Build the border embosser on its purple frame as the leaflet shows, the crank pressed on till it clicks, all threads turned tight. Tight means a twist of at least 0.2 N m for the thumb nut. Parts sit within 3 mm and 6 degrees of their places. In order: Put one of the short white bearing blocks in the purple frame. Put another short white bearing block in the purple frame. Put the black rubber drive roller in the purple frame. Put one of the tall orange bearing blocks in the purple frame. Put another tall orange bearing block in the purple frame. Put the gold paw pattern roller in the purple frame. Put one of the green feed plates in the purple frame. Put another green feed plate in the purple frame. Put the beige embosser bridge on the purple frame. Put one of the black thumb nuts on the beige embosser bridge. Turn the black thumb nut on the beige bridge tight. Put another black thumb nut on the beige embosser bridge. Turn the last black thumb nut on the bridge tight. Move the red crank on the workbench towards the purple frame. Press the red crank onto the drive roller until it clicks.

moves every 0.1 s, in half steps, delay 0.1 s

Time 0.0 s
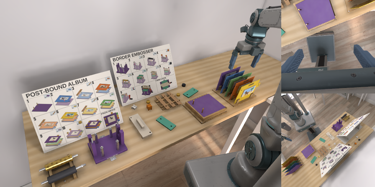C540 R627628452500600501598500521110e614550367

hold
R500494500
R500480500e500482500
R500462500e500464500
R500452500e500454500
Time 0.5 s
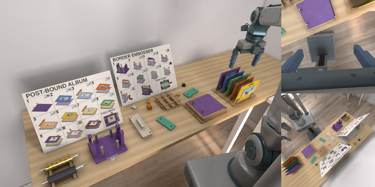C540 R627624452500600501598500521110e614547367

R500452500e500456500
R500456500e500456500
R500470500e500460503
hold
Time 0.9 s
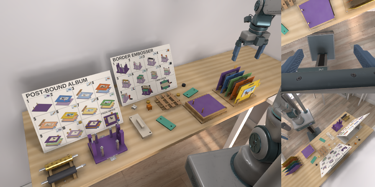C540 R627615452500600501598500521110e614538367

hold
hold
hold
hold
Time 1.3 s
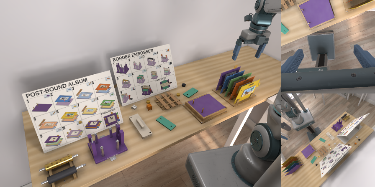C540 R626615452500600501598500521110e614537367

R486504501500502500460
R468510504500506500460
R441518508500510500460
R420526511500514500463
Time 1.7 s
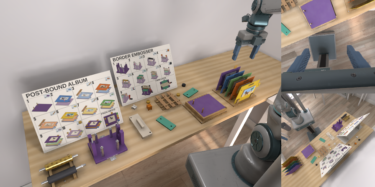C540 R622617453500600501598500518070e614537367

R405532513500518500500
R396534514500518500500
R393534514500518500500
R392534516500518500500
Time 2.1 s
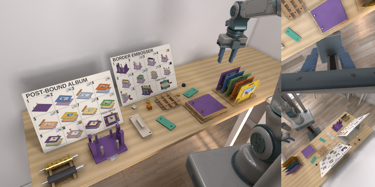C540 R599624456500600501600500505044e609539372

R393534514500520500500
R393536514500520500500
R395534516500520500500
R394534517500518500500
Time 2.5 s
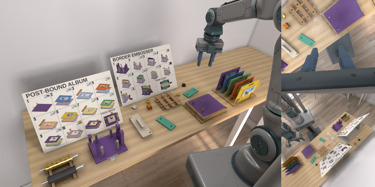C540 R577631458501600500600499490044e602542380

R392534516502518501500
R393536514502518501500
R393534514500520500500
R395534516500520500500
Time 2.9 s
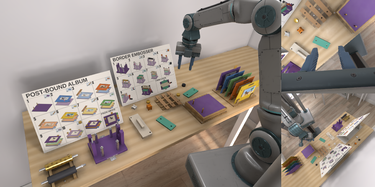C540 R555639461501600500597499477044e593547388

R395536516500520500500
R396538514502518501500
R396542514502518501500
R398546515502518501500
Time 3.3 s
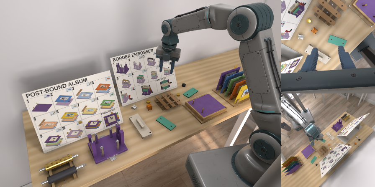C540 R536646463501600500594499466044e583554394

R402556514500516500500
R407564513500516500500
R417574511502514501500
R426582510502514501500
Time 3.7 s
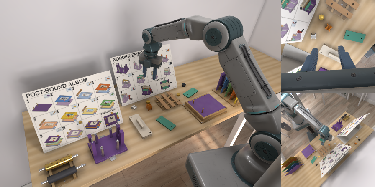C540 R515658466501600500589499454044e569566401

R437592509502512501500
R445598509502510501500
R458604506502506501500
R469606505502506501500
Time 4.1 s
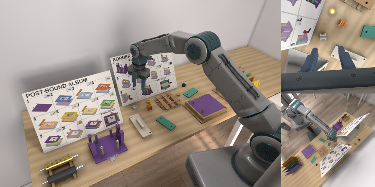C540 R502680467500600500585500447044e556585408

R482604503
R489594501
R494572500
R499548502
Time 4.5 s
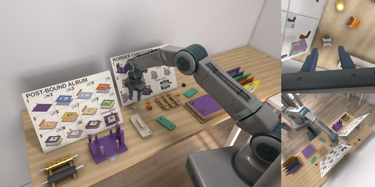C540 R499699468500600500584500445044e551598411

R502522501
hold
hold
hold
R498512499
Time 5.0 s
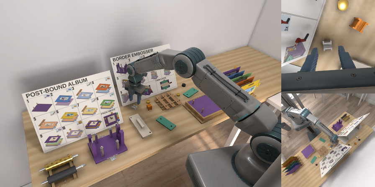C540 R499702468500600500584500445044e551599411

R497524497
R495538496
R494544498
R497542497
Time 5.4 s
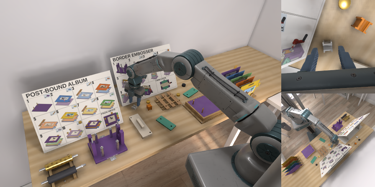C540 R498708467500600500584500445044e549604412

R498532499
R500516500
hold
hold
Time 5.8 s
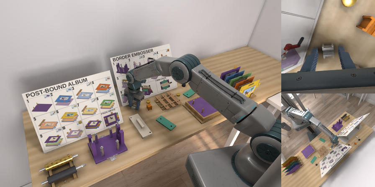C540 R498713467500600500584500445044e549607413

R500498500499500502460
R500498500497500500460
R500500500500500500468
R501500498
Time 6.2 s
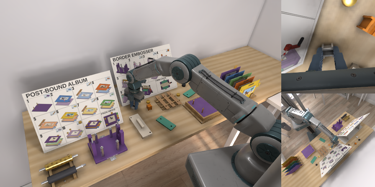C540 R498713467500600499584500445022e549607413

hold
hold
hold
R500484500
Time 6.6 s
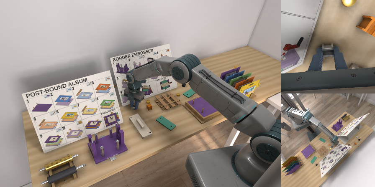C540 R498713467500600500584500445023e549607413

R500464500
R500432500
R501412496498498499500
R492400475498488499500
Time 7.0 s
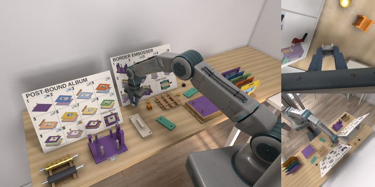C540 R498701467500600500584500446023e550599411

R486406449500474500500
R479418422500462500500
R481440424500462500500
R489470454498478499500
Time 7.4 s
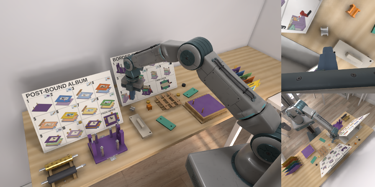C540 R495685455500600500593501463000e552586405

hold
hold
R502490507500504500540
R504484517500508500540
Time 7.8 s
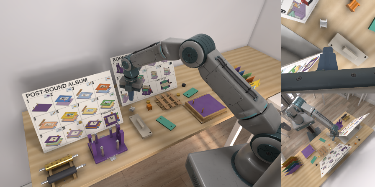C540 R494683452500600500595500468006e552582402

R508510541500516500538
R510552559500522500500
R509582555500520500500
R506590536500514500500
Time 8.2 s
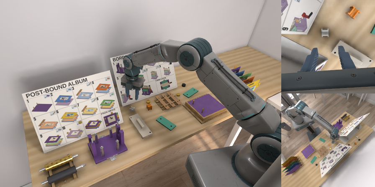C540 R495688461500600500591500458044e552587405

R504574517502508501500
R500550506
R500524500
R501508498500500500500
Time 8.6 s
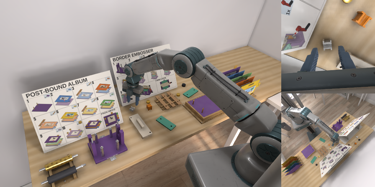C540 R496702464500600500588500453044e549598410

hold
hold
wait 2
R497510500
R494524498
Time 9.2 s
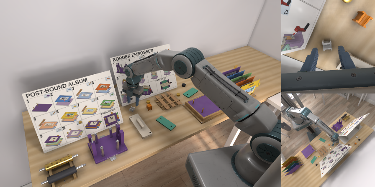C540 R496703464500600500588500453044e549599410

R494538495
R495544496
R497540500
R500532500
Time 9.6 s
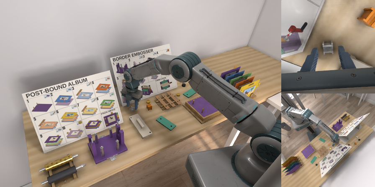C540 R495711463500600500588500453044e547605411

R500516500
hold
R500500500
R500500500500500500460
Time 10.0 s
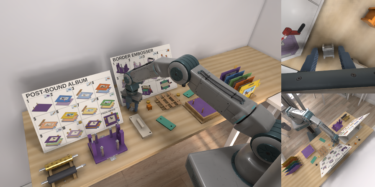C540 R495713463500600500588500453044e547607411

R500500500500500500460
R500498500500500500470
hold
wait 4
R500486500
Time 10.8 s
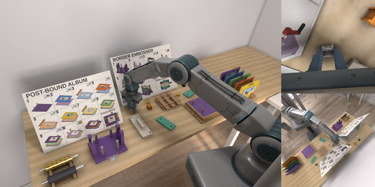C540 R495713463500600500588500453023e547607411

R500468500
R500440500
R501418498
R500398500
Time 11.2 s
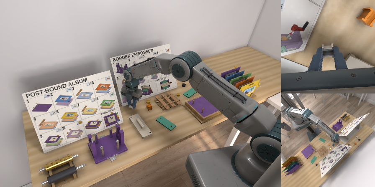C540 R494705463500600500588500453023e548602410

R501392496
R497394482500492500500
R493400462500482500500
R487412439500470500500
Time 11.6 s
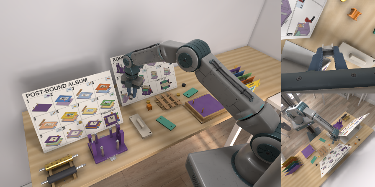C540 R494683461500600500590501456023e551589406

R482424422498462499500
R479438411498456499500
R478450405498452499500
R478458400500450500500
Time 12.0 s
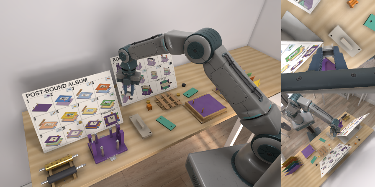C540 R490667442500600500599500487023e555572394

R476464398500450500500
R476466396498450499500
R476472396498448499500
R477484397498448499500
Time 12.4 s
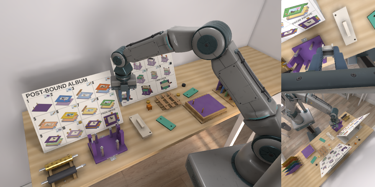C540 R485660420500600500597500524023e557563385

R478504400499450502500
R484544429499464502500
R491580461500480500500
R498594487
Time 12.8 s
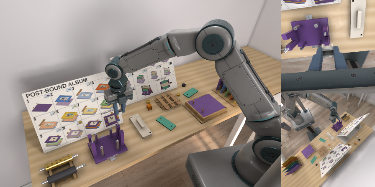C540 R482668405500600500587500549023e554564381

R498584496
R502562501e480530520
R502542501
R502522501
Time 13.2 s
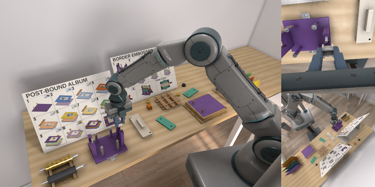C540 R482681405500600500587500549023e550569383

hold
R500500500
hold
hold
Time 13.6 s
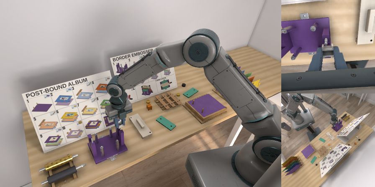C540 R482683405500600500587500549023e549570384

hold
R498504499
R495508496
R497510497
R498508499
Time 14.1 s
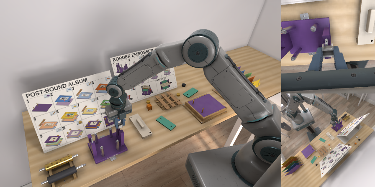C540 R481684404500600500587500549023e548571384

R502508501
R500508500
R500510500
R500510500
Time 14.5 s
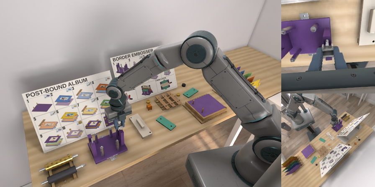C540 R481686404500600500587500549023e547572384

hold
hold
hold
R500512500
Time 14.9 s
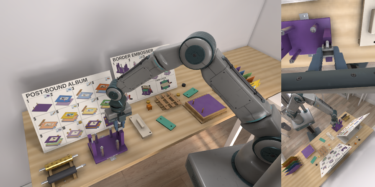C540 R481687404500600500587500549023e547573385

R500528500
R500542500
R500546500
R500538500502500501500
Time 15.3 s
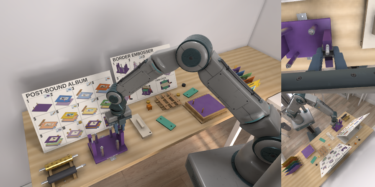C540 R481694404500600500587500549023e544577386

R500528500
R500518500
R502512501
hold
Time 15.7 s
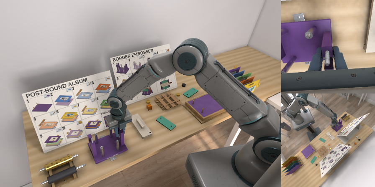C540 R481699404500600501587500549023e543579386

hold
R500502500500500500510
hold
hold
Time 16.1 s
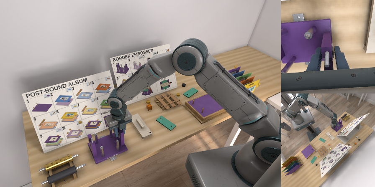C540 R481699404500600501587500549033e543579386

hold
R500498500
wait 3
R500484500
R500462500
R500432500
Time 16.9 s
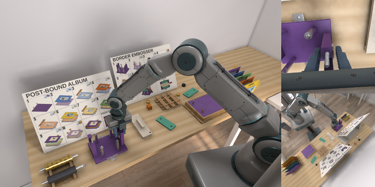C540 R481697404499600501587500549033e544577386

R503410500
R509394508
R521398518
R549432541
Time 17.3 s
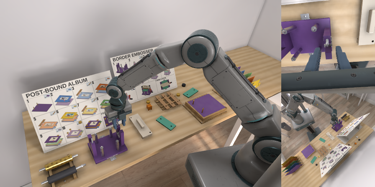C540 R482678405499600501587500549033e552566383

R573474562
R584502574
R578510569
R559510551
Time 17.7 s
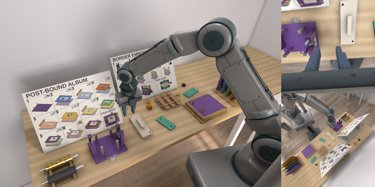C540 R497673418499600501587500549033e562561388

R540506534
R520502517
hold
hold
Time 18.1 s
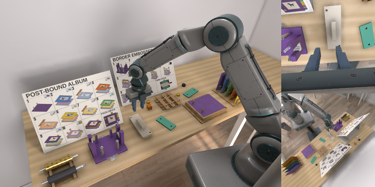C540 R504674424499600501587500549033e565561390

hold
B502500503
B507500510
B515500521
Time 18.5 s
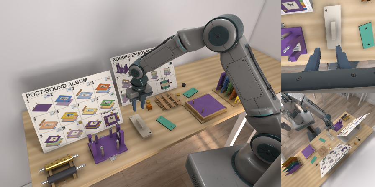C540 R503674424500600501587500549033e565561390

B523501532
B531501543
R499500499 B538502552
B545502560
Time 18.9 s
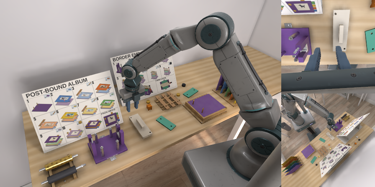C540 R494674423499600501583500556033e558561394

B550503568
B554504573
R499500498 B558504579
B561505581
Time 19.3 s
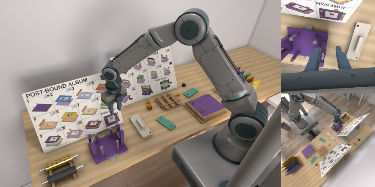C540 R470674416499600501569500573033e535561403

B562505583
B562505584
B561505581
B559505579
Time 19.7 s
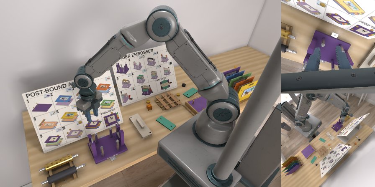C540 R448674405499600501552500585033e518561405

B556504575
B553504569
B548503563
B542503556
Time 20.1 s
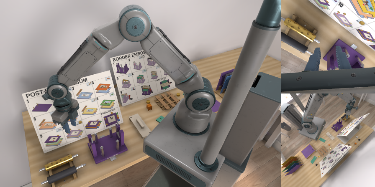C540 R426674387499600500530500596033e492561404

R500500500 B535502546
B528502536
R502500502 B520501525
R502500502 B512501515
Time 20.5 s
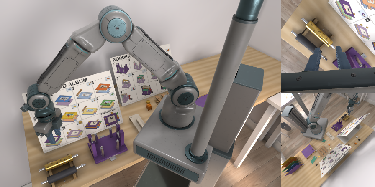C540 R417674376499600500518500598033e483561401

R502498504
hold
hold
hold
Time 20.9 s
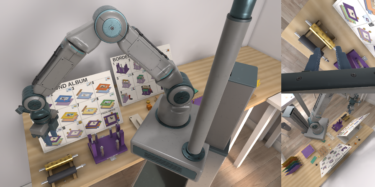C540 R416674375499600500516500599033e480561401

hold
hold
hold
hold
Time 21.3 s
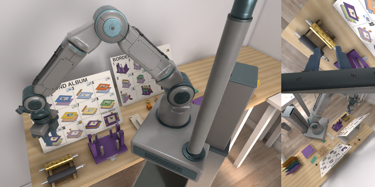C540 R416674374499600500515500599033e480561401

hold
R500490512500498500511 B500500500
R499476526
R498456546500496500500
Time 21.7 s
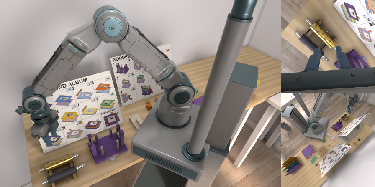C540 R415673375499600500514500599044e481560403

R498440560500492500500
R495430574500490500500
R495426582500492498500
R495426588500492498500
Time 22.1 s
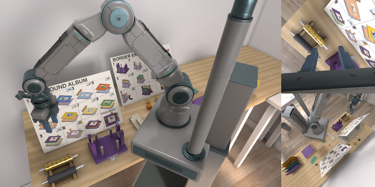C540 R415662386499600500510500599044e486555408

R495430590500490500500
R494434592500488500500
R494438596500488500500
R492446600500490498500
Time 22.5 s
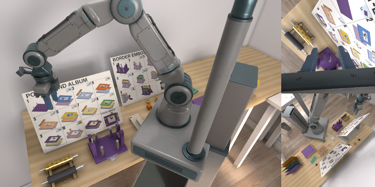C540 R413646407499600500502500600044e494550418

R492454604500490498500
R492466606500488500500
R492478610500488500500
R494498612500488500500
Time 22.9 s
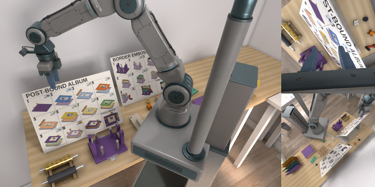C540 R411638426500600500495500600044e495550424

R492516612500488500500
R492532608500488500500
R494544602500488500500
R495564588500490500500
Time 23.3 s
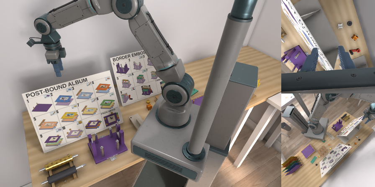C540 R409641452500600500485500599044e491556436

R495582568500492500500
R497598538
R499608514
R500614500
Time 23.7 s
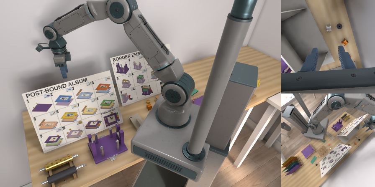C540 R408659464500600499480501598044e484564443

R500614498
R500614500
R500612500
R500606500
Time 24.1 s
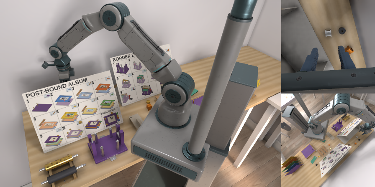C540 R408682464500600500481500598044e476574446

R500596500
R500572500
R500548500
R500522500
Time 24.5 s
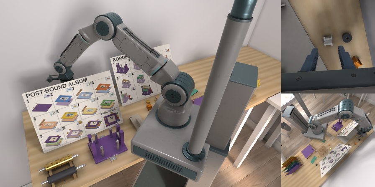C540 R408699464500600499481501598044e472582448

hold
hold
hold
R500512498
R500524498
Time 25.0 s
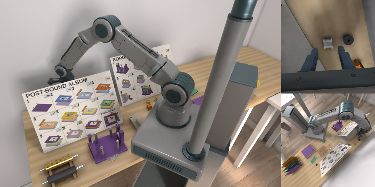C540 R408702464500600500481500598044e471583448

R500538500
R498542502502500500500
R500540500
R500530498
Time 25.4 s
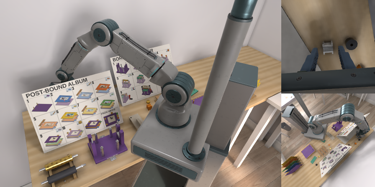C540 R408711463500600500481500598044e467589448

R500516500
R500506502
hold
R502500500500500500460
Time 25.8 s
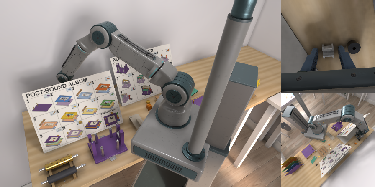C540 R408713463500600500481500598044e467590449

R500498500500500500460
R500498500500500500464
hold
hold
R500500500
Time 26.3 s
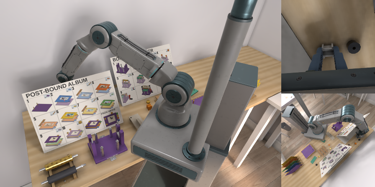C540 R408713463500600500481500598023e467590449

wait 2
R500484500
R500464500
R500434500
R500412500
R500394500
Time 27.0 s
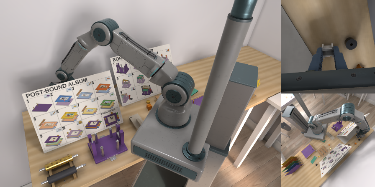C540 R408706463500600501481499598023e469586448

R500388500
R500384500
R500384500
R500384498
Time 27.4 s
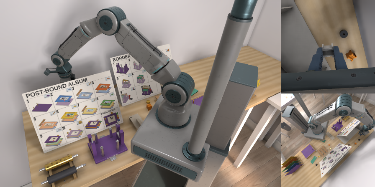C540 R408680464500600501481499598023e479570444

R502384496498502498500
R504386492498504498500
R506386488500506500500
R511388478500510500500
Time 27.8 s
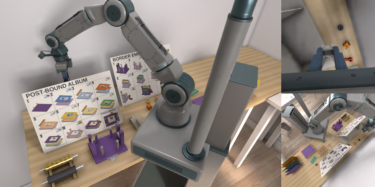C540 R408656462500600500482500598023e487560440

R517394467500516500500
R528414445500524500500
R541438426500534500500
R551472410500542500500
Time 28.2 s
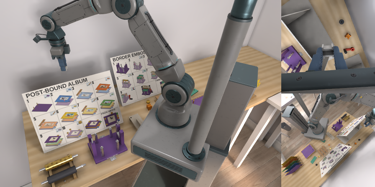C540 R413637454500600500496500600023e497551432

R554498402500546500500
R554520402500546498500
R554530404500546498500
R552538404500546500500
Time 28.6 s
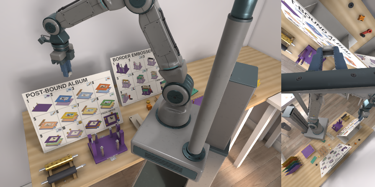C540 R423636437500600501524500597023e504545424

R552542406500544500500
R552546406500544500500
R550550408500544500500
R549550410500544500500
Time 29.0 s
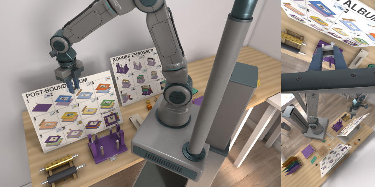C540 R434645417500600501554499584023e510541416

R549550410498544500500
R549552410498542500500
R547556414500540500500
R539572429500534500500
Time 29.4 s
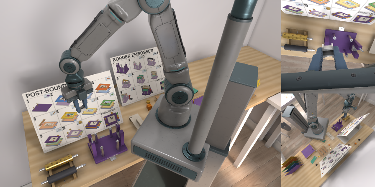C540 R446657396500600500579500561023e511541408

R528588451500524500500
R515594475500514500500
R504586492
R500566500
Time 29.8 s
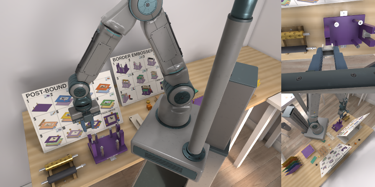C540 R451675387500600501587500549023e500546403

R500546502
R502524500
hold
R500500500
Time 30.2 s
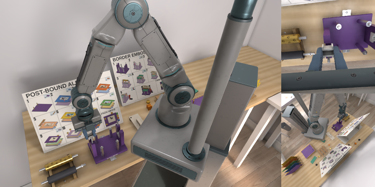C540 R451683387500600500587500548023e495549402

hold
hold
R500506498
R500512498498500500500
R500514498
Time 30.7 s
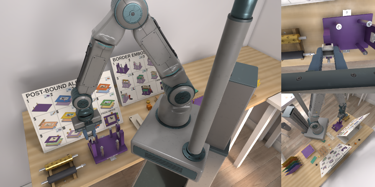C540 R451683387500600500587500549023e495550402

R500512500
R502510500
R500510500
R500506500
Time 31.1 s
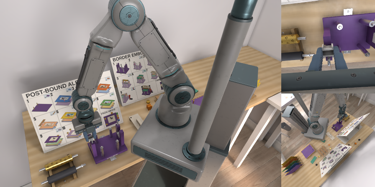C540 R451686387500600499587500548023e493551402

hold
hold
R500512500
R500528500
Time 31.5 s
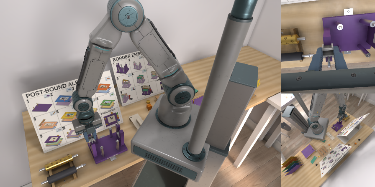C540 R451688387500600499587500549023e491552401

R500542500
R500546500
R500538502
R500528502
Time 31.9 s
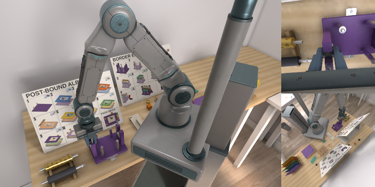C540 R451696386500600499587500549023e486556400

R500518500
R500512500
hold
hold
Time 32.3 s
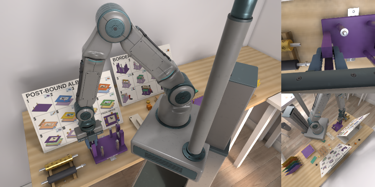C540 R451699387500600499587500549023e483559398

R500502500500500500510
hold
hold
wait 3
R500482500e512488510
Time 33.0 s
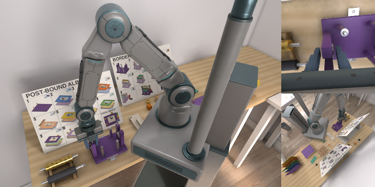C540 R451699386500600499587500549033e483559398

R500464500e525476515
R500438500e545462518
R502418500500498500500e563452520
R498402498500496500500
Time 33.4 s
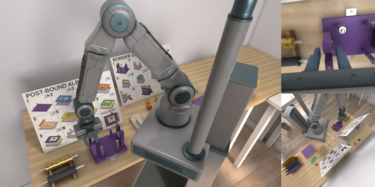C540 R451690386500600499587500549033e491552402

R492404494500488500515
R477444473500462500500
R462494456500434500500
R450532446500420498500
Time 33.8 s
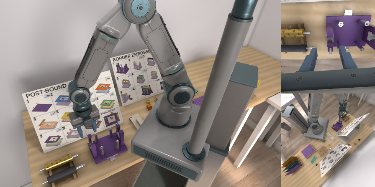C540 R448675383499600499577501564048e497548404

R448546446500418498500
R452552446500418500500
R452552446500418500500
R452552446500418500500
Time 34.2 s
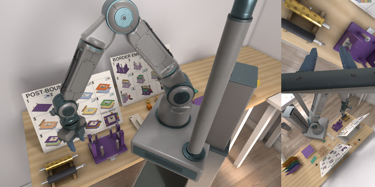C540 R438684372500600500528500596048e483559402

R452550446498418500500
R454548448498422500500
R458544454500430500500
R467534465500446502500
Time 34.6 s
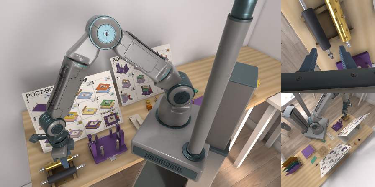C540 R428694360501600500472500596048e471571399

R479522475500464502500
R490508488498482502500
hold
R500500502500500500500
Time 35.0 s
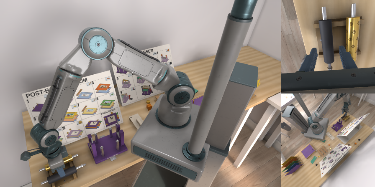C540 R425698356500600500451500587048e468575399

Re496504506
hold
hold
R498510498
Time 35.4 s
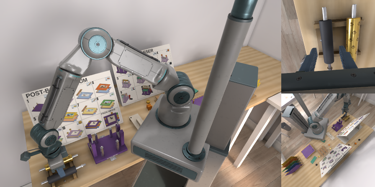C540 R425698356500600500451500587048e467576399

R498524496
R498538496
R500542498
R500538500
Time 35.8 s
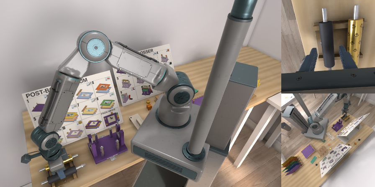C540 R424704355500600500451500587048e465580397

R500530500
R500516500
R500506500
hold
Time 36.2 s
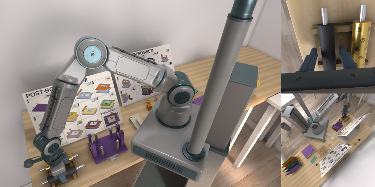C540 R424709355500600500451500587048e463583396

R500500500500500500460
R500500500500500500460
R502500500500500500460
hold
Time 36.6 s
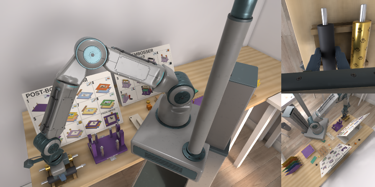C540 R424709355500600500451500587029e463583396

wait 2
R500484500
R500466500
R500438500
R504416502
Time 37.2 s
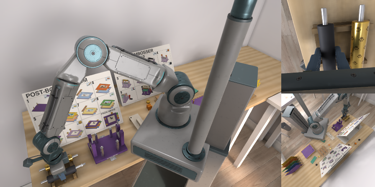C540 R424705355500600500451500587029e466579397

R515404515
R533406531
R550418548
R564430559
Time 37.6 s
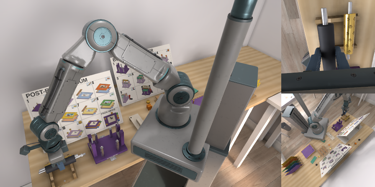C540 R429686359500600500451500587029e476564404

R572440565
R572444565
R571446567
R573444567
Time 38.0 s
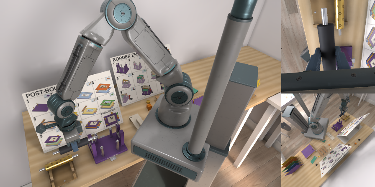C540 R443674373499600500451500587029e492550412

R573444567
R573448567498500500500
R575464567
R573486567
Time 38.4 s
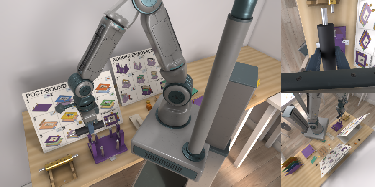C540 R456664385499600500451500587029e509542416

R550534546
R523576523
R506594508
R500582502e416536509
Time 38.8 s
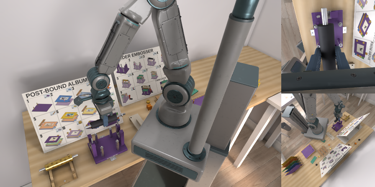C540 R466670395499600499451500587029e513540418

R502560500e436530500
R500540500e458522492
R500520500e480512493
Re494504498
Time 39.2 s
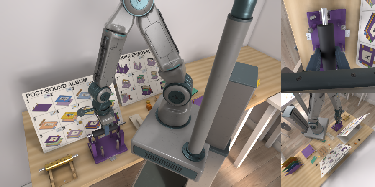C540 R466684395500600499451500587029e499547418

hold
hold
R500504500
R500512500502500498500
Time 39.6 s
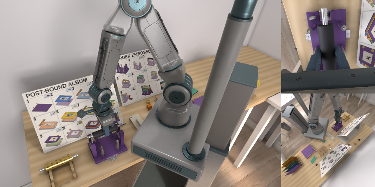C540 R466685395500600499451500587029e498547418

R500522500
R498530500
R500534500
R500534500
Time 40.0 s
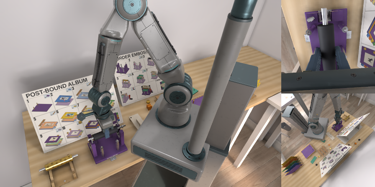C540 R466689395501600500451500587029e494550416

R500530500
R500522500
R500516500
R500512500
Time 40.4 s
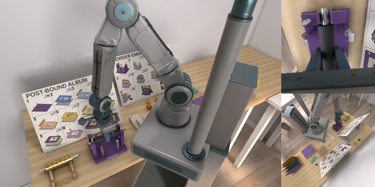C540 R466696395501600500451500587029e487554411

R500510500
R500508500
hold
hold
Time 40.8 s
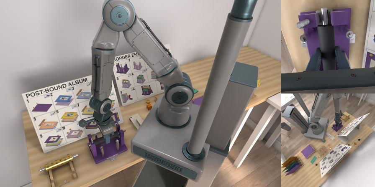C540 R466698395500600500451500587029e486555410

R500502502500500500513
hold
hold
hold
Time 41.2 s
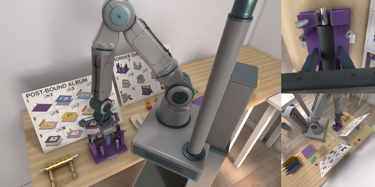C540 R466699395500600500451500587042e486555410

hold
hold
R500484500
R500464500
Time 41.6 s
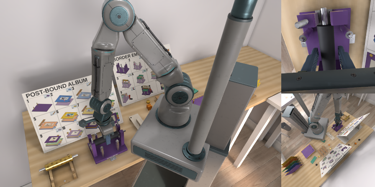C540 R466698395501600500451500587042e487555411

R500434500
R500412502
R498398508500504500500
R493394520498508500500
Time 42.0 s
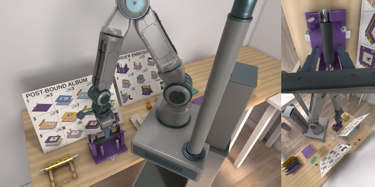C540 R466681396500600501452499588042e502545419

R482398539498514500500
R474408561500520500500
R467420575500524498500
R463426583500528498500
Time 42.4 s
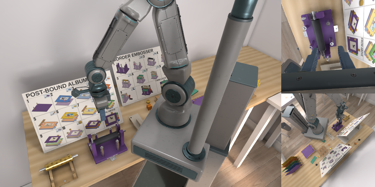C540 R461662407500600500463500593042e520539420

R461432587500528500500
R461434589500530500500
R458440592500530500500
R456448596500532500500
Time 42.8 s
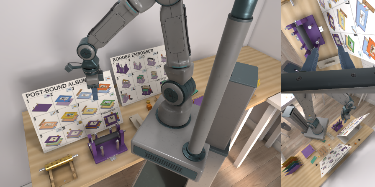C540 R452648425500600500484500599042e524538422

R456460600500532500500
R456470602500534500500
R454484604502534500500
R452498606502534500500e460528560
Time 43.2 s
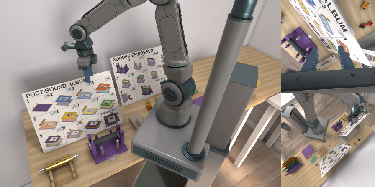C540 R443641446500600500508500600042e518540430

R452514606502534500500
R454528604500534500500
R456544596500532502500
R461558591502530502500
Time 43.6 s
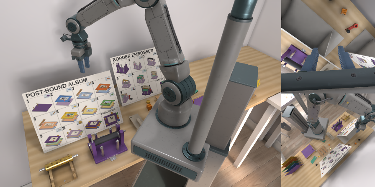C540 R433646467500600499531501595042e508549443

R465574579502526500500
R469588567502522500500
R476600553502518500500
R480606541502514502500
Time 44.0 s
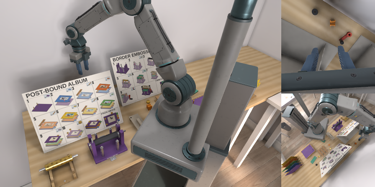C540 R426664482501600500547500588042e496560454

R487612528500510502500
R489614520500506502500
R495610514
R498600508502502500500
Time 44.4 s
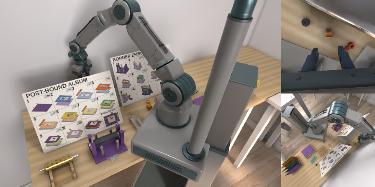C540 R424687487500600500551500586042e487573461

R500576502
R498550498
R500522500
hold
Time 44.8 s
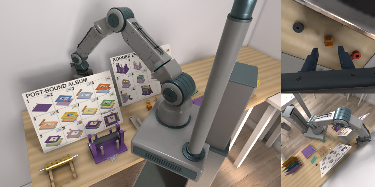C540 R424698487500600500552500585042e483579462

hold
hold
R500500500
R500502500
R500512500
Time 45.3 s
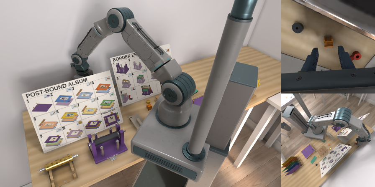C540 R424699487500600500552500585042e483579462

R500524502
R500536502
R500544502
R500540500e491528516
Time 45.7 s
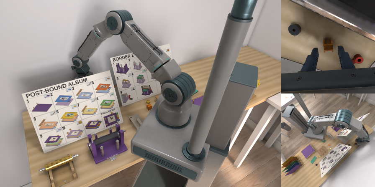C540 R424705487500600500552500585042e481584464

R500532500e495522514
R500516500e498512506
R502506500e498504500
hold
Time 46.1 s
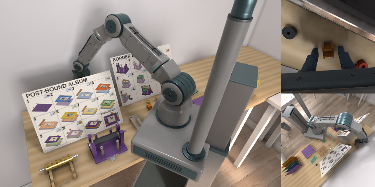C540 R424710487500600500552500585042e480587465

R500500500500502500460
R500500500500500500460
R500500500500500500469
hold
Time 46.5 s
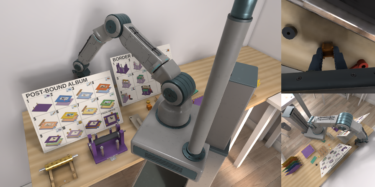C540 R424710487500600500552500585023e480587465

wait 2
R500484500
R500464500
R500434500
R500410500
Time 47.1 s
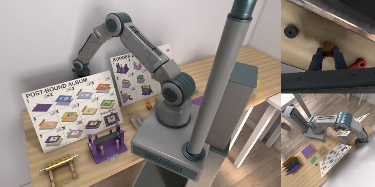C540 R424705487500600500552500585023e482582464

R500392500
R500386498
R500384498
R502384496
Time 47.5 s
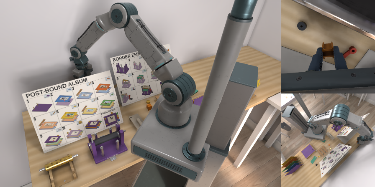C540 R424686487500600501552500585023e488572461

R506384488498500500500
R509386476
R513392462
R518400449
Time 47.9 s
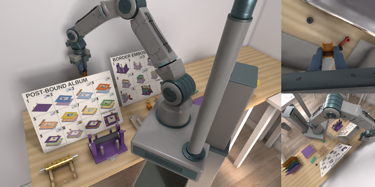C540 R425659484500600500552500585023e498558452

R525412431
R531424419
R536442407
R538458401
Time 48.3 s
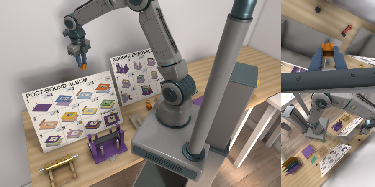C540 R431641469500600500552500585023e508547439

R540478395
R540494393
R540516395
R538534397
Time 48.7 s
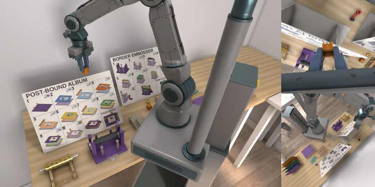C540 R438638451500600500552500585023e516542430

R536552403
R534562409
R533568413500500500500
R531574417
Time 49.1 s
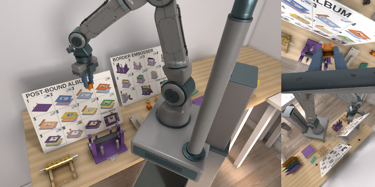C540 R447649428500600500552500585023e519539422

R531580423e468510501
R527584431
R520590447
R513590462500500500500
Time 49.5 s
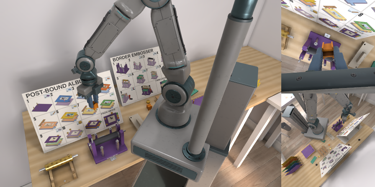C540 R453664414500600500552500585023e513541422

R507572482
R502548494
R500522500
R500508500
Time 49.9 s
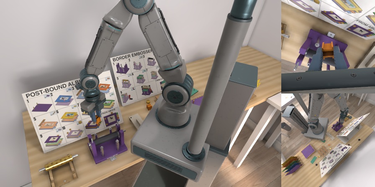C540 R455679409500600500552500585023e500547422

R500500500
hold
hold
B497500494
B492500484
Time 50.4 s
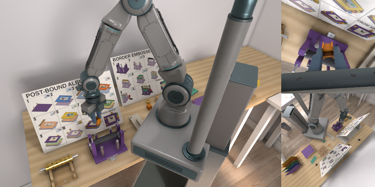C540 R455680409500600500552500585023e500547422

B486500471
B481501459
B476501448
R502500502 B471502439
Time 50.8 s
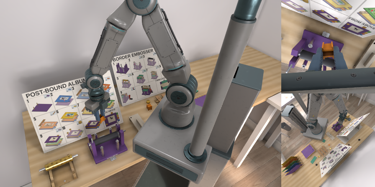C540 R461680415500600500560500580023e509547425

B467502432
B464502426
R500498500 B462503422
B461503418
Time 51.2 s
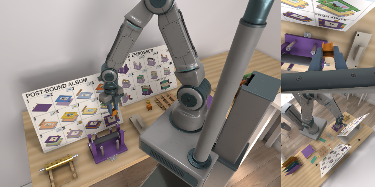C540 R477680427500600500574500567023e527547427

B460503416
B460503418
R500500500 B461503420
B463503424
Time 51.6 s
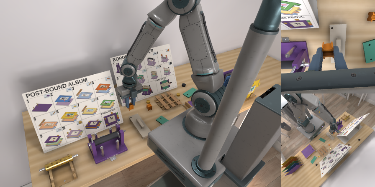C540 R499680437500600500588500547023e547547425

B466503430
B470502438
B474502448
B479501459
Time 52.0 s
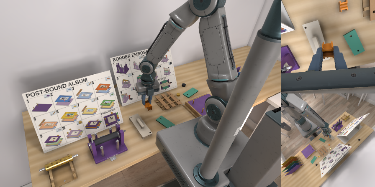C540 R518680441500600500596500529023e562547420

R499500498 B484501468
B490501479
R497500500
hold
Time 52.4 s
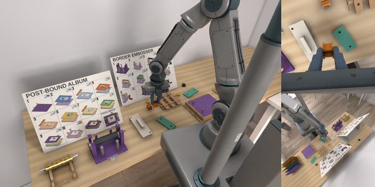C540 R526680441500600500598500521023e567547417

hold
hold
hold
R490494493500498500500 B500500500
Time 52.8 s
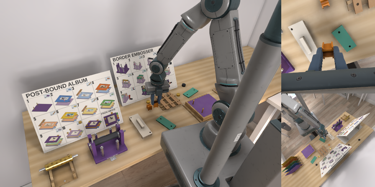C540 R526680441500600500598500521023e567547417

R476486481500496500500
R458472465500492500500
R441462454500488500500
R429456444500486500500
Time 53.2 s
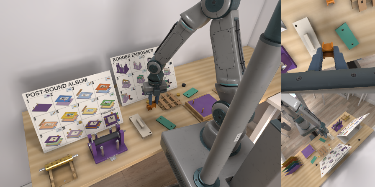C540 R520676436500600500597500525023e566545413

R423454438500486500500
R422452436500486500500
R422452436500486500500
R420452438499486501500
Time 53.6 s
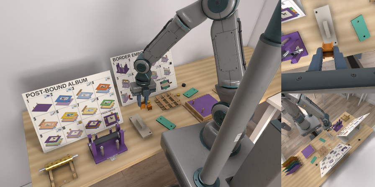C540 R506667425500600500594500534023e563544407

R420454438499484501500
R419464436500484500500
R422484436501484501500
R440530452501488501500
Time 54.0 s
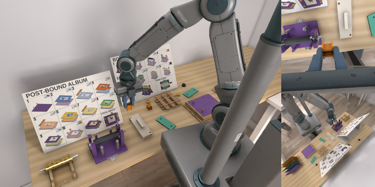C540 R490658411500600500590500544023e558544403

R466574474
R487592493
R497586497
R501564499e464530521
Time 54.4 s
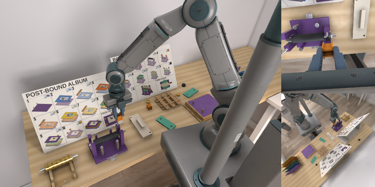C540 R481672404500600500588500548023e543552407

R503544500
R501522501
hold
R500500500
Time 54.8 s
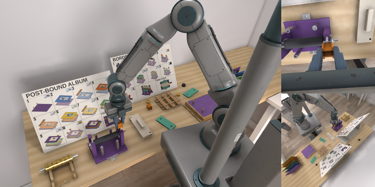C540 R481680404499600500588500548023e540555409

hold
hold
R501504499499498499500
R501508499
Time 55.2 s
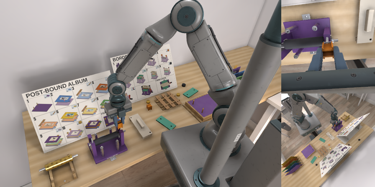C540 R481680404500600500587500549023e540555409

R500512500
R500512500
R500510500
R500510500
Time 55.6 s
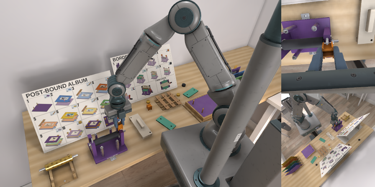C540 R481682404500600500587500549023e539556410

hold
hold
hold
R501512501
R500526500
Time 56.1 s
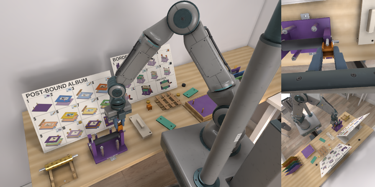C540 R481683404500600500587500549023e537557410

R500534500
R500532500
R500524500
R501516501
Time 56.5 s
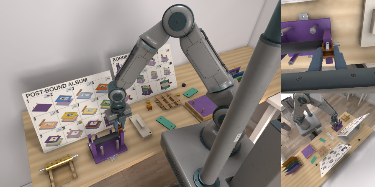C540 R481690404500600500587500549023e533561410

R500506500
hold
hold
R500502500500500500510
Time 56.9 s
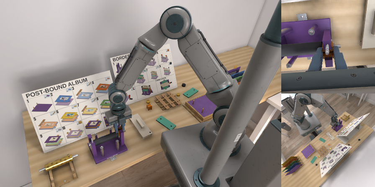C540 R481691404500600500587500549023e533561410

hold
R500500500
hold
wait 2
R500484500
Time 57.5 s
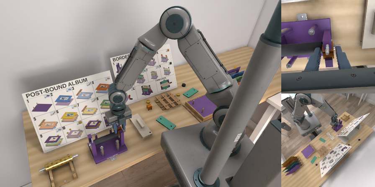C540 R481691404500600500587500549033e533561410

R500464500
R500436500
R504416504500502500511
R512410519
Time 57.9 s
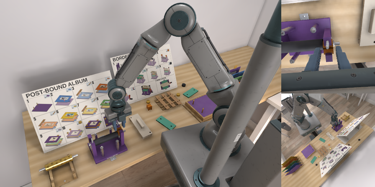C540 R481682404500600500587500549033e540555409

R526424539
R543466564
R555510583499502499500
R559538590
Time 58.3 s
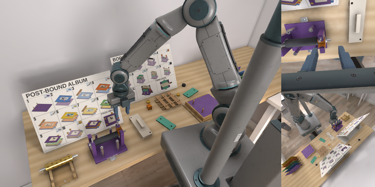C540 R488671414500600500588500548044e551550411

R558546589500502500500
R557548587500502500500e517520555
R558548589500504500500
R558550589
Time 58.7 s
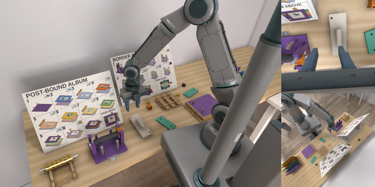C540 R499680433500600499589500547044e554554422

R558548586
R558548586500502500500
R557548587
R554546584501502499500
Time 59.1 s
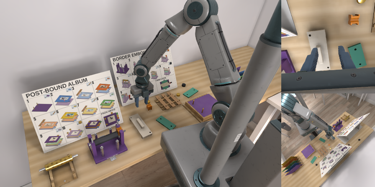C540 R509689449500600499589501545044e557558431

R548540576503502500500
R537530556
R526520539500502500500
R512510519
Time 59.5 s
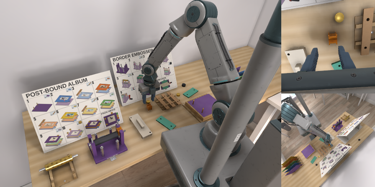C540 R520698465500600500590500544044e561566441

hold
hold
hold
R499510499
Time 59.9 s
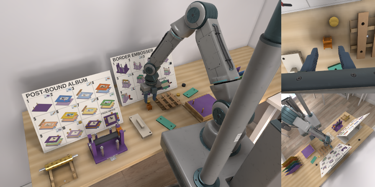C540 R520699467500600500590500544044e561566442

R499524499
R499538499
R500544500
R500540500
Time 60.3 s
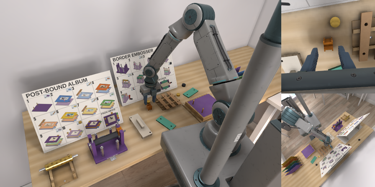C540 R520703467500600500590500544044e559569443

R500530500
R500516500
hold
hold
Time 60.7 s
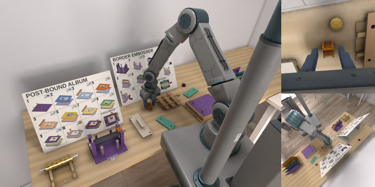C540 R520710466500600500590500544044e556573446

R500500500500502500460
R500500500500502500460
R500500500500500500464
hold
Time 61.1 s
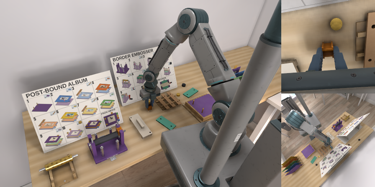C540 R520710466500600500590500543023e556573446

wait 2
R500484500
R500466500
R497438497e530460479
R493422490e534450469
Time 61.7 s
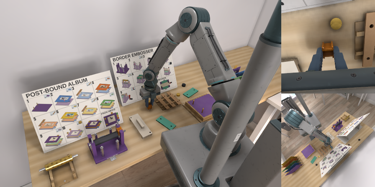C540 R520705466500600500590500543023e559569443

R474420470e519450456
R451432447500498500500e497456450
R433446428e477466450
R431458422
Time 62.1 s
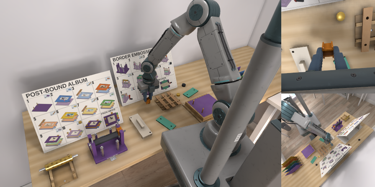C540 R513690459500600500590500544023e559559434

R429464421500498500500
R429464421
R429464421
R429464421499498501500
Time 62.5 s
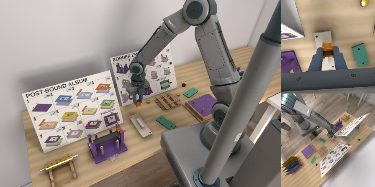C540 R499682442500600500589500545023e553556424

R428466422
R428466422500498500500
R429464421500498500500
R429464421
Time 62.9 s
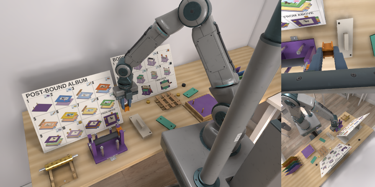C540 R484675425500600500589500546023e546554416

R428464422499498501500e471504473
R428466422e466508474
R428466422500498500500e465510473
R429466421501498501500
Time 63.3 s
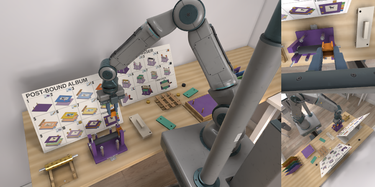C540 R471668411500600499588501547023e541555411

R429466421
R431474422500498500500
R440506433500498500500
R453544448
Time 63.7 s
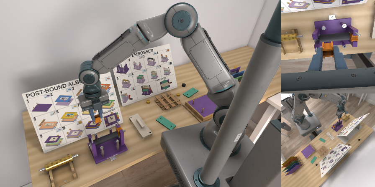C540 R457661394499600500588501548023e533558404

R474570473499498501500
R490576490
R500564500
R501544501
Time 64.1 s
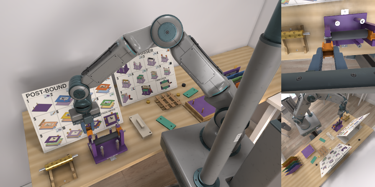C540 R451673387500600499587501549023e523566402

R501522501
hold
hold
hold
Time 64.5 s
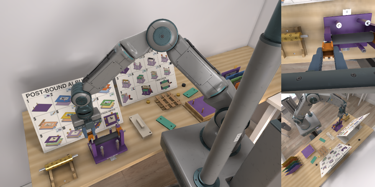C540 R451680387499600499587501549023e521569402

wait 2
R500504500501500499500
R501510499
R501514499500502497500
R501512501
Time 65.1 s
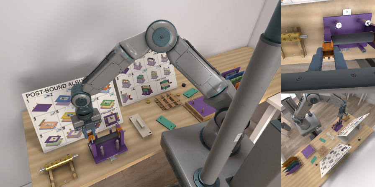C540 R451681387500600500587500548023e520570402

R501510501500500500500
R500510500
hold
hold
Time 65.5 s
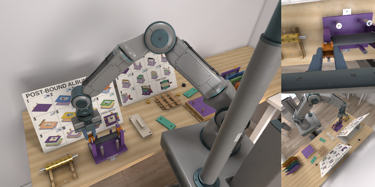C540 R451683387501600500587500548023e519571402

hold
R500512500
R500526500
R500534500
R500532500
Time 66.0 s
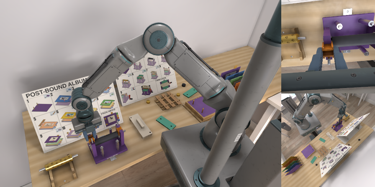C540 R451687387500600500587500548023e517573402

R500524500e490516507
R500514500
R500506500
hold
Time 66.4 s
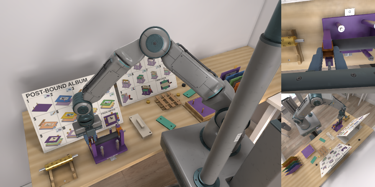C540 R451691387501600500588500548023e516575403

hold
R500502500500500500510
hold
hold
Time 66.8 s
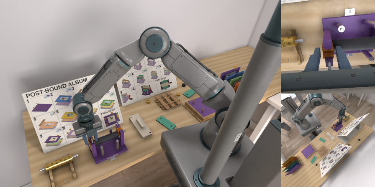C540 R451691387500600500588500548033e516575402

hold
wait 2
R501482499
R500462500
R496436499500494500500
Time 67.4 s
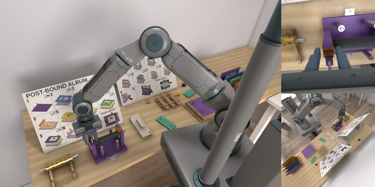C540 R451688387500600500588500548033e517573402

R489426494500484500515
R469458485500460500500
R451502475500434500500
R438534471499420499500
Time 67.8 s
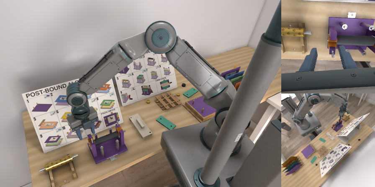C540 R445679384500600500571500570048e517574402

R435540471499418499500
R438542471500418500500
R440542469499418501500e453582495
R438542468499418501500e458584491
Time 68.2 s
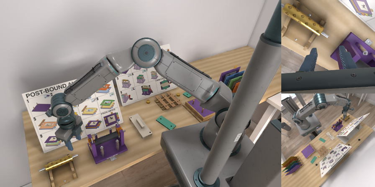C540 R432688377501600500521500598048e507590402

R438540471499420501500
R441538471500422500500
R447534474500428500500
R459526481500446503500
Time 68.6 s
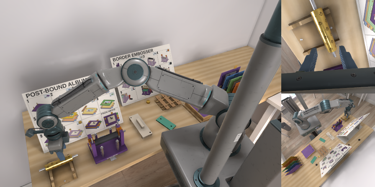C540 R420696371501600500466500594048e499607396

R475518488500464503500
R487508493500482503500
R494502497500494500500
hold
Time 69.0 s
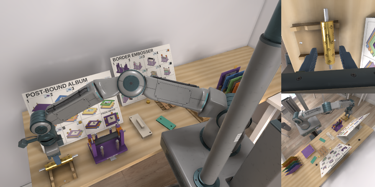C540 R416698370500600500451500587048e497612393

hold
R501510501
R501524501
R501536501500502500500
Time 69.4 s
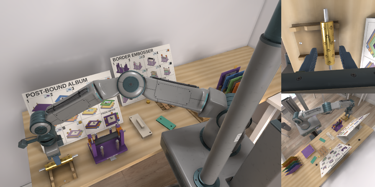C540 R417701370500600500451500587048e497614393

R500540500
R500538500
R501530501
R501516501
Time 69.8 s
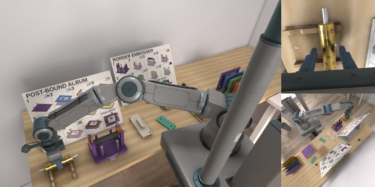C540 R417708370500600500452500588048e496618392

R501506501
hold
R500500500500500500460
R500500500500500500460
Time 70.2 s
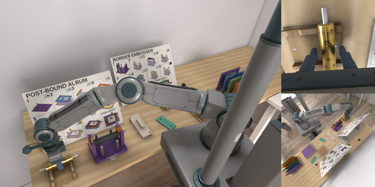C540 R417709370500600500452500588037e496619392

R500500500500500500464
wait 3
R500484500
R500466500
R500436500
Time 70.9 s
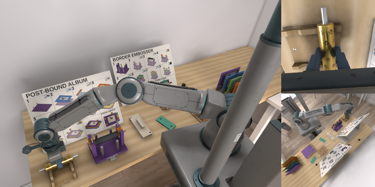C540 R417709370500600500452500588029e496619392

R504414501
R518400510e524426530
R541404519
R563416531
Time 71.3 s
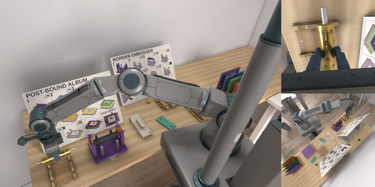C540 R419691371500600500452500588029e500603397

R577428537
R586438542
R588440545
R588440543
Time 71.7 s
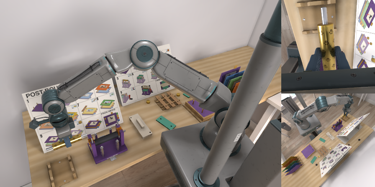C540 R434676379500600500452500588029e513583409

R587440541e578424544
R588442543500500500500
R590448544
R591468543
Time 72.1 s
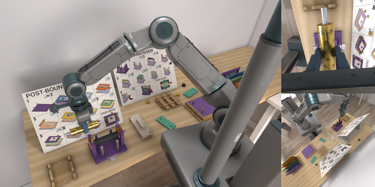C540 R450666387499600500452499588029e525571415

R586496540
R556542529
R524578513
R504592501
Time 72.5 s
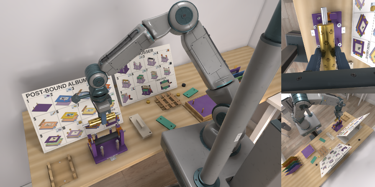C540 R466665395499600500452499588029e538562419

R500580500e466540514
R503558500
R501540501
R500520500
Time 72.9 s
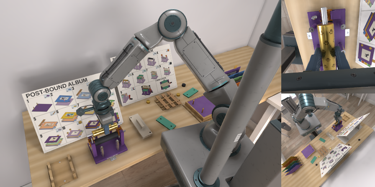C540 R466683395500600500452500587029e530570422

hold
hold
hold
R500500500
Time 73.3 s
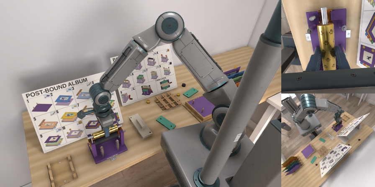C540 R466685395500600500452499587029e530571422

R501504501
R501510501499500499500
R501514501
R500516500
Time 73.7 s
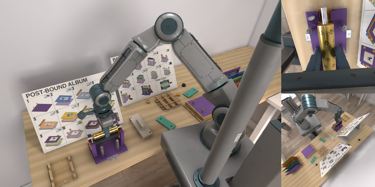C540 R466687395500600500452500587029e529572422

R500514500
R500510500
R500508500
hold
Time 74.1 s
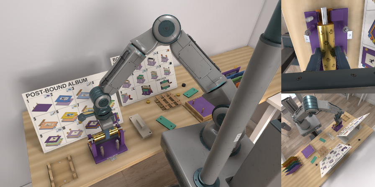C540 R466690396500600500452500588029e527574422

hold
R500502500500500500513
hold
hold
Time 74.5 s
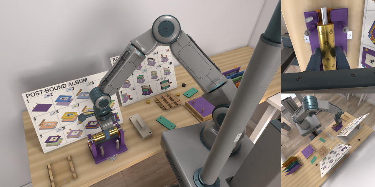C540 R466690396500600500452500588042e527574422

hold
hold
hold
R501486499
R501466499
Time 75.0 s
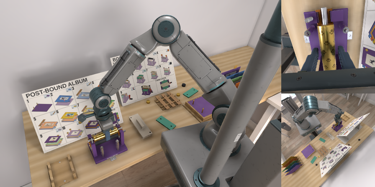C540 R466690395500600500452500588042e527573422

R500438500
R506422506
R531444529500496500500
R558480555500492500540
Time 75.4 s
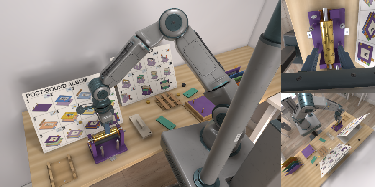C540 R468677397500600500451500587042e535566422

R575514572500490500540
R578530575500490500540e554492542
R581540572499490499535
R584540569499490499500
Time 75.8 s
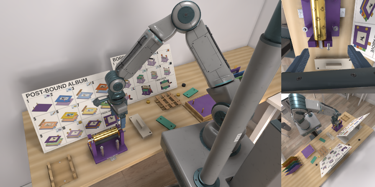C540 R484682413500600500444500583110e546564430

R588540562500490500500
R592540555500490500500
R597540548500490500500
R598542544500490500500
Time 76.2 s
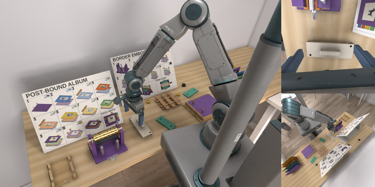C540 R502690425500600500439500579110e556563436

R600540540500490500500e542500521
R601540536500490500500e539502520
R603540534500490500500e536502518
R603540529500490500500e529502513
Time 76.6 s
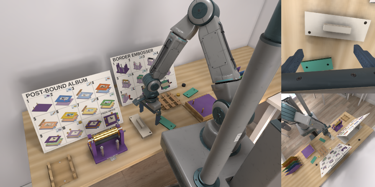C540 R520698432499600500434500575110e563562439

R597536526501490499500e525504512
R590532521501492499500e518504510
R569524517500494500500e513506510
R546516511500496500500e507504507
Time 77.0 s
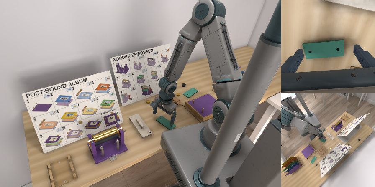C540 R541706438499600500428500570110e569563442

R521508505
R507504502
hold
hold
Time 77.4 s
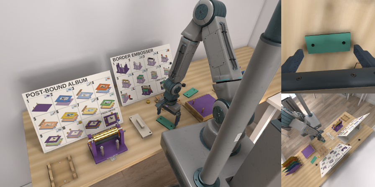C540 R544707439500600500428500569110e569564443

R497514500
R497526500
R497526500
R500518500
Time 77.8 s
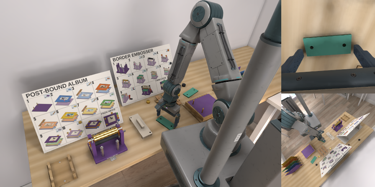C540 R544711439500600500428500569110e568566445

R501514499
R500512500
R500510500
R500508500
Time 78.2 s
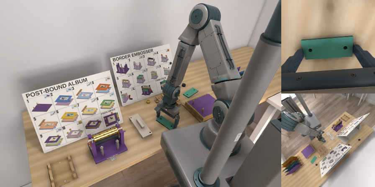C540 R544713439500600500428500569110e567570448

R500506500
hold
hold
hold
R500500500500500500460
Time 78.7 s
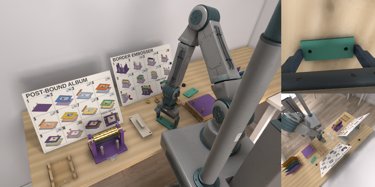C540 R544714439500600500428500569110e568571449

R500500500500500500460
R500500500500500500490
R500500500500500500490
R500500500500500500490
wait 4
R500486500
R500468500
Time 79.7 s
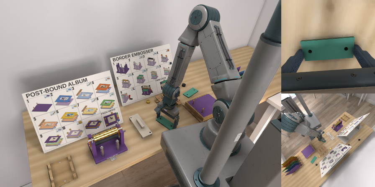C540 R544714439500600500428500569107e567570448

R494442494500506500500
R483426486500514500500
R458426468500530500500
R436440451499548499500
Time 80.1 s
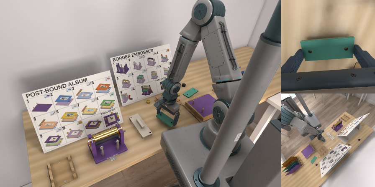C540 R542704438500600500431499572107e568561439

R420450441499558499500
R416454439500562500500
R419454439500562500500
R420456441499560501500
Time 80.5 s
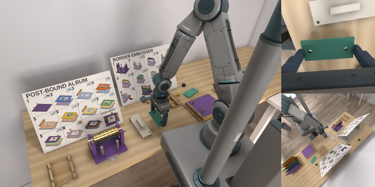C540 R525691425500600500468500595107e562552426

R418456441499560501500
R418454441500560500500
R416454439500562500500
R418454441500560500500
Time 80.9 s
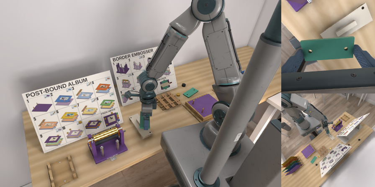C540 R511683414500600500506500600107e558550418

R416456442500560503500
R418454441500560503500
R418456441500562500500
R416458439500562500500e465506467
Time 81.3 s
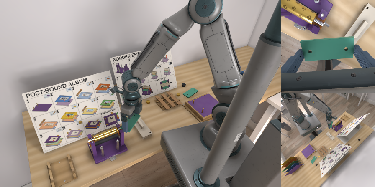C540 R492672399499600499553501585107e550548406

R415470441500562500500
R419488442501560501500
R439532457501544501500
R466574474500526503500
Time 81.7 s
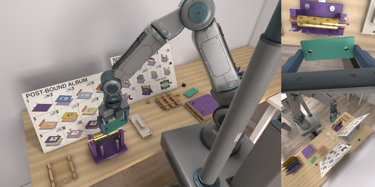C540 R475668386500600500583500555107e539552399

R487592493
R499584499
R500564500500500500500
R501544501
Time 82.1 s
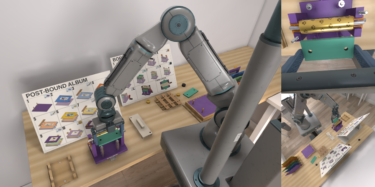C540 R472685384499600499587501549107e528561399

R501522501
hold
hold
hold
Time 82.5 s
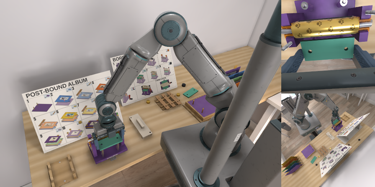C540 R472689384499600499587501549107e526562399

R499506504
R496512507
R494512506501500501500
R497510503
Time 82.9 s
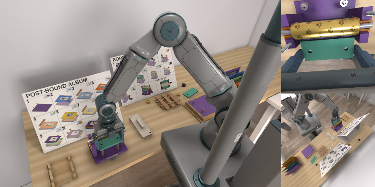C540 R472691385499600499587501549107e525563400

R501510499
R503512500
R500512500
R500510500
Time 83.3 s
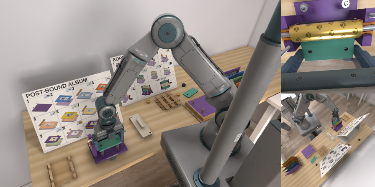C540 R472693385499600500587501549107e524565399

hold
hold
R500500500500500500510
hold
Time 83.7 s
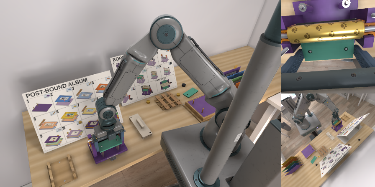C540 R472694385498600500587501549108e524565399

hold
hold
R501484501
R500466500
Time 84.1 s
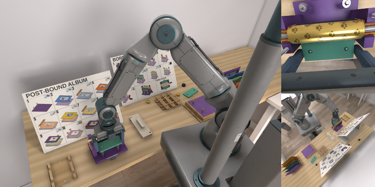C540 R472693385499600500587501549110e524564399

R500438500
R503422503
R515422516
R533440532e556464518
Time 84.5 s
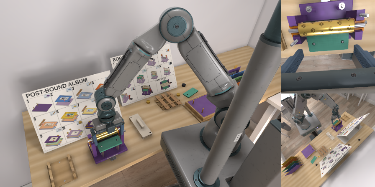C540 R473679386498600500587501549110e533557399

R554472553499498499500
R572502572499496499500
R582518579499494499500
R583518581
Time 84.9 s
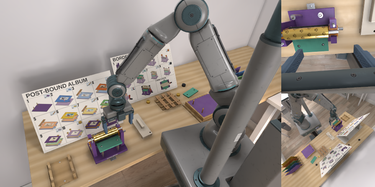C540 R484677398499600500586501551110e541552404

R584518581501496499500
R582518582501496499500
R581520581500496500500
R581518581500496500500
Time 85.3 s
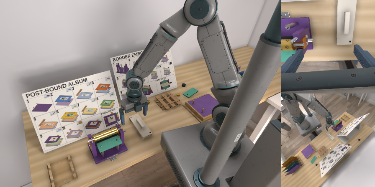C540 R502681417499600500584501554110e553550412

R584518581500496500500
R584518581500496500500
R584518581499496499500
R581518581500494497500
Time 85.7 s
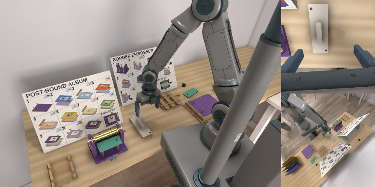C540 R519685434499600499583501556110e562550421

R581518581e550512546
R581520581500496500500
R582518582500496500500
R581518581500496500500
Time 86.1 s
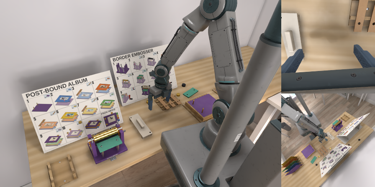C540 R536689452499600499581501559110e573553431

R581518581501496499500
R582520579500496500500
R582518582500494500500
R582518582
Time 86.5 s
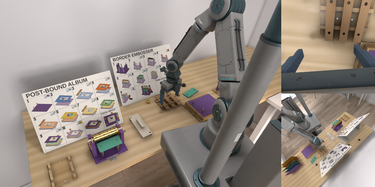C540 R552693469499600499579501562110e585558439

R581518581501496499500
R581518581501496499500
R581518581500496500500e566538531
R582518582500496500500e570542529
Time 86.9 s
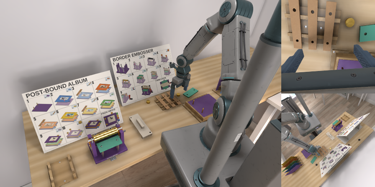C540 R569697486500600499577501564110e598565446

R582520582500496500500
R579520579503496500500
R574524573503496500500
R565526565501496499500
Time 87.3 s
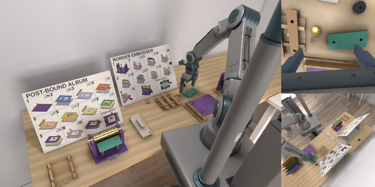C540 R585701502500600500575500566110e610574452

R540532542
R515534516500498500500
R501524501
hold
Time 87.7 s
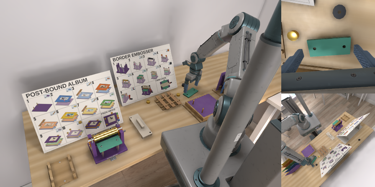C540 R591707508500600499574501568110e613581456

hold
R497498500
hold
hold
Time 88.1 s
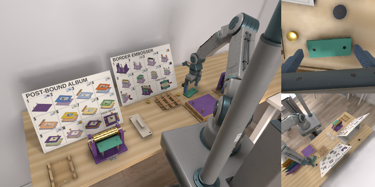C540 R590707508500600500574500568110e613581456

R503512500
R504524501500502500500
R504526501
R501520501
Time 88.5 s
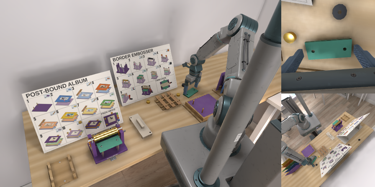C540 R591711508500600500574500567110e613584457

R501514499
R499512499
R499510499
R500508500
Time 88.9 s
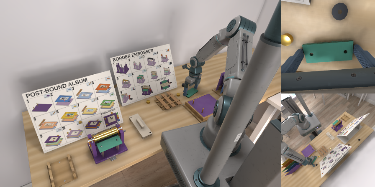C540 R591713508500600500574500567110e612585458

R500506500
hold
hold
hold
R500498500500500500460
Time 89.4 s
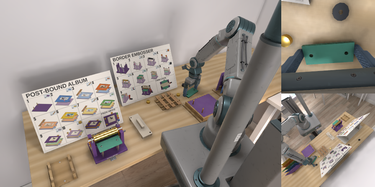C540 R591714508500600500574500567110e612586459

R500500500500500500460
R500500500500500500460
hold
R500500500500500500460
R500500500500500500490
R500500500500500500490
R500500500500500500490
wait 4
R500484500
R500464500
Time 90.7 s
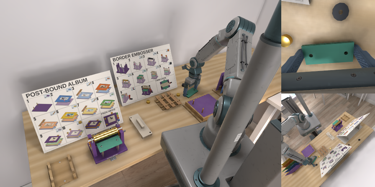C540 R591714508500600500574500567107e612585458

R499434499
R493418493e506446463
R466422474500502500500e489442463
R437442452e468442467
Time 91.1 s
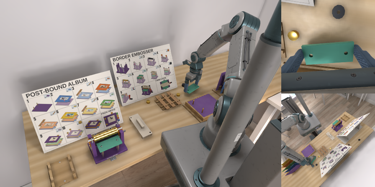C540 R590700507500600500574500567107e612575452

R415460438500504500500e450448471
R411470433
R411476433500504500500
R411476433499506501500
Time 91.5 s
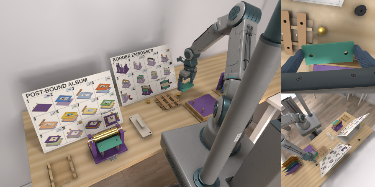C540 R573692494500600500576500565107e601565446

R411476433
R411476433500504500500
R411476433500504500500
R409474432499504499500
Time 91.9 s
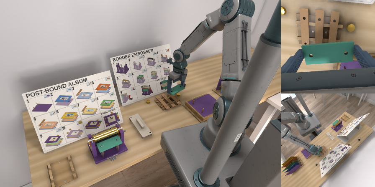C540 R555687480500600500578500562107e589558439

R411474433499504501500e451478472
R411476433499504501500e454482472
R411476433500506500500e454484472
R411476433500504500500e451486469
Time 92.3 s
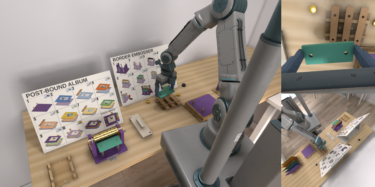C540 R536682466499600500580501560107e578554433

R411476433500504500500e451486469
R411476433499504501500
R411474433499504501500
R411476433500504500500
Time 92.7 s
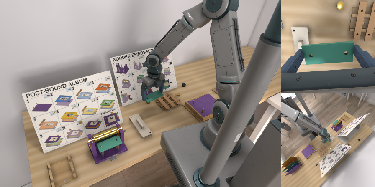C540 R518677451499600499582501557107e568551426

R408476433500504500500
R408476433500504500500
R411474433499504501500
R411474433500504503500
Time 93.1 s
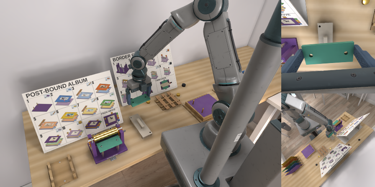C540 R501673439500600499584500555107e561551422

R411476433501504501500
R411478433500504500500e451514484
R411478433500504500500e451518486
R409478435499504501500
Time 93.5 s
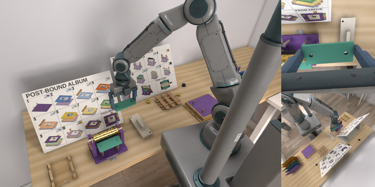C540 R481667423499600499585501552107e548554416

R409488432499504501500
R413508436500504500500
R436548454501504501500
R462582472
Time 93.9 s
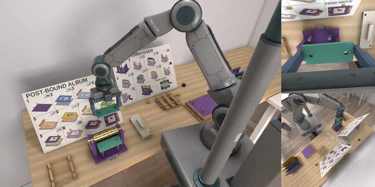C540 R463667409500600499587501549107e535560413

R486594488
R497586497
R501566501
R501546501
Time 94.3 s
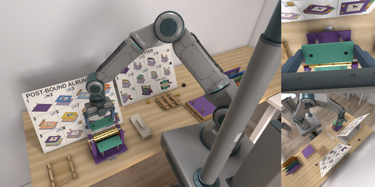C540 R460683406499600499587501549107e527567413

R501524501
hold
hold
hold
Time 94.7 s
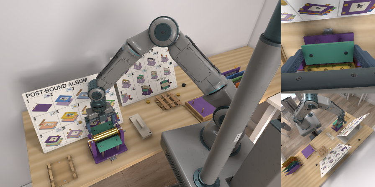C540 R460690407498600499587502549107e525571414

hold
R501504496499500499500
R504508493496500499500
R503510494496500499500
R501510499
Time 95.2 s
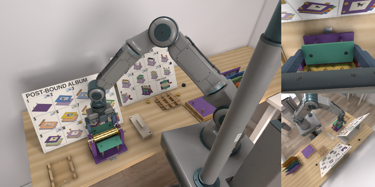C540 R460691406499600498587502549107e524572415

R500510500
R500512500
R500512500
R500510500
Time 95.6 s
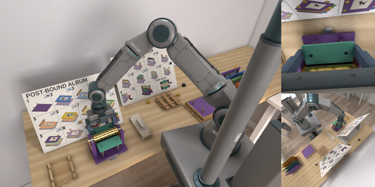C540 R460693406500600497587502549107e523573415

hold
hold
R500500500500500500510
hold
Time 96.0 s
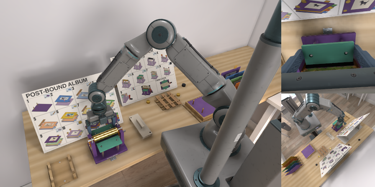C540 R460694406500600497587502549108e523573415

hold
hold
R503486500e508494506
R500468500
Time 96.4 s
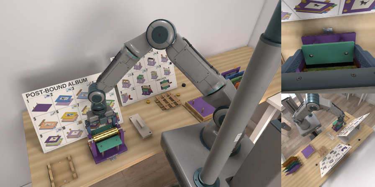C540 R460693406500600497587501549110e523573415

R500442500
R504432504
R528454532
R553490560500500500460
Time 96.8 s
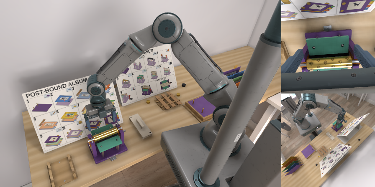C540 R461683406499600498587502549110e527568415

R569520575501500499460
R577530571501500499460
R584534558501500499460
R593534547e541488528
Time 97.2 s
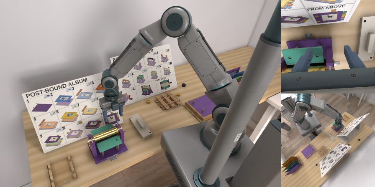C540 R477688422500600498587501549039e537564422

R600534531e539486520
R603534520503500500500e535484510
R599530510e527484502
R588526504
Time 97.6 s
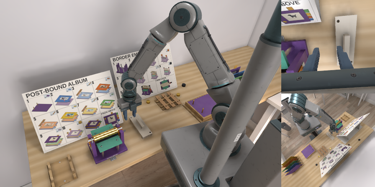C540 R498695428500600500587500549038e544561425

R566520503
R544514499
R521506499
R507502499
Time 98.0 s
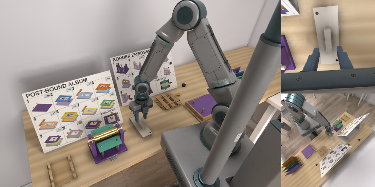C540 R508698428500600500587500549038e546560424

R501500501
hold
R500502500
R499512499
R497524500
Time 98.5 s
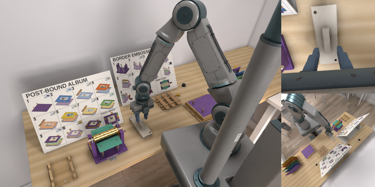C540 R508699428500600500587500549038e545560425

R496536499
R499542499
R499540499
R500532500
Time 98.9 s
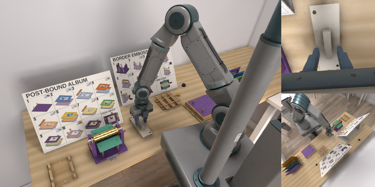C540 R507707428500600500587500549038e539565425

R500518500
hold
hold
R500498500500500500462
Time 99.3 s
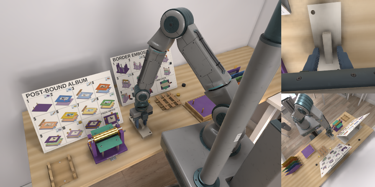C540 R507709428500600500587500549038e537567425

hold
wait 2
R501500501
hold
hold
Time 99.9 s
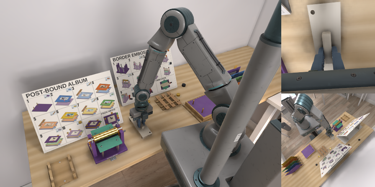C540 R507709428500600500587500549015e537567425

R500500500
hold
R500496500
R500484500
R500464500
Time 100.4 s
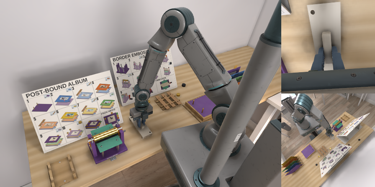C540 R507708428500600500587500549015e538566425

R500434500
R497408497500496500500
R486394486500482500500
R471394470500464500500
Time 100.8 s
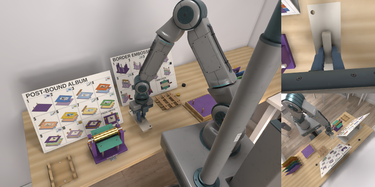C540 R507694427500600500586500551015e546559424

R453404457500444500500e546466478
R440416447500428500500
R433426442499420501500
R432434438497418500500
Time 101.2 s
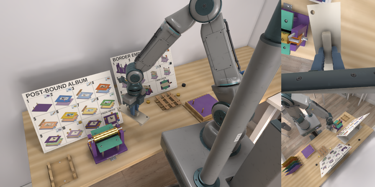C540 R497674418500600501557500582015e556551419

R430442437499418499500
R430452437500418500500
R430470437499418501500
R432490438499418501500
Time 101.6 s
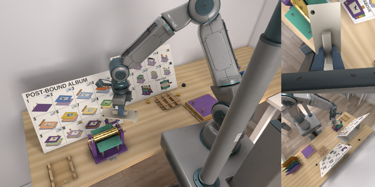C540 R483663404500600500502500600015e554552418

R437518444499424501500e439550526
R446540452499434501500
R469548471499460501500
R489540488
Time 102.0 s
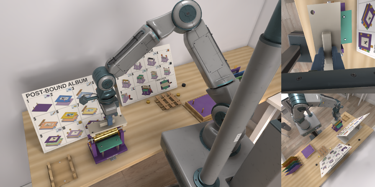C540 R471668393500600499453501588015e542561422

R501522499
R501508501
hold
hold
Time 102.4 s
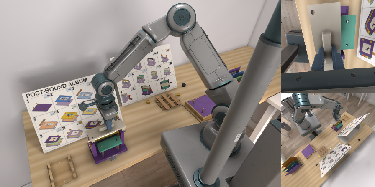C540 R470672393499600499451500587015e538564423

R496500510501500499500
R490500521
R488500522
R493502515
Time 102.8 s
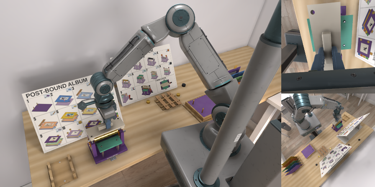C540 R469672396500600500451500587015e537566424

R497502506
R499504501
R500506500
R500508500
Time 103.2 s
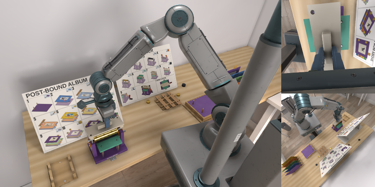C540 R468673397500600500451500587015e537566424

R500508500
R500508500
hold
hold
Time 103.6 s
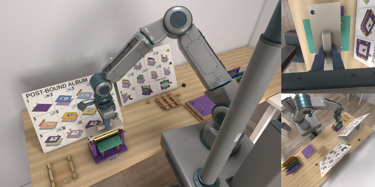C540 R468675397500600500451500587015e536567425

hold
R500510500
R500520500
R500526500
R500524500
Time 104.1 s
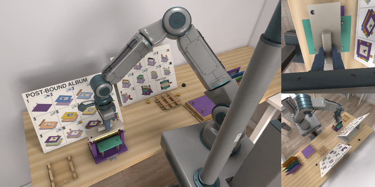C540 R468678397500600500451500587015e534569425

R501518499
R500512500
hold
hold
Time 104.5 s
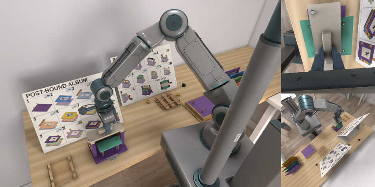C540 R468681396500600500451500587015e533570425

R501502501500500500515
hold
hold
hold
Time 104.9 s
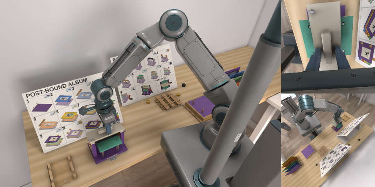C540 R468681397500600500451500587030e533570425

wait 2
R500484500
R500466500
R503438503
R513424510500502500516e542466501
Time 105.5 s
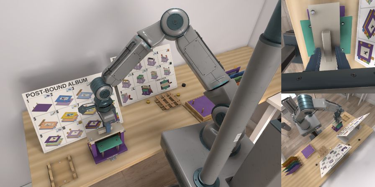C540 R468677397500600500451500587030e536567424

R536444537500504500500
R561480566500506500500
R576508582499506499500
R578516583499506499500
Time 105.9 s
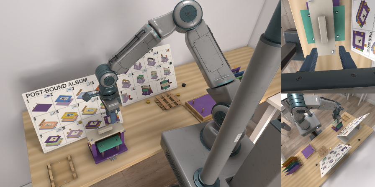C540 R475668404499600500453499588046e545561426

R578518583500508500500
R576518585500508500500
R578518583500506500500e562494526
R576518582500506500500e562498526
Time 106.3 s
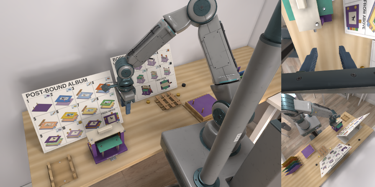C540 R490671422499600500458500591046e559558431

R576518582500508500500e559500524
R576518582501508499500e558502519
R576518585501506499500
R576520582500506500500
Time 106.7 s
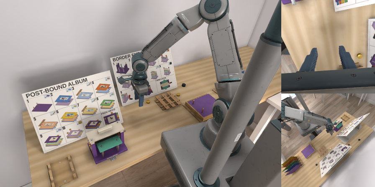C540 R508675441500600500463500593046e575558438

R576518582500508500500
R576518582500508500500
R575518583500506500500
R576518585500506500500
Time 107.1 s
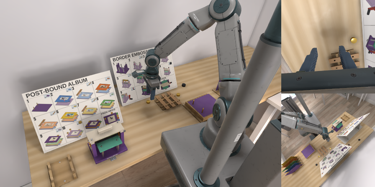C540 R523679459499600500467500595046e586560442

R576518585500508500500
R576518582501508499500e553526524
R575518583501506499500
R575518583500506500500
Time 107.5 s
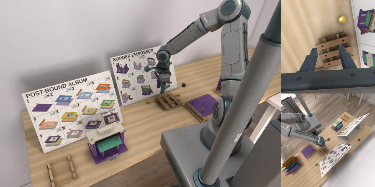C540 R539683477500600500472500596046e597565447

R575518583500508500500
R576520582500508500500
R575518583500506500500
R575518583500506500500
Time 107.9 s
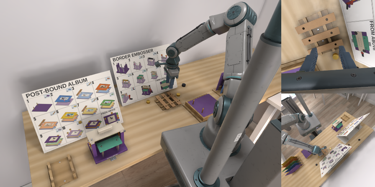C540 R552687492500600500476500597046e605571450

R575518583501508499500
R575518583501508499500e538548522
R578518583501506499500
R574522582500506500500
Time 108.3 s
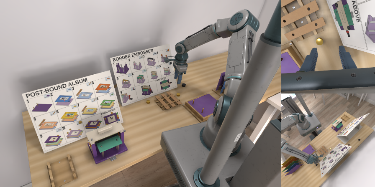C540 R570691512500600500482500598046e615582456

R564536572500506500500
R549548556
R531550532501502499500
R513540513
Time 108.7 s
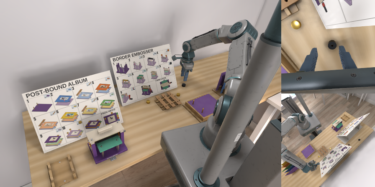C540 R581697525500600499485501599046e617592460

R500522503
hold
hold
hold
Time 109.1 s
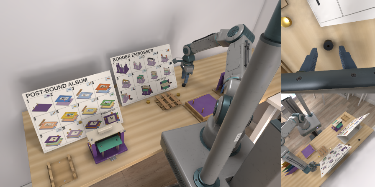C540 R583703526501600500486500599046e617595462

hold
R501512501501506501500
R504524501501512501500
R506538500500514500500
R504542501500514500500
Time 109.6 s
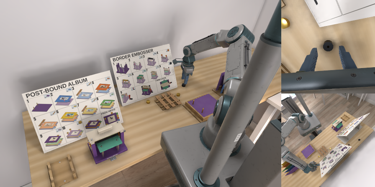C540 R583706527500600500491500600046e617598463

R501540501
R500530500500504500500
R499516499
hold
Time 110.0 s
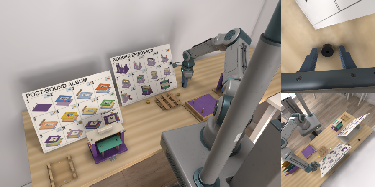C540 R583714527500600500496500600046e616602465

hold
R500500500500500500460
R500500500500500500460
R500500500500500500461
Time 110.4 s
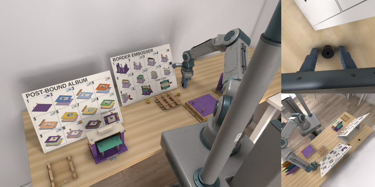C540 R583714527500600500496500600039e616602465

hold
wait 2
R500482500
R500462500e509478489
R496434496500496500500e510462482
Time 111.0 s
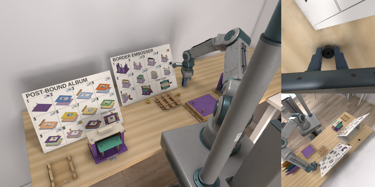C540 R583710527500600500496500600025e616599464

R488418484500488500500
R464426460500470500500
R439452431497450500500
R424472415497436500500
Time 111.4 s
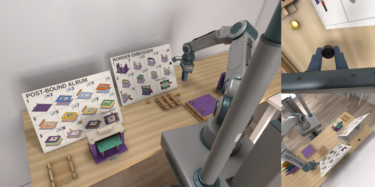C540 R579697521500600501482499598025e617590460

R421478412500434500500
R421478412500434500500e488464484
R421480412499434501500
R421480415499434501500
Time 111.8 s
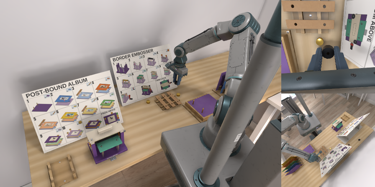C540 R560692501500600501434500575025e613580455

R419480414499434501500
R419478414500434500500
R422480414499434499500
R422480414499434499500e469490499
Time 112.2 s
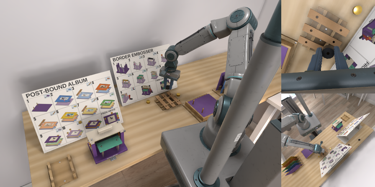C540 R544688482500600501407500536025e606574453

R421480412499434501500
R422480414499434501500
R422480414499434501500
R421480415500434500500
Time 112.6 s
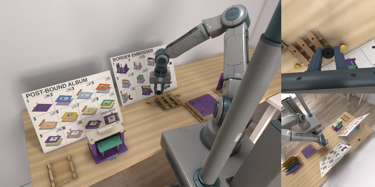C540 R528684464500600501401500489025e598573453

R419480414500434500500
R419480414499436501500e442510509
R419480414499436501500e440514510
R421480415499434501500e433516509
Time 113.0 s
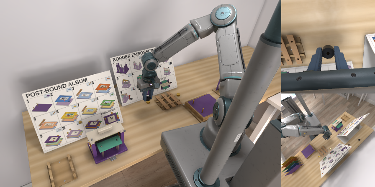C540 R514680448500600501413500450025e589573454

R421480412500434500500e425516506
R421480412500434500500
R421480415500434500500
R421480415497434500500
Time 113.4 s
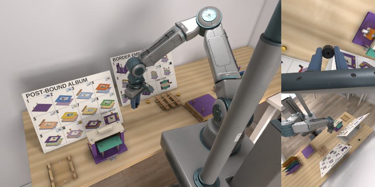C540 R496675427499600501451500413025e570577454

R421482415497436500500
R426490418499440501500
R438500430500448500500
R463518458500468500500e448532495
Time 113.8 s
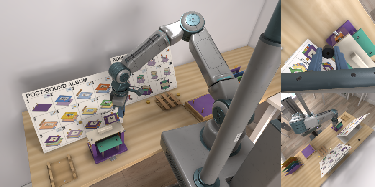C540 R482673412499600500488500401025e556581452

R486530486
R500524500499498501500
hold
hold
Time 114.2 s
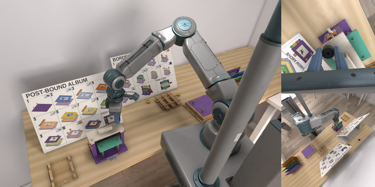C540 R479677408499600499498499400025e549586451

R500500500
hold
R501502501501500501500
R499504501
R499506501
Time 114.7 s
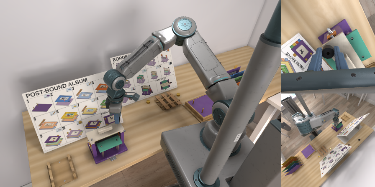C540 R479678409499600500498500400025e549586451

R500508500
R501510501
R501510501
R500510500
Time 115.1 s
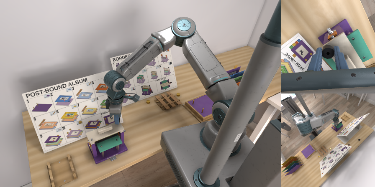C540 R479679409499600500498500400025e549586451

R501508499
hold
hold
R501504499500544500500
R501504499500588500500e495476483
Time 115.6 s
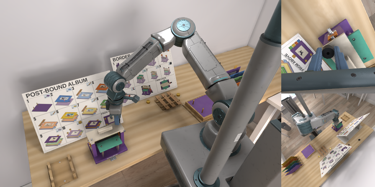C540 R479680409499600500496500400025e548586451

R501504499500610500500
R501504499500612500500
R500504500500612500500e493468473
R500504500500612500500
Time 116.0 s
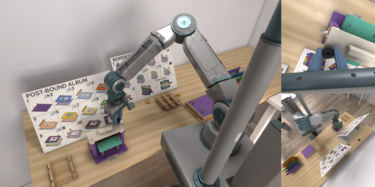C540 R479680409499600500428499431025e547579446

R500504500500612500500
R500504500500612500500
R500504500500612500500e492470469
R503504500500612500500
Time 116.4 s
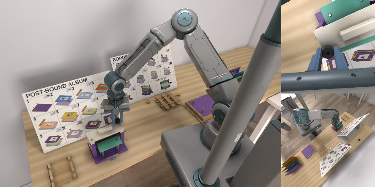C540 R479680409499600500400499502025e546572439

R503502500500612500500
R503502500500612500500
R503502500500614500500
R503502500500614500500e491476462
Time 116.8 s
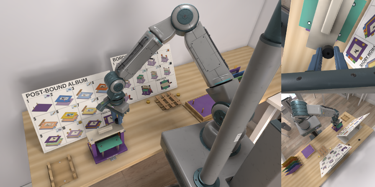C540 R479680409499600500424499565024e544567433

R503502500500612500500
R503502500500612500500
R503502500500612500500
R503502500501612501500
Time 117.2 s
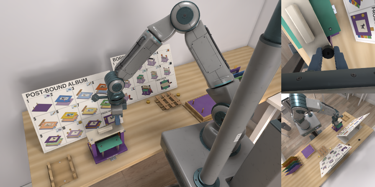C540 R479681409499600500503500600024e542561422

R503502500501612501500
R503502500500612500500e489484463
R503500500500612500500
R501500499500612500500
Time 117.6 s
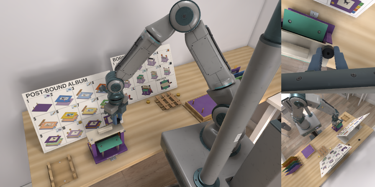C540 R479681409499600500573501569024e540558414

R501500499500612500500
R501500499500612500500
R501500499500610500500
R501500499500610500500e491494467
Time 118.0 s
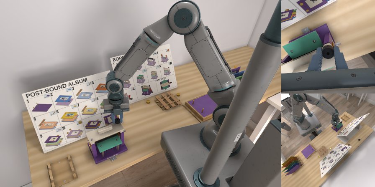C540 R479681409499600500600501506024e538556408

R501500499500610500500
R501500499500612500500
R501500499500610500500
R501500499500610500500
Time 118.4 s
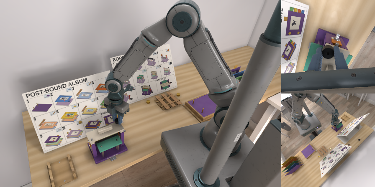C540 R479681409499600500568501426024e536555398

R501500499500610500500
R501500499500604500500e487498452
R500498500500566500500
R500498500501526501500
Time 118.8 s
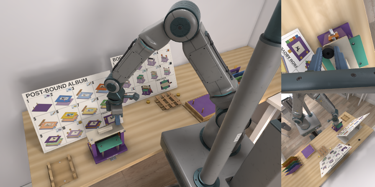C540 R479681409499600500507500400024e534554392

hold
hold
R500498500500498500511
hold
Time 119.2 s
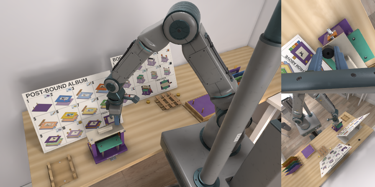C540 R479681409499600500495500400025e533554390

hold
hold
R500500500501492501500
R500502500500454500500
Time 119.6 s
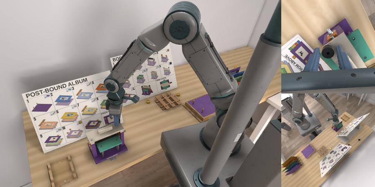C540 R479681409499600500496500400035e533554390

R501502499500412500500
R501500501500388500500
R501498501500384500500
R500500500500382500500
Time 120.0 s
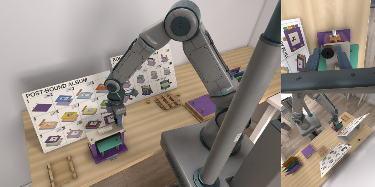C540 R479681409499600500563501423035e535554396

R500502500500382500500
R500500500500382500500
R501500501500384500500
R501500501500384500500
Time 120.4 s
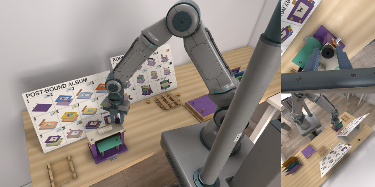C540 R479681409499600500600501496035e537555404

R500500500500384500500
R501500499500382500500e512510544
R500500500500382500500
R501500501501384499500
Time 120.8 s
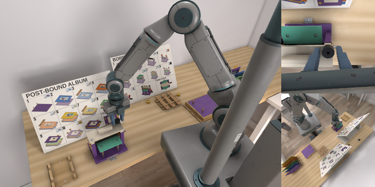C540 R479681408499600500577501564035e539556410

R500500500501384499500
R501500499500382500500
R500500500500382500500e515520550
R501500501500384500500
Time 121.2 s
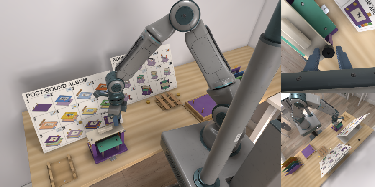C540 R479681409499600500504500600035e541559418

R500500500500384500500
R500500500501382499500
R501502499501382499500
R500500500500384500500
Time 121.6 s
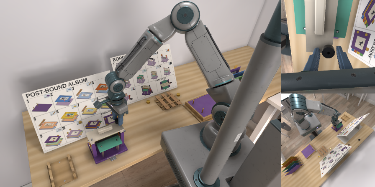C540 R479681409499600501428499570035e543564428

R500500500499384499500e512534547
R500500500499382499500
R500502500500382500500
R500500500500382500500
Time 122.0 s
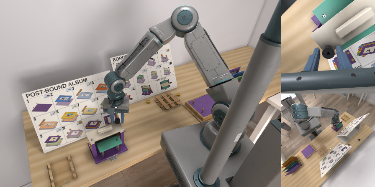C540 R479681409499600500401499483035e546572439

R501500499500382500500e508538537
R500500500500384500500
R500502500500384500500
R500500500500382500500e505538531
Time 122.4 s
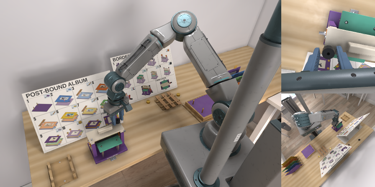C540 R479681409499600500437499422035e547578444

R500500500500390500500
R500500500500430500500
R501500499500472500500
hold
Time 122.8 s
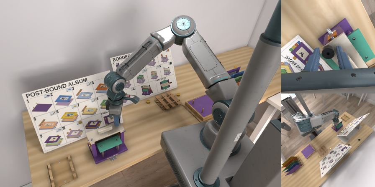C540 R479681409499600500495500400035e548584450

R500500500500500500465
hold
hold
hold
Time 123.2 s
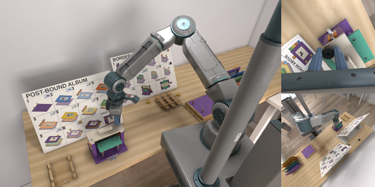C540 R479681409499600500496500400024e548584450

R500500500500508500500
R500500500500544500500e499490493
R500500500500584500500
R500500500500606500500
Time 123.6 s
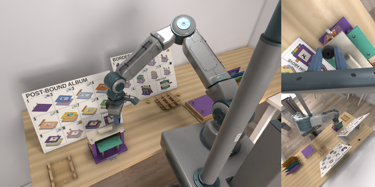C540 R479681409499600500467500406024e547582448

R500500500501612501500e495466472
R500500500501612501500
R500500500500612500500
R500500500500612500500
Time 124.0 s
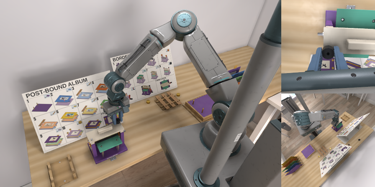C540 R479681409499600500409499458024e546575442

R500500500501612501500
R501500501501612501500e494468465
R501498501501612501500
R501498501501612501500
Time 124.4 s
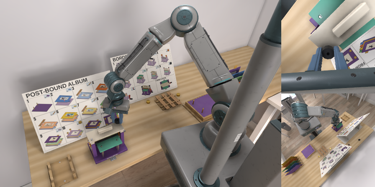C540 R479681408499600500403499526024e545570436

R503498500501610501500
R503498500501610501500
R503498500501612501500
R503498500501612501500
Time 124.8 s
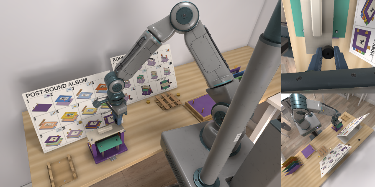C540 R479681409499600500459500591024e542563425

R503498500501612501500e492480463
R503498500501610501500
R503498500501610501500
R503498500500612500500
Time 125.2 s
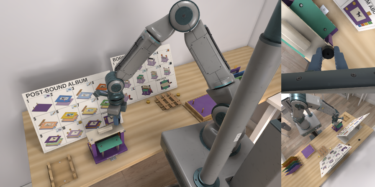C540 R479681409499600500536501593024e540559417

R503498500500612500500
R503498500500612500500
R501498499500612500500
R501496499500610500500
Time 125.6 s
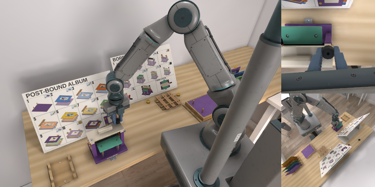C540 R479681409499600500588501547024e539557411

R501496499500610500500
R501496499500612500500
R501496499500612500500
R501496499500610500500e493494467
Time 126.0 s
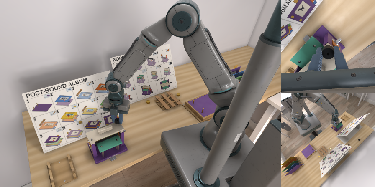C540 R479681409499600500596501470024e536555403

R501496499500610500500
R501496499500612500500
R501496499500612500500
R501496499500610500500
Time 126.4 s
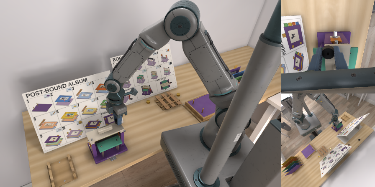C540 R479681409499600500537500407024e534554393

R500496500500604500500e487500452
R499496499500568500500
hold
hold
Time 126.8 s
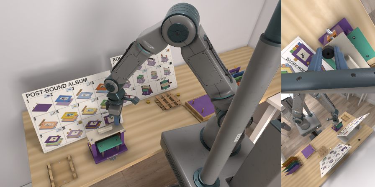C540 R479681409499600500488500401024e532555387

hold
R500496500499498501511
hold
hold
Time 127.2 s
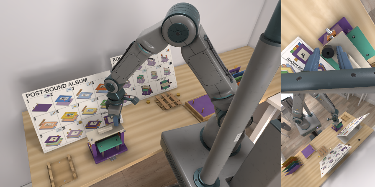C540 R479681409499600500488500401035e532554387

R501500499
R500500500501474499500
R500500500501430499500
R501500501500396500500
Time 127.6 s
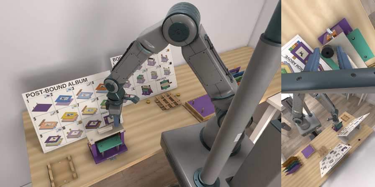C540 R479681408499600500510500400035e533554389

R501500501500384500500
R501500501500384500500
R501500499500384500500
R500500500500382500500
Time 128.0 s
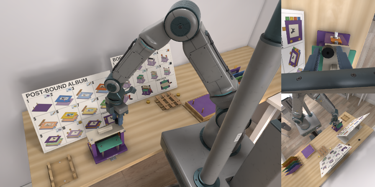C540 R479681409499600500580501440035e535554396

R500500500500382500500
R500500500500384500500
R500500500500384500500
R501500501500382500500
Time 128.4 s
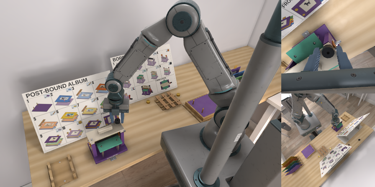C540 R479681409499600500598501519035e537555403

R501500501500382500500
R501500499501384499500
R501500499501384499500
R500500500500382500500e513516548
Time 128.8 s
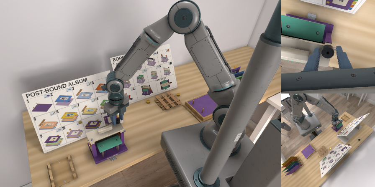C540 R479681408499600501551500586035e539557411

R501500501499382499500
R501500501500384500500
R499500499500384500500
R500500500501382499500
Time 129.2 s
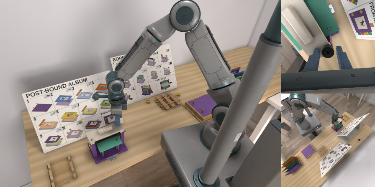C540 R479681409498600500481500598035e541559418

R501500501501382499500
R500500500500384500500
R500500500500384500500e512530550
R500502500500382500500
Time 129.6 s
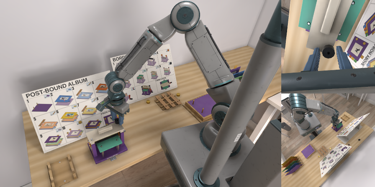C540 R479681408499600500409499542035e544565430

R500502500500382500500
R501500499500384500500
R501500499501384499500
R500500500501382499500
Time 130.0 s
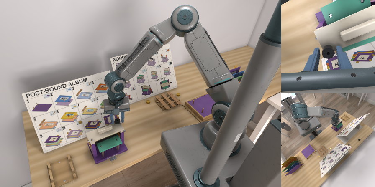C540 R479681409499600500408499461035e546571438

R500500500500382500500e509540541
R500500500499382499500
R501500501499382499500
R500500500500408500500
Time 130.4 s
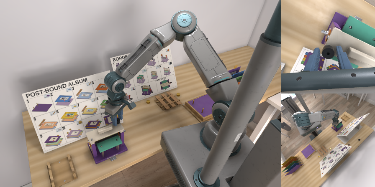C540 R479681409499600500458500409035e547577444

R500500500500454500500
R500500500500486500500
hold
R501500499500502500465
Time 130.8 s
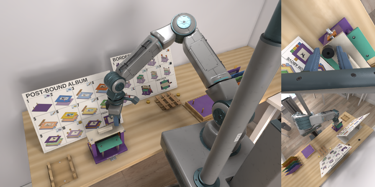C540 R479681409499600500489500401035e547581447

R501500499
hold
hold
R501500499500524500500
R501500499500566500500e497482486
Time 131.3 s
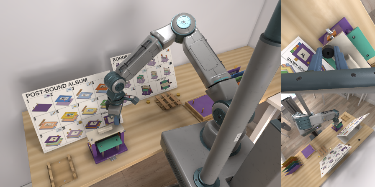C540 R479681409499600500487500401024e547580447

R501500499500598500500
R501500499500610500500
R501500499500612500500
R501500499500612500500e493468467
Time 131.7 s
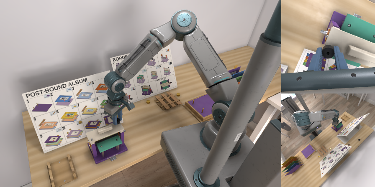C540 R479681409499600500435499424024e546576443

R501500499500612500500
R501500499501612501500
R501500499501612501500
R501500499500612500500
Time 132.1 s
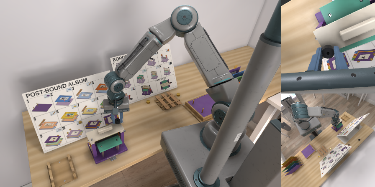C540 R479681409499600500400499503024e544567433

R501498499499612501500e492474463
R501498499499612501500
R501498499500612500500
R501498499501612501500
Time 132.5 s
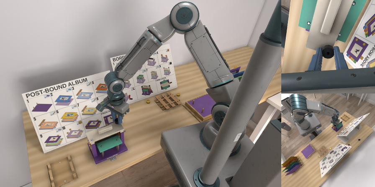C540 R479681409499600500432500573024e542562425

R501498499501612501500
R501498499501612501500
R501498499501612501500
R501498499501612501500
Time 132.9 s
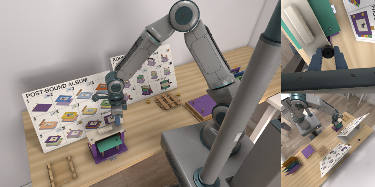C540 R479681409499600500505500600024e540558416

R501498499501612501500e494488465
R501498499501612501500
R501498499500610500500
R501498499500610500500
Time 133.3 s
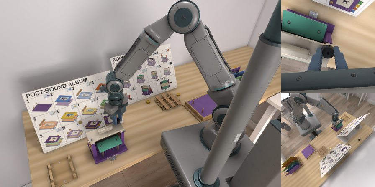C540 R479681409499600500568501573024e539557411

R501498499500612500500
R501496499500612500500
R501496499500612500500
R501496499500612500500
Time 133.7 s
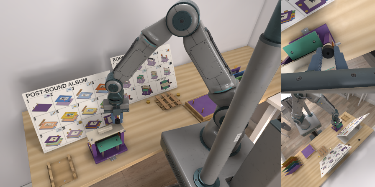C540 R479681409499600500600501493024e536555401

R501496499500610500500
R501496499500610500500
R501496499500612500500
R501496499500612500500
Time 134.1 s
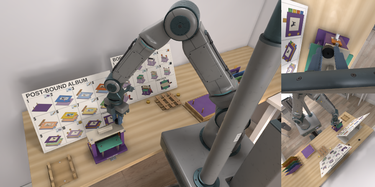C540 R479681409499600500565500424024e534555393

R501496499500610500500
R501496499500610500500
R501496499500588500500e488502453
R501496499500546500500
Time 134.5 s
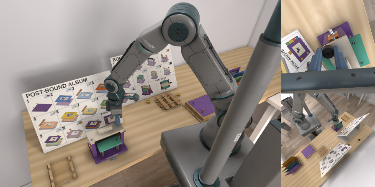C540 R479681409499600500493500400024e531555385

hold
hold
R501496499501498501511
hold
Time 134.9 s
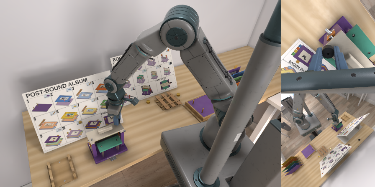C540 R479681409499600500481500402029e531555383

R500498500500492500500
R500500503499454499500
R501500501500410500500
R501500501500388500500
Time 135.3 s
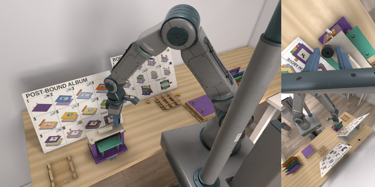C540 R479681409499600500503500400035e532555386

R501500499500384500500
R500500500500382500500
R500500500500382500500
R501500501500382500500
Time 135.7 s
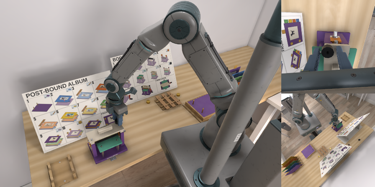C540 R479681409499600500576501435035e534554393

R500500500500384500500
R500500500500384500500
R500500500500384500500
R501500501500382500500
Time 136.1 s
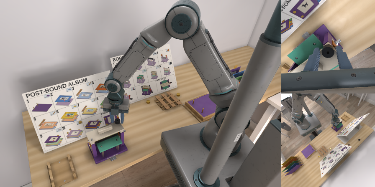C540 R479681408499600500599501513035e536555401

R501500501500382500500
R501500499500382500500e513508543
R501500499500384500500
R500500500500384500500
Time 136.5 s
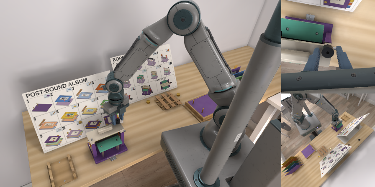C540 R479681409499600500565501576035e538556407

R500500500500384500500
R500500500500382500500
R501500501501382499500
R501500501501384499500e512520547
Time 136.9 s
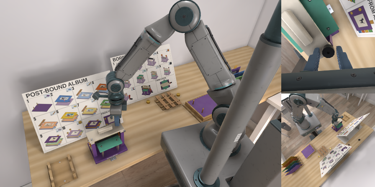C540 R479681409499600500477500597035e541559417

R500500500500384500500
R500500500500382500500
R500500500500382500500
R499500499500382500500
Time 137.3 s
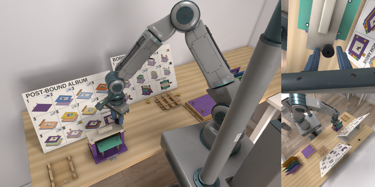C540 R479681409499600500412499548035e543564427

R500502500500384500500
R501502501500384500500
R501500499500384500500
R500500500500382500500
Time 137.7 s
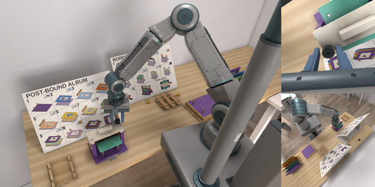C540 R479681409499600500406499467035e545569436

R500500500501382499500e508538543
R500500500501382499500
R500500500500390500500
R500500500500430500500
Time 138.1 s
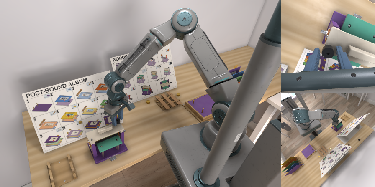C540 R479681409499600500452500412035e546575442

R501500499500472500500
hold
R500500500500500500465
hold
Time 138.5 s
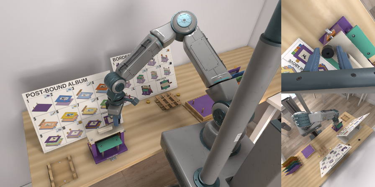C540 R479681408499600500482500402035e547578445

hold
hold
R500500500500508500500
R501500499500546500500
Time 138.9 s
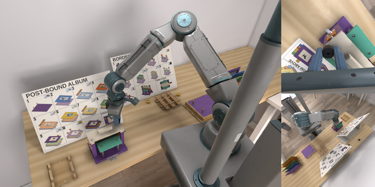C540 R479681409499600500482500402024e547578444

R501500499500588500500
R501500499500610500500e493470470
R500500500499614501500
R500500500499614501500
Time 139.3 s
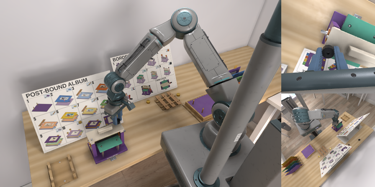C540 R479681409499600500429500430024e545572438

R500500500500614500500
R501500501500614500500
R501498501500614500500
R501498501500616500500
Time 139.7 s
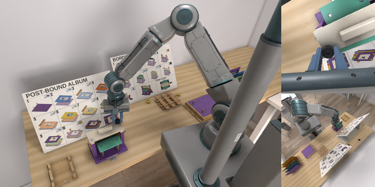C540 R479681409499600500400499504024e543565430

R503498500501616501500
R503498500501614501500
R503498500501614501500e492480463
R503498500501614501500
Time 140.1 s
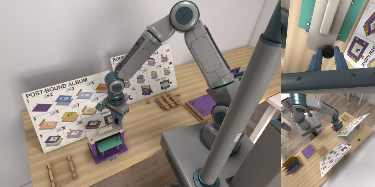C540 R479681409499600500434499575024e541561421

R503498500501614501500
R503498500501614501500
R503498500500614500500
R503498500500614500500
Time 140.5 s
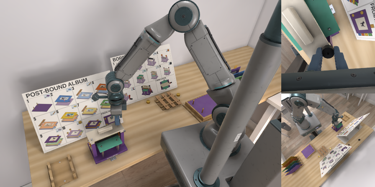C540 R479681409499600500510500599024e539558413

R503498500500616500500
R503498500500616500500
R501496499500614500500
R501496499500614500500
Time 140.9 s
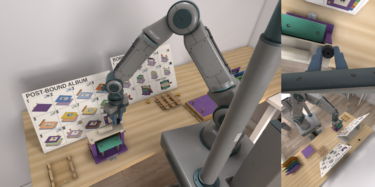C540 R479681409499600500573501568024e537556407

R501496499500614500500
R501496499500614500500
R501496499500614500500
R501496499500614500500
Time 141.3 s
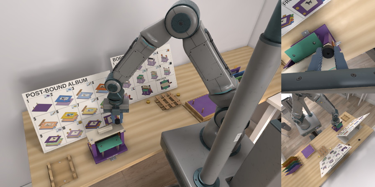C540 R479681409499600500600501494024e535555399

R501496499500614500500
R501496499500614500500
R501496499500614500500
R501496499500614500500
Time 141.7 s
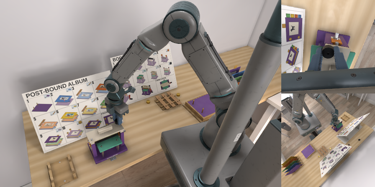C540 R479681409499600500564501423024e533555391

R500496500500610500500e493500470
R500496500500592500500
R500496500500568500500e493502467
R500496500500540500500
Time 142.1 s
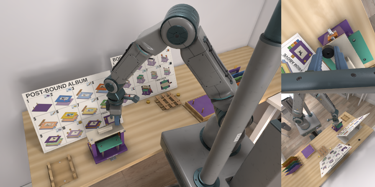C540 R479681409499600500488500401024e531555383

hold
hold
R501496499501502501511
hold
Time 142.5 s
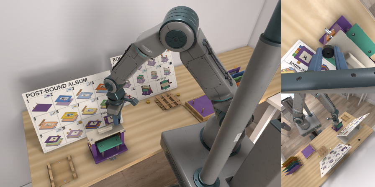C540 R479681409499600500478500403027e530555381

R501498499500502500500
hold
hold
hold
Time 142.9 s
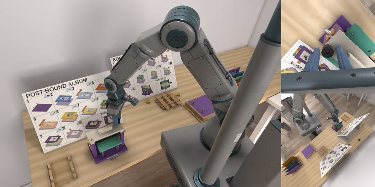C540 R479681409499600500477500403035e531555381

R501482501e507494485
R501464504e517486478
R512448521e528478489
R528448546
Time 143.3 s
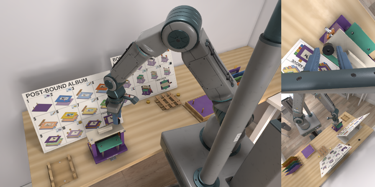C540 R479677409499600500477500403035e532554379

R541468571
R548490584
R540502573
R526502550
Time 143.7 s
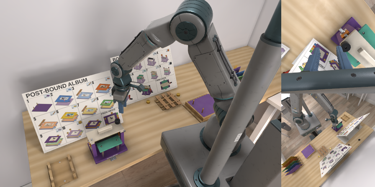C540 R487671424499600500477500403035e538550385

R514500523
hold
hold
R500500500
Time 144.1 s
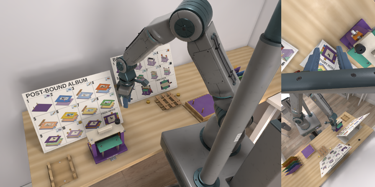C540 R490671428499600500477500403035e538550387

B501500501
B506500508
B517500522
B529501539
R497502500 B541502554
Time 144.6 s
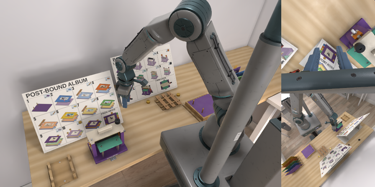C540 R486670428499600501480500402035e535550390

B550503564
B556504571
B558504575
B558504574
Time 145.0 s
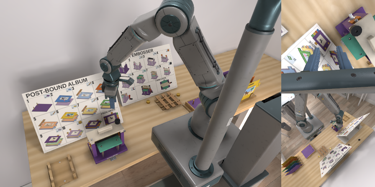C540 R467671426499600500499500400035e522551397

B555504569
B549503562
B540502551
B530502537
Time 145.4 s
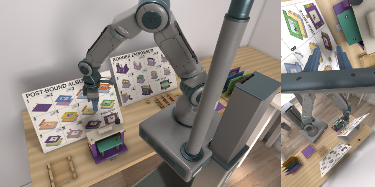C540 R449671420499600500519500402035e509551403

R502498499 B518501523
hold
R502498501
hold
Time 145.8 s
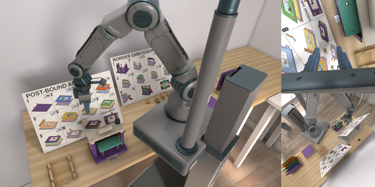C540 R444671418499600500524500403035e506550404

hold
hold
hold
R500484500500500500511 B500500500
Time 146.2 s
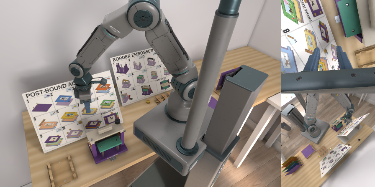C540 R444671419499600500524500403035e506550404

R499466502500498500500
R496438507500492500500
R492416515500486500500
R482404530500474500500
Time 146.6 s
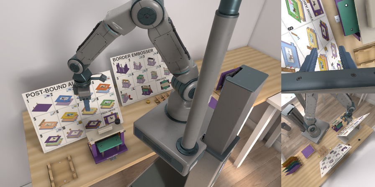C540 R443662419499600500527500404046e512547406

R472404544500460500500
R461412558499446498500
R456422568499436498500
R450436576500430500500
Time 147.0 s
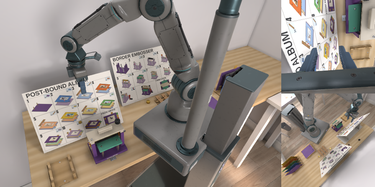C540 R437642429499600500556500417046e514545412

R447450581500424500500
R446470583500422500500
R444490584500420500500
R444516584500420500500
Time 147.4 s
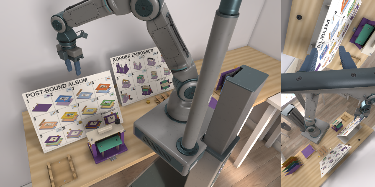C540 R426633445500600500590500457046e504550421

R446536583500420500500
R449556580500424500500
R450568576501428502500
R454576568501432502500
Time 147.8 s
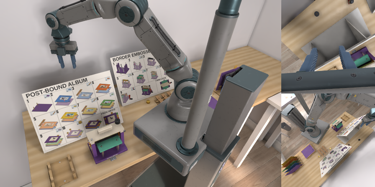C540 R414642462501600500599499511046e492561432

R456582563501438502500
R464592555500448500500
R471600542500460500500
R484606524500476500500
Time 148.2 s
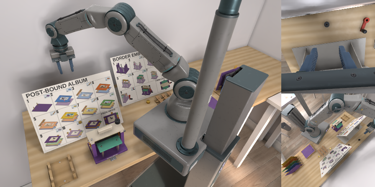C540 R406657473500600500588500547046e484572440

R495610510501490502500
R500614500
R500612500
R500608500
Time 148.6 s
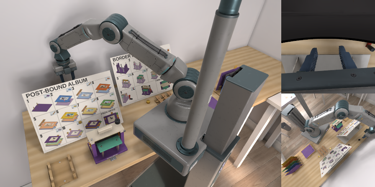C540 R404683476500600500582500557046e476586445

R502598499
R502572499
R500546500
R501522502
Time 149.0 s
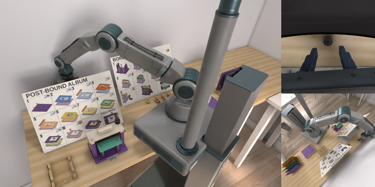C540 R404701476500600500583500556046e472595447

hold
hold
hold
hold
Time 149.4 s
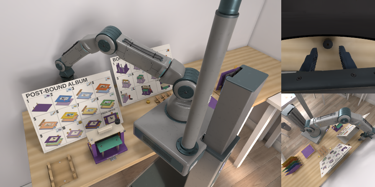C540 R404703476500600500583500556046e472595447

R500510500
R500524500
R498538499
R498546501
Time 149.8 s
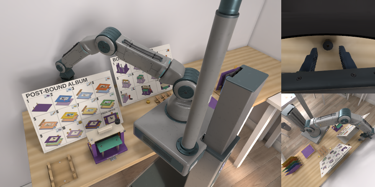C540 R404706476500600500583500556046e471597447

R500542500
R500532500
R500516500
hold
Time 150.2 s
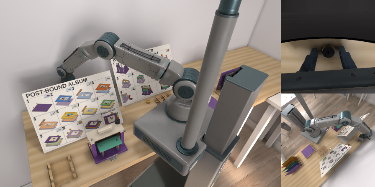C540 R404714476500600500583500556046e470603448

hold
R500498500500500500460
R500498500500500500460
R500500500500500500462
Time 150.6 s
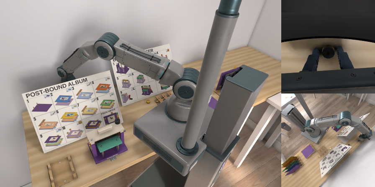C540 R404714476500600500583500556025e469603448

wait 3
R500484500
R500464500
R500434500
R502412499
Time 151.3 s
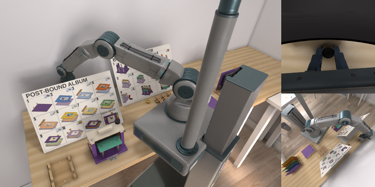C540 R404709476500600500583500556025e471598447

R500392500
R500386500
R500382500
R501384498499498498500
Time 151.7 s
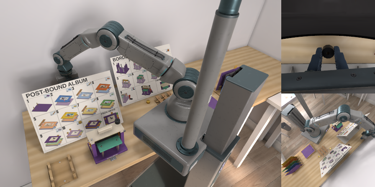C540 R404687476499600500583500556025e476585445

R504384493499492498500
R507386488500484500500
R511386480500474500500
R515388473500466500500
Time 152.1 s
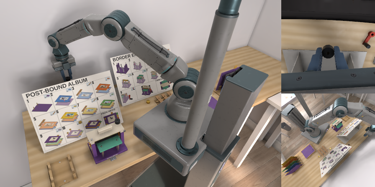C540 R405663475500600500578500563025e483574443

R518392463498456499500
R522396456498446499500
R527400450500436500500
R531408443500428500500
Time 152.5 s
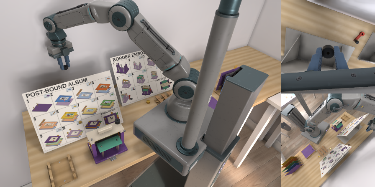C540 R409641467500600500552500585025e492562439

R533424436500424500500
R533442436499420498500
R533464436499420498500
R533480436498420499500
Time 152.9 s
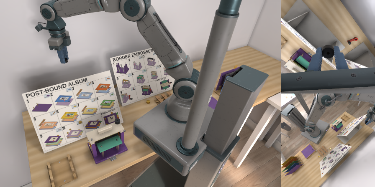C540 R416626454500600500499500600025e502553435

R533494436498420499500
R533504436500418500500
R533514436500418500500e532478480
R535522435500420500500
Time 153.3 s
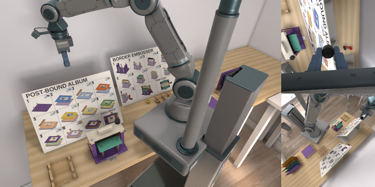C540 R422625442500600500451500587025e508549433

R533530436498420501500
R533538436498420501500
R533544436499420498500
R533548436499420498500
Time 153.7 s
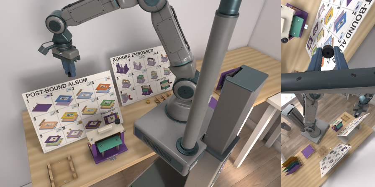C540 R430632427500600500408500540025e514545430

R533552436500420500500
R533554436498420501500
R533554436498418501500
R533554436500418500500
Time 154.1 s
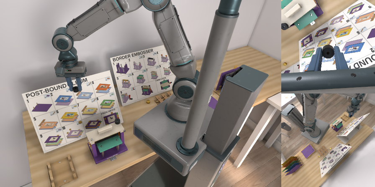C540 R436642415500600500400500490025e514545429

R533556436500420500500
R535556435500420500500
R533556436498420501500
R533554436498420501500
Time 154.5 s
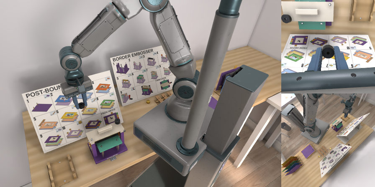C540 R444655400500600501427500431025e511547428

R533554436499420498500
R533556436500420500500
R528558441500428500500
R525560451498440501500
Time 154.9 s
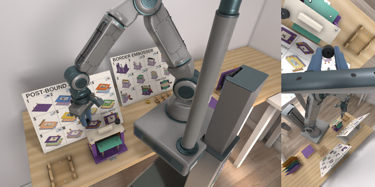C540 R450665389500600500470500405025e506550428

R514554471500464500500
R505542490500486500500
R502522501e489508491
hold
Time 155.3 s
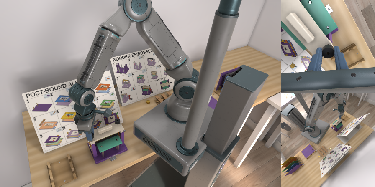C540 R453676382499600500498500400025e498555426

hold
R500500500
hold
R500502500
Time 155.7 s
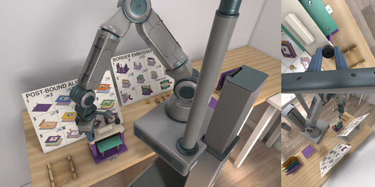C540 R454677382499600500498500400025e498555425

R500504500499500502500
R500508500
R499508498
R499510498
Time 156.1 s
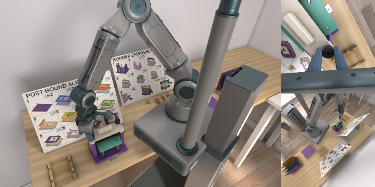C540 R454678382498600499498499400025e497555425

R498510501
R500510500
R500510500
hold
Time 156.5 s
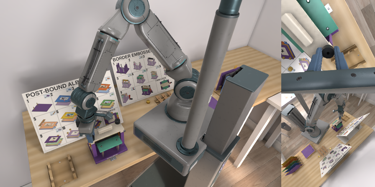C540 R454680382499600500498500400025e496556424

hold
R500502500500544500500
R500502500498590501500
R500502500498612501500
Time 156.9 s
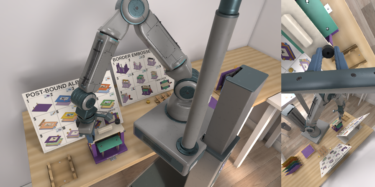C540 R454680382499600500479499402025e497555422

R500502500498614501500
R500502500498614501500
R500502500498616501500
R500502500500616500500
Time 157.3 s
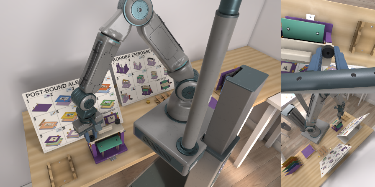C540 R454680382499600499421499439025e499554416

R499502498500614500500e515492454
R499502498498614501500
R499500498498614501500
R499500498498614501500
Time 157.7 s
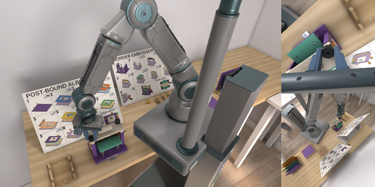C540 R454680382499600500401499515025e502552408

R499500498500614500500
R499500498498614501500
R499500498498614501500
R499500498498614501500
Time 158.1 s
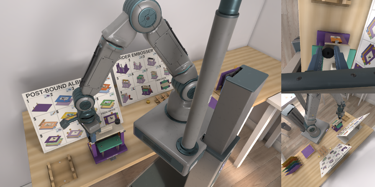C540 R454680382498600500451500587025e505552400

R499500498498612501500
R499500498498612501500
R499500498498612501500e513504461
R499500498498614501500
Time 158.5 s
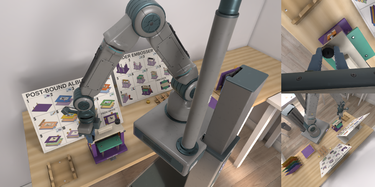C540 R454681382499600500519500598025e507552394

R499500498498614501500
R499500498498612501500
R499500498498612501500
R499500498498612501500
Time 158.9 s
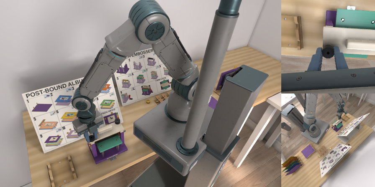C540 R454681382499600500589501545025e510554385

R499500498498612501500
R499498498498612501500
R499498498498614501500e516514456
R499498498498614501500
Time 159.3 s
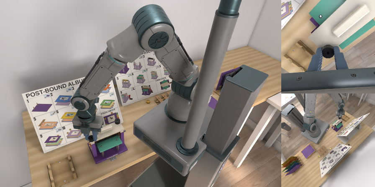C540 R454681382499600500594501467024e513556377

R499498498498612501500
R499498496498612501500
R499498496498612501500
R499498496498612501500
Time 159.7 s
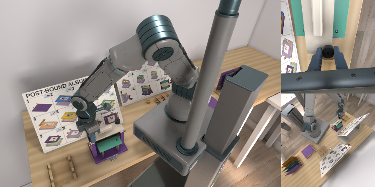C540 R454681382499600500542501409024e516560368

R499498496498606501500
R499498496498568501500
R499498496499528502500
hold
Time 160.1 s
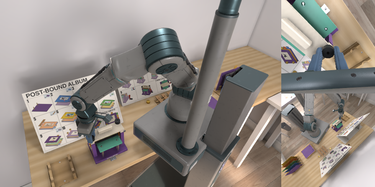C540 R454681382499600501483500402024e518564362

hold
R499498496498498501511
hold
R500500500498490501500
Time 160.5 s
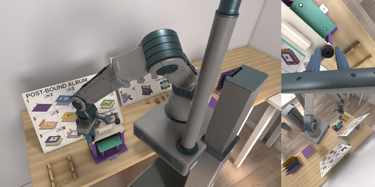C540 R453680382499600500482500402035e518563363

R501500502500452500500
R501500502500410500500e490482530
R501500502500388500500
R501500502501384502500
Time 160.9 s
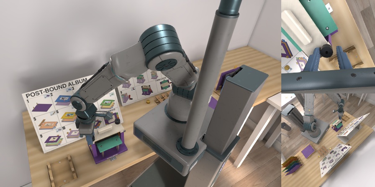C540 R453681382499600500524500403035e516560368

R501500502502382501500
R502500501502382499500
R502500499502382499500
R500498500500384500500
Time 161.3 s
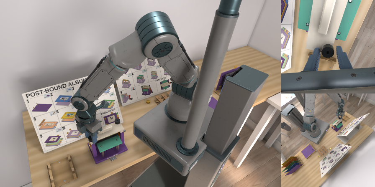C540 R454681382499600500588501453035e513556377

R501498502500384500500
R501500502500384500500
R500500500502382499500
R500500500502382499500
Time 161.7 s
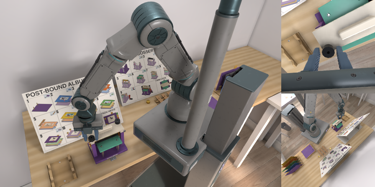C540 R454681382498600499594502534035e510553386

R500500500500384500500
R501500502500384500500e491494532
R501500502500382500500
R502500499502382499500
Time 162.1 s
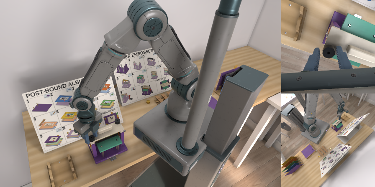C540 R453681382498600499538501593035e508552393

R500500500502384499500
R500500500500384500500
R500500500500384500500
R501500502500382500500
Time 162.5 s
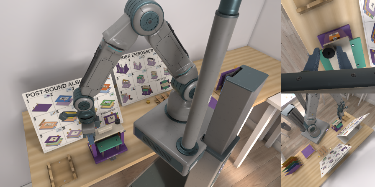C540 R454681382499600500466500594035e505552399

R501500502502382499500
R500500500502384501500
R500500500500384500500
R502500499500384500500
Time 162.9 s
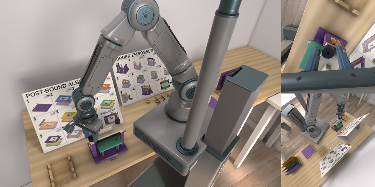C540 R453681382498600500407498538035e503552406

R501500502500384500500e488504531
R500500500502382499500
R500500500502382499500
R500500500502382499500
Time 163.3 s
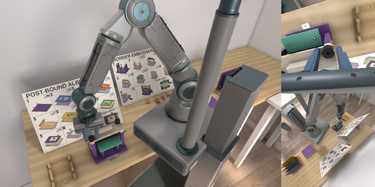C540 R454680382499600500415499447035e499554415

R501500502500384500500
R500500500500392500500
R500500500500430500500
R500500500500472500500
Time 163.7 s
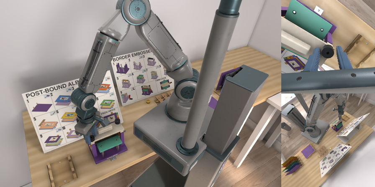C540 R453681382498600500477499403035e496556423

hold
R502500499500500500465
hold
hold
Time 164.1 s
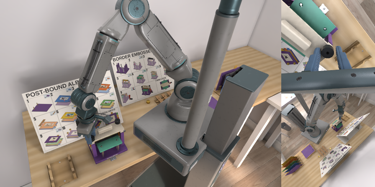C540 R454681382498600500483499402024e496556423

hold
R500500500500508500500
R500500500500548500500
R500500500498590501500
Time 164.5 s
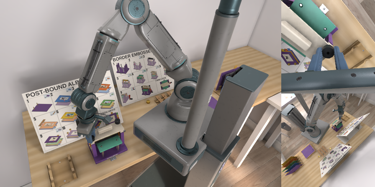C540 R454681382499600500470499405024e497555421

R500500500498612501500
R500500500498616501500
R499500498498618501500
R499498498498618501500e518490457
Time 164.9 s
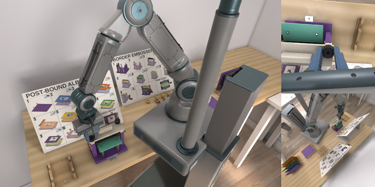C540 R454681382499600500410499456024e500553414

R499498498499618502500
R499498498499616502500
R499498498499616502500
R499498498499618502500
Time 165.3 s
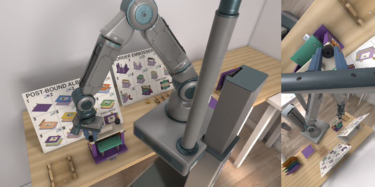C540 R454681382499600500407499537024e503552406

R499498498499618502500
R499498498499618502500
R499498498499616502500
R499498498499616502500
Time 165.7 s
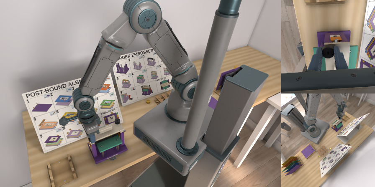C540 R454681382499600500466500594024e505552399

R499498498499618502500
R499498498499618502500e517502459
R499498498499616502500
R499498498499616502500
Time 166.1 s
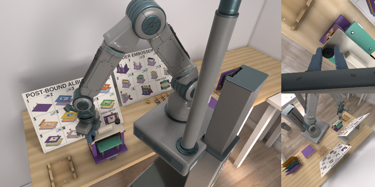C540 R454681382499600500547500588024e508553391

R499498498499618502500
R499496498499618502500
R499496498499616502500
R499496498499616502500
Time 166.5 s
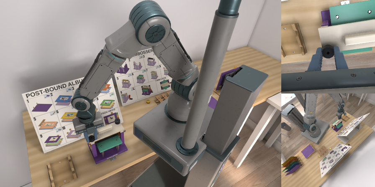C540 R454681382499600500594501534024e510554386

R499496498499618502500e516510457
R499496498499618502500
R499496498499618502500
R499496498499616502500
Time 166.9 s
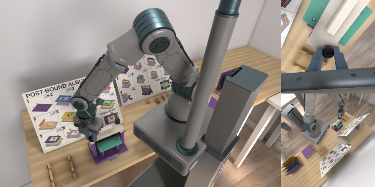C540 R454681382499600500588501453024e513556377

R499496498499616502500
R499496498499618502500e517522453
R499496496498618501500
R499496496498610501500
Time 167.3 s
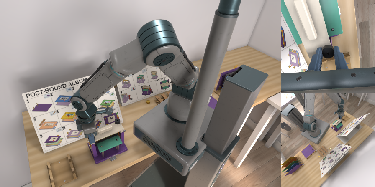C540 R454681382499600500513500401024e516562366

R499496496498570501500
R499494496499528502500
hold
hold
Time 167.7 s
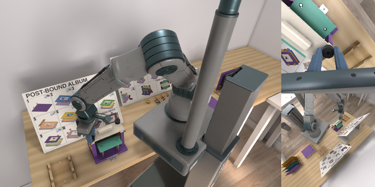C540 R454681382499600500481500402024e517564362

R499494496498498501511
hold
hold
hold
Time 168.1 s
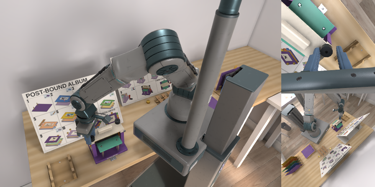C540 R453680381499600500482499402035e518563362

R501502502500492500500
R501502502500454500500
R501502502501410502500
R501500502501388502500
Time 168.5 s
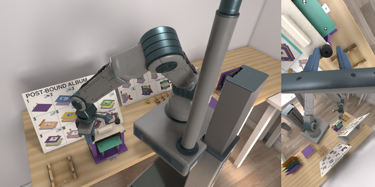C540 R453681382499600499503500400035e517563364

R502500501502382501500
R500498500502382499500e489482539
R500498500502382499500
R501500502502384499500
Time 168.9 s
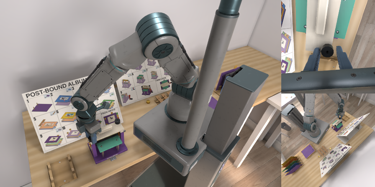C540 R453681382499600500583501444035e514557375

R502500501500384500500
R501500502500382500500
R500500500500382500500
R500500500502384499500
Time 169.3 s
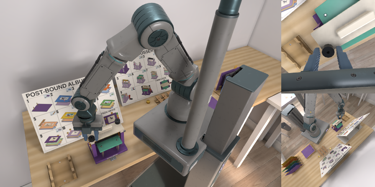C540 R454681382499600500597502524035e511554384

R500498500502384499500
R500500500500382500500
R501500502500382500500
R501500502500384500500e490494530
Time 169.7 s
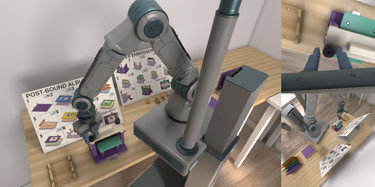C540 R453681382499600500547501588035e508553392

R500500500500384500500
R502500499502382499500
R501500502502382501500
R501500502500384500500
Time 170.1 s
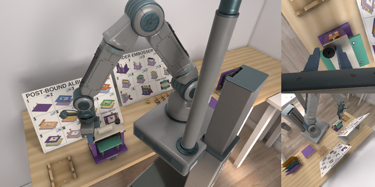C540 R454681382499600500476500597035e506552397

R500500500500384500500
R500500500502384499500
R502500499502382499500
R500500500502382499500
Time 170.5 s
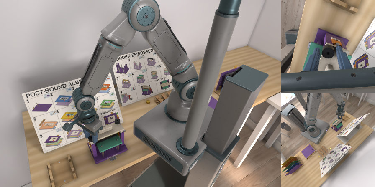C540 R454681382499600500407499538035e503552406

R499500502500384500500
R501500502500384500500
R502500501500384500500e491506532
R502500499502382499500
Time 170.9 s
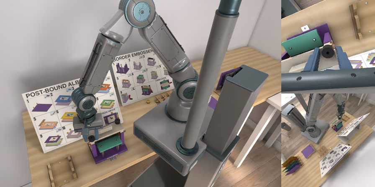C540 R454681382498600499410498457035e500553414

R500500500502382499500
R498500501500384500500
R501500502500392500500
R500500500500430500500
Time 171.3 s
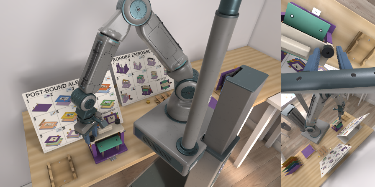C540 R453681382498600499470499405035e497555421

R500500500500472500500
hold
R502498499500500500465
hold
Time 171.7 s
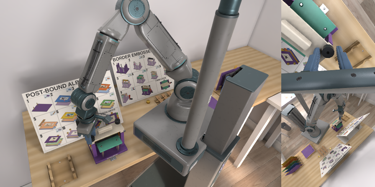C540 R453681382498600499482499402035e497556423

hold
R500500500
R500500500500508500500
R500500500500546500500
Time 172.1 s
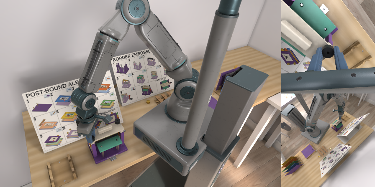C540 R454680382498600500481499402024e497556422

R500500500500590500500
R500500500498614501500
R500500500498618501500
R500500500498616501500
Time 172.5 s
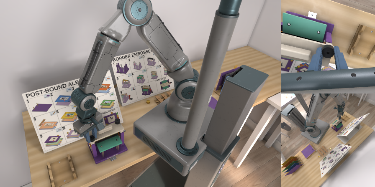C540 R454681382499600500428499431024e499554418

R499500498498616501500e516490457
R499500498498618501500
R499500498499618502500
R499500498499618502500
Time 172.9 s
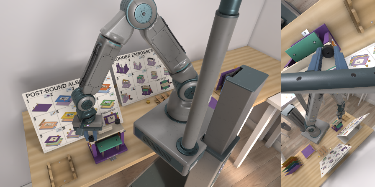C540 R454681382499600500400499507024e502553409

R499498498499616502500
R499498498499616502500
R499498498499616502500
R499498498499618502500
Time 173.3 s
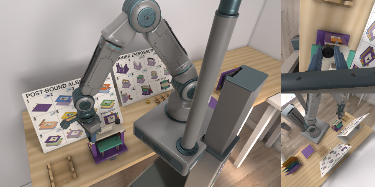C540 R454681382499600500439500579024e504552402

R499498498499618502500
R499498498499618502500
R499498498499616502500e515502460
R499498498498616501500
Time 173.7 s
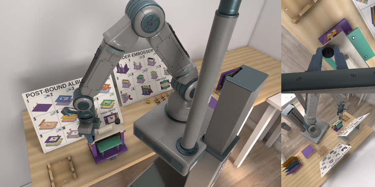C540 R454681382499600500518500598024e507552395

R499498498498618501500
R499498498499618502500
R499498498499616502500
R499498498499616502500
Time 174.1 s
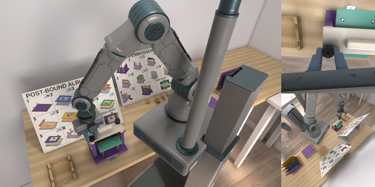C540 R454681382499600500590501544024e510554386

R499498498499618502500
R499498498499618502500e516512457
R499496496499618502500
R499496496499616502500
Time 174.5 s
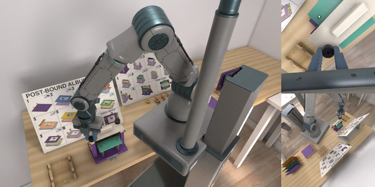C540 R454681382499600500596501472024e512556379

R499496496499616502500
R499496496499618502500
R499496496499618502500e517520453
R499496496499618502500
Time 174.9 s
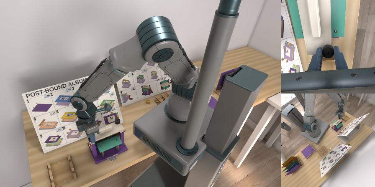C540 R454681382499600500534500406024e516560368

R499496496499608502500
R499496496499570502500
R499496496499528502500
hold
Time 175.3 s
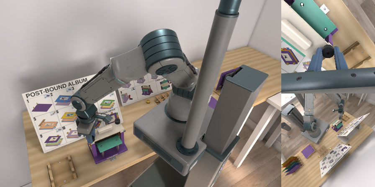C540 R454681382499600500482500402024e517564363

hold
R499496496498498501511
hold
hold
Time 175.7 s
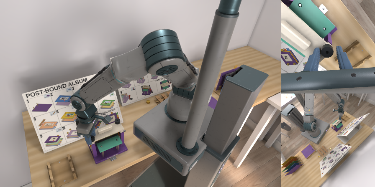C540 R453680381499600500482499402035e518563362

hold
R501500502500492500500
R501500502500454500500
R501500502501412502500
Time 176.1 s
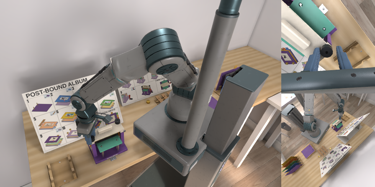C540 R454681382499600500495499400035e517562364

R501500502501388502500e491478538
R501500502502382501500
R500500500502382499500
R500498500502382499500
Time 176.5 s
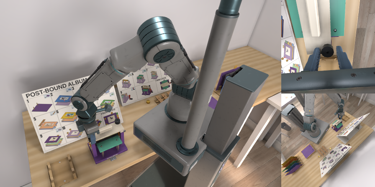C540 R454681382498600500569501428035e515558372

R501500502500382500500
R502500499500382500500
R500500500502384499500
R500500500502384501500
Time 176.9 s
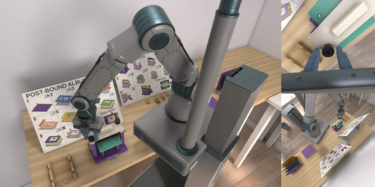C540 R454681382499600500600501503035e512555381

R501500502500384500500
R501498502500382500500
R501498502500382500500
R502500499502384499500
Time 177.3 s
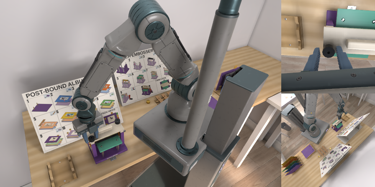C540 R453680382498600499564502577035e509553390

R500500500502384499500
R500500500500384500500e490498528
R500500500500382500500
R502500501502382499500
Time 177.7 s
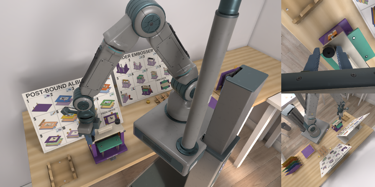C540 R454680382499600499497501600035e507552395

R500500500502384499500
R500500500500384500500
R500500500500382500500
R501500502500382500500
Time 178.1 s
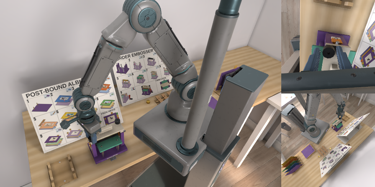C540 R454681382499600499424499565035e504552402

R501500502502384499500
R501500502502384499500
R500500500500384500500
R500500500500384500500
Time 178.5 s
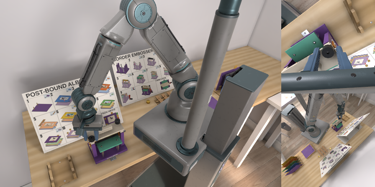C540 R454680382499600500401499486035e502553410

R500500500500382500500
R500500500502382499500e489508533
R501500502502384499500
R502500499500392500500
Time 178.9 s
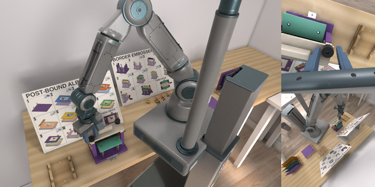C540 R453680382499600500453500412035e498555419

R500500500500430500500
R501500502500472500500
R500500500
R502500499500500500465
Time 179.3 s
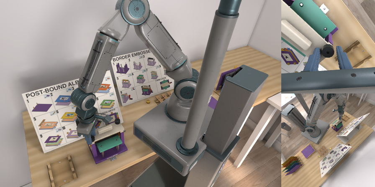C540 R454680382499600500482500402035e497556423

R500500500
hold
hold
R500500500500508500500
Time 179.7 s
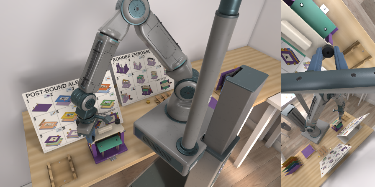C540 R454681382499600500482500402024e497556422

R500500500498546501500
R500500500498590501500
R500500500498614501500
R500500500498618501500
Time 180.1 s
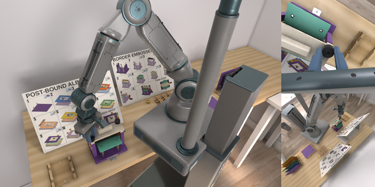C540 R454681382499600500444499417024e498555420

R499500498498616501500
R499500498499616502500e516490457
R499498498499618502500
R499498498499618502500
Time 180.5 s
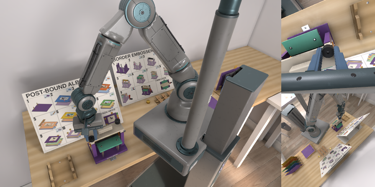C540 R454681382499600500400499497024e501553410

R499498498499618502500
R499498498499616502500
R499498498499616502500
R499498498499618502500e517496459
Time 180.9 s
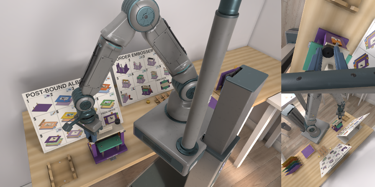C540 R454681382499600500431500572024e504552403

R499498498499618502500
R499498498499616502500
R499498498499616502500
R499498498499618502500
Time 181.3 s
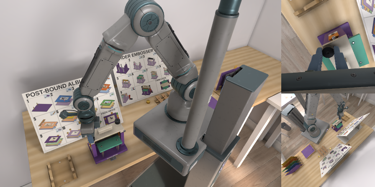C540 R454681382499600500507500600024e507552395

R499498498498618501500
R499498498498616501500
R499498498498616501500
R499498498498618501500e516506457
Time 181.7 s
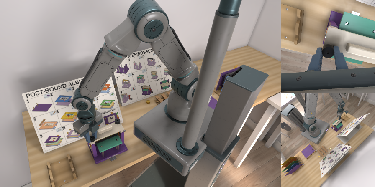C540 R454681382499600500579501562024e509553388

R499496498498618501500
R499496498498616501500
R499496498499616502500
R499496498499618502500
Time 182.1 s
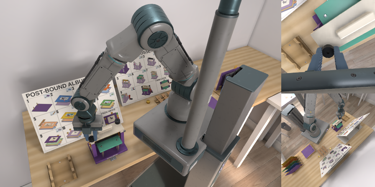C540 R454681382499600500598501483024e512556379

R499496496499618502500
R499496496498618501500
R499496496498616501500
R499496496499616502500e517522453
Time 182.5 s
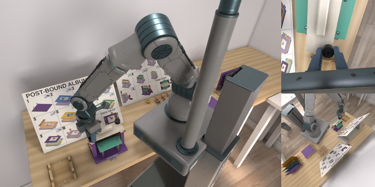C540 R454681382499600500553500415024e515559371

R499496496499618502500
R499496496498610501500
R499496496498572501500
hold
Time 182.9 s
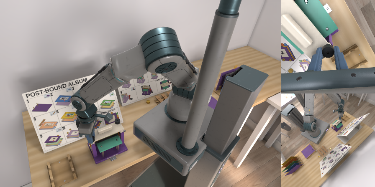C540 R454681382499600500486500401025e517564363

hold
hold
R499496496498502501511
hold
R501496498500502500500
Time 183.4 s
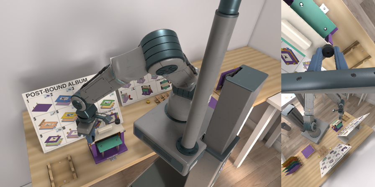C540 R453681382498600499483499401036e518563363

hold
hold
hold
hold
hold
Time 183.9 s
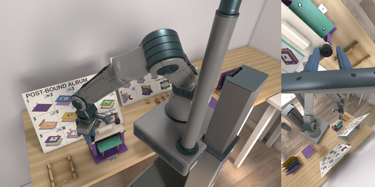C540 R454680382498600500482499402036e518563362

R501500502
R501500504
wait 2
R500500500
hold
R500492500
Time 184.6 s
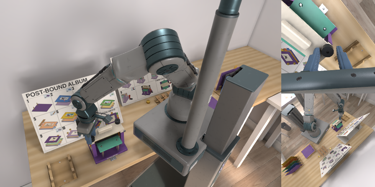C540 R454681382498600500482499402036e518563363

R500476500e515496495
R500454508500498500500e527494492
R501432523500494500500e531480505
R500424550500488500505e522464531
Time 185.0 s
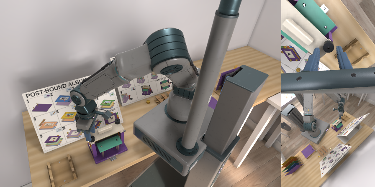C540 R453672384498600500484500401036e522561362

R499430580499482498500e505458553
R498440599499478498500e496462562
R496444604500476500500e494464564
R498444603500474500500e494466562
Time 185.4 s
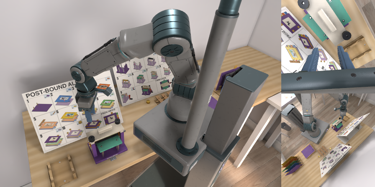C540 R453660400499600499497499400041e523555371

R498444603500474500500
R498448605499474498500
R499452607502474499500
R497456609502474499500
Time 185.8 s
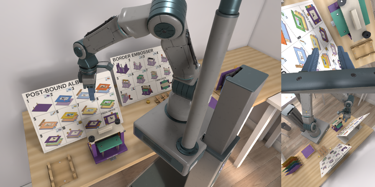C540 R452649421499600499515499401041e521548384

R497460609500474500500
R496466612500472500500
R497472614500472500500
R497478616502472499500
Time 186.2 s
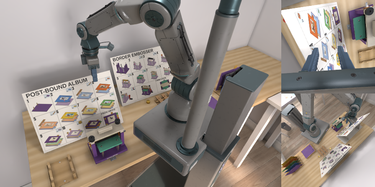C540 R451641444499600499534499406041e517546396

R497484616502472499500
R497492616500472500500
R497502616500472500500
R497524609500474500500
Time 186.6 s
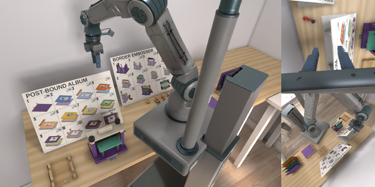C540 R450638471500600499555499416041e506549411

R498550597501476502500e441538555
R497578568502482501500e444542542
R498600534
R500614508
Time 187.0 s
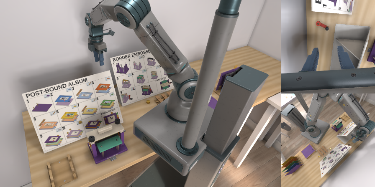C540 R449650486500600500565500424041e497555419

R500618500
R499618498
R499616498
R500612500
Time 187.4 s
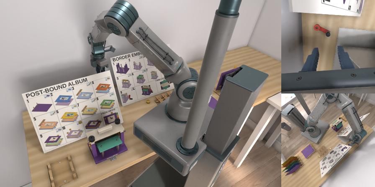C540 R449678486500600500565500424041e485567425

R500606500e458556525
R502590499e465550521
R502564499
R500536500
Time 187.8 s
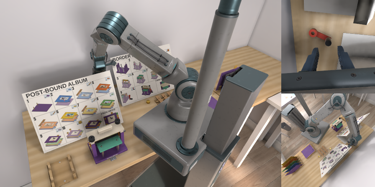C540 R449695486500600500565500424041e479575428

R501514502
hold
hold
hold
hold
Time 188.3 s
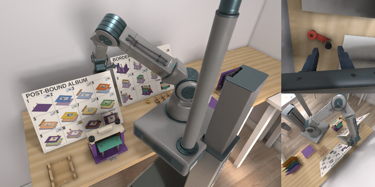C540 R449698486500600500565500424041e477578430

R499498498
hold
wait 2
R500512500
R500526500500502500500
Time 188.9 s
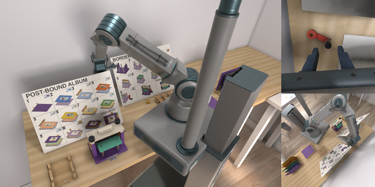C540 R449698486500600500565500424041e477578430

R500538500500504500500
R500542500
R500540500
R500532500
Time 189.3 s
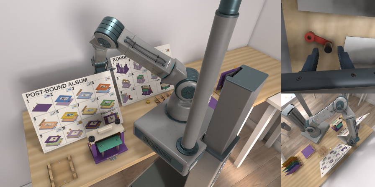C540 R449706486500600500563500423041e474583432

R500518500
hold
R500500500
R500500500500500500460
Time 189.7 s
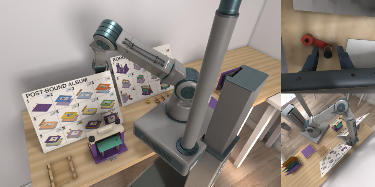C540 R449709486500600500563500423041e474584433

hold
hold
hold
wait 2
R500484500
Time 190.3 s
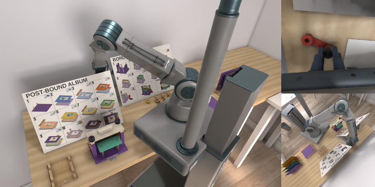C540 R449710486500600500563500423017e474584433

R500462500
R500432500
R500408500
R501390502e536442466
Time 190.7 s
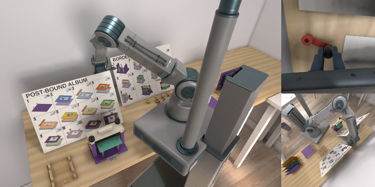C540 R449700486500600500563500423017e476580431

R502384499e540444465
R502382499e543444468
R500382500e544446474
R500380500e544450478
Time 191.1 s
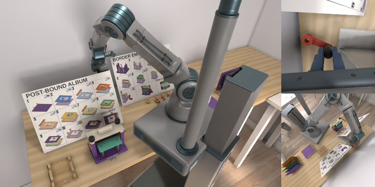C540 R449676486500600500563501423017e485568424

R500382500e544456480
R501382498e547458482
R505386490e549460481
R517398466
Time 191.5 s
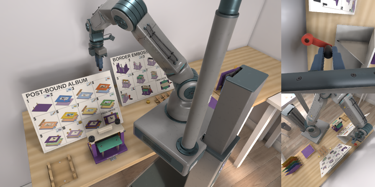C540 R449648485500600500563501423017e497555419

R531418436
R542442412
R547460400
R548476396498500499500
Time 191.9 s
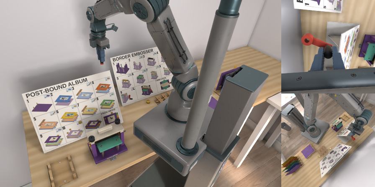C540 R456635472499600501563501423017e510547413

R552486395
R554496394
R552506395499500498500
R549526400
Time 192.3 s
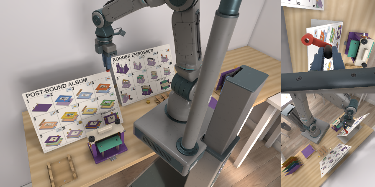C540 R467633450499600500563500422017e535538412

R543548406
R537572422
R527590438
R516600457e434512407
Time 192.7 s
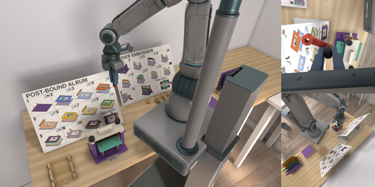C540 R476644432500600500563500423017e548535422

R508598477e418520401
R504576493e429522432
R502552501
R501524504
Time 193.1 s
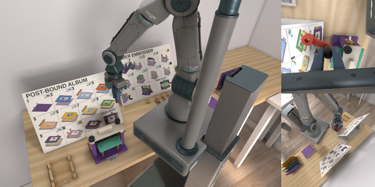C540 R477663428501600500563500422017e533539404

R500508500
hold
hold
B499500499
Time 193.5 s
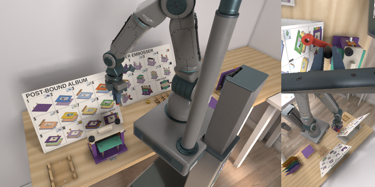C540 R478665428500600500563500423017e530540402

B493500495
B481500487
B467501476
R504498499 B454501467
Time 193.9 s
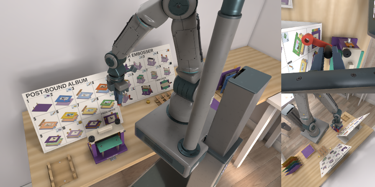C540 R481665427500600499562499421017e532540401

B444502461
B438502457
B435503454
B435503454
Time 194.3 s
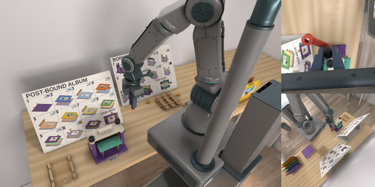C540 R500665419500600500552500415017e546540389

B438503457
B445502463
B454501470
B466501477
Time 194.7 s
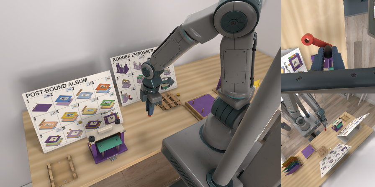C540 R518664408500600500541500409017e561540372

B480501485
hold
hold
R498500501
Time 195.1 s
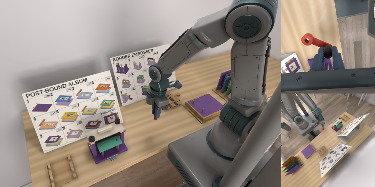C540 R523665405500600500538500408017e566540365

hold
hold
hold
R500508507500488500500 B500500500
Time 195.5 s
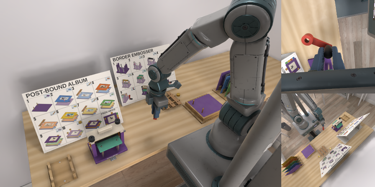C540 R522665405500600500538500408017e565540365

R500518514500474500500
R499534524500454500500
R499546534500436500500
R499556542501424502500
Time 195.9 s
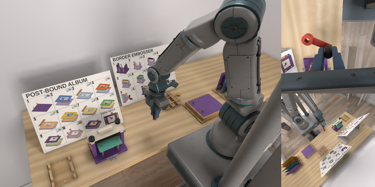C540 R522671410501600500564499423017e558543369

R500558543499418503500
R500560543499416503500
R500558543501416502500
R500560543501416502500
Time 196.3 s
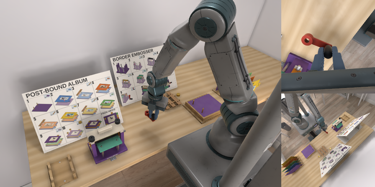C540 R522682417500600500594500465017e550547379

R500558543501414502500
R498560544498414501500
R500558543498416501500
R499556542499420503500
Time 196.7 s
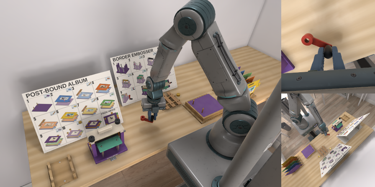C540 R521696427499600499595501531017e542556401

R499552539501426502500
R500540529500444500500
R500526519500462500500
R501512509501480502500
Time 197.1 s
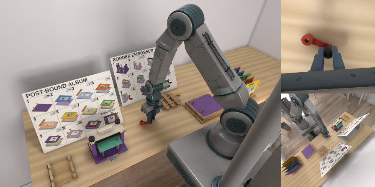C540 R521704433499600499576501565017e541562411

hold
R500498500500500500500
hold
hold
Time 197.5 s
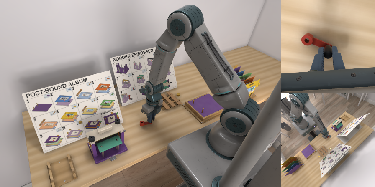C540 R521705434499600499572501570017e541563414

R500510500
R502520499499500498500
R502526499
R502522499500500500516
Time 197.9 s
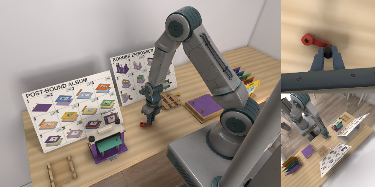C540 R521708434500600499572501570017e539565415

R500512500
hold
R500502500
hold
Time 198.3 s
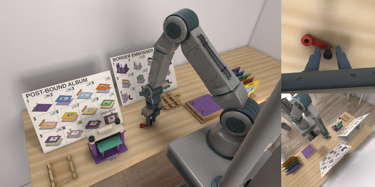C540 R521710434499600499572501570033e538567417

hold
hold
R500482500
R500462500
R500436500500504500500
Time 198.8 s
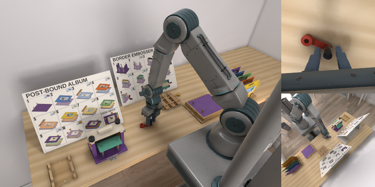C540 R521708434499600499572501570033e540564415

R497424499502512499500
R490446499507538503500
R482480498511564505510
R478500500512580504500
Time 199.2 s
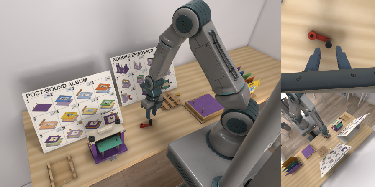C540 R520696434498600502583501555035e543557404

R478504500512582504500
R481504500514582503500
R483504499514580500500
R484504498515580497500
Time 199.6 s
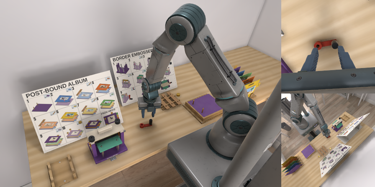C540 R516697434500599512600500500043e533560391

R483504497516582495500
R484504498514582493500e431562392
R483504497512582492500e437572400
R485504496511582491500
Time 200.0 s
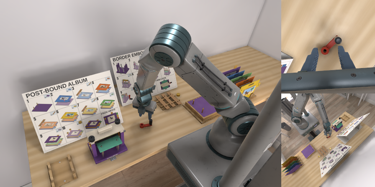C540 R513698433512598518584500445043e520572370

R487504494509580489500
R488504493509576489500
R488510493507570488500
R492520496504548492500
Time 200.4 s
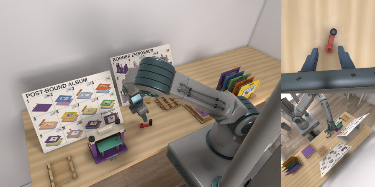C540 R510699432529595513542500409043e511587360

R496530498501526497500
R500522500500510500500
R502510499
hold
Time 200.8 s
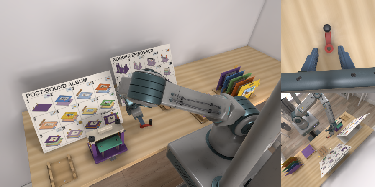C540 R509703431533594508525500403043e509592361

hold
R500510500
R500522500
R502536499
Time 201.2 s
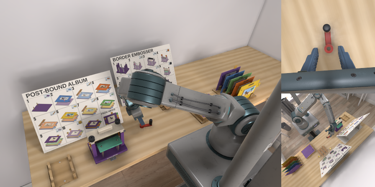C540 R509704431533594508525500403043e509592361

R503542501
R502538499
R500528500
R502516499
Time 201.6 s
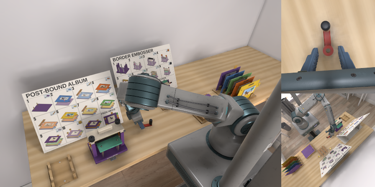C540 R509712431533594508525500403043e506598363

hold
R500500500
R500500500500500500460
R500500500500500500460
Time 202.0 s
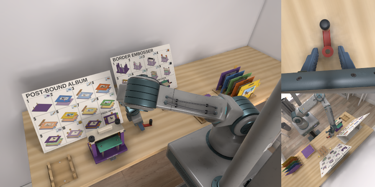C540 R509714431533594508525500403043e506598363

R500500500500500500465
hold
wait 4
R501482502
R500466500499500503500
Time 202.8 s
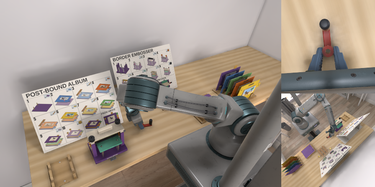C540 R509714431533594508525500403023e506598363

R494454492496496519500e527434508
R487456484489492538500e545398535
R482466481483492554500e566374581
R480476477480490564500e583378625
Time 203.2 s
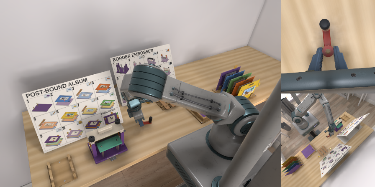C540 R507705428515599504529500404023e515579371

R479480476479490566500e591400641
R481478474480490564500e579436627
R481478474477490563500e555472605
R477474472474488570500e530504593
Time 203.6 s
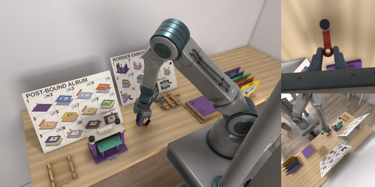C540 R504701423471595489535499406023e530565396

R476470471472488574500
R477466472470488578500
R477470469468488574500
R472482466467488570500
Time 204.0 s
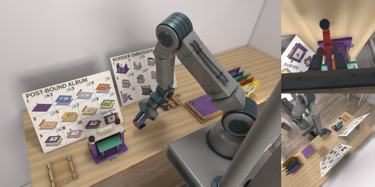C540 R499695417432565468543501410023e532573416

R467496464471490558500
R468512470482494534500
R475520480492498513500
hold
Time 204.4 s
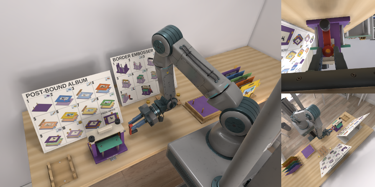C540 R493695411418534455548500412023e529588428

R496506498
Re492504496
hold
hold
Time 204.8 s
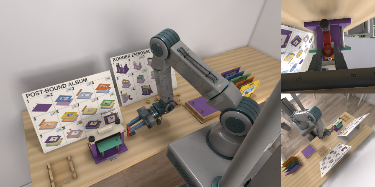C540 R492696410417534455548500412023e528589427

R498502497499498498500
R497502495498498497500
R493502493
R491500494
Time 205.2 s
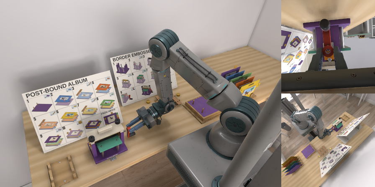C540 R492696410418534454549499413023e527589427

R491500494
R489500495
R488500493
R488500493
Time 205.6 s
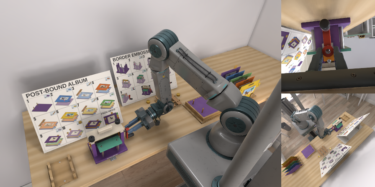C540 R490696408418534454549498413023e527589426

R488498493
R489498495
hold
hold
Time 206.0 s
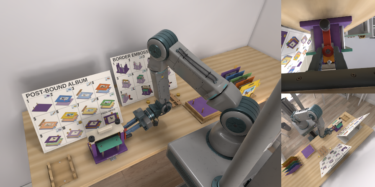C540 R487696407418535454548498413023e526589425

hold
R496500498
R491500494
R490502492
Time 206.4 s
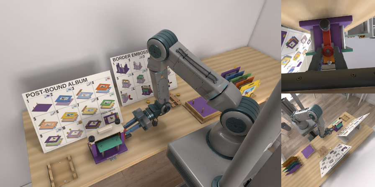C540 R487696407418535454549498413023e526589424

R489502495
R488502493
R486502493
R484502491
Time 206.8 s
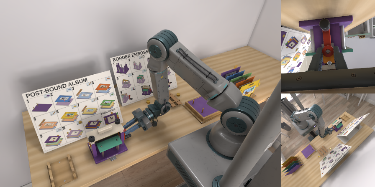C540 R486697407418535454549498413023e526589424

hold
hold
R491500494
R498500497501500502500
R503500501
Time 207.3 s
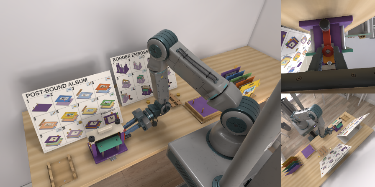C540 R487696407418535454548499412023e526589424

R507498503
R507498503
hold
R504500502
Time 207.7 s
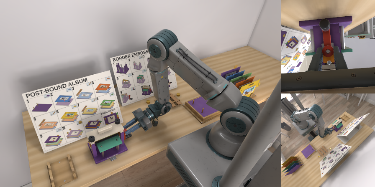C540 R487696407418535454549499413023e526589425

hold
hold
R501500502
R498500501500500500513
R497500499
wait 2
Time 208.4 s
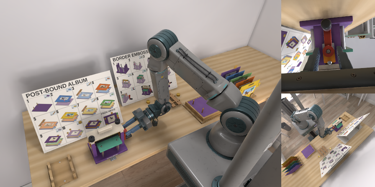C540 R487696407418535454548499413036e526589425

R503498501
R513494506
R528486513e511490505
R544470523e521478506
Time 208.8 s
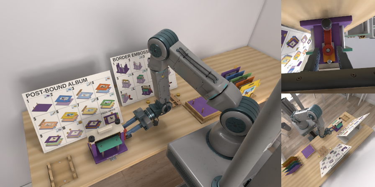C540 R489695408418535454549499413036e527588425

R556454530
R559436531
R555428528
R540440521
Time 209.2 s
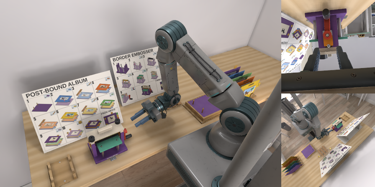C540 R501683414418535454548499412036e536577426

R526460514
R512480507
hold
hold
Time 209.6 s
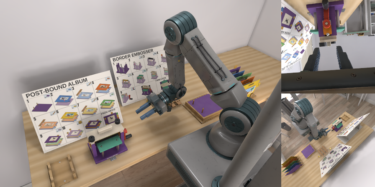C540 R504678416418535454548499413036e540572425

hold
hold
hold
hold
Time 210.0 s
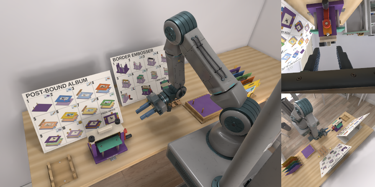C540 R504678416418535454549499413036e540572425

hold
hold
hold
hold
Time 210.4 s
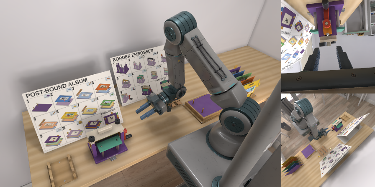C540 R504678416418535454549499413036e540572425

done
